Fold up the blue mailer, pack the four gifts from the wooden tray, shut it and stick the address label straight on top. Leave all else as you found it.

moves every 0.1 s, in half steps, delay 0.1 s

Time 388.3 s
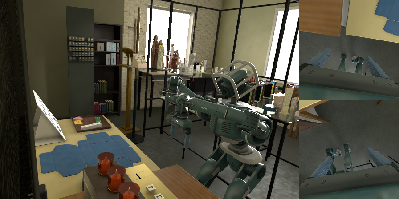C514 R545613603500600500454500589110e556572677 L546618503499600499455500589110e618576482

hold
R500496500 L500496500
R500486500e500486500 L500486500e500486500
R500470500e500470500 L500470500e500470500
R500456500e500458500 L500456500e500458500
R500448500e501454499 L500448500e500454503
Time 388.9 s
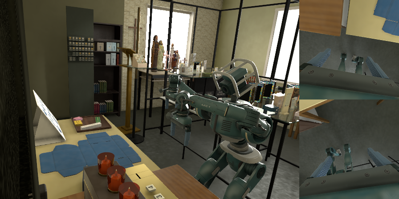C514 R545608603500600500454500589110e556569677 L546614503499600499455500589110e618573482

R500452500e501456499 L500450500e500456503
R500458500e500460500 L500456500e500460500
R500460500e500460500 L500460500e500460500
R500460500e500460500 L500460500e500460500
R500462500e500460500 L500464500e500460500
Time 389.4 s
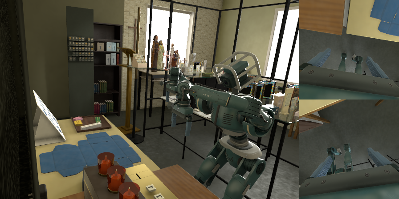C514 R545596603500600500454500589110e556557677 L546601503499600499455500589110e618562483

R500460500e500460500 L500462500e500460500
R500462500e500460500 L500462500e500460500
R500460500e500460500 L500460500e500460500
R500462500e499460501 L500462500e500460500
R500462500e499460501 L500462500e499460499
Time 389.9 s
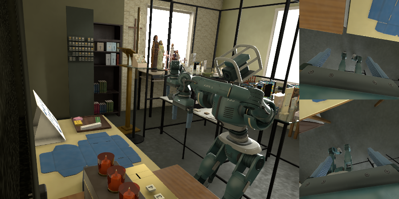C514 R545586603500600500454500589110e557547676 L546591503499600499455500589110e618551483

R500470500e499462501 L500470500e500462497
R500484500e499476501 L500484500e500476497
L500496500
hold
hold
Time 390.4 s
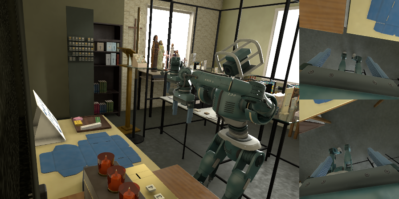C514 R545581603500600500454500589110e556540677 L546586503499600499455500589110e618544482

hold
hold
B501499500
B503496501
B505491501
B507486502
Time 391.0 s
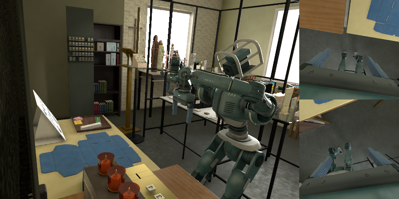C514 R545581603500600500454500589110e555540677 L546586503499600500454500589110e617544483

B510482502
B513478503
B515475504
B517471504
B519468504
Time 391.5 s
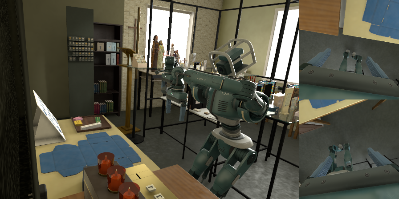C514 R535581608500600500453500588110e545540682 L537586508499600499454500589110e609544489

B520466505
B521464506
B522463506
B523461505
B523461505
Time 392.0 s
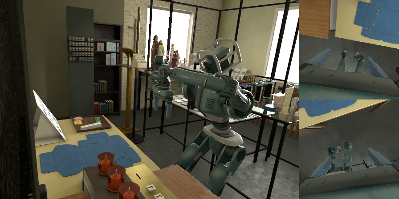C514 R517581618500600500452500588110e526540692 L521586518499600499452500588110e593544499

B523461505
B523462506
B522463506
B521464505
B520466504
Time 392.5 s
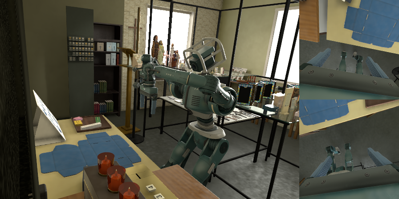C514 R497581628500600500450500587110e504540702 L502586528499600499450500587110e575544510

B518469504
B516472504
B514476504
B512479503
B510483502
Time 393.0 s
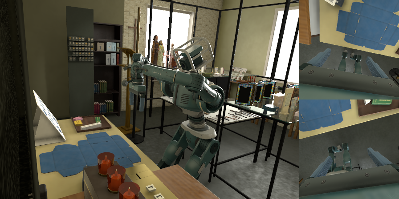C514 R481581635500600500449500586110e487540709 L488586535499600499449500586110e561544519

B507488502
B505492501
hold
hold
hold
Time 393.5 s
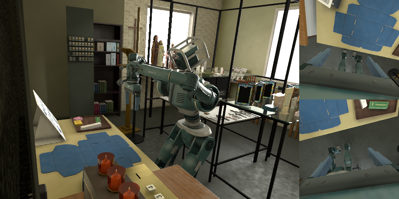C514 R475581638500600500448500586110e480540712 L482586538499600499448500586110e555544522

hold
hold
hold
hold
R502502494499502499500
R506504487495508493500
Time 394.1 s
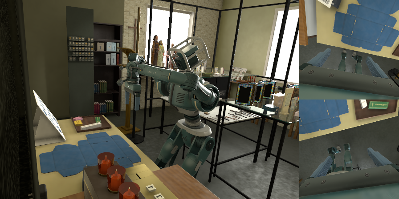C514 R475581638500600500448500586110e481540712 L483586538499600499449500586110e556544522

R511508478491514489500
R517510469488520484500
R520512459485526478500
R524510449481534470500
R529508440481540464500
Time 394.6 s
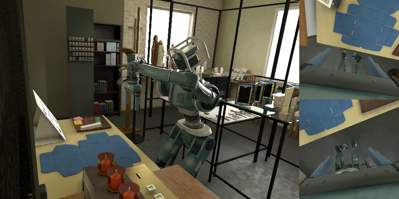C514 R478583631511599491462513592110e479541711 L483586538499600499448500586110e556544522

R530506433481548459500
R529500425480554450500
R525494418482562442500
R517486414486568434500
R506478409488574426500
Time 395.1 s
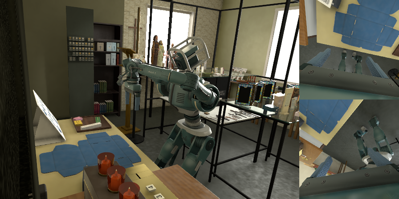C514 R486584613538585463515533593110e475546708 L483586538499600499448500586110e556544522

R493472406492578418500
R476468404496582408500
R456468405500584401500
R434470409503586394500
R413476417503584388500
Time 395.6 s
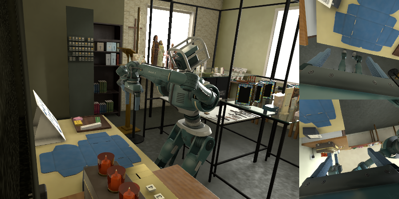C514 R482576589549546426585494553110e470553703 L483586538499600499449500586110e556544522

R395484426503584382500
R380496436501584378500
R372510448500582377500
R369528464498580378500
R373546478496578381500
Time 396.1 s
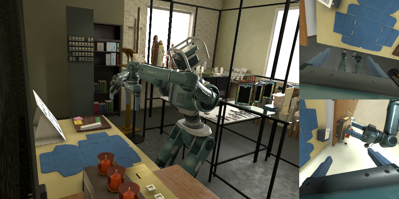C514 R455574570511512401546412494110e466560698 L483586538499600499449500586110e556544522

R381562493493576384500e487540478
R393580506492576389500e488536474
R409590518491576396500e491528476
R428602530491574401500e493530478
R446608537493572408500e493530475
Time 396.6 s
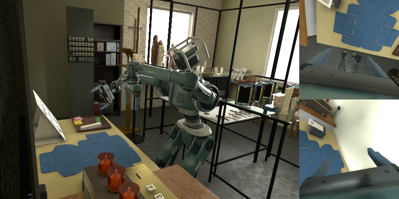C514 R425591569460524412444418504110e463569691 L483586538499600499449500586110e556544522

R462610543495570415500e494528476
R480606547497568425500e496522478
R496604550500564433500
R507592549501560442500
R514582547504554450500
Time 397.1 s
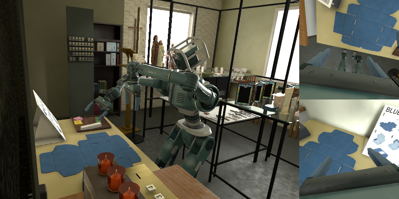C514 R417619580443558442420474553110e461576686 L483586538499600499448500586110e556544522

R520570544506548457500
R522558538505542464500
R523546531504534471500
R520536526506526478500
R514524518505518486500
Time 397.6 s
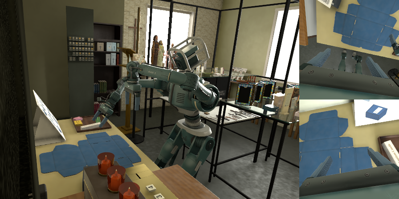C514 R422637591450580468443498582110e461581683 L483586538499600499449500586110e556544522

R509514511502512491500
hold
R501502501
hold
hold
R490504502500500500484 L486536482494500510489
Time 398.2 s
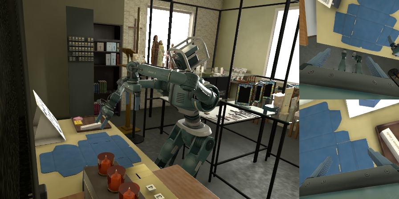C514 R424640594454585474452500588110e461582682 L483586538499600499449500586110e556544522

R482508503500500500469 L472572465487500521479
R477510501 L466590454486502525500
R479508500500500500467 L466588454486502525478e515534474
R477508501 L466588457486502525500e514532478
R477508501501500501469 L466586457486502525485
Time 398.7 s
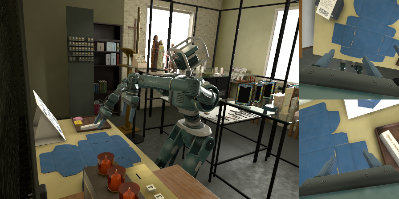C514 R420642594454585474452500588078e461583681 L476602530483598490449500586082e559551517

R477510501 L468586455486500525500
R480508501 L468586455484500524488
L468586458483502525500
R496502502 L468584458485502526489e501540490
L469584457486502525500
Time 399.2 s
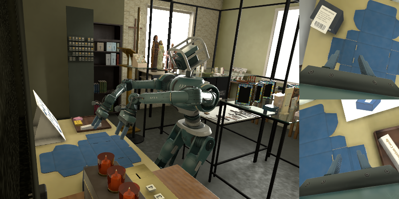C514 R415644594453585475452499588047e461584680 L467625519462590478451500587057e560562512

L471578458487500523500
R500500500 L480550474492500515500
L492518491
L499498499499500501500
hold
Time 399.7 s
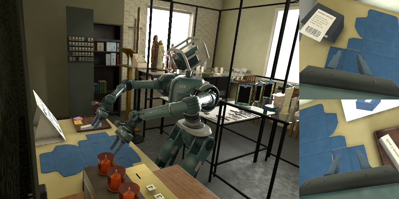C514 R415644594453585475452499588047e461584680 L461641511449581472452500588047e559571511

hold
hold
hold
R484516494501500499487 L489518485500500500486
R468532488501500496474 L477538469501500499473
R459542483 L472552462501500496500
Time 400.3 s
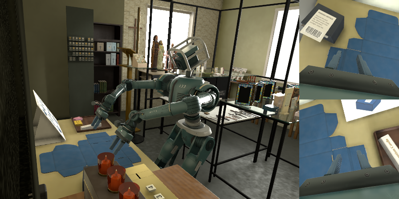C514 R414645594453585475452499588044e461585679 L461641510448581472452500588044e559572512

R458538484501500499473 L472548462501500496473
R461538487e504518456 L474546463
R462538485501500499483e509518457 L475546462501500499483
R468536488e507518458 L478544470
R478532491 L485538478
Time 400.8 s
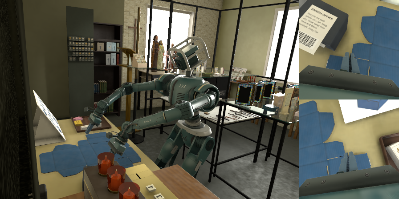C514 R404656590456586476452500588000e462590668 L453654500451583473452500588000e551582517

R489536498500500500500 L494538489500500500500
R500538500 L501538499
R512526505 L512526508e501502499
R526510510501498499500 L522508517501498499500
R547512520506498487500 L540508530506498487500
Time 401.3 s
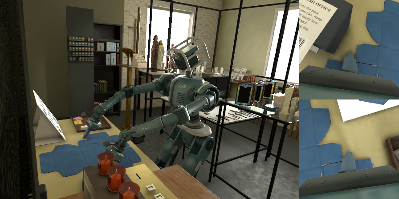C514 R401663589455586476452500588000e464595664 L452662498450582473452500588000e548588520

R561512527513500477500 L556508539511500478500
R567512530517498472500 L562510542515500474500
R566514531517498472500 L562510542517500472500
R564514533515498471500 L564510543518500471500
R564514536517498469500e498492511 L566512543518498471500e511486491
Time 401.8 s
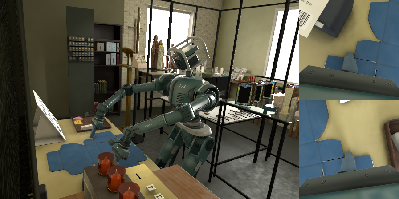C514 R412663594469593483451500587000e463593669 L463663505464591479451500587000e553583515

R566514534515498474500 L566510540517498472500
R564514536514498478500 L566510540517498472500
R564512536 L566510540513500477500
R562510536 L563508537508500485500
R553510531 L553506531
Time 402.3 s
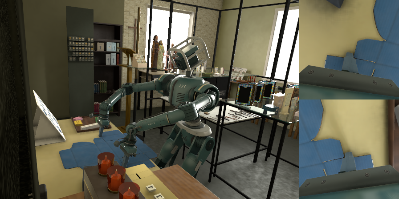C514 R427664602486599492449500586000e462591675 L479664514484598491450500586000e557580513

R540510525 L540504522
R524510516 L523504513501500496500
R513510509
hold
hold
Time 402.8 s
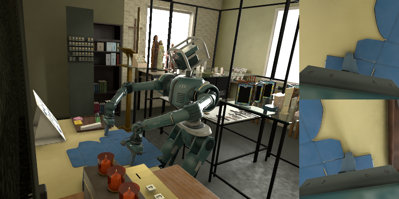C514 R434664606486599492449500586000e462591681 L487664519487599493449500586000e561579510

R496488502492502488500 L496484496499508504513e507486495
R486470498480504480500 L490464491495518509519e514476494
R477460493472508480500 L489460498495518512500
R479472487471508482500 L494478516496516510520
R481482483469508483500 L496490547498520511500
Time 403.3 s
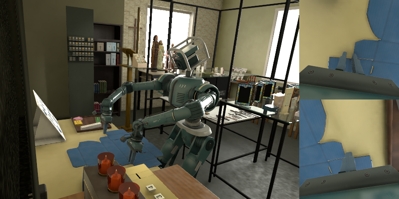C514 R432659606496598481453515587000e462591685 L485659518482598492457500590019e564576509

R481488483469508483500 L497496575498526514520
R481488483469508483500 L500498594498530517500
R482490481469508483500e505516507 L500498596498530520520e500496500
R482490481468508485500e505516507 L501500595500530518500e495498503
R482490481468508485500 L501500595500532518520e492502503
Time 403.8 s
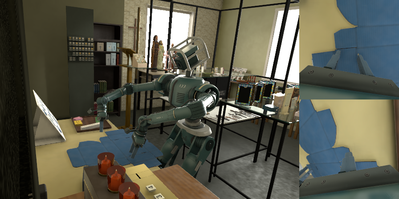C514 R427655601509589454464546581000e464595688 L485657537467594496479497598056e565575508

R482490481469508483500 L501502595500532518500
R480490480469508483500 L503502593500532518521
R482490481468508485500 L503502591500530518500
R482490481468508485500 L503502591500530518520
R482490481471508485500 L503504591500532518500
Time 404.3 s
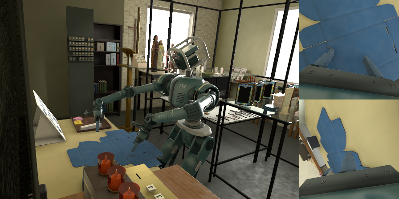C514 R422652596516570430478571566000e465601687 L487658561452588507508497600091e562578510

R483490483472508486500 L502504585498530517509
R488494489481504491500 L502508561499522513500e482520511
L502514537499516507500
L505528515500514503500
L506538505499512504500
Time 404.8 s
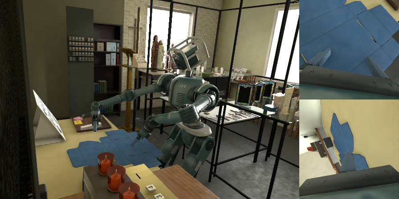C514 R418650593519553417488585552000e467607683 L488659580445581518531500595109e557584513

L503530497491506513500
L503522497483502525500
L501522496479502530500
L500522494478502528500
L498522493478500528500
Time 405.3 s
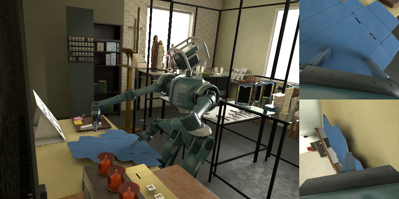C514 R419650593519553417488585552000e467607683 L488662581431571514534514593109e561595512

R501504493499502499500 L497522492479500527500e511550512
R512508462486504498500 L497522492485500516500e502528510
R521514431473508497500
R527518412469510496500
R526516416469510496500 L495524490499500492500
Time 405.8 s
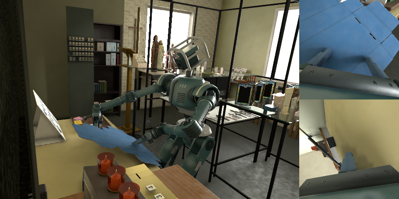C514 R421651586517545412490589544000e469611681 L489662581417556506529533590109e563604514

R517510448480506498500 L495524490506500481500
R503506481 L495526490514500467500
R496502499 L497526492519500461500
L497524495519500461500e476448497
R499502499499500499500 L496522496520496462500e472448502
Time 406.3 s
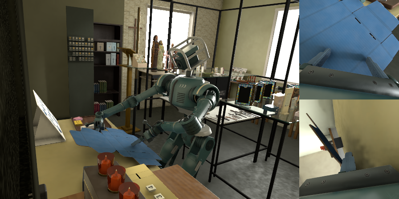C514 R425653575513531406493595531000e472618675 L488662581427567512533520592109e562598513

L494520498522490463500
L490518499524480473500
L487516499524472482500
L484518500521466489500
L483520498514462494500
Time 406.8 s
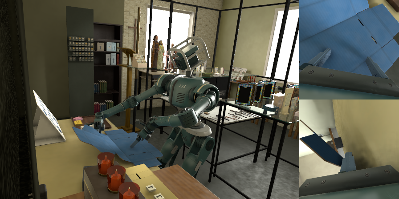C514 R425654575513530406493595530000e472619675 L486662581442580516524498597109e557590514

L483520495511462496500
L483520495511460496500e483530519
L484520494511460496500
L484522494510460495500
L485528492505464494500
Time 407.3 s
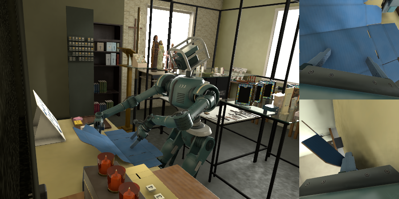C514 R425653575513530406493595530000e472619675 L481661580439579499490494599109e552596519

L487534494498468493500
L488540492492468491500
L490542494492468491500
L488542489495476493500
L484542488494486495500
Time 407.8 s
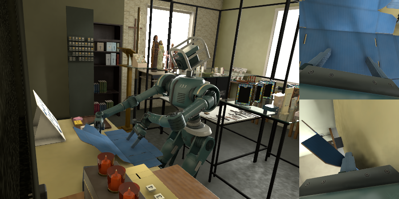C514 R425653575513531406493595530000e472618675 L479662580444580479464499593107e544600527

R497508497501500499500
hold
hold
hold
R512480508500488497500e490482515
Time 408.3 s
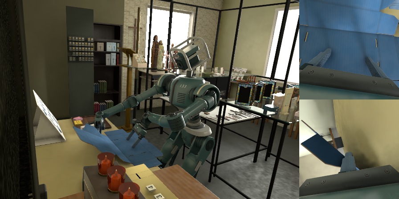C514 R425653575513531406493595530000e472619675 L479662580445580478462499592107e544601527

R528452520500474497500
R536442526498468496500
R540452527497468495500
R547460528497472495500
R552468532497478495500
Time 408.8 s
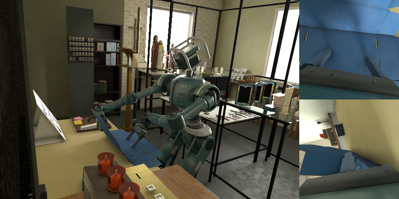C514 R435641581534529411489596527000e470613680 L479662580445581478462499592107e544601527

R557480535498486496500
R558492538500492497500e511498572
R559504539
R559516539
R558526538
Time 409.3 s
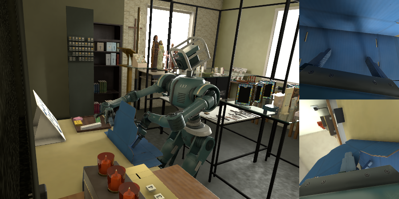C514 R451636590542528414488596525000e472613696 L479662580445581478462499592107e544601527

R550530534
R530522521
R509512508
hold
hold
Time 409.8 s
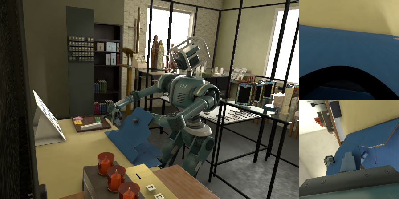C514 R460640596542528413487596525000e477614707 L479662580445581478462499592107e544601527

hold
R466492484
R437482466e473490446
R421484457
R422496458503500500500
R424510462506502502500
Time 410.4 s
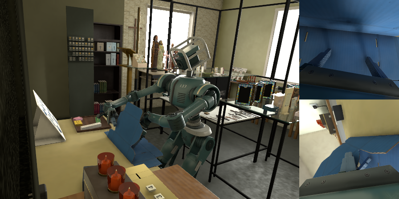C514 R451637591543528414488596525000e473613698 L479662580445581478462499592107e544601527

R423520464509504505500
R420536467513510509500
R423546472518514513500
R441558488524514516500
R459562504529508518500
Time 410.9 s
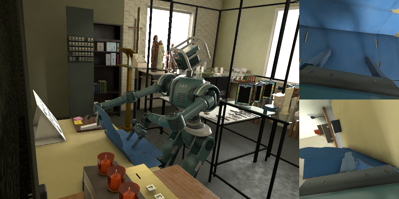C514 R433642582536538415483592534000e468610679 L479662580445581478462499592107e544601527

R473562516529504518500e490480499
R478554518528502517500 L484538488e484508521
R485548526531496514500 L482512487e484494515
R489540530531490514500 L485486484494490495500e486486509
R495534536531488514500 L489478479497490492500e490484505
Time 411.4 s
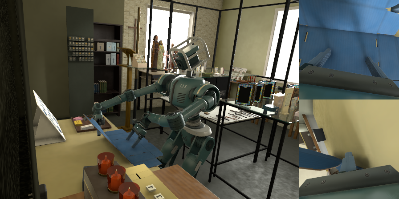C514 R427655586525564427471577557000e466606677 L479662580446581478462499592109e543600527

R502524537528486511500 L506478478501492490500e501482493
R503514524517492507500 L516490461507490483500e516484479
L522502448513490477500e528486469
L523506441517490472500e533486465
R500500500 L525506442517490472500e532490470
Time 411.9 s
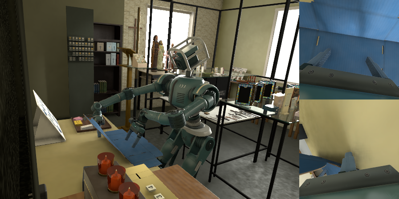C514 R426661593525578443460562567000e465602677 L479659571458588477455501589109e546596523

L521506449514490475500e526492477
L516512461512492481500e519498485
L508522475506496490500e512506492
L503532487502498494500e501510501
L501538496e498514506
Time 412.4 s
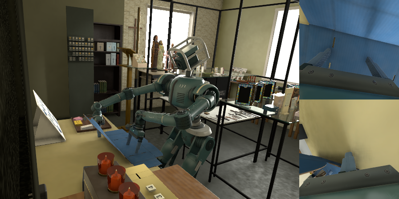C514 R426661593525578443460562567000e465602677 L484661559477596486448501586109e552595518

L498544496e498522509
L498546496
R497506497501498499500 L501546496496500496500
hold
hold
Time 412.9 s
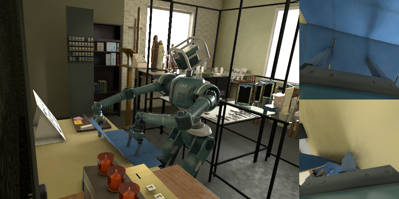C514 R427660593525578443459562567000e465602676 L484663559477596487449499586108e553596518

hold
hold
R494506498
R491510498
hold
hold
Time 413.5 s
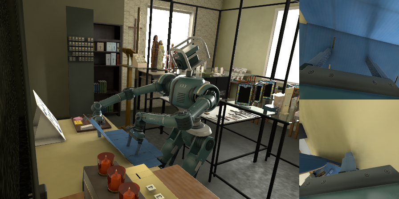C514 R426661593525578443459562567000e465602675 L484663559477596487449499586108e553596518

hold
R526500515503498497500
R556494533505494494500
R566492537507494493500
R561490527505496494500
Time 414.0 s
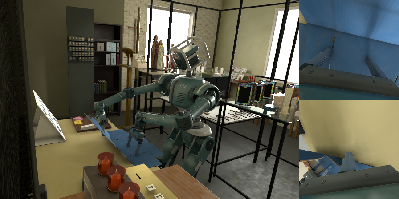C514 R434659597528579445459561567000e465602682 L484663559477596487449499586108e553596518

R559490512504498498500
R557488499504500504500
R554490484507502507500
R552496474513502509500
R546500460516502512500e488478474
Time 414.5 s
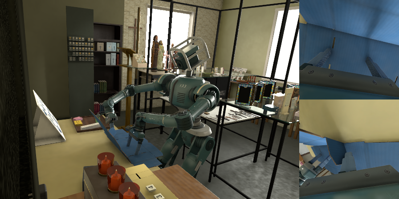C514 R450656598525583450457556571000e466599694 L484663559477596487449499586108e553596518

R537504450518500513500
R525510445518500513500
R514516443518502513500
R499524441518502513500
R491528441518502513500
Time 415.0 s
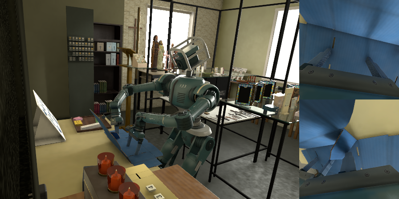C514 R458657586513592463452538579000e463595681 L484663559477596487449499586108e553596518

R489520461
R494508489
R497492524493498493500
R501480547485498487500
R495480557482498484500
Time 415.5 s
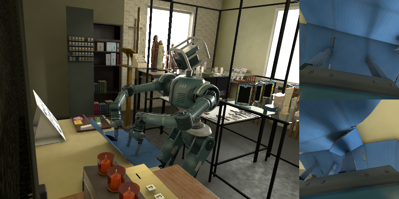C514 R457658583511593466451535580000e463595673 L484663559477596487449499586108e552596518

R486488555482498484500e505500576
R472498553482498484500
R469502550485500487500
R499506547497502503500
R538510542511506521500
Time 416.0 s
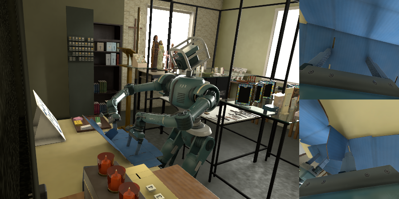C514 R453655597522585453456552573000e465597692 L484663559477596487449499586108e553596518

R562510539517508529500
R563510537517508529500
R564510527513508525500
R568508517510506519500
R581508511509504514500e496506483
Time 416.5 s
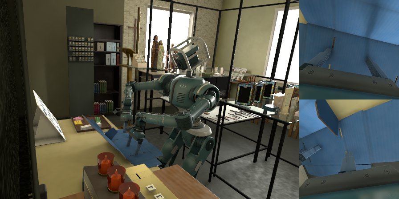C514 R470657607497593463451531581000e466593701 L484663559477596487449499586108e553596518

R594510506508504512500e494514468
R598510504508506512500e493524454
R599510505508506512500e495536439
R598510507508506512500e497540425
R592510504505506512500e501544418
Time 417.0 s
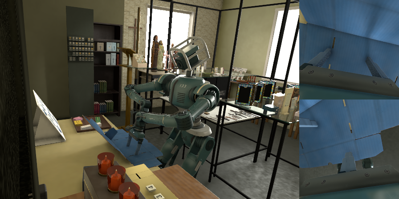C514 R495658610483594470451519585000e465598692 L484663559477596487449499586108e553596518

R565514502498504511500
R535520499491502510500
R512530495481502510500
R501538493472502513500
R495542493468502515500
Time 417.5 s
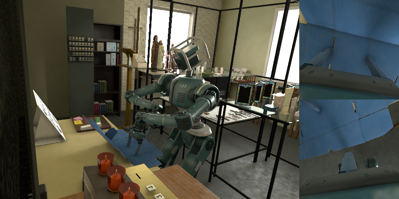C514 R508663610472588462452521585000e467609681 L484663559477596487449499586108e553596518

R495538493468502515500
R495524493479502508500e510518522
R496510496
hold
hold
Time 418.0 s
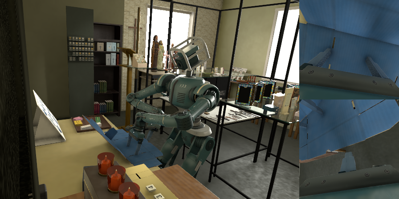C514 R508669609464578448451532581000e471616687 L484663559477596487449499586108e553596518

hold
hold
R497502497
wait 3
R475502483493502505500
R457498470485506511500
R462476474491510510500
R479454484503514508500e491494462
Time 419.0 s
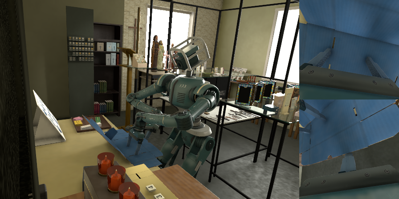C514 R504669606459573445452535581000e472616687 L484663559477596487449499586108e553596518

R473438482514516505500
R466442478520512499500
R459448471509500492500
R453460469496490489500
R447472466487484488500
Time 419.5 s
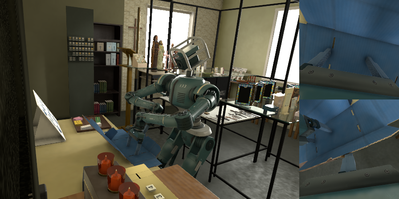C514 R498654602457578455457527586000e468611679 L484663559476596487449499586108e553596518

R440482465482484490500
R438498464491488489500e492462539
R438510464502492489500e489466512
R441524467505496488500e493478496
R446534471505498491500
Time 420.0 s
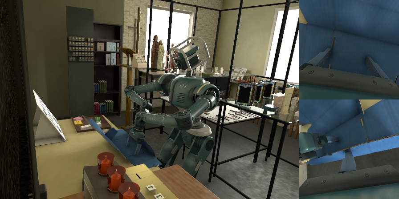C514 R485653594471579446451537579000e466601690 L484663559476596487449499586108e553596518

R463528481
hold
hold
R487506497
R502492504
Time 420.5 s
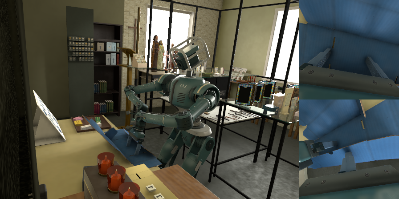C514 R482656592475581447452537579000e465600689 L484663559476596487449499586108e553596518

R519478514500500500500
R533476524
R538484526
R542498531
R542508540503500500500e505508515
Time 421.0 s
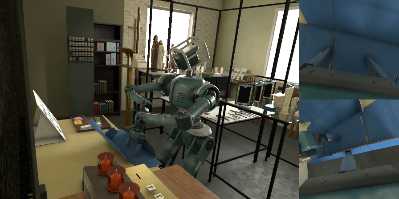C514 R489651597474580446452537579000e465600691 L484663559477596487449499586108e553596518

R520514555514498494500e502486531
R491516567522496490500
R465522570519496493500
R450528568510498501500
R439536572502498507500
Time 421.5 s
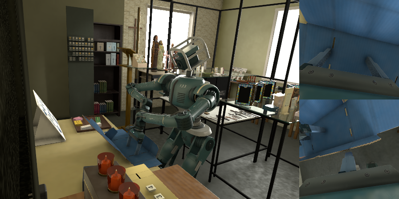C514 R490654613478587456451530582000e467597702 L484663559477596487449499586108e553596518

R436538572501500508500
R455526548500500506500
R480512517
hold
hold
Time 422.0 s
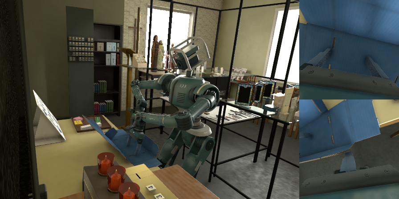C514 R480660625474586455449527582000e476593720 L484663559477596487449499586108e553596518

hold
hold
R498504496
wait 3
R468496479500502503500e486492482
R444492461
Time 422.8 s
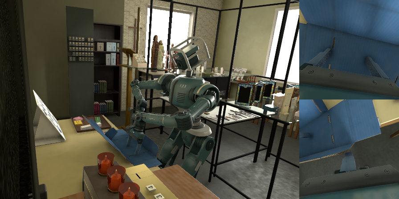C514 R480660625474586455449527582000e475593719 L484663559477596487449499586108e553596518

R439492448503502500500
R454498446504500496500
R468502440504498493500
R482506436504498490500
R499506435502498489500
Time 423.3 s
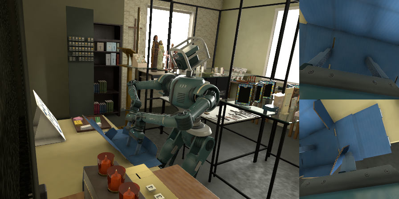C514 R469658613475587457450526583000e469592708 L484663559477596487449499586108e553596518

R515508435501498490500e480506435
R529508443501496490500
R542510452502496489500
R553516467502496489500
R557518478502498491500
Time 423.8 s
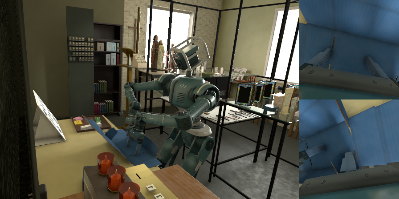C514 R475659598484590458450529582000e464594692 L484663559477596487449499586108e553596518

R536514489501498493500
R508506497500500497500
R471496506500502503500
R446490513499502507500
R438490522498502509500
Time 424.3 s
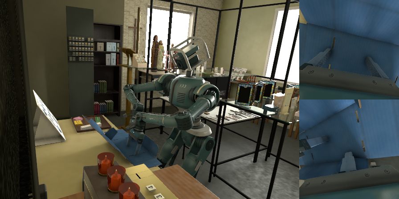C514 R481661596487590459451530582000e464597689 L484663559477596487449499586108e553596518

R447494533498502509500e505480542
R457496542499502510500
R463500550498504509500
R466498550489506509500
R469496544481506510500
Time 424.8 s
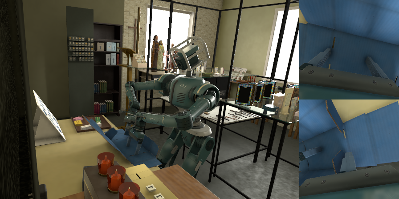C514 R469658605478588457450528582000e466593701 L484663559477596487449499586108e552596518

R484498534482504508500
R500506530486504504500
R526516539485506505500
R546524554483508507500
R548526551485506508500
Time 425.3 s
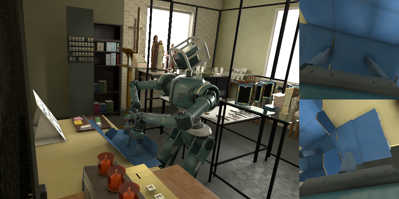C514 R468658616470579446452537580000e474593718 L484663559477596487449499586108e552596518

R535526539488504508500
R521534521490502505500
R509542508495502503500
R498542496497502503500e495520488
R490534491
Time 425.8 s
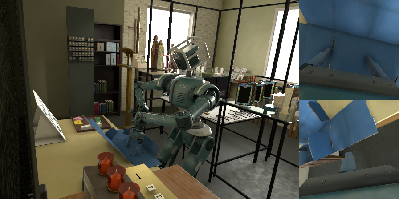C514 R477666625463570439453542577000e482598727 L484663559477596487449499586108e553596518

R469522478
R454506470
R463476475
R484450488500502500500
R494438486
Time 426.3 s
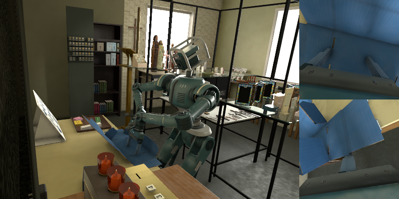C514 R471668621463570439453542577000e479599722 L484663559477596487449499586108e553596518

R496442480501500499500
R499446467505496494500
R503454457506494490500
R510466447509492484500e463482448
R508476448510490482500
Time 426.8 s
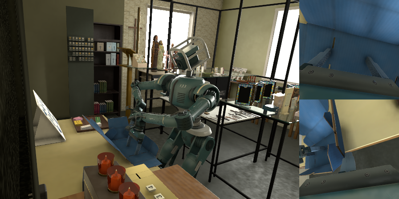C514 R473654616467573440453542578000e476595719 L484663559477596487449499586108e553596518

R493488481506492487500
R480500520 L501548496497502495500
R477514550
R481524555
R488526538
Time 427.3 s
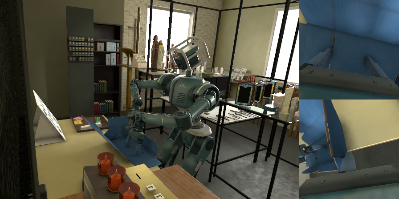C514 R471653616475578443452541578000e475591720 L483663559477596486447499585108e552596518

R494514513
hold
hold
hold
hold
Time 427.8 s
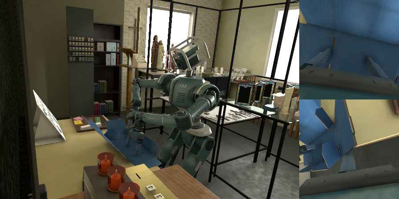C514 R470656622476578443453542577000e478590724 L483663559477596486447499585108e552596518

R517504517507496498500 L504538496
R535500533515492498500 L504524496
R531464519524492497500 L505494494498502496500
R515426495531492495500 L505466491499500499491
R509416481531492495500e454462446 L508456485501500501500
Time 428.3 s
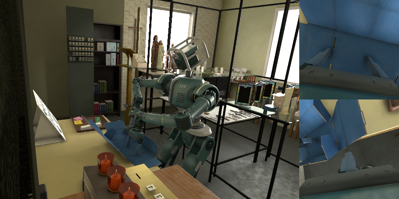C514 R475651626479585452450533580000e479588726 L484662559479597487447500584109e552596518

R509430481525494496510 L514466478503500500480
R503456473520496499508 L523482465506500500500e537484474
R499478462514498499522 L527488454507500501479e549484469
R494494441511500502500 L532490448507500501500e559488467
R490500421513500503527 L532490448509500502478e558490471
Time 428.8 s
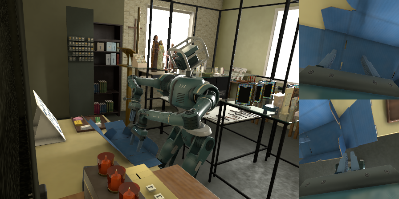C514 R476638618483593469447518583015e469580711 L489654550478597491446495584071e560591512

R487500409514500505500 L531492447510500501500
R489502407514500505523 L528494444510502501479
R488504414513500503500 L519498442510502501500
R490508424511500502520 L511502440513500501479
R489518437509498502500 L505506440514500502500
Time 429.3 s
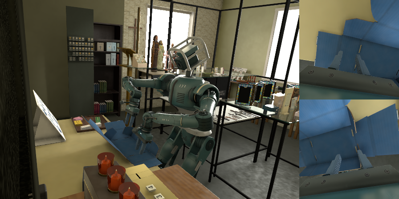C514 R473638596480596481447505584056e461580680 L495653536477597500447487584035e576589505

R491530450507498501521 L503506439514500502481
R490538457504500501500 L501508442513502501500
R492542461503500500517 L494506447513502501493
R494548468503500500500 L482508454516502500500
R496554475503500500510 L465510458516502500500
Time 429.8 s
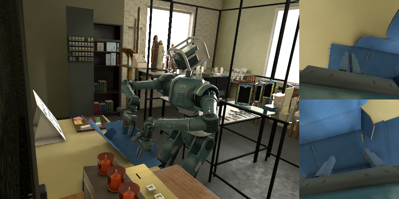C514 R471647583480597486446500584092e462583664 L495654521476596513448476582007e583590503

R496566483503500500500e508528475 L442514457518502500500
R497576492501500501500e509532481 L426516453521504500493
R498572496501500501500e508530488 L434516463520504502500
R499558499 L450512477517502505500
R500534500 L474508490510500504500
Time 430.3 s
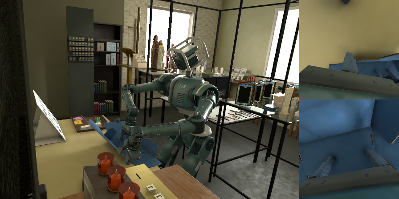C514 R471663580479597488446499584099e464591658 L479657510476592530451462578000e567595509

hold
L496506496
R499530501504500501500
L496504499500500500500
L488508508509500505500
L479514521519500512500
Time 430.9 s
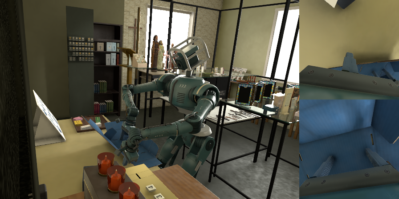C514 R471663580479597487446500584099e464592658 L477657510474591532451459577000e563596512

L472518534527498518500
L476520543528498520500
L507510544519500512500e533518489
L542498543509504502500
L561490540503504497500
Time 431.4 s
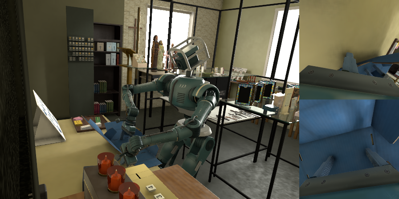C514 R470663580479597487446500584099e464592658 L474660519463579549457439567000e565603513

L562500544
L541488544500500497500
L528486549496500496500
L513488554488498495500
L501492559484498494500
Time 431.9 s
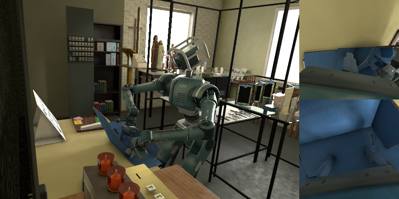C514 R471663580479597487446500584099e464592658 L487657531465580549457440567000e580601507

L488498559481498491500e470476500
L475500555481498488500e450480509
L463506548481498488500e437488517
L454514540481500491500e428492524
L446524527480500490500e424494532
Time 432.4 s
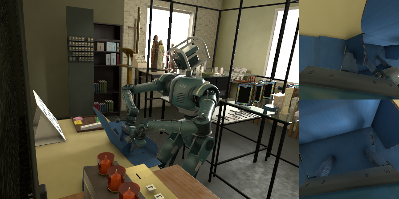C514 R470663580479597487446500584099e464592658 L484655546471589534451456575000e572596508

L443528519480498490500
L462522509487498494500
L486510501
L518492489507500504500
L540478482517502507500
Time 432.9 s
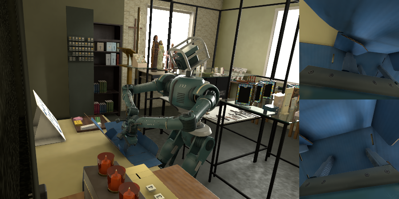C514 R470663580479597487446500584099e464592658 L474660551476595521449469580000e557596515

L549478472523502510500
L546486463523502510500
L538494454522502509500
L529500449520502507500
L518502462514502505500
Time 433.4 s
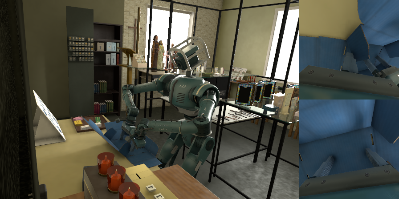C514 R470663580479597487446500584099e464592658 L485655543469587537453452574000e575597507

hold
hold
hold
hold
hold
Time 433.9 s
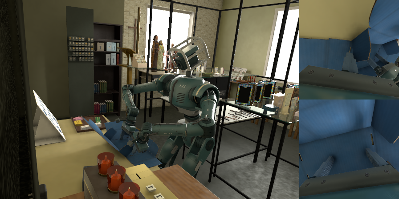C514 R470663580479597487446500584099e464592658 L488655539467584543455446571000e580598506

L496504496
L496506496
L496506496
L497506497
hold
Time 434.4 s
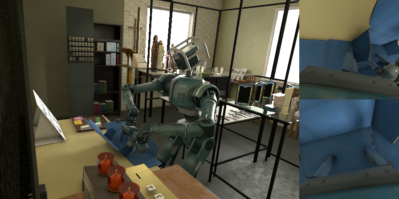C514 R470663580479597487446500584099e464592658 L487655538468584543455446571000e579598506

hold
L532506494486494504500
L567508487472490507500
L586506488466488508500
L583506491466488508500
L580506491468488509500
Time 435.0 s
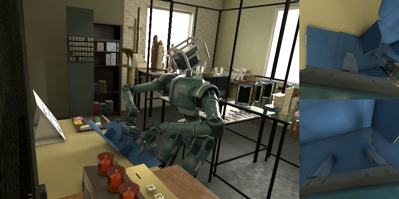C514 R470663580479597487446500584099e464592658 L499656537462588527453456576000e592595503

L578508494472490507500
L573510506479494508500
L572514518488496508500
L572518527494498510500
L567518530495500509500
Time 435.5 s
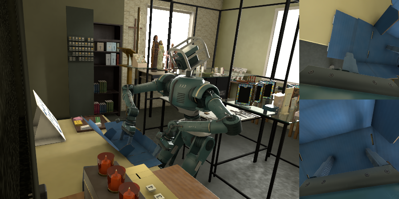C514 R470663580479597487446500584099e464592658 L520658538453588505450469581000e612591504

L544514528496502504500
L513510528497500500500
L481510537497498497500e451524492
L459508544494498495500
L441498515490496499500
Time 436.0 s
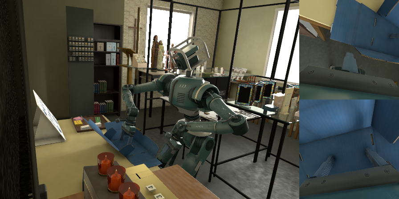C514 R470663580479597487446500584099e464592658 L529660547449586502450469581000e616592505

L432490480490494505500
L430490473495496503500
L430494483501500499500
L433500500505502494500
L436504512508502494500
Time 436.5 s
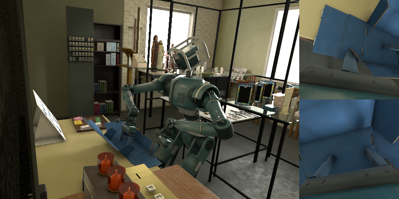C514 R470663580479597487446500584099e464592658 L513659547449586495448474582000e599598504

L442506529508502494500
L450506541508502494500e431508511
L464508553508502494500
L475510558508502494500
L492516563511504494500
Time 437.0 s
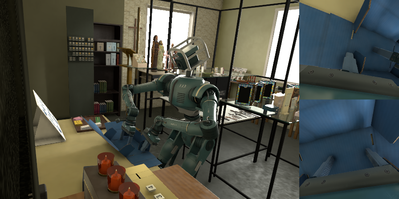C514 R470663580479597487446500584099e464592658 L499659555454589502448472581000e582601506

L505518561509504492500
L508514539
L502504510
L493496472497498503500
L490488445495498506500
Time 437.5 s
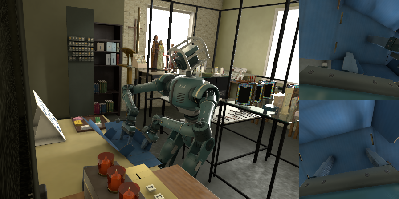C514 R470663580479597487446500584099e464592658 L500661567458591508449470580000e576605509

L496488435493498505500
L508490437493498505500
L522496442492496506500
L529496446490500505510
L522484445493512496500e540464485
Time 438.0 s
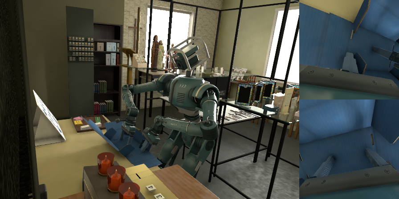C514 R470663580479597487446500584099e464592658 L501659553453588501449472581000e585601506

L510468447492526488520
L499462459491534486500
L496466475491538486514
L494468486491538486500
L492470491488536487515
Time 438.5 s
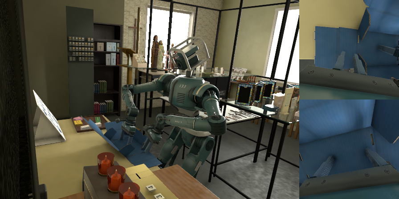C514 R470663580479597487446500584099e464592658 L504651542460592503467482593030e591592503

L491472495487536488500
L493474496488536489516
L493474496489536488500
L491472495489536488516
L491472495489536488500
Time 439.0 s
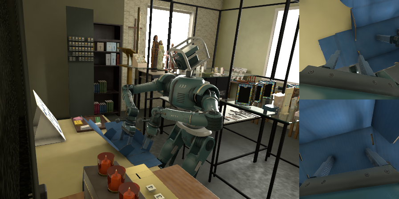C514 R470663580479597487446500584099e464592658 L503643541471596503497496600057e585587503

L494474495491534489500e476474503
L496486496494522492500e486480501
L496496496497508497500e494492500
hold
hold
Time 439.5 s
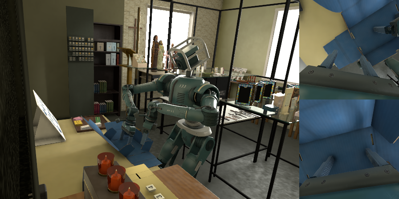C514 R470663580479597487446500584099e464592658 L502637540478598502520503598070e580582503

L487504499500514494507
L477506501499530492513
L473508503499538489500
L473508503499538489508
L473506503498538487500
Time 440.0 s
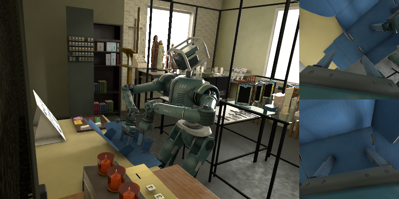C514 R470663580479597487446500584099e464592658 L499638540483598505537502593083e575583504

L473506503498538487506
L475508502499538489500
L475508502499536489507
L475506502499536489500
L473506503498538487506
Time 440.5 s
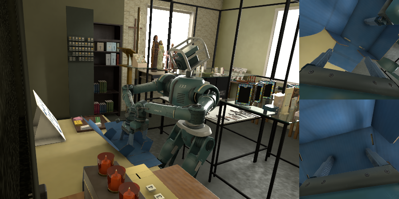C514 R470663580479597487446500584099e464592658 L492639542496600506566498575103e564583509

L473506503499538489500
L475510502499534489500
L484522500498522493500
L494532500e492504506
L506528502
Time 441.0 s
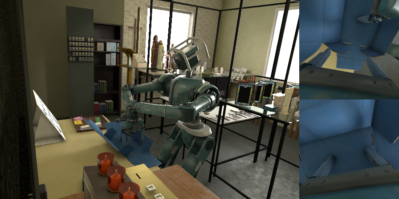C514 R470663580479597487446500584099e464592658 L487641543507600504585492552109e554583514

L513514509
L525514514503500497500
L531516519505500494500
L535518521508500488500
L535522521509500487500
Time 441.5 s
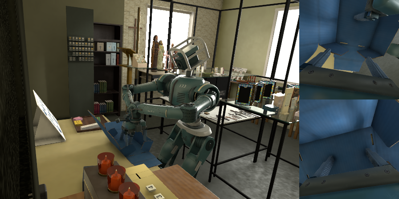C514 R470663580479597487446500584099e464592658 L491643545505600503585494552109e557583513

L523526513502500494500
L509528505496500504500
L494526500496498507500
L486524498499496504487
hold
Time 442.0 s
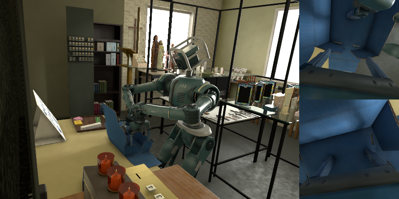C514 R470663580479597487446500584099e464592658 L495644549503600502585496552108e559584511

L497524497501498496500
hold
hold
hold
R499484501503500500497
R497438503501500501481
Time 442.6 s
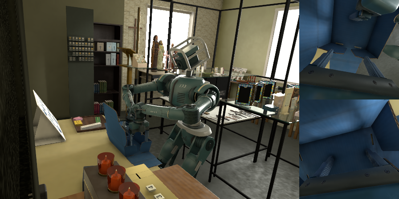C514 R470663580479597487446500584099e464592658 L494645549502600501585497553095e559585512

R493398502495500503500
R492392506490500502484e487444536
R487416512487500499500e490458539
R483444517489500498494e491476546
R472470531486500498500e491488570
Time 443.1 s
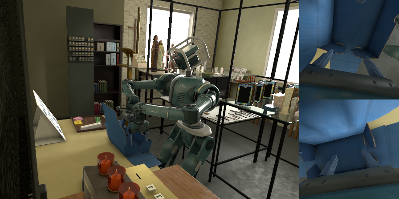C514 R469642582478596481446504584074e462582665 L494645549502600501585498553095e559584512

R459478546479502497492
R447484566474502496500
R437486575471502493497
R433494579471502493500
R433504579474504496500
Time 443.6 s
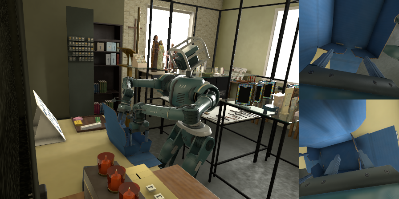C514 R458635595481591462447523582056e462582691 L494645549502600501585498553095e559585511

R431512578477504496500
R428516578479504497500
R427518580479504497500
R430520579480504496500e542498567
R435520571480504496500e534494549
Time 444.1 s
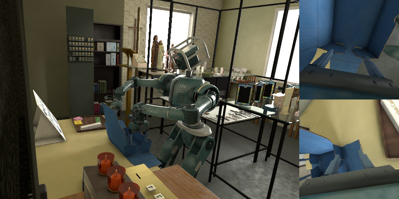C514 R440637616482581444451542576056e473585719 L494645549502600501585498553095e559585511

R445522559484504497500e526500534
R462532543489502498500
R476542527491500498500
R488550511493500496500
R497552497496500496500
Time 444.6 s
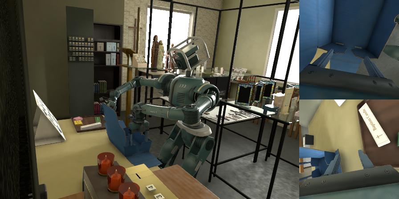C514 R428644630483573433454554571056e480586727 L494645549502600501585498553095e559584512

R511552478497500497500
R523542462
R527500454506500502500
R526460456510500506500
R527440452513500509500
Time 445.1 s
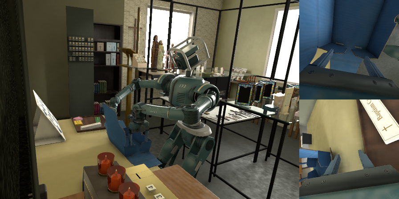C514 R432653625484572432455556570056e477589723 L494645549502600501585498553095e559584512

R531444450518500510500
R531448447522500511500e471480458
R529454446525500514500e466478448
R528462447528500517500 L500526497503498497500
R528472450528500520500 L498534496501498499486
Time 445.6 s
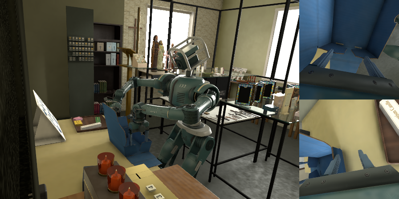C514 R440638612476580445450538578056e471584715 L494645549502600501585498553095e559584512

R527480452528500522500 L497538495500498500500
R524486457525502523500 L498540496499500501500
R514494472516502515500 L498534496
R502500489506500505500
hold
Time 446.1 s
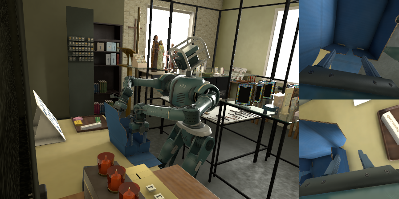C514 R447632602460584464446510584056e463581697 L493646548497600499584503554079e559585511

L503534497502500494487
hold
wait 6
R500506497
hold
hold
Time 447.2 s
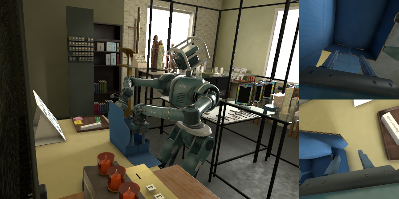C514 R447632602460584464446510584056e463581697 L493647549498600499584502553065e559585511

R513512474506500502500
R528520450512500505500e486498426
R532534446519500509500
R524536455521500513500
R516548466519498512500
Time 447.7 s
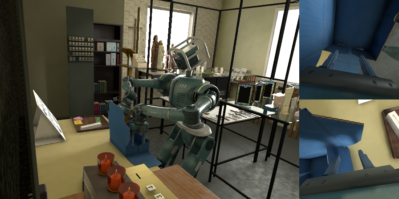C514 R452636594455585471446500584056e461581685 L493647549498600499585502553065e559585511

R511554475516498509500
R510550485511498512500
R511538491508498515500
R508536497508498512500
R501536499510500509500e504508471
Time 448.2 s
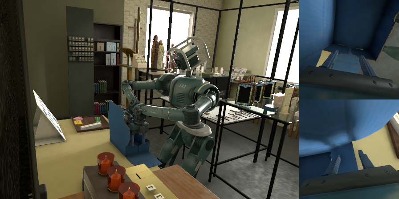C514 R456646589445581480446484583056e461586671 L493647549498600499585502553065e559585511

R496538502513500509500
R493538505516500509494
R491530510512500505500
R489520512506500502484
R489510512
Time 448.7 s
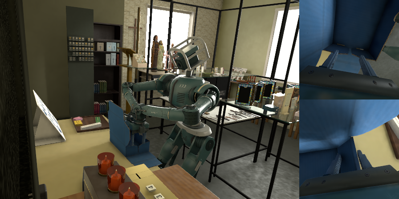C514 R456654591440579488448473581046e463588664 L493647549498600499585502553065e559585511

R489504509501500499482
R489502509500500497500
R488502511497500497490
R489506509491502492490
R492506506482502487490
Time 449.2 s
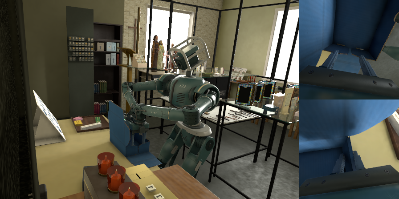C514 R454654592442579483446478581026e462589669 L493647549498600499585502553065e559585511

R495510503476502482490
R496512499476502482491
R496512499485502490493
R496510499496502496500
hold
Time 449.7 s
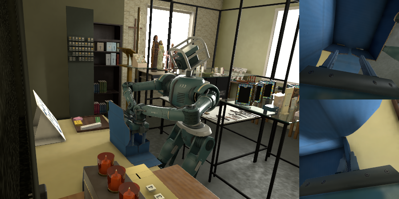C514 R454654593452582469446500584009e462591680 L493647549498600499585502553065e559585511

R497510500501500499497
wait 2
R494512500507500504505e499494483
R494514500513500506500
R493520499512500505500
R496522499507500504500
R497530500
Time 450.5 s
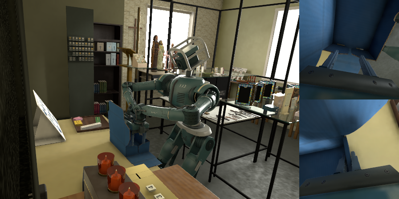C514 R454656593449582474446493584014e462590677 L493647549498600499585502553065e559585511

R497536500
R496536502501500501500
R496542502
R496546502504500501500
R496552502504500501509
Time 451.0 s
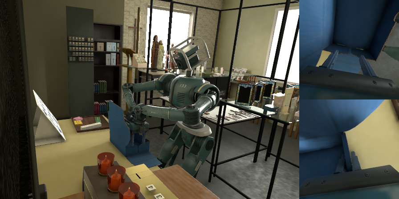C514 R454660593448582475446491583015e462593676 L493647549498600499585502553065e559585511

R495554503504502504500
R493554505506502508521
R492552503
R492552503503502508500
R492550501
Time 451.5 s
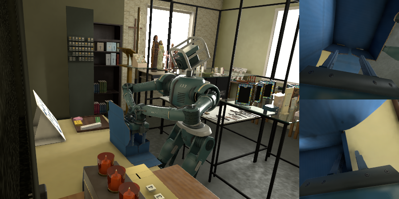C514 R454661593449583478445488583036e462593674 L493647549498600499585502553065e559585511

R492540501498502509500
R494506498490502505500e499500510
R498468496486502498500 L501522496501498496497
R508432499490502491500 L504500493503492497500
R522410506496502483500 L509474492504486501490
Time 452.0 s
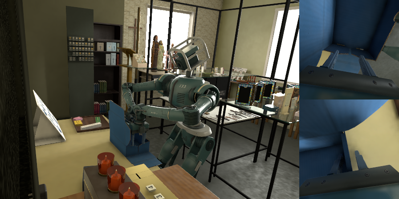C514 R454659594452585477445492583036e462591676 L493647549498600499585502553061e559586511

R529418510503502481500e495450514 L515470492506476508500e532480483
R530434505506500481503 L522478496505468512487e543490479
R526458491506500484500 L527492494506462514500e552500477
R527482476506500487509 L527498494508462515487
R534498455508500485500 L525500493508464515500
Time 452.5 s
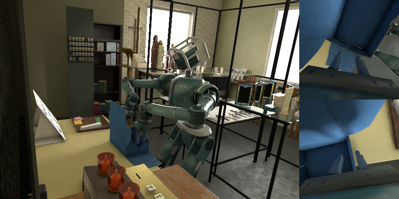C514 R461640594466592479446499584039e461581679 L498642547491600503570504571040e568584507

R540506442509500484506 L525500493506464514486
R534516450508500488500 L525500493506464514500
R519528469508500491514 L525500493506464514488
R506548484506500490500 L525500496508464515500
R501568490506500490513 L525504496508462515491
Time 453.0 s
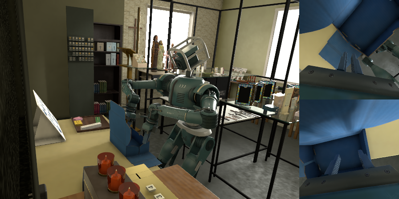C514 R469642583477596486446499584060e462582664 L504641545476597504542506590009e582585503

R499586492507500493500e509540481 L525508496508464515500
R500592494e510540480 L524512497511464515500
R499580499 L524518500514466515500
R499560499501500501500 L521524503515468516500
R499532499 L520528504517468517500
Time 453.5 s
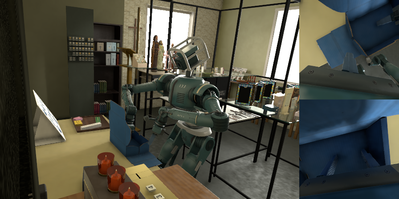C514 R469663581482598490446499584073e464592659 L511644544462593503510500599000e595588502

L519534503517468517500
L518534500517468517500
L519532503517468517500
L519532503518468516500
L517534505518468516500
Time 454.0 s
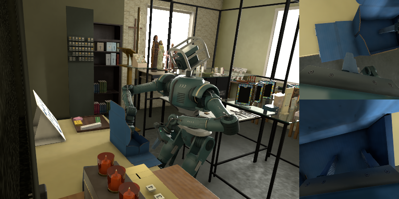C514 R469663581482598489445500584073e464593660 L516651546447585504482485597000e608592503

L517532502517468517500
R497530500 L517532505517468517500
L516534503517468517500
L514540505517470517500
L510556504509474516500
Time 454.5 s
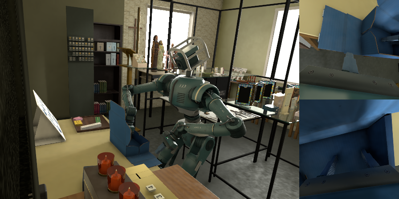C514 R469663581483598489445500584073e464593660 L522659548434575499459465584000e616596506

L506568502502480513500e494546513
L501550501
L499520499
L499504499
L499502499500500500500
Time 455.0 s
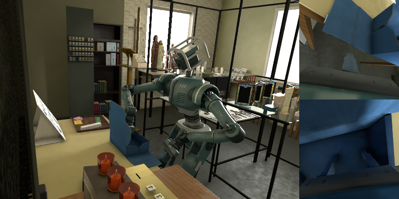C514 R469663581483598489445500584073e464593660 L523670549428569493451458576000e617604508

hold
hold
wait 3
L497500497
hold
hold
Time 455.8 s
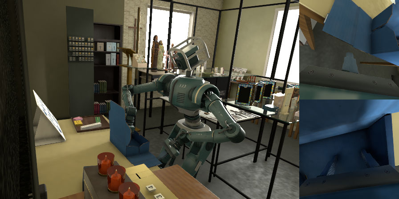C514 R469663581483598489445500584073e464593660 L524670549428569493451458577000e617604508

hold
L471502482
L447498469
L455470476506500502500
L480442493512500505500
L479430503517502507500
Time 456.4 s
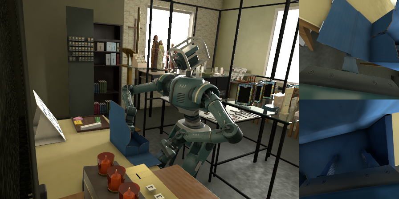C514 R469663581482598489446500584073e464593660 L518668546428569494452456576000e614603507

L478438513523504507500
L474446517523506504500
L471454517520506502500e488480492
L463456502508504497500e472480489
L458458484498504493500
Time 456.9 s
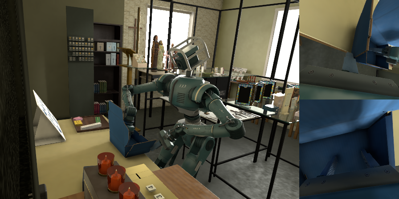C514 R469663581482598489446500584073e464593659 L513653549426567508456442569000e615596505

L447448472491504489500
L444452469486502485500
L439454470482502484500
L439458470481502483511
L450466472482500484500
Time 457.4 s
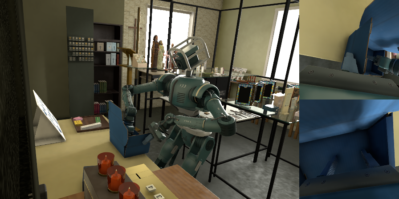C514 R469663580482598489447500585073e464593659 L500641543433575503452454575000e601592503

L465476477485500487526e448480499
L478486480487500491500
L486492482488500492523
L491496484491500492500
L489496485493500493521
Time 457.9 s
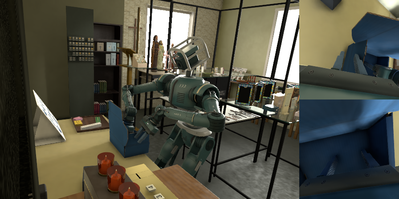C514 R469663580482598489447500585073e464593659 L492635537442581493449470581035e589588502

L489496482491500495500
L489498488490500494500
L483500504484500488500
L477502523478498486500
L474508533476500484500
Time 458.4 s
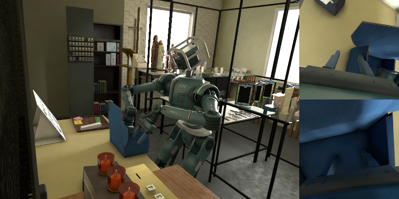C514 R469663580481598489447500585073e464593659 L490633535447584484447482583055e582587503

L475516534478500486500
L478526531482500487500
L479536527485500490500
L484546521487500491500
L489550512488500492500e467514519
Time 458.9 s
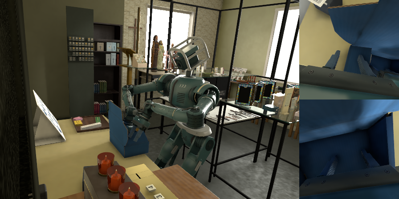C514 R469663580481598488447500585073e464593659 L484637543457584468446504584055e563588510

L494544510487500497500e470510519
L498536511484502500500
L499534510486502498500
L500536503487502494500
L501538496487500491500
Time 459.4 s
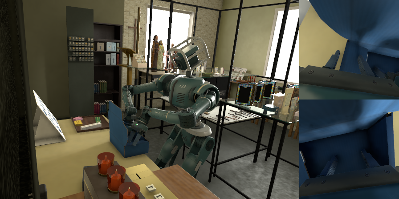C514 R469663580482598489447500585073e464593659 L483647547459580457447517583055e556591515

L505540491487500488494
L506532490492500491500
L506520487497500495481
L506510484
L506506487500500500490
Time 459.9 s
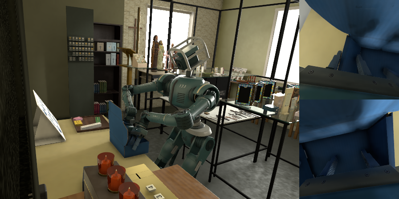C514 R469663580482598488447500585073e464593659 L484654545464579450448527581041e553594517

L505504488501500501487
L508502485504498501490
L506506487512498505490
L504508490520496510490
L501512493525496514490
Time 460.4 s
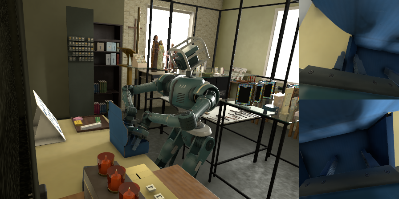C514 R469663580482598488447500585073e464593659 L485653544459580456448520583026e558594514

L501512493525498514482e543502479
L501510493516498509500e529498486
L501508493506498502500e512502495
hold
hold
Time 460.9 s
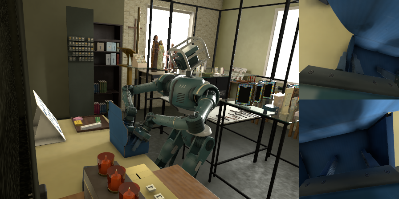C514 R469663580482598488447500585073e464593659 L485654545450581471447498585015e566595510

hold
hold
hold
L499508489491498492510
L495506488488500489517
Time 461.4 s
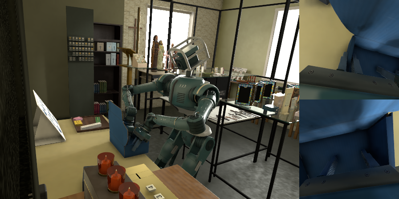C514 R469663580481598488447500585073e464593659 L485654545449581472448497585013e567595509

L491504489487502488500
L488498495487502491518
L490498496485502490500
L490500499482502487512
L493502502478502486500
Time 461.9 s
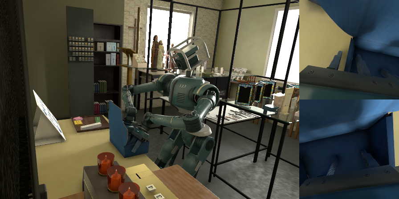C514 R469663580482598489447500585073e464593659 L483654543455581464449510586043e562594512

L495504503475500486496
L497502500482500490500
L497500497494500495489
L501502493
L502502491501500501485
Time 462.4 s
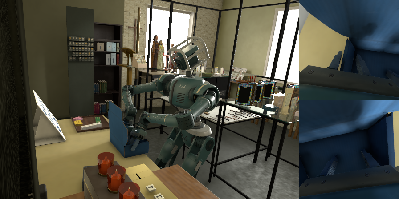C514 R469663580482598489447500585073e464593659 L483654543462578451452528583038e554594516

L504500490
L504500490506500502487e515494489
L502502491515500508500e527494481
L500506494523500513491
L498510496528498517492
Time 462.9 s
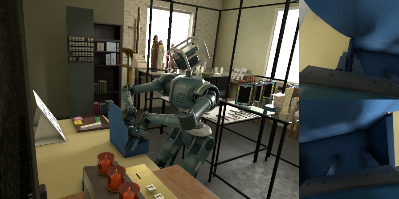C514 R469663580482598488447500585073e464593659 L483654542458580456452521585017e558593513

L498512496526498515493
L500512494515498508500
hold
L501510493499498499500
hold
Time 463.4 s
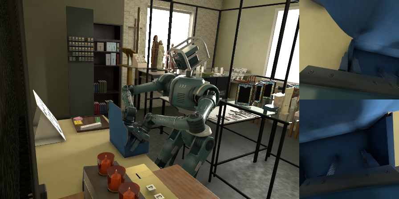C514 R469663580481598488447500585073e464593659 L483654543449582472451499587008e567595509

R502524507506498500495
R502494507504502498500
R502460507501506499489
R509424505499506501500e492458506
R517410507499502504491e491448510
R523408513499500504500e492450512
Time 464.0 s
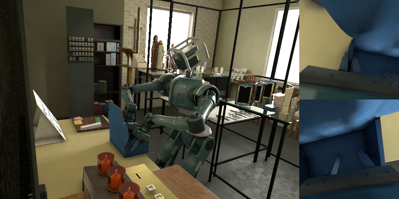C514 R470655582482598489449500586059e463589660 L483654543450582472451499587008e567595509

R522414520e494458516 L496512496
R516440546501500499500e491466540 L466512508
R504470573504500493497 L432514523
R495488590505500491500 L410514538
R494486591505500491500 L413514541500500497505e421506553
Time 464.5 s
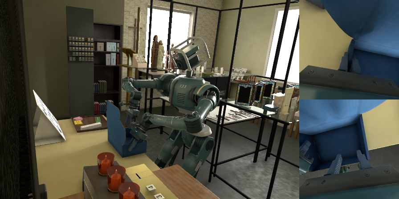C514 R475637591481598489449500586047e461580669 L477654544450581471450500586009e561596512

R497486588505500491500 L446514527495500493500e440500543
R497488588506500490500 L474510512490500494500e461496529
R497488591506500490500 L496516502490500494500
R498488584507500493497 L500526500
R499492552504500496500 L500540500496498496500
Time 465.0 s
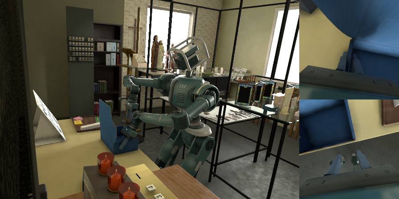C514 R474633615489599493449500586047e462578692 L466655549453581467450506586016e549595520

R497500519 L501554499
L501562499
L504568498497498492506
L504566498
L504568498494498489510
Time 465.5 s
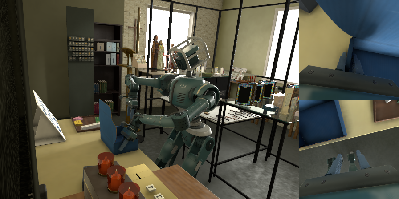C514 R474632622491599495449500586044e464577699 L465657549451580466449506586018e549598521

L507566498491498486506
L505560497489498488514
L503554497490498494500
hold
L500550497
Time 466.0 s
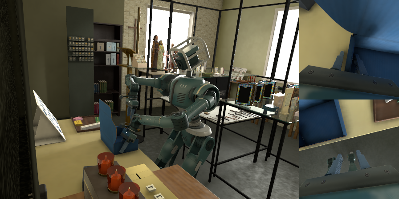C514 R474632622490599495449500586044e464577699 L466660549456583465451511586035e548598523

L500540497
L499506501499496507500
L500464506508496509500e512480484
L509426514514496505500
L521404519517498496500
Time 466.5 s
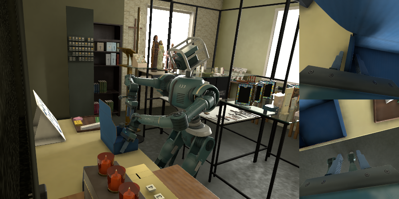C514 R473633622491599495449500586044e464578699 L467658550457585468450507586035e548597521

L529418515516500488500
R500502500 L532436509515502486500
L541456496511504488497
L554470481508508491500e546480466
L575478467509512492500e572482455
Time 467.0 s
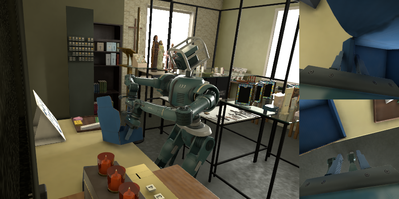C514 R473632622491599495449500586044e464577699 L474639552465591480451500587034e553588516

L589478456511516491497e593480449
L598478453512518489500
L599480452511518488497
L599478452509518490500
L601478453511518491500
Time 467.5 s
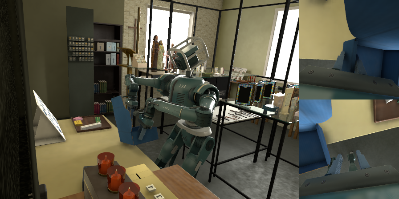C514 R473632622491599495449500586044e464577699 L497633541471595493463496593028e577583504

L602478451512518489500
L602478451511518488497
L599476452511518488500
L594480455511516491500
L561488471508510494500
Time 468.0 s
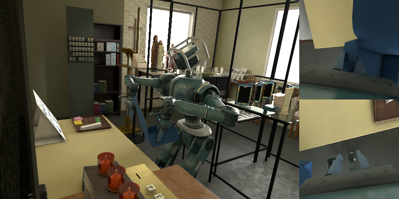C514 R473632622491599495449500586044e464577699 L523627529479598505478490597026e606580502

L523496489
hold
hold
hold
hold
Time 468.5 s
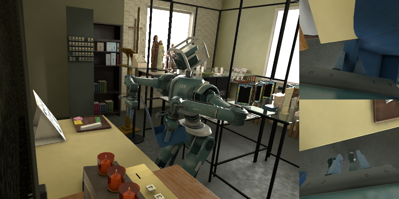C514 R473632622491599495449500586044e464577699 L531626525482598509482487598026e614579503

R501498501
R503496503 L501498501
hold
hold
hold
L500500500500500500490
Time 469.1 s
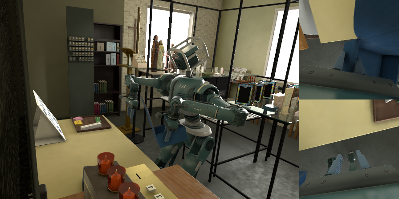C514 R474632622491599495449500586044e464577699 L531625525482598509482487598026e614579503

hold
hold
hold
L500500500500500500491
hold
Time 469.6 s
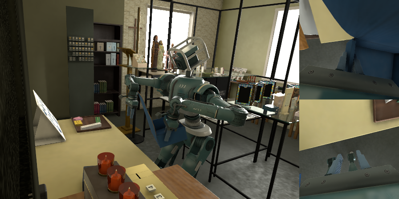C514 R474632622491599495449500586044e464577699 L531625525482598509482488598013e614579503

hold
hold
L501500501501500501495
L501500501501500501495
L500500500501500499495
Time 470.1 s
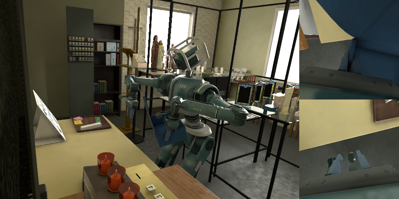C514 R474632622491599495449500586044e464577699 L531625525482598509482488598009e614579503

hold
hold
hold
L458506508496492507500
L417516515491484513500e433502488
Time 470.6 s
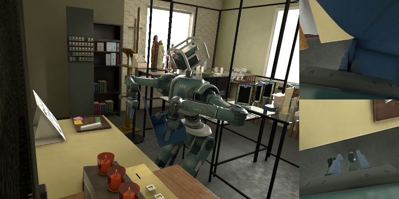C514 R474632622491599495449500586044e464577699 L530626525482598509481488597009e614579503

L395520519488480516500e416506490
L395518519488480516500
L398520519490480518500
L398520519490480518500
L398520519488480516500
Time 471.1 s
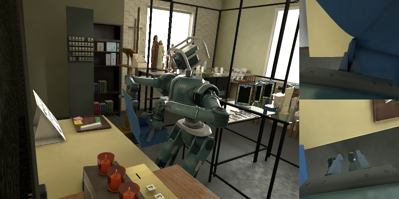C514 R474632622491599495449500586044e464577699 L504631530469595495465494594009e593582501

L398518519488480516500
L403520519488482516500
L412520521490484515500e419510528
L427526529494488510500
L440530538496492507500
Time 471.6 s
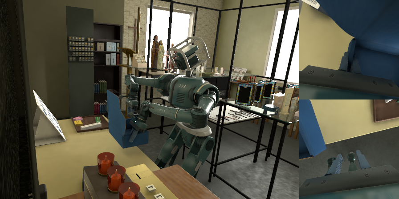C514 R474632622491599495449500586044e464577699 L480636535460589479451498587009e569586507

L448542550
L451550558
L459550555
L471544541
L486542522
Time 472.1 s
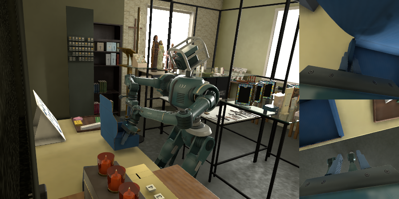C514 R474632622491599495449500586044e464577699 L467648548458588477449498586009e553593517

L495542506500500500500
L500534500499500499500e495508506
L500522500497500497500
hold
hold
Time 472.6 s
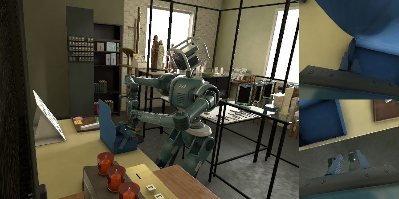C514 R474632622491599495449500586044e464577699 L466655550460589478449498586009e550596520

L501508501
hold
L501508501494500500500
L504508498490500496500
L505508494484500494510
L501504490476500503505
L495502490472500513500
L495504493481500512500
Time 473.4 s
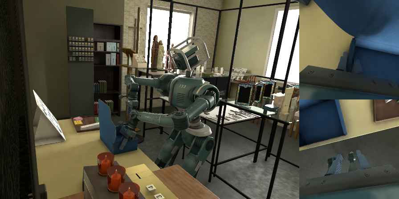C514 R474632622491599495449500586044e464577699 L466656549460587472449504586014e549596521

L498518496490500505500
L500530497
L501540499497500497500
L501536499497500497500
L503540500
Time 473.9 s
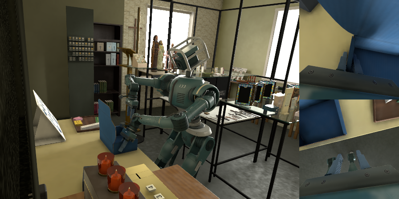C514 R474632622491599495449500586044e464577699 L465659548454581464449509586015e549599522

L504546498498500496500
L504550498
L504548498497500497500
hold
hold
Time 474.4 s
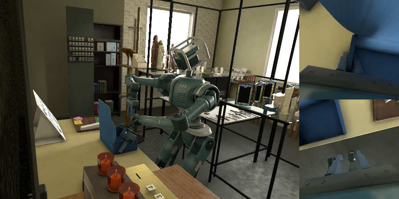C514 R474631623491599495449500586044e464577699 L465660548455582465449509586015e548600522

hold
L502548494493500499507
L504552493490500499521
L504552493490498499500
L502552494490498502512
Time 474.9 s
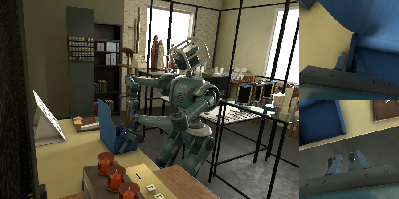C514 R474631623491599495449500586044e464577699 L466660548457583465450511586028e548600523

L496504499501500501500
hold
hold
hold
L500506497497500503490
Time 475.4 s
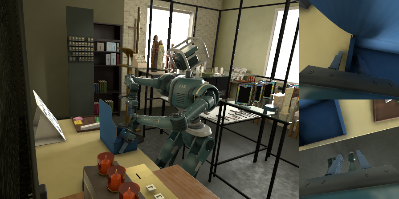C514 R474632622491599495449500586044e464577699 L465660548458584466450510586040e548599523

hold
L501506499497500503515
R500502500 L504490501502498507500
L507468504509496511500
L512440508513496506500
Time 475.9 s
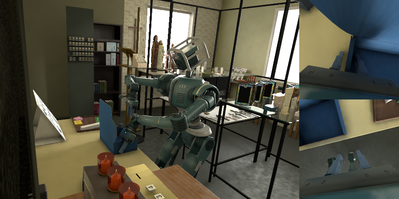C514 R474632622491599495449500586044e464577699 L465659548457583466450510586039e548599522

L515424513515498495500e509460481
L519420517516500485500e502454486
L519420517516500482500e497456492
L516444512512500487500e500472494
L506474505e499486499
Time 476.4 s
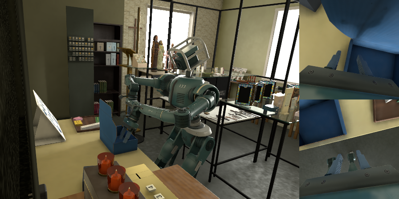C514 R474632622491599495449500586044e464577699 L470641552462589476448501586050e550591518

hold
hold
L500502500
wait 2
L500502500
hold
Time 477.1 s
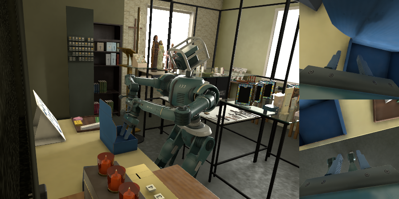C514 R474632622491599495449500586044e464577699 L471638552464591478448500586050e550589518

L500502500
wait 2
L537492482504508496496
L577484464509514492492
L596478455511516491500
L597480457511516491488
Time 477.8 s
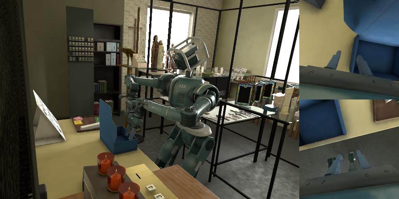C514 R474632622491599495449500586044e464577699 L481636547466593484454498589050e558588513

L597478457509518490500
L598480456509518490484e606482465
L598478456511518488500e603478474
L597478457512516489496e604480482
L597480457512516489500e604482491
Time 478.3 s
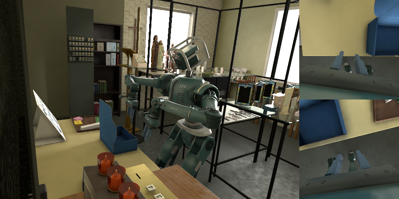C514 R474632622491599495449500586044e464577699 L506631536473596497468494594030e584585502

L598480456509518490496
L599478457509518490500
R500502500 L591480460511516491500
L558488474507510493500
L522496490
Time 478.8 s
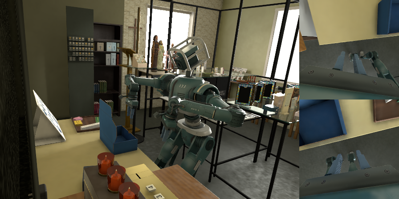C514 R474632622491599495449500586044e464577699 L530625525481598509481487597026e611580502

hold
hold
hold
hold
B502498500
B508493500
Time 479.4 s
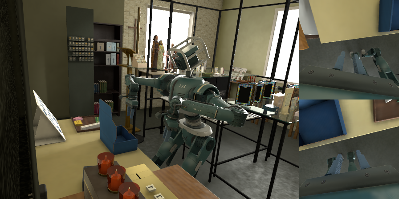C514 R474632622491599495449500586044e464577699 L531625525482598509481487597026e614580503

B516485500
B524478500
B530472500
B534468500
B536466500
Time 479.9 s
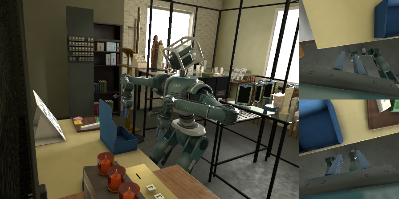C514 R462632625491599495449500586044e452577702 L519625527482598509481487597026e602580505

B536467500
B533470500
B528474500
B521481500
B512488500
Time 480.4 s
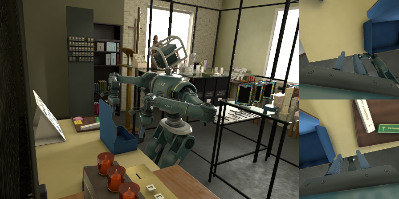C514 R438632630491599495449500586044e428577707 L495625532482598509481488597026e578580510

hold
hold
hold
hold
hold
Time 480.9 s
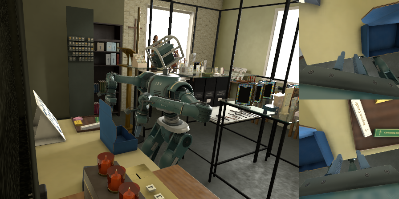C514 R434632631491599495449500586044e424577708 L491625533482598509481487597026e574580511

hold
hold
R490506515500486500503
R478512531499470501504
R473516540497464500500
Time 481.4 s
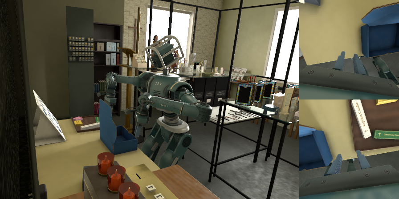C514 R433633633491599494443500582048e425577709 L491625533482598509481487597026e574580511

R472516537497464500500
R472514537499464501500
R472514537499464501504
R474514538499464501500
R472514537499464501500
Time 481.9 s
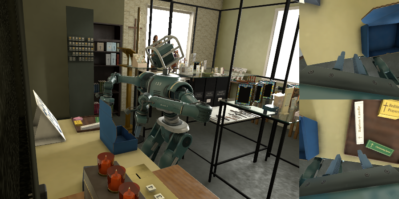C514 R425636643493599490420501560052e430579723 L491625533482598509481487597026e574580511

R472514537499464501500
R472516537497464500503
R472516537497462500500
R472514537499462501500
R474514536499464501500
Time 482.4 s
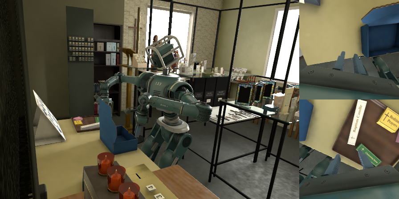C514 R418640652497599486405501530055e437580733 L491625533482598509481487597026e574580511

R472514537499464501503
R472514537499464501500
R475514537499464501500
R474514538499464501500
R472514537499464501504
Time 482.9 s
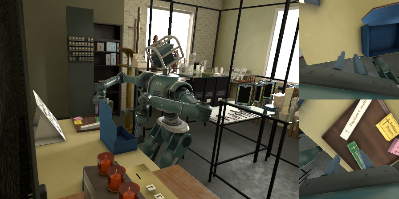C514 R411644662501599484400501498058e442581739 L491625533482598509481487597026e574580511

R472514537499464501500
R475514534500466500500
R484510521500478500500
R495504509
hold
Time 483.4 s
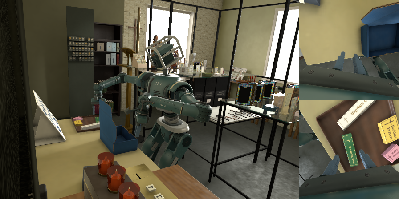C514 R405647670505598483404500472062e444581741 L491625533482598509481487597026e574580511

hold
R492532503500498500497
R485564505500494500500
R489574504500496500497
R496558502e489508488
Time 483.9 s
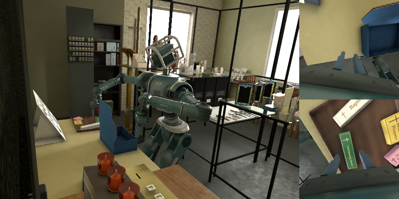C514 R404656670506598484405500470056e443582740 L491625533482598509481487597026e574580511

R501532501500500500497e496498496
R500510500
hold
R500500500
R500500500500500500497
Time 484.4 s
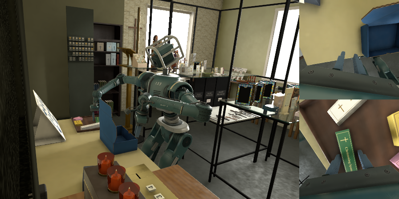C514 R403662671506598484405500470053e442583738 L491625533482598509481487597026e574580511

hold
R500500500500500500497
hold
R500500500500500500497
hold
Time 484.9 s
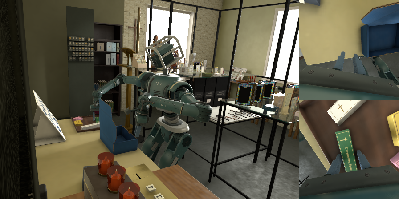C514 R403662671506598484405500470044e442583738 L491625533482598509481487597026e574580511

R500500500500500500497
hold
R500500500500500500497
hold
R500500500500500500497
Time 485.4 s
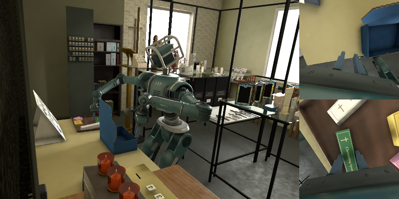C514 R403662671506598484405500470038e442583738 L491625533482598509481487597026e574580511

hold
R500500500500500500497
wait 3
R500460500
R501420496500502500500
R505410488499506501500
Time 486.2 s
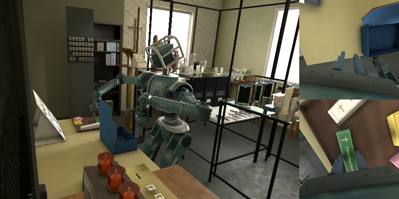C514 R403659671506598484405501470035e442583739 L491625533482598509481488597026e574580511

R513428479500510500500
R521444468500514500500
R526454459500520500500
R532470451500526500500
R536484444500528500500
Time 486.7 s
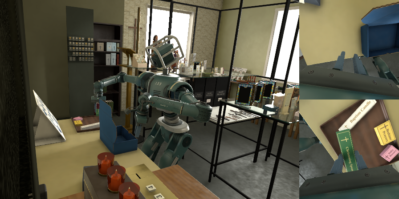C514 R407641664503598483402500480035e443580739 L491625533482598509481487597026e574580511

R543494436499532499500
R548498430499536499500e470498465
R551498428499538499500
R551498428500538500500
R551498430500538500500
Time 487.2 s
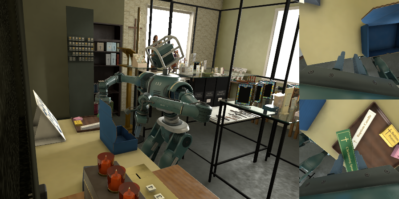C514 R419638648498598483401500510035e436580731 L491625533482598509481488597026e574580511

R551498430499538499500
R550498429499538499500
R550498429499538499500e465498416
R550498429500540500500
R548500428500540500500
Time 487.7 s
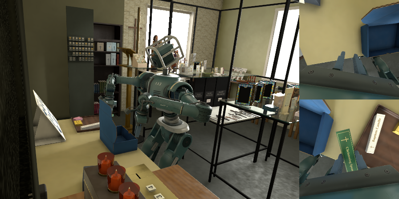C514 R432638629492598484410500543035e426581713 L491625533482598509481488597026e574580511

R545502425499538499500
R539504423499538499500
R539506423499538499500
R538506421500538500500e502504392
R536506423500538500500e508500398
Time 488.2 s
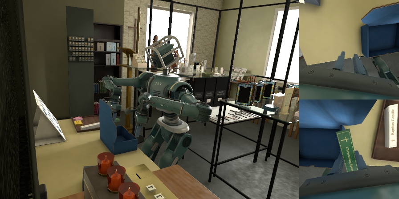C514 R444639610488598488430500571035e421582686 L491625533482598509481488597026e574580511

R534506429500536500500
R524504455499522499500
hold
hold
R499500501500500500500
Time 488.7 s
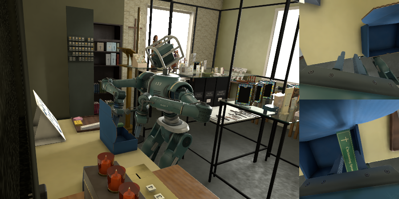C514 R451640595485599491448500586035e423583667 L491625533482598509481487597026e574580511

hold
R499506499
R494540495
R491576492
R493586493
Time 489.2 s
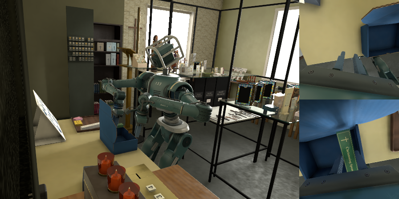C514 R450643595485599491449500586035e423585667 L491625533482598509481488597026e574580511

R496574496
R498556496
R500542497e504514496
R500522500e501504499
R500506500499500501510
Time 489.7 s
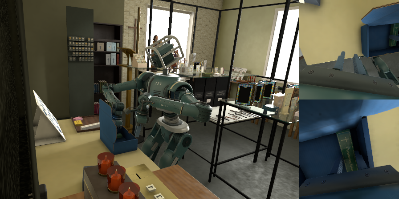C514 R449661594486599491448500586035e425594666 L491625533482598509481488597026e574580511

hold
hold
hold
hold
hold
R503456503
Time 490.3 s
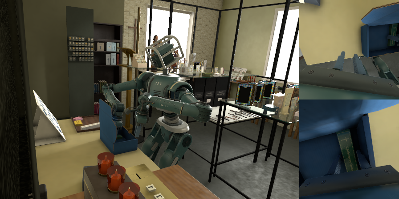C514 R449661594485598491448500586045e425594666 L491625533482598509481487597026e574580511

R506412505
R507396507500500500500
R509410511501500499503
R503436518e492462515
R490464526500498500505
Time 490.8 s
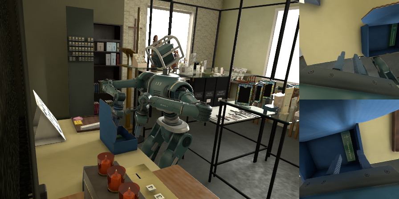C514 R451641596485598491448500586048e423586667 L491625533482598509481487597026e574580511

R469484544500494500500
R451494564500492500508
R438498579500490500500
R433500585501490501507
R430502588501488501500e508492611
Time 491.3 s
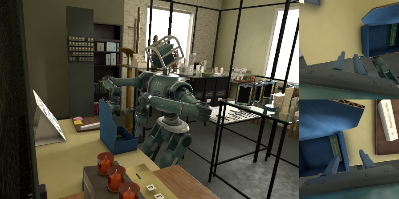C514 R440638611486598490443500582066e421582684 L491625533482598509481487597026e574580511

R432502589500488500505e517490617
R430502585500490500500e524492609
R427502580501490499500
R419508573503490500500
R413512565501490501500
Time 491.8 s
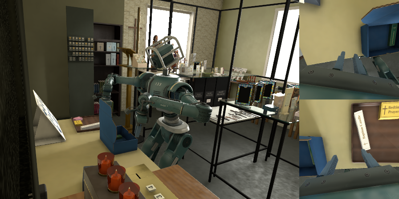C514 R421638633487599488435501576074e426580713 L491625533482598509481487597026e574581511

R409514561501488501500
R404514560500488500500
R404514560500488500500e516500527
R406514558500490500500e509496516
R407514559501490501500
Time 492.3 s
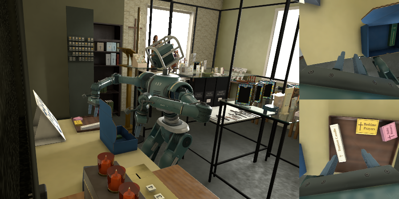C514 R397642649489599487428501569074e432581725 L491625533482598509481487597026e574580511

R406516561501488501500
R406514561500488503500
R404514560500488503500
R406512558500488500500
R413514556500490500500
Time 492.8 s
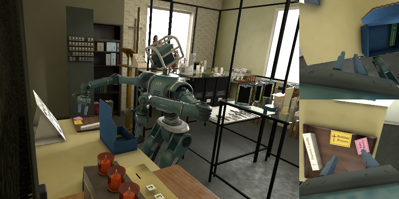C514 R372646664489598486421500561074e432582725 L491625533482598509481487597026e574580511

R444508536501494501500
hold
hold
R501500499
R499504501500500500497
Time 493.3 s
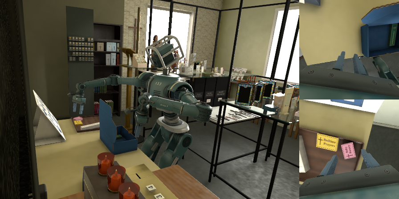C514 R362647670490599486419500558074e430584721 L491625533482598509481487597026e574580511

R493522505
R491540508e495506490
R492550506500498500497
R493544505
R499542501500500500497
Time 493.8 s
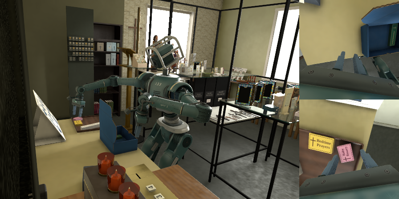C514 R360655672490599486418500558068e429585719 L491625533482598509481488597026e574581511

R500538500
R501532501501500501497
hold
R499532504503500500497
hold
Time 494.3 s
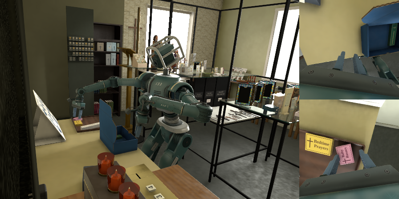C514 R360658671490598484419502558059e429587718 L491625533482598509481487597026e574580511

R500530506506500502497
hold
R499530507506500502497
hold
R499530507506500502497
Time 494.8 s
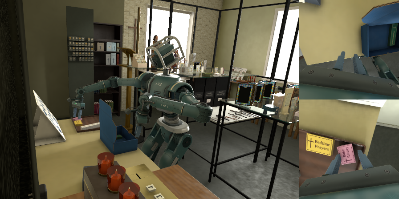C514 R360658671491598483419502558053e428588718 L491625533482598509481487597026e574581511

hold
R498530509506500502497
hold
R496530510506500502497
hold
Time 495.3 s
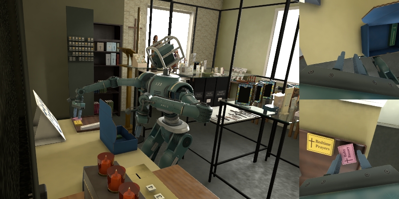C514 R361658670491598483418503558046e428588717 L491625533482598509481487597026e574581511

R496530510506500502497
hold
R496530510506500502497
hold
R496530510506500502497
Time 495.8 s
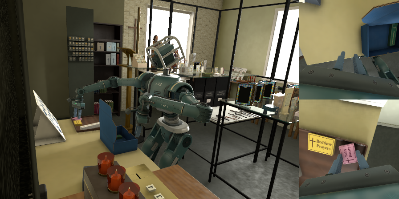C514 R361658670492598483418503558042e428588717 L491625533482598509481487597026e574581511

hold
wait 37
R498488511
R502448510
R510420501503502505497
R527422494502504504500
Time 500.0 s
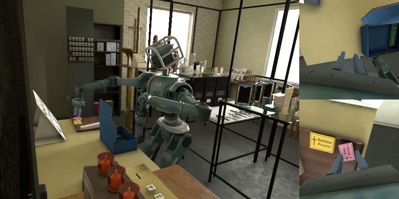C514 R361652672491599485418501558039e429586719 L490625533482598509481488597026e574581511

R538442491501504501497
R547458483500506500500
R558472471500506500497e514482526
R567486458499508499500
R577496446499508499497
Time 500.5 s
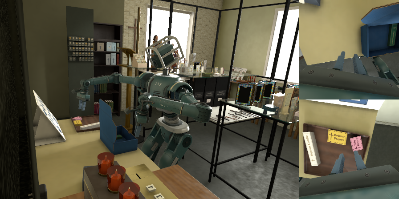C514 R373639667489598487421499562031e433580727 L491625533482598509481488597026e574581511

R586500440500508500500
R591500436500510500497
R592498435499510499500
R592498435499510499497
R591500436500510497500e484496475
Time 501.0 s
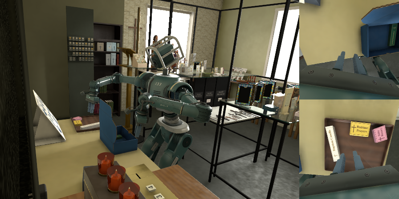C514 R396638651488598487427500568022e433580728 L491625533482598509481488597026e574580511

R592500435500510497497
R592500435500510500500
R588500434500510500497
R579500429499508499500
R573502420499508499497e469500414
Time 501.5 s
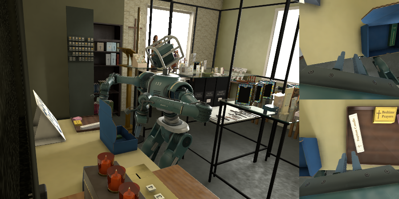C514 R420638634486598489433499575016e428580718 L491625533482598509481488597026e574580511

R568504414500510500500
R565504408500510500497
R564504407499510499500
R562504408499510499497
R564504410500510500500e502504387
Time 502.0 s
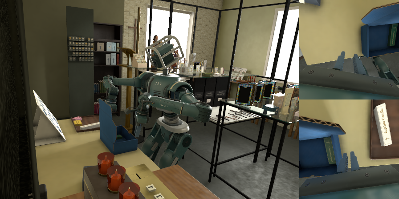C514 R437639611486598490440500580006e421582691 L491625533482598509481488597026e574580511

R565504408500510500497e510498386
R565504408500510500500
R564504410499508499500
R561504416499508499500
R539502447
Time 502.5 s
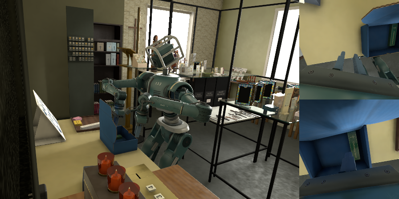C514 R454640587485599491447500585000e425583661 L491625533482598509481488597026e574580511

R514500481
hold
R497500500
hold
R495500506500500500512
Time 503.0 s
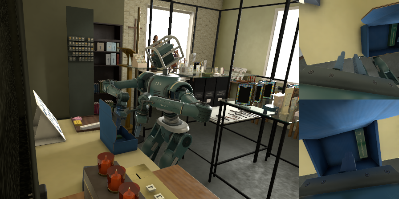C514 R458640583485599491448500586000e428584653 L491625533482598509481488597026e574580511

R473498540500496500500
R448498574500492500520e468488584
R435496592500490500500e466488611
R433496593500490500514e474492616
R435496592500492500500
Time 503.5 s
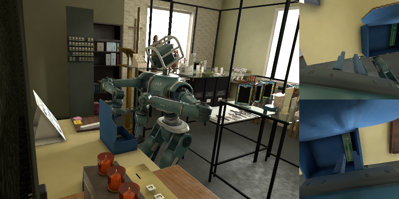C514 R447639598486598490444500583027e423582668 L491625533482598509481487597026e574580511

R436498593501492501515
R435498595503490500500
R435496592501490499514
R435496592500490500500
R435498589501490501505
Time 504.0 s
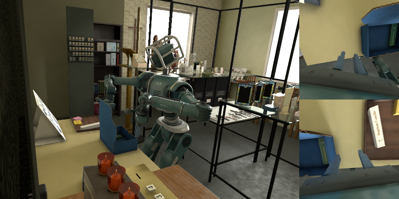C514 R430638622487598489437501578058e422581699 L491625533482598509481487597026e574580511

R430502579501492501500e528488583
R422506567500492500500
R414510560500490500500
R409514561500490500500
R404516560501490501500
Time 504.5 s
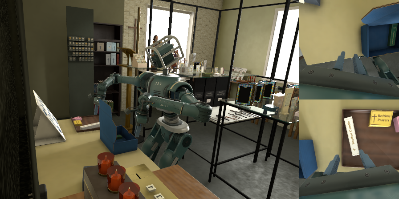C514 R410640641488598487430501572061e429580721 L491625533482598509481487597026e574580511

R404516560501490501500
R404516560501490501500
R404514560500490500500
R404514560500490500500
R404514560501490501500e492500488
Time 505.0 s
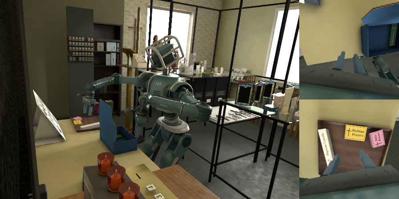C514 R384644656489599487424501565061e432582726 L491625533482598509481487597026e574580511

R408516555501492501500e489500479
R414518552500492503500
R426530547
R439540542
R463530523
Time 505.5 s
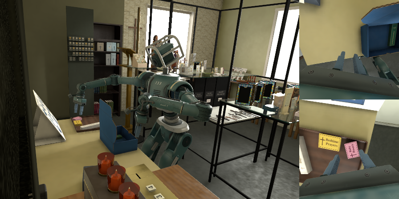C514 R362650670490598486420500561061e430583721 L491625533482598509481487597026e574579512

hold
hold
hold
R504508496
R507518493
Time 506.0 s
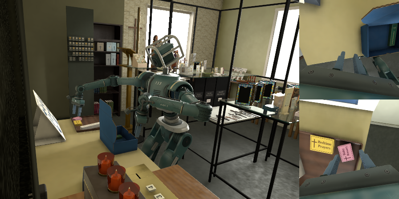C514 R359652672489598486420500561061e429585719 L491625533482598509481487597026e574579512

R505528494
R503534497
R500536500
R500532500
R500520500
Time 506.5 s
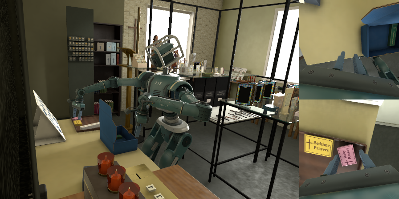C514 R360660671489598486420500561061e429588717 L491625533482598509481487597026e574579512

R500508500
hold
hold
R500500500501500499497
hold
R500500500500500500497
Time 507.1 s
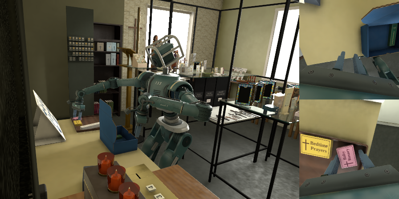C514 R360662671490599486420500561058e428589717 L491625533482598509481487597026e574579512

hold
R500500500500500500497
hold
R500500500500500500497
hold
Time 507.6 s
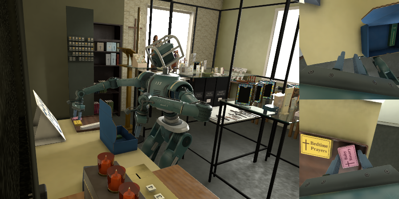C514 R360662671490599486420500561049e428589717 L491625533482598509481487597026e574579512

R500500500500500500497
hold
R500500500500500500497
hold
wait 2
R500458500
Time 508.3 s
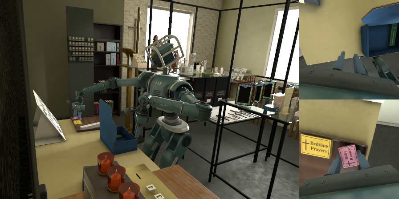C514 R360662671489598486421500561045e428589717 L491625533482598509481487597026e574579512

R504418498e506464521
R514406496500502500500e509460526
R528424495500504500500e510466531
R538442491500504500500e516474533
R549458484500504500500e517484532
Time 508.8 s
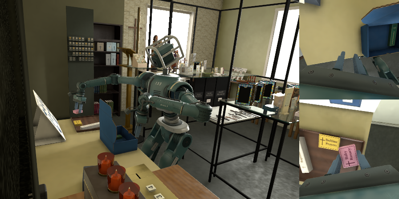C514 R364644670489598487422499562045e430582722 L491626533482598509481488597026e574580511

R559472470499506499500e513492522
R568488459499508499500e508496515
R579496447500508500500
R587498438500508500500
R592498435499508499500
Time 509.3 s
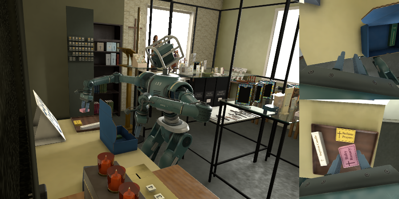C514 R382639660488598487425499567045e433580728 L491625533482598509481487597026e574580511

R592498435500508497500
R594498436500508497500
R594500436500508500500e484496475
R594500436500510500500
R592498435499510499500
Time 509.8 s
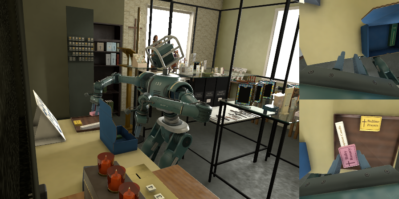C514 R406639644487598488431499572045e431580724 L491625533482598509481488597026e574580511

R588498431499508499500
R582500428499508499500
R576502420501508499500
R568502414500510500500e471500400
R565504408499510499500e478498392
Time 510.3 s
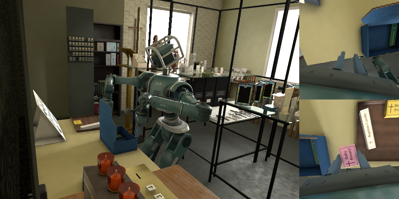C514 R428638624486599489437499577045e424581708 L491625533482598509481488597026e574580511

R564504407499508499500
R565504408500508500500
R565502408500508500500
R565502408499510499500
R565504408499510499500e524504385
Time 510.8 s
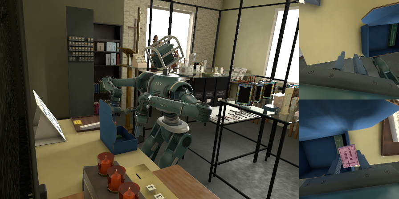C514 R445639600486599491443500582045e421582678 L491625533482598509481488597026e574580511

R565504408500508500500e532502389
R560502414500506500500e538500397
R538502445
R513500479497502500500
hold
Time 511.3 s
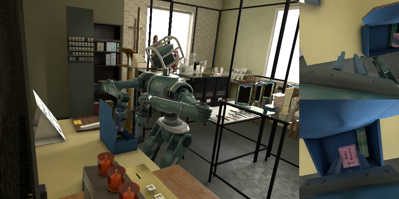C514 R459640581485599492448499586045e429583652 L491625533482598509481487597026e574581511

hold
R504542493
R507580483
R509592484
R505576488
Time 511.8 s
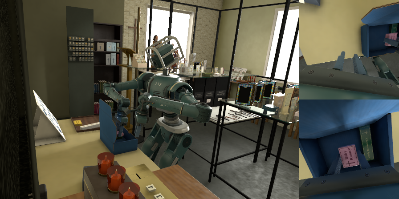C514 R460651579485598491449500586045e430588650 L491625533482598509481488597026e574581511

R502560494
R500542497
R500522500
R500508500500500500510
hold
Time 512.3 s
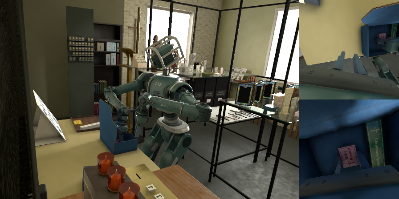C514 R460662578485598491449500586046e432595648 L491625533482598509481488597026e574581511

hold
hold
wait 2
R501454501e494472500
R503412503e491448498
R503394503e491442498
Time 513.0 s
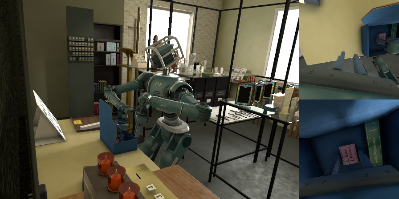C514 R460656578485598491449500586055e432594648 L491625533482598509481487597026e574580511

R505410507500500500504e492454503
R499434513
R492462525500500500513
R477482544
R467492562500502500515
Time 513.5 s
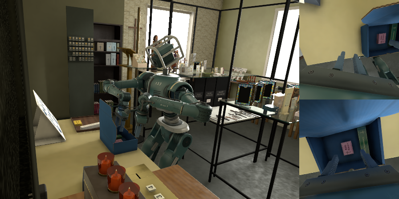C514 R460639582485598490448501586070e429583651 L491625533482598509481487597026e574580511

R457498579
R452500591503502500519
R448500595e475494606
R449500594500502500515e484490609
R450502587500502500500e491490607
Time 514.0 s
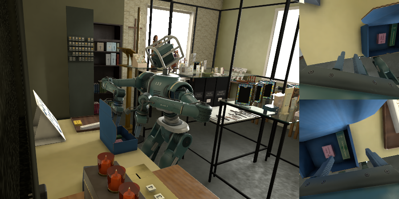C514 R448638604485598491450500586102e422582673 L491625533482598509481487597026e574580511

R448502577
R440504562
R432506547
R418512542501502501500
R405514541
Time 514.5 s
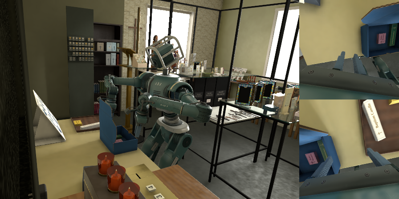C514 R432639621485598491450500587107e422581698 L491625533482598509481487597026e574580511

R401514543500502500500
R401512543500502500500
R401512543e511496533
R401512543501502501500
R401512543
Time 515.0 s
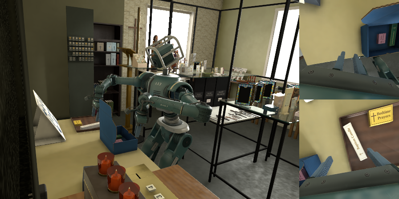C514 R406643632485599492452500588107e425582711 L491625533482598509481487597026e574580511

R402514541500502500500
R401514543
R401514543
R401512543500502503500
R409510540e493500483
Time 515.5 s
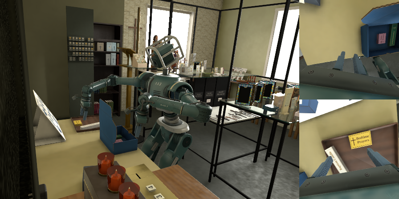C514 R380646643485599492453500588107e426583713 L491625533482598509481488597026e574580511

R443506525
R478502507
R499500499500500500500
hold
hold
R498526509500500500497
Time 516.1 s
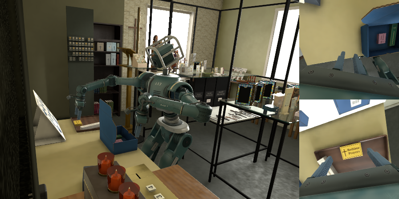C514 R370647647485598492453500589107e425583710 L491625533482598509481488597026e574580511

R497550516
R498556514
R499544504
R500536500
R500532500
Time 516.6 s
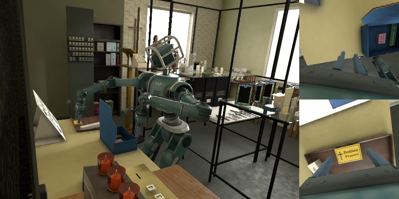C514 R369657649485599492454500589104e426587710 L491625533482598509481488597026e574580511

R500522500
hold
hold
hold
R501500499500498500497
hold
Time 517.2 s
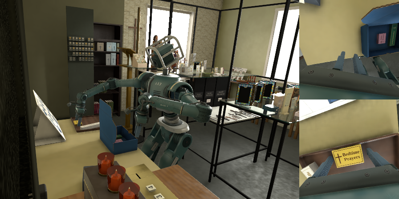C514 R369662649485599492454500589104e426589710 L491625533482598509481487597026e574580511

R500500500500500500497
hold
R500500500500500500497
hold
R500500500500500500497
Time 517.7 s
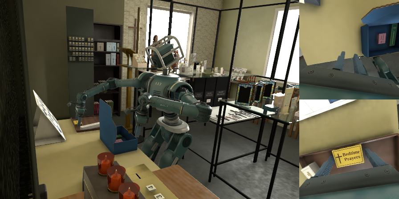C514 R369662649485598492453500588095e426589710 L491625533482598509481487597026e574580511

hold
R500500500500500500497
hold
R500500500500500500497
hold
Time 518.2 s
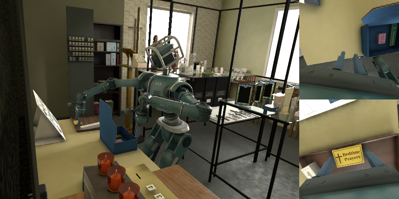C514 R369662649485598492453500588089e426589710 L491625533482598509481487597026e574580511

R500500500500500500497
hold
R500500500500500500497
hold
R500500500500500500497
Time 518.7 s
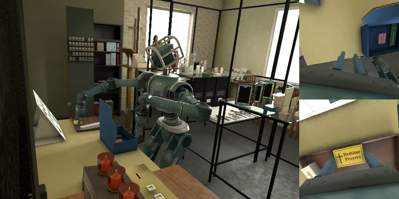C514 R369662649485598492453500588081e426589710 L491625533482598509481487597026e574580511

hold
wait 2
R500458500
R503418500
R513408498500494500500e501460517
R524428497500488500500
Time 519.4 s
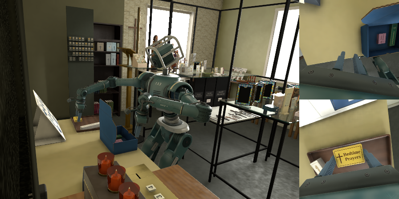C514 R370651649485598491453500588080e426587711 L491625533482598509481487597026e574580511

R537444495500482500500
R548454491500478500500
R558470482500476500500
R568484472500474500500
R581494463501470499500
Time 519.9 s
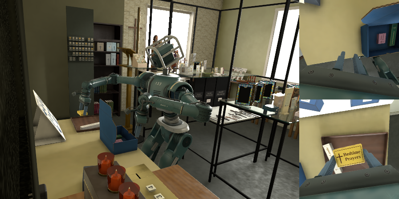C514 R382639647486598489437500578080e428581717 L491625533482598509481487597026e574580511

R592498456501466499500
R599500452499464499500e498498496
R601498453499464499500e495494488
R601498453500464500500e492494482
R601498453500464500500
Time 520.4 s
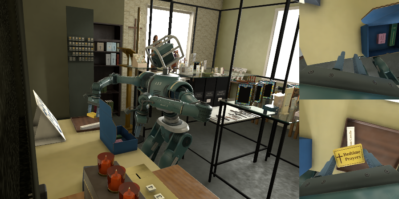C514 R406638635490598485416500555080e428580718 L491625533482598509481487597026e574580511

R601498453499464499500
R599498454500466497500
R596500455501466499500
R591498452500466500500
R576498450500468500500
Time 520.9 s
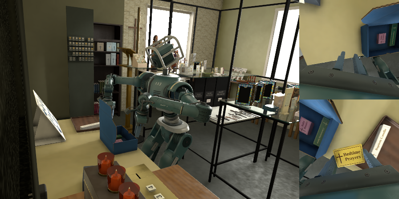C514 R432638623495599484403499526080e424581709 L491625533482598509481488597026e574580511

R560500444499472499500e487500430
R552502429499470499500e488496417
R550504413500468500500
R551504406500466500500
R551502403500464500500
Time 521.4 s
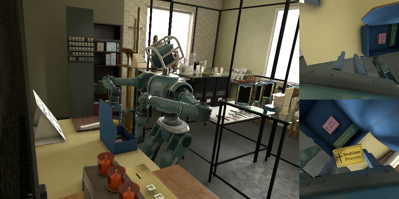C514 R448639605500599483400500498080e421581688 L491625533482598509481488597026e574580511

R552502405500464500500
R552504405500466500500
R551504403499466499500
R550502405499464499500e537498401
R550502405499464499500
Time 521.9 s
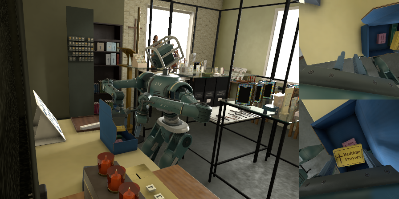C514 R462640580506599484406500466080e426583660 L491625533482598509481488597026e574580511

R547502411499468501500
R532502443499480501500
hold
hold
R499500501499500499500
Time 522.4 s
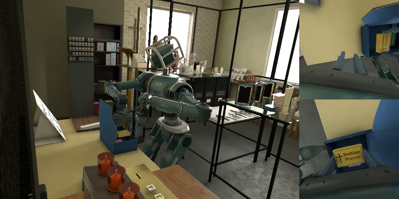C514 R470640565509599486414500449080e434584642 L491625533482598509481488597026e574581511

hold
hold
R501540496
R505580491
R508592491
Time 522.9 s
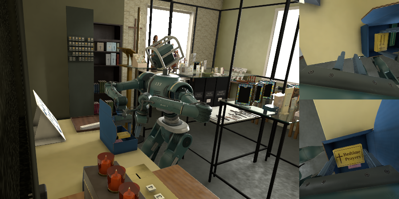C514 R470645564509598485414500448080e435585642 L491625533482598509481488597026e574580511

R507574493
R503558497
R501542499e507516498
R500522500
R500506500500498500510
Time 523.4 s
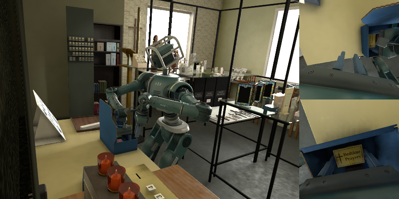C514 R471662563509598485414500449080e438595640 L491625533482598509481487597026e574580511

hold
R500500500
hold
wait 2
R501454501
R503410503
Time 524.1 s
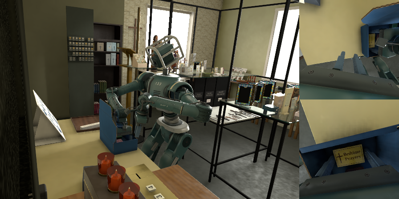C514 R471662563509598485415500448090e438595640 L491625533482598509481487597026e574580511

R504394504
R506410508501502501497e492450501
R500436516501506501500e488460511
R490462526501510499497e483478522
R477484544501518499500e474486538
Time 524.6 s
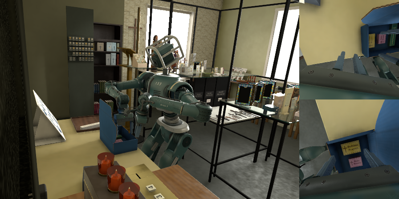C514 R472639566508599485413500450084e435584642 L491625533482598509481487597026e574580511

R466494563504526498497e467494556
R457498579506534500500e463496569
R451500588506536500497e462494582
R449502591506538500500
R449500591507538498497
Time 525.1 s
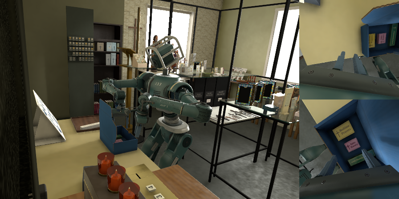C514 R461638584505599487403502475078e426582657 L491625533482598509481487597026e574581511

R449500591507538498500
R450500589506538500497
R450500589506538500500
R449500588507538498497e496490592
R448502577507534498500
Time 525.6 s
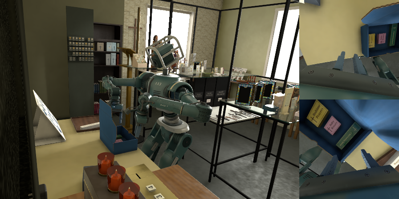C514 R448638608502599490401503510069e421581682 L491625533482598509481487597026e574580511

R447506563506532500497
R439512550506532500500
R426516541506532500497
R414520536506534500500
R407520535506538500497
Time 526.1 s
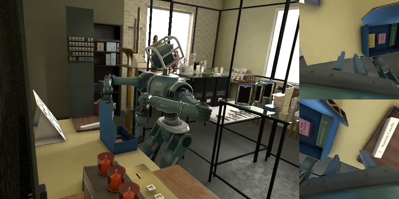C514 R431640622501600494408503540063e422581700 L491625533482598509481487597026e574580511

R404522536506538500500
R404522536506538500497e504498517
R406522537504538501500
R411518534504536501500
R445514523503522500500
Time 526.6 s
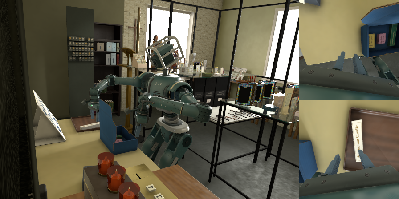C514 R406646632500600499427501569057e424582705 L491625533482598509481487597026e574580511

R479504508501508501500
hold
hold
hold
hold
R489528504500500500497
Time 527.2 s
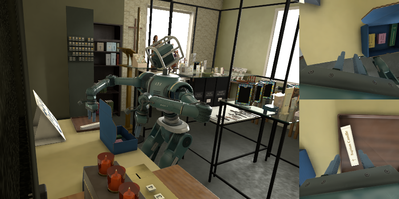C514 R402647634500600500432500573057e424583706 L491625533482598509481487597026e574580511

R479556506
R483566507
R493554502500498500500
R500532500
hold
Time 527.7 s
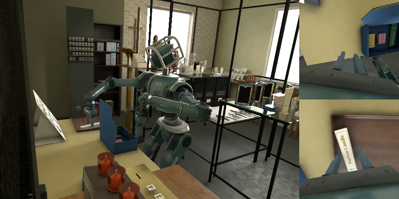C514 R399659635500600500432500573054e424587704 L491625533482598509481488597026e574580511

R500500500500500500497
R500500500500500500497
hold
hold
hold
R500498500500500500497
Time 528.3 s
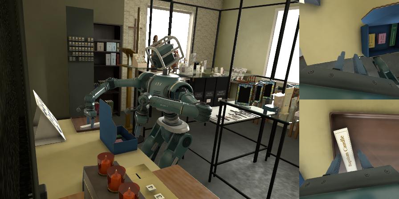C514 R399660634500600500432500573051e424588704 L491625533482598509481487597026e574580511

hold
R500500500500500500497
hold
R500500500500500500497
hold
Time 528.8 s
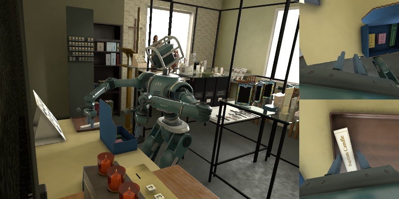C514 R399660634500600500432500573045e424588704 L491625533482598509481487597026e574580511

R500500500500500500497
hold
R500500500500500500497
hold
R500500500500500500497
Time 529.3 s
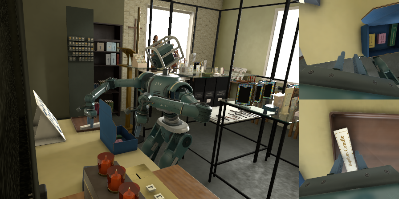C514 R399660634500600500432500573036e424588704 L491625533482598509481487597026e574580511

hold
R500500500500500500497
hold
R500500500500500500497
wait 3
R500458500
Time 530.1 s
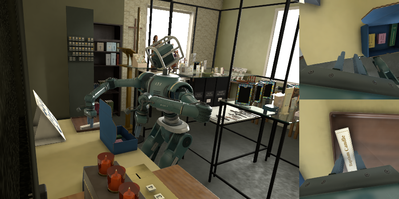C514 R399660634500600500432500573031e424588704 L491625533482598509481487597026e574580511

R503420500e499464510
R511410494499496501500e499458510
R522428490500490500500
R532444488501484499500
R542454489500482500500
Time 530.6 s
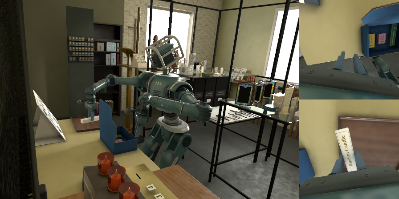C514 R401644634500600500429500571031e424581706 L491625533482598509481487597026e574580511

R553470494500478500500
R561482503500474500500
R574492510500468497500
R582494513500466497500
R579496511500468500500
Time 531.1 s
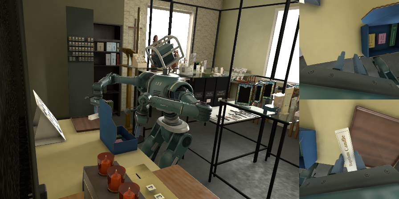C514 R416637633500600500415500553031e424579708 L491625533482598509481487597026e574580511

R568498502500470500500e500494503
R553500485501474499500e494492486
R542500471501474499500
R539502447500470500500
R541502430500466500500
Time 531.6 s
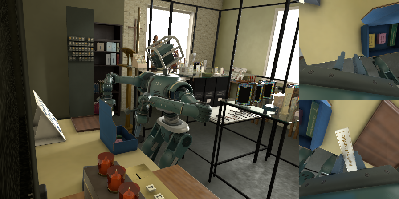C514 R432636632500600500404500529031e424578707 L491625533482598509481488597026e574580511

R542502420500464500500
R543502418499464499500
R543504418499462499500
R543504418500462500500e503498406
R543502418500462500500e510498404
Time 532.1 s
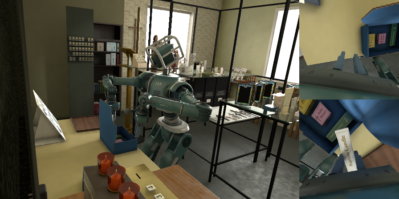C514 R443637612500600500400500497031e421580684 L491625533482598509481488597026e574580511

R543502418500464500500e514496408
R543502418499464499500
R542502420499462501500
R543500418499462501500
R541502424500466500500
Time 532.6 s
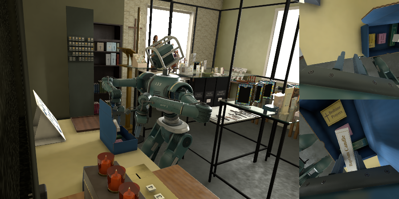C514 R454638590500600500407500463031e425579660 L491625533482598509481488597026e574581511

R527502452499478499500
hold
hold
hold
R510534495
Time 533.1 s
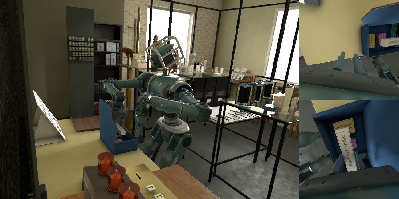C514 R460638580500600500414500448031e430580649 L491625533482598509481488597026e574581511

R519564493
R518568495
R510552498
R504542498e505512494
R500534500e504508496
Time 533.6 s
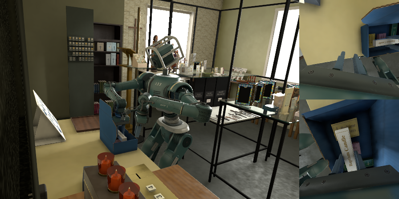C514 R463650579500600500414500449031e432587647 L491625533482598509481487597026e574581511

R499518499e503504497
R501508501500498500510e501504499
Re500500500
hold
hold
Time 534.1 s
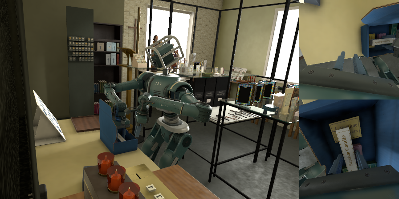C514 R464655579500600500415500448041e432588647 L491625533482598509481487597026e574580511

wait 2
R500454500 L491490498500514506500
R501414501500502500500 L483482498501530508503
R499412507499506499500 L479478497501536511500
R495438517499510499497 L479478497501536511500
R489458528496518496500 L479478497501536511500
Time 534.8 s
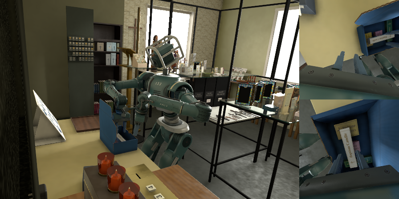C514 R464642579500600499414500449041e431582648 L488622533479597513498487599029e573580511

R484470536494526495500 L480478498501536511500
R480478547493532493500 L479478497501536511500
R477480550491536492500 L480478496501536511504
R476482551492536491500 L480478496501536511500
R476482551492536491496 L480478498501536511500
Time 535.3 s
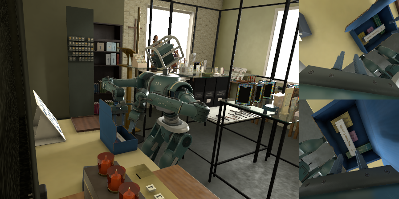C514 R459634589504600493404502471038e425580662 L483616532475594521532488594031e570580511

R477480550491536492500e484490579 L479480497501536511500
R479480551491536492500e489492579 L480480496501536511500e481496497
R478480552493536493500 L479478497502536513500
R475480553491534492500 L480478498501536511503
R468476552490526494500 L480480498501536511500
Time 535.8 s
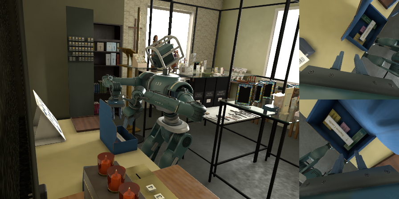C514 R453629603507598483400508504034e421579683 L477611531473591530562492578033e565580510

R459468549488516495500 L480478496501536511500
R450462544486496501500 L480478496501536511500
R443458537485480505500 L481480497501534511500
R440456532483470507500 L487488499501522508500
R438454531482468508503
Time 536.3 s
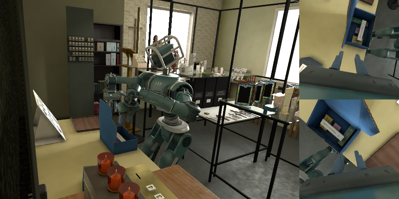C514 R442620615508595470401511508034e423578705 L472605530475589539584499554036e558580510

R438456531482466508500
R438456531482466508504
R438456531482466508500
R444458527484470509500
R464474516489480506500
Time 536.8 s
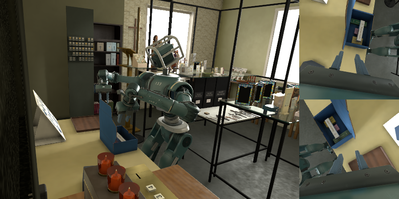C514 R426608623513590458403503477038e428578719 L471605530475588540586501551036e557580510

R486490506
hold
hold
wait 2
L500498500
hold
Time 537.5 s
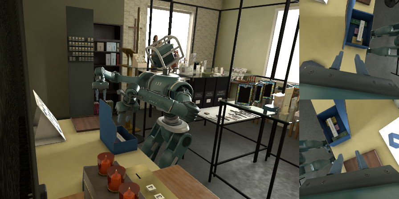C514 R421605625514588455405500469038e429578721 L471605530475588540586501551036e557580510

L500498500
hold
hold
B496502500
B485507500
B471514500
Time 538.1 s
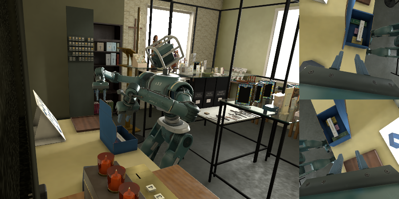C514 R422605625515588455405500469038e430578721 L472604530476588540586500551036e557580510

B459520501
B453523501
B453523500
B460520500
B473513500
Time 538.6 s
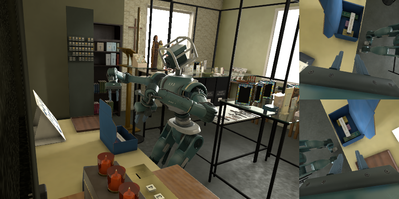C514 R447605627514588455405499469038e452578723 L497604532475588540586501552036e580580512

B489506500
hold
hold
hold
hold
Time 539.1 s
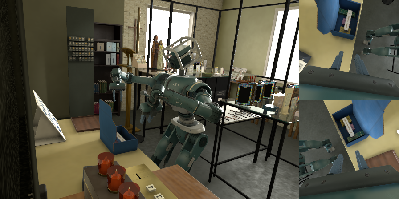C514 R451605628514588455405500469038e460578723 L502604533475588540586500552036e587580512

hold
hold
R462502480501502499500 L456504493501498499500
R425504458 L413506487
R403508444503504497500 L389512484501498496500
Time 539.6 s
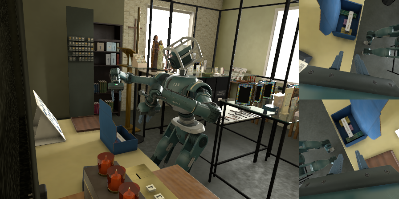C514 R447604625514588455405500470038e459578721 L496604532475588541585500552036e584580512

R405508445503504497500 L390510483
R408502447501504499500e477492418 L391508484501498499500
R412504451501504499500e482488420 L397510486501496499500
R438508464 L422512492
R472518475 L453518499
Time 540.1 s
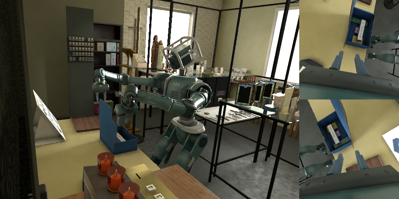C514 R423606611516589456404504472038e452577700 L469607528477588541584497554036e555579519

R494534476 L474534512
R505550473500500503492 L480552522500500500492
R508556473 L483558525
R508550475500500500492 L486550522
R505528486 L494530513
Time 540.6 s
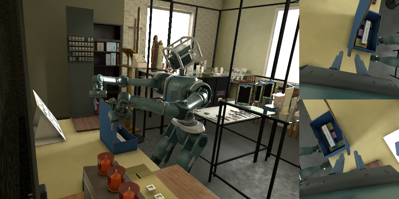C514 R423617605515589457404503472026e452581693 L462618532477588541584497554036e548582523

R502510494 L498510506
L500500500500500500496
R501500501500500500492 L500498500500500500492
L500500500500500500492
R500500500500500500493 L500500500500500500492
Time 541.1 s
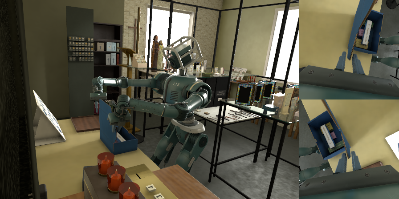C514 R423620603515589456404503472016e452583692 L461620533477588541584497554016e548584524

L500500500500500500493
R500500500500500500497 L500500500500500500495
L500500500500500500497
R499500499500502500497 L500500500500500500497
hold
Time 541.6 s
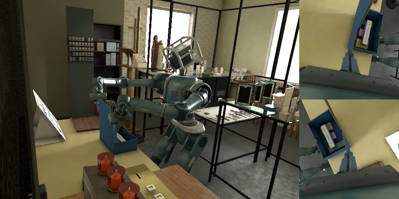C514 R423619603515589456404503472002e452583692 L461620533477588541584497554002e548584524

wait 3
R499500501499500501500
L499500499
hold
L499500499
hold
hold
R504500501499514501500 L504500504499484499500e522496487
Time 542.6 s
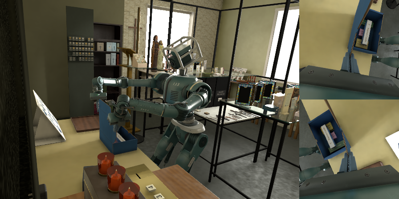C514 R423619603516589456404503473002e452583692 L461620533477588541584497554002e547584524

R511500502499526501500e502494531 L512500508497468500500
R516500503500532503500 L516500512497462500500
R516500500500532503500 L513500512499462499500
R516498500500532500500 L512500513499464499500
R516498500500532500500 L511498515499464499500
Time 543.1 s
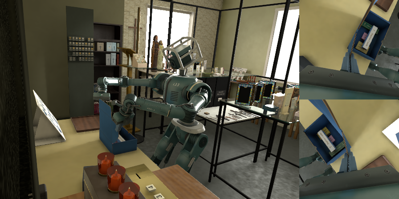C514 R426620604504589454400502496002e452582698 L464620536466588532566498575002e557585519

R518500500499532501500 L511500515497464500500
R518500500499532504500 L512502516497462503500
R521502500498530506500 L514502518496462504500
R521502500495530506500 L514502518496464504500
R521504500495530506500 L512504519496464504500e515490495
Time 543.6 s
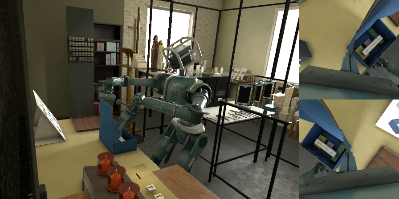C514 R431620604487587453403499524002e453582703 L467620540454587517538502593002e565585516

R521504500495530506500 L511504521496464504500
R521504500495530506500 L510504519496464504500
R521504497495530506500 L510506519498464506500
R521506497493530505500 L510508519498464506500
R520506496493530505500 L508506521498464506500
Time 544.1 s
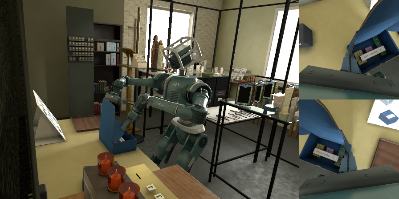C514 R436621604469584455414495550002e453582704 L470621546445583499506505600002e569584515

R520506496493530505500e496500486 L506506521499462507500
R520506496492530506500 L504506520499464507500
R518506495490530505500 L504506520501464508500
R517506493492530503500 L504506520501464508500
R517506493492530503500 L501506520501464508500
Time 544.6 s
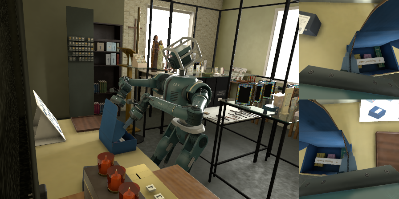C514 R441622602453578459431496572002e452583700 L472623551441578480473504596002e565587516

R515506495490530505500 L498506520502464510500e463508515
R514508494489530504500 L498506520501464511500e461510517
R515510495489528506500 L501508517501468511500e461510519
R517518502487518515500 L508518515493480517500
R520524510483506525500 L518526513485492526500
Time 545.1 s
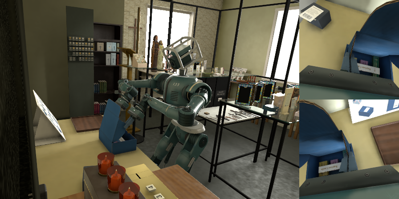C514 R445624601439572466452501588002e452587691 L472625556441572463446498584002e556590520

R522530514483502531500 L522530511480498528500
R521530513485502529500e504532504 L519530512480500528500
R518534510483500528500e508534499 L518534510479498527500
R518534510485500529500e510540498 L519536509479498527500
R515534510485500529500e512544495 L516536509480498528500
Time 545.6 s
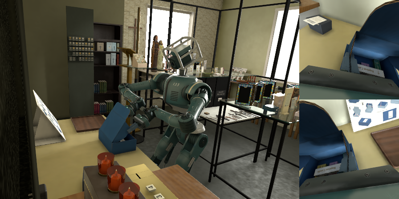C514 R450632603422544456452504588002e454596692 L476632559424545453446496584002e559599521

R513536509485500529500e512542492 L513536506479500527500
R510536509486498531500e512538492 L513538503476500527500
R509534508489496530514 L511536502476502524500
R506522505494498519500 L509524502484502515500
hold
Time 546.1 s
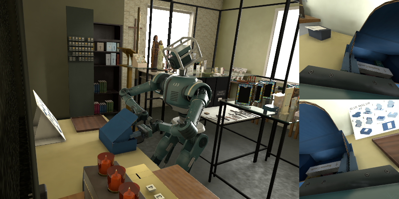C514 R453641606415515450449502586010e457606691 L480641560415515449448498586002e561610524

L500502500
hold
hold
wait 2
R497500500
hold
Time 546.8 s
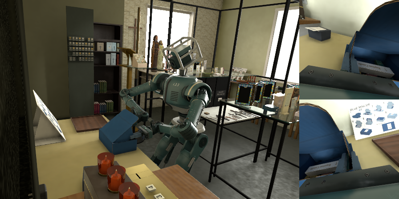C514 R453641606415514450450502586016e457608690 L480641560415514449449498586002e561611525

hold
hold
R521492519501494499500
R540486533503488497503
R533486538504478490500e494466558
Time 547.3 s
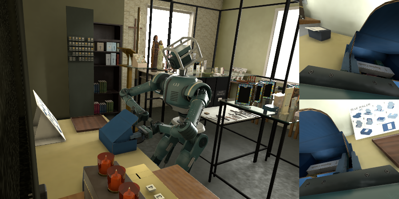C514 R455640608416515448447501585016e457607692 L480642560415514449449498586002e561611525

R512486532503472484500e492442581
R497484527503468481500e499430598
R494486524506468481503e509430599
R491482519510468482500
R491476516515468486503
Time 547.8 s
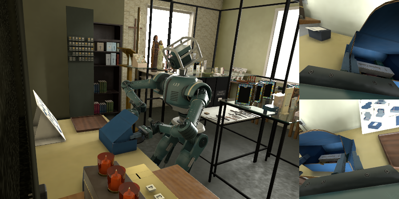C514 R457636616435529429428507569022e457594713 L480642560415514449448498586002e561611525

R491468510521470492500
R492464503525472498504
R493460496529476504500
R491460495530478505503
R491460495531478504500e506446500
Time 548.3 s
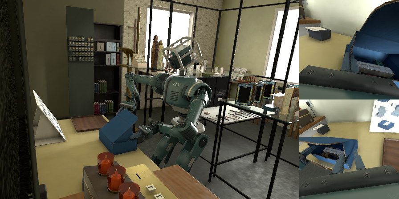C514 R455627617454547424413496550032e462577727 L480642560415514449448498586002e561611525

R490460494533478505504e503448500
R491460495532478507500e502448494
R491460495532478507504e502448486
R491460495533478505500e502444483
R491460495533478505503e503440473
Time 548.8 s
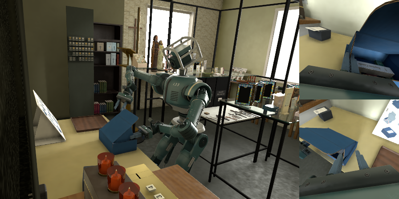C514 R452616616466565432406480528040e463563726 L480642560415514449448498586002e561611525

R493460496532478507500e505438470
R494464495530480505504e505442467
R496468486530480508500
R501476477530478511504
R508486467529478512500
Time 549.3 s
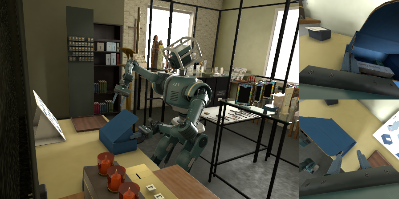C514 R451607613473580447405469503051e464548718 L480642560415514449448498586002e561611525

R515494459529480515503
R517498454528480517500
R517500451527480518504
R517502454527480518500e510466410
R518502452527480518504e516468407
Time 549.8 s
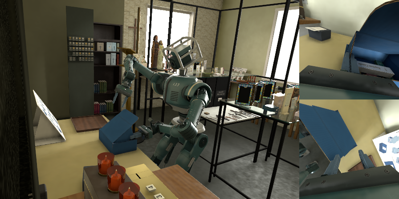C514 R455605602469588464412459476058e463538697 L480642560415514449448498586002e561611525

R522502445527480518500e518476404
R527504439525480517500e522484399
R541506427516486512500e528492399
R552508418507494507500e531500399
R560510411e534506402
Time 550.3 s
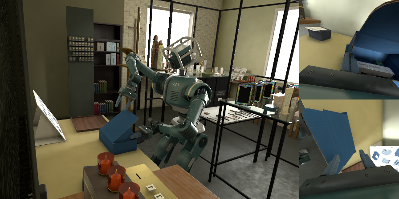C514 R463606586461589476423455454062e468532671 L480642560415514449448498586002e561611525

R560512417e534510410
R551526454e523510443
R537542495e510510474
R522552514e499512489
R513556512e496516486
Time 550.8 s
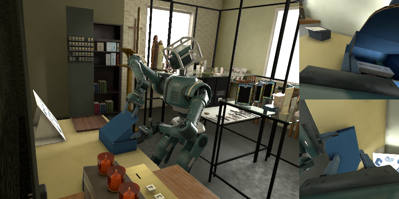C514 R476613574461589476424454454062e475534653 L480642560415514449448498586002e561611525

R502560504e495522482
R488562495e493528481
R474556487e492534479
R469544483e491532484
R486516495e497510495
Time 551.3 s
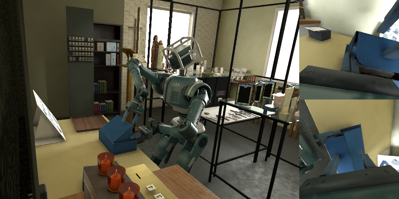C514 R474626573461589476423455454062e474540649 L480642560415514449448498586002e561611525

R510488509
R519468514
R516464512 L500498500499498499514
R509476508 L500500500
hold
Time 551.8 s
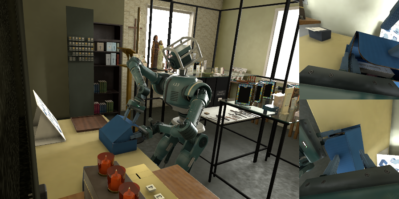C514 R477622575461589476424454454062e474538650 L480641560415514449448499585011e561611525

hold
hold
hold
L528496511
L552490520503500497495e517500493
L556490507508502497500
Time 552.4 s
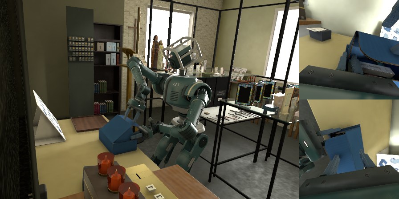C514 R477621575461589476424455454062e474537650 L482641561416514448448499585016e561611525

L543494485515502495497
L533496465524502491500
L526494456529502488500
L510494455530504487500e565442466
L492496461532506485497
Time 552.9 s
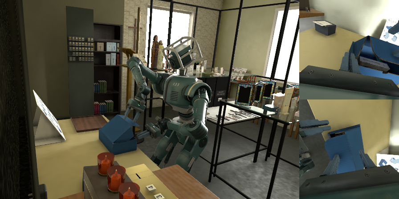C514 R477621575461589476424454454062e474537650 L493639556416528453449489585006e575605518

L472498465533508484500
L463498467534508482500
L457498467534510482500
L457498467534510482500
L456500469534510482500e501456493
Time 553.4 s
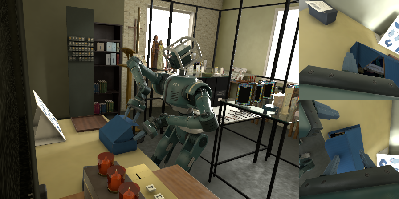C514 R477621575461589476424454454062e474537650 L486639547420552471451471583000e584592514

L454500473534512482500
L452504476533514481500
L449506479531516480500
L448506480530518478500
L446506482530518478500e449486506
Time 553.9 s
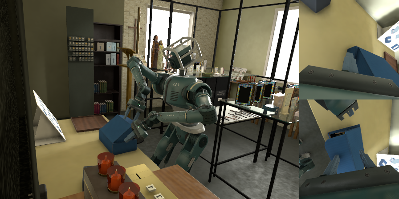C514 R477621575461589476424454454062e474537650 L474639540428570497454456577000e580582513

L445506483530518481500e440504511
L445508486530518481500e436520515
L447508490527518481500
L448512499527518481500
L451514513523516486500
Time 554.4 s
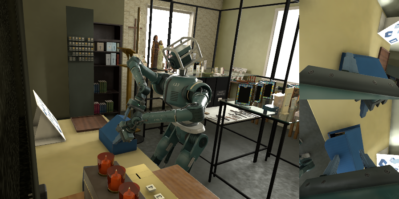C514 R477621575461589476424454454062e474537650 L459640535443578526457445572000e564583516

L456518528516512491500
L453526550514510491500
L447532568511510491500
L455534575507506493500
L470530567503502497500e462510531
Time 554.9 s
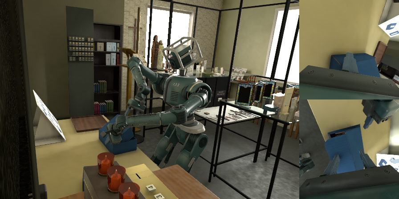C514 R477621575461589476424454454062e474537650 L446646545456578544459439568000e544591527

L493520547
L509508529
L511502512
hold
hold
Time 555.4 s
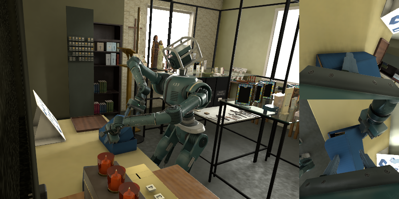C514 R477621575461589476424454454062e474537650 L444650556458578546459438567000e541592530

R496520496500498500500
R488538492
R481542488
R475532486499500504497
R474526485496500507500e503512484
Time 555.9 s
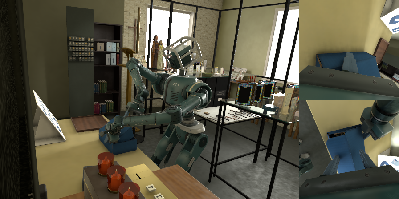C514 R475627574461589476424455453062e473541648 L443650556458578546459438567000e541592530

R472522483495500509492
R478520489495500509500
R485518492495500509492
R494522498495500509500
R501524501496502507500
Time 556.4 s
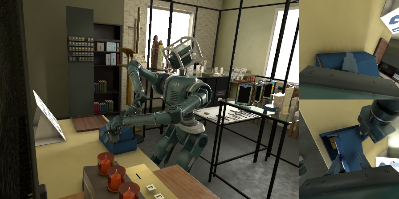C514 R471632571456586473427449455044e474543645 L444650556458578546459438567000e541592530

R506528505496502507500
R507534507496500507504
R507538507496500507500e499524486 L500502500
R506534505e490534491
R506524505505502491500e483526504
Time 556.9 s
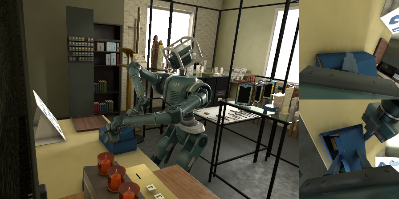C514 R472638572450581469431441457049e475546642 L444650556458578546459438567000e541592530

R506512505511502478506
R507504507518500471500
R506500505519500469508
R509502508519500469500
R509504508517502469506
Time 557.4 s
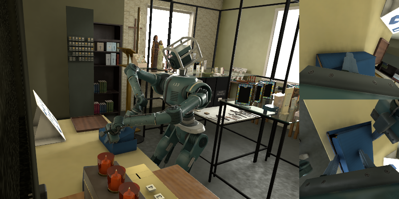C514 R475640573464591479423458452064e470551645 L444650556458578546459438567000e541592530

R515516510515500471500
R513530509515500474500
R510536509513500482500
R507534507506502490500
R504534504505502494500
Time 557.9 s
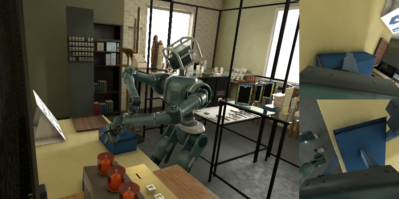C514 R477644575485598490416482448071e467558646 L444650556458578546459438567000e541592530

R503534505505500494500e501520490
R502522504
hold
R502516504
hold
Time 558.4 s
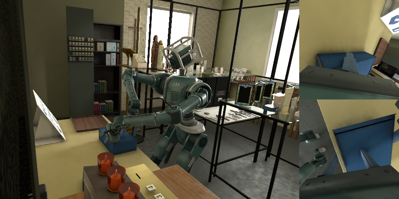C514 R477648575486599491416484448070e467560645 L444650556458578546459438567000e541592530

R502510504504500496492 L500498497
R502482504 L497488482
R503450505502502494492 L495474466
R493442505500502497492 L501454469496496502500
R482460508500502497492 L509446478492494503500
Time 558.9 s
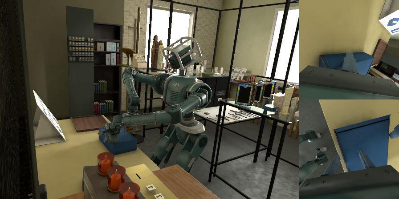C514 R477641575488599492415485449055e466559646 L443646552458578546459438567000e541591529

R460478518497506497492e485486532 L513450479493490505500
R438482528496508496492e477490547 L514462472496486504508
R423484536494510495492e472496558 L520474459499480507500e545478473
R413484538494512495492 L524482446502474510510e556484467
R410482538493512496492 L527484436504468511500e563490468
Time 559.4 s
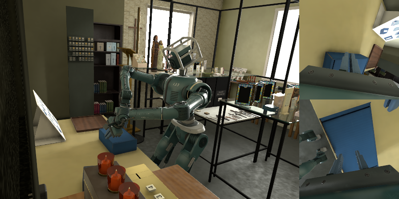C514 R463636582491599489412487454035e462555656 L447636544448578536453439564009e549584523

R412484539493512496492 L528486432505466512505e566492470
R410484541493512496492 L530486430504466514500
R416486538494512495492 L533488430505466512504
R446488522496508496492e490502526 L530484430505466512500
R482498508499502499492 L530486430504464511505
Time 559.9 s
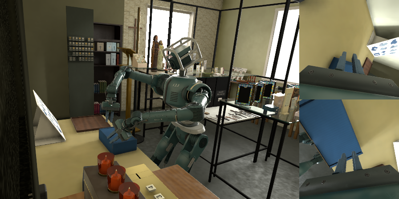C514 R441631591494598484407488465015e456558672 L455632526431569521444430545019e566582515

R500500500501500501494 L531488429504464511500
R500502500501500501496 L531488429505466512504
R500500500500500500497 L530486430504466514500
L530488430502464513500
R501500499 L530496433502464513500
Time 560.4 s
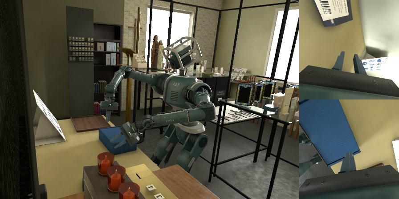C514 R440631592494599484407489465000e455558673 L463628508420560500441422523028e579579513

L528502432504464511500
L530512433504464511500
L529516435502464513500
L529518435501464514500
L529516435501462511497
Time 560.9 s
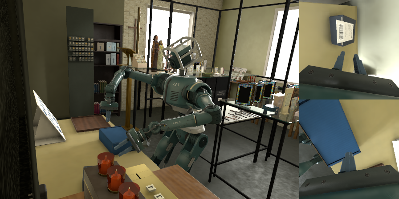C514 R440631592494599484407489465000e455558673 L470631491418552476446416503028e587582512

L529516435501462511500
L527516439501466511500
L519512461501478508500
hold
hold
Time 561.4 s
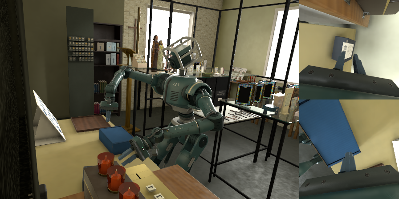C514 R440631592494599484407489465000e455558673 L476634477423546456454412488025e591591513

hold
hold
hold
L494512500497500513500
L492526501492502527500
R500500500 L490538502489502533500e512600529
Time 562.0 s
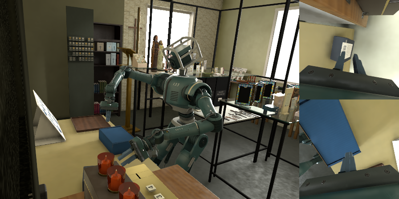C514 R440631592494599484407489465000e455558673 L475636477420540455460409490025e591593514

L492534503491502535500e508620545
L492532503492500530500e502628561
L494530500492500527500e490630577
L491526495494498522500
L485520490495498514497
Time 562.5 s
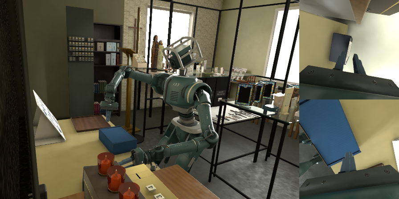C514 R440631592494599484407489465000e455558673 L472644478412514454486401496025e592622526

L470508489
L461506490498500506500
L471498493
hold
L500496497
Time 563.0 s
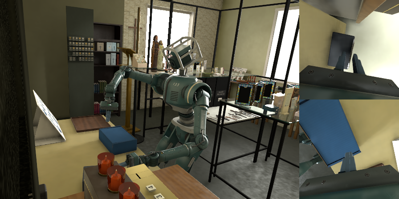C514 R440631592494599484407489465000e455558673 L465646476412507454493400499022e581634536

L500500500500500500496
hold
L500500500500500500496
hold
L500500500500500500496
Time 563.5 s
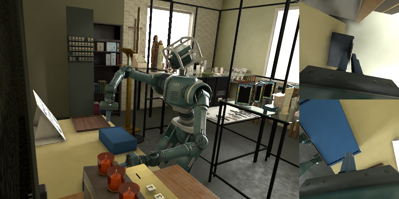C514 R440631592494599484407489465000e455558673 L466646476412507454493400499014e581634536

L500500500
L500500500500500500497
hold
L500506500501500499497
hold
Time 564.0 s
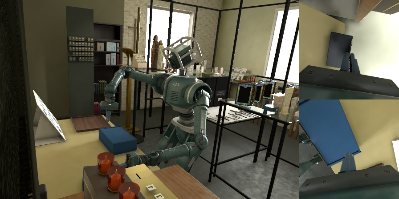C514 R440631592494599484407488465000e455558673 L465645476412506454494400499002e581633536

hold
hold
hold
hold
L509476505500498497500e524482479
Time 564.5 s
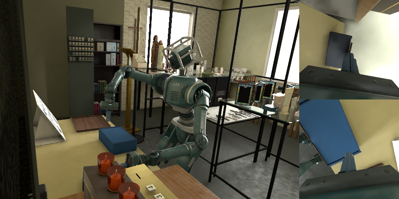C514 R440631592494599484407488465000e455558673 L465644476412506454494400499000e581634536

L515444513e543466463
L517436526e543470469
L509460538501500499500e526490491
L499484552501498499500e514518518
L497492570500494500500e505536534
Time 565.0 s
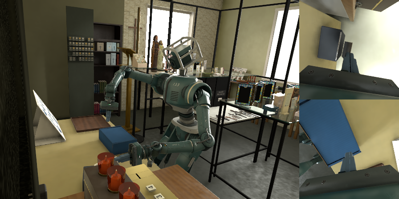C514 R440631592494599484407489465000e455558673 L468634482412507452493400498000e588629532

L494498588500492500500
L493500598499492499500
L492502605499492499500
L494502607500492500500e488544562
L495502605501492499500e484540563
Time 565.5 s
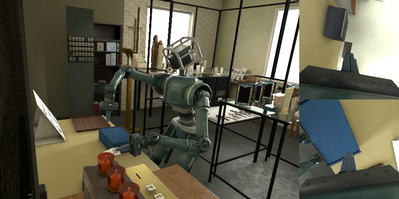C514 R440631592494599484407489465000e455558673 L467634506416508447492400498000e588640543

L494502604501492499500e481538566
L492504605500492500500e478538574
L492502605500492500500e476532575
L492502608500492500500e475528579
L494502607499492499500e475524579
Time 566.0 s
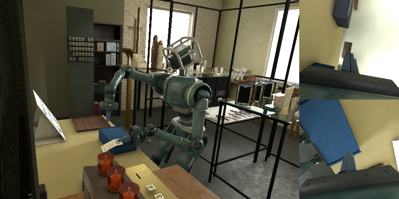C514 R440631592494599484407489465000e455558673 L466634534420509440492400496000e583650562

L494504607499492499500e474518581
L491502610503490500500e473514585
L490502611501490501500e467506570
L491502610501490501500e461498538
L491502607501490501500e451492513
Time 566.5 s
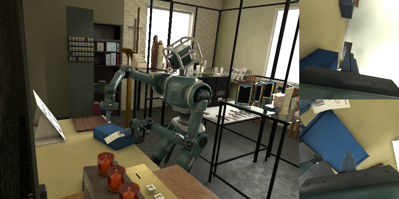C514 R440631592494599484407489465000e455558673 L465634561425509435491401496000e577654581

L491500607501490501500e439488505
L490500608500490500500e431484508
L492502600500490500500e430480513
L495502563e453484511
L496502523
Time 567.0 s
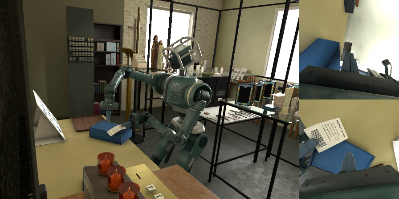C514 R440631592494599484407489465000e455558673 L463634588430510430491401495000e562651584

hold
hold
L511480478
R499500501500502500515 L526458459
R502502507500514497500 L535460445
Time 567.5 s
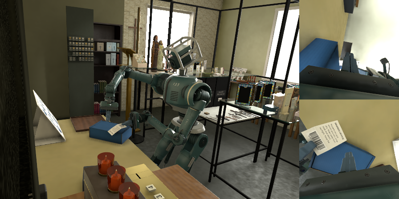C514 R440631592494599484407489465000e455558673 L465631587430510429491401495000e561650584

R504506514500526497531 L542476441e534504455
R504508520500534494500 L548486430e546504442
R504508520500536494529 L556488419e557500436
R505508518498534493500 L560488414e567496434
R505508518500534494526 L560486414e570490433
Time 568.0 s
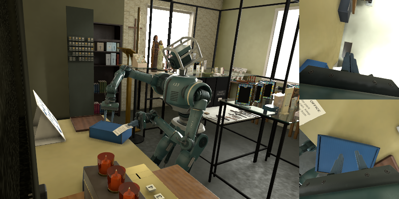C514 R441633596494599485401492490040e455557675 L477626569430510429491401495000e571651570

R504508520501534493500 L560486414e572484433
R504508520500534494523 L558486420e570478439
R504508520500534494500 L537490450e546484460
R504510520500532494522 L513496482
R504516517500528494500
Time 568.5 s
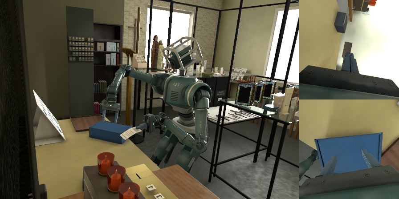C514 R442635601495599487402497521081e455556678 L490623551430510429491401495000e588647555

R504522517498520496522
R505534515500512497500
R505548512e496514499
R502554507
R501548499500500500500
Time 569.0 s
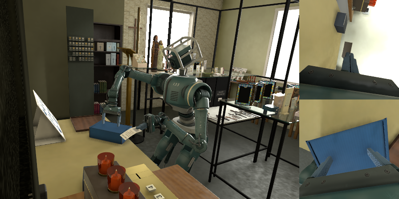C514 R443644605496599487406500534108e454558680 L490623551430510429491401495000e588647555

R506530484500512500500
R512526471500524500500
R517526456500532500500
R521526443499534501500
R518526438497538503500e515500438
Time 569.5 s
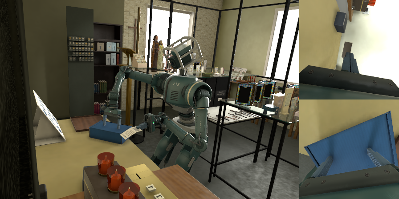C514 R445646602495599490411500546107e454560676 L490623552430510429491401495000e588647555

R518526438496538504500
R516526440496538504500
R491502513503492500500 L496504496
hold
L499502499
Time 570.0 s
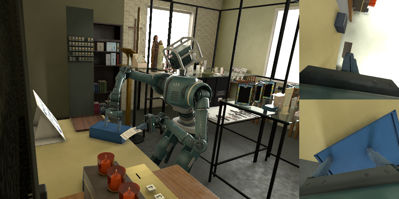C514 R446646597495600492416501554108e456559670 L490623551430510429491401495000e588647555

hold
hold
R500480503499500501495
R505460507499498501500
R515462513499496501492
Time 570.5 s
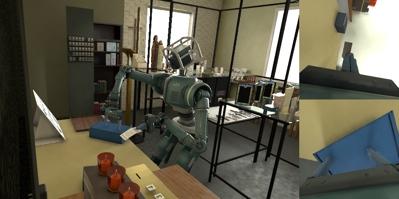C514 R446643598495599491416501554103e456558671 L490623551430510429491401495000e588647555

R525482523499494501492 L501500499
R534494531499492501492 L502500489
R542500537499490501492e502478534 L506500478
R546500541497488503492e504476535 L508500473
R546502541496488502492e501486538 L507500471
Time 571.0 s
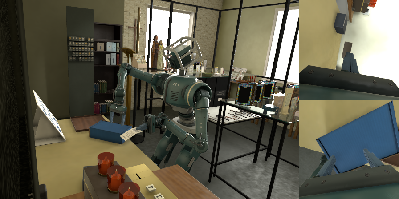C514 R455640605494599489412500548084e456553679 L490623548430510429491401495000e590646553

R546502541497488500492e494506546 L505500473
R545502543497488500492e494512546 L505500473
R545502543499488501492e498506541 L505500473
R545500540497488503492e502498534 L506500476
R540504536497490500492e503496530 L505500483
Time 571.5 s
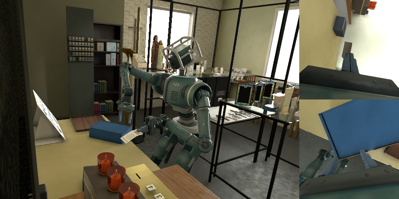C514 R467640617493599485407499538063e456552690 L492623541430510429491401495000e594643549

R536508532497492500492e501502523
R524520521500494500492e494520516
R513534512500496500492e489538506
R503564503500498500492e485550490
R498582496500500500492e483564480
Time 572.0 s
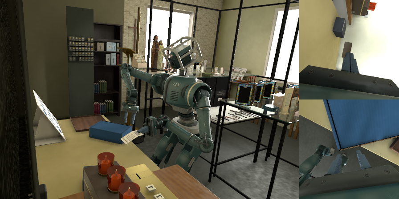C514 R473645622494598483405499532044e455556695 L492623540430510429491401495000e595642547

R496562478500504500492e486560471
R495524458500510500492e492536461
R496502441500520500492e497514446 L500500500
R499498432500528500492e503508430
R500498431500530500492e506504430
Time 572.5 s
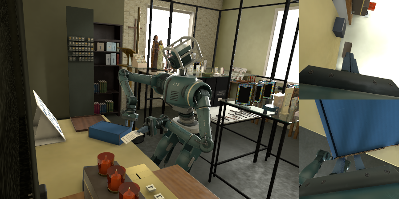C514 R473655613492598484409499542023e452567686 L492623540430510429491401495000e595642547

R497498431499532501492
R492498431499532501492
R489500431497532500494
R483500432497532500495
R482500439499530501497
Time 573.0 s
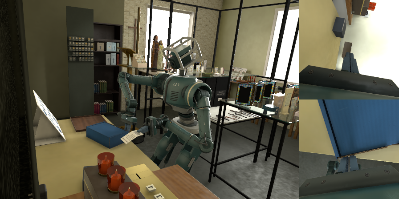C514 R471655595488598487425500566003e454569669 L492623540430510429491401495000e595643547

R488500460499520501497
hold
hold
hold
hold
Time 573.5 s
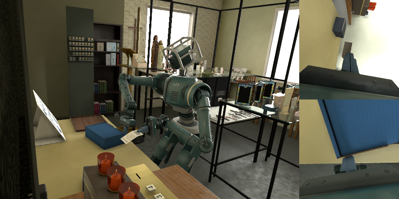C514 R469655588486598488433500574000e456571661 L492623540430510429491401495000e595643547

hold
hold
R499500501
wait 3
R490500481501508499500
R482500463501516499500
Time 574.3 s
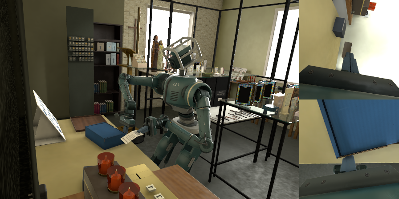C514 R469655589486598488433500574000e456571662 L492623540430510429491401495000e595642547

R476500452500520500500
R473500452500522500500e519506458
R470500455500524500500
R468500455500526500500
R468502458497526500500
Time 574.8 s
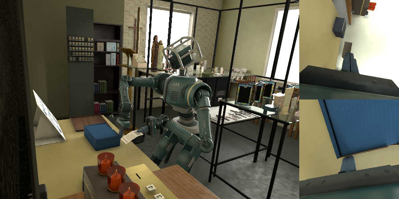C514 R463655577485599492449499586000e460573652 L492623540430510429491401495000e595642547

R469498462499522501500
R488478481499514501500
R507454501
R509430514
R498418514500498500500e492448525
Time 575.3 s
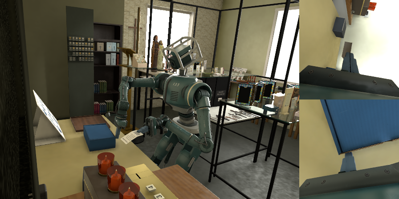C514 R460649572484598493461500592000e463574647 L492623540430510429491401495000e595642547

R484434515500492500500e492456525
R478460518503484500500
R469482523504474501500
R459490525503464503500
R452494527503460503500
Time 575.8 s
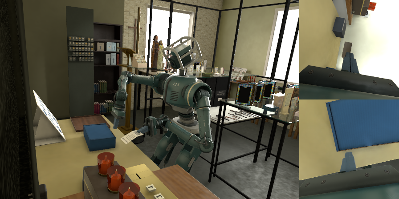C514 R454636577484598492448498586000e460565654 L492623540430510429491401495000e595642547

R451496528503460503500
R452494530503460503500
R452494530503460503500
R452494530503460503500
R452494530503460503500
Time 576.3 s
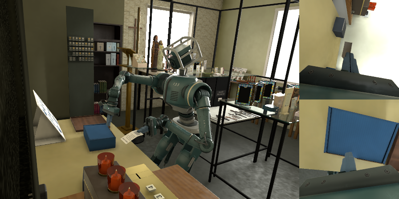C514 R441635584485598489421495561000e456567663 L492623540430510429491401495000e595642547

R452494530503460503500e492498527
R452494530503460503500
R452494530504460504500
R454496528503460503500
R452494530503460503500
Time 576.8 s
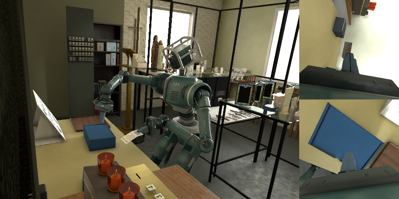C514 R429633592488598487405492529000e454567671 L492623540430510429491401495000e595642547

R452494530503460503500
R451492528504460504500
R451494528504460504500
R452494530503460503500
R456496528503464503500
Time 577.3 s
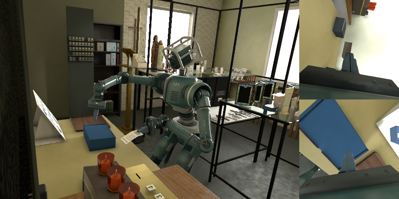C514 R416631599490598486401489493000e453570675 L492623540430510429491401495000e595642547

R471496517501476501500
hold
hold
hold
hold
hold
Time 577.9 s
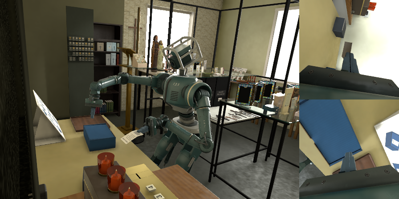C514 R411631602492599485403489479000e452571676 L492623540430510429491401495000e595642547

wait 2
L466502523500502500500
L432506544500504500500e427522531
L413506556500506500500e412522537
L416506556500508500500e416514538
L416506556e419510540
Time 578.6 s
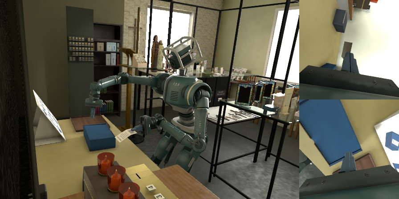C514 R411631602492599485403489479000e452571676 L481624547429510431491401495000e583646553

L416506556501506499500e422502540
L416504556501508499500e424498540
L417504555500508500500e430494540
L418506556501508501500e432490541
L420508560501506501500e435486544
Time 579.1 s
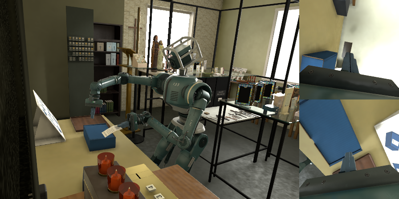C514 R411631602492599485403489479000e452571676 L459625562425510435490401496000e563646564

L428512567500506500500e438486549
L435518573e444484554
L444522578e450484560
L451524582e456482562
L457526585e457480564
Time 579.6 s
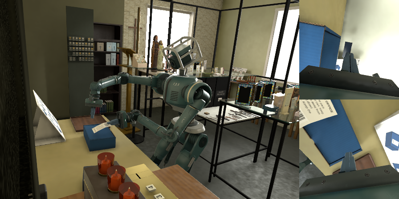C514 R411631602492599485403489479000e452571676 L440628580422510438490401496000e547642577

L459526579
L473516551
hold
R501500499
hold
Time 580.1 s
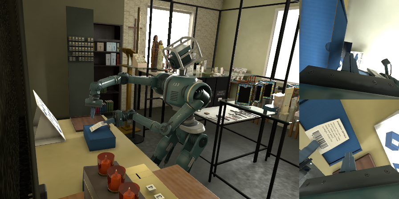C514 R411631602492599485403489479000e452571676 L432633596422510438491401496000e539638590

hold
hold
hold
L501502501
hold
hold
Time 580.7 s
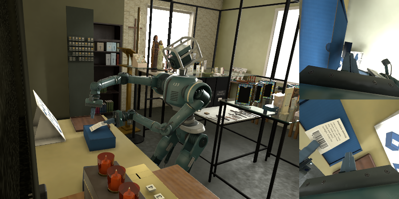C514 R411631602492599485403489479000e452571676 L433633596422510438490401496000e539638589

hold
R506516466500498500500e506504466 L500514500
R513534431e516512431 L499528501
R517544414501496501500e523524411 L499536499
R514540424500496503500 L497534500
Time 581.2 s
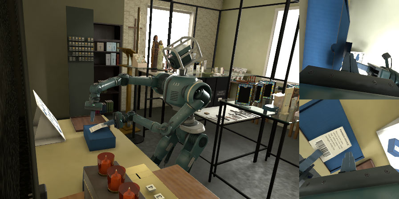C514 R413635593492599485403489478000e454572669 L433637596422510438490401496000e539638590

R510534447 L499520501
R504530471
R501532490500498500500
R500532497 L500500500501500501511
R500522500 L500496500501500499500
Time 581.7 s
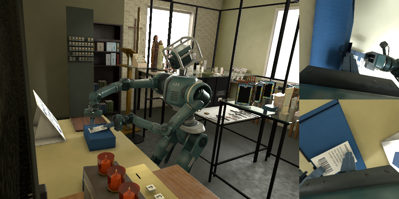C514 R415644583492599485404488476000e458579656 L432640596422510438490401496000e540639590

L500492500501500499520
L500490500501500499500
L500494500
L500496500500500497500
hold
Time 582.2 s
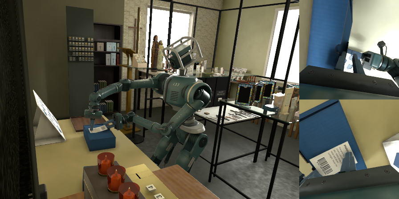C514 R415645583492599485404488476000e459580655 L432638596422511438490401495021e540638590

hold
hold
L522498509501508499500
L543496514503514497500
L544496504501516496500
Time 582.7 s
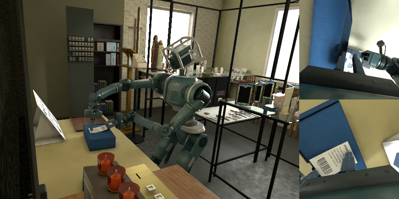C514 R415645583492599485404488476000e459580655 L436638597420513441488401495021e541640589

L530496487502514494504e534518458
L529492461502516491500e536514438
L533488441504520490504e545512422
L528486429502520491500e547506416
R500508500 L521486425502518491505e540496418
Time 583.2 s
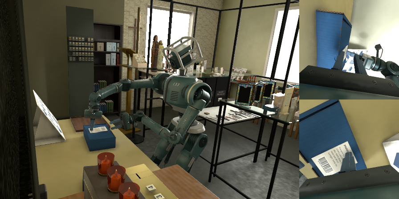C514 R415645583492599485404488476000e459580655 L445635589413520455481402495029e553645576

R503494503 L515484420501518493500e537488416
R513480506 L515484414501518493505e539478411
R539482519 L516482410501516493500e540470410
R561494527 L516482415501514496500e537464416
R547516523 L510490447501510496500e525476447
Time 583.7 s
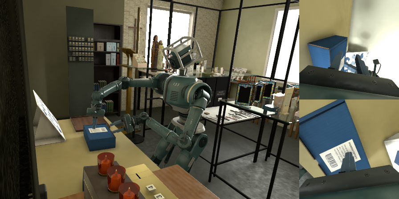C514 R421643586492599485404488476000e456577660 L450631567408526469474404498039e563641553

R519528509 Le509490481
R501524501 L499500499
R500506500
R504494501
R513480506
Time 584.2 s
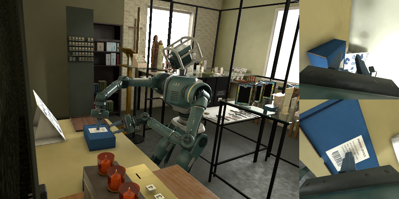C514 R425645588491598485404488476000e454577666 L450630563408527472472404499039e566638546

R539482516
R557494526e491476543
R545516521
R516526509
R501522501
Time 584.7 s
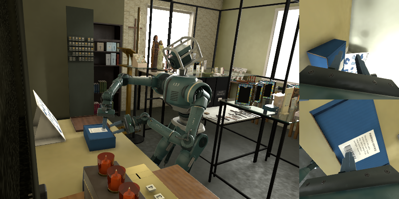C514 R434645592491598485404488476000e453573673 L450630563408527472472404499039e566638546

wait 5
L499502499
hold
hold
hold
R500482500500500500512
R499458501499500499520
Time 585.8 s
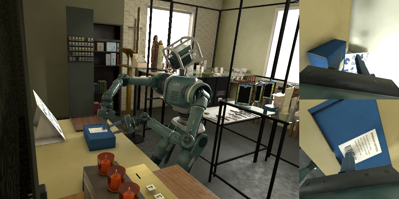C514 R434646592491599485404488476000e453574673 L450630563408527472472404499039e566638546

R496448510
R494458524500500500533
R487464545
R482464562500500500540
R480462573500500500540e499476571
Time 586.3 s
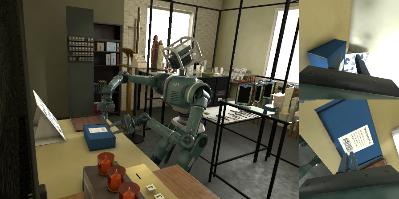C514 R432634599492598485404488476011e452569679 L450631563408527472472404498039e566638546

R481460576500500500540e503474572
R481460579501500499535
R482464575
R489478546
R497492516
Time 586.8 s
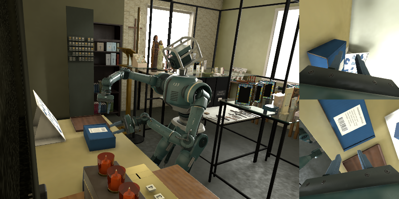C514 R427624619492598484404488476056e453564698 L450631563408527472472404499039e566638546

hold
R499500499
hold
hold
hold
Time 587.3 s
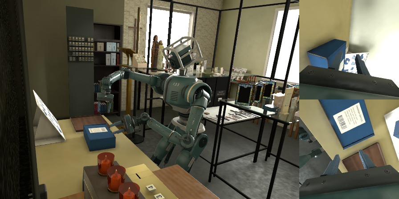C514 R427624619492599485404489476060e453564700 L450631563408527472472404499039e566638546

hold
hold
hold
hold
hold
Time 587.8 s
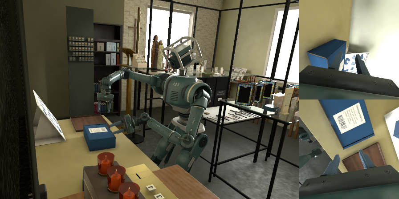C514 R427624619492599485404489476060e453564700 L450631563408527472472404499039e566638546

done
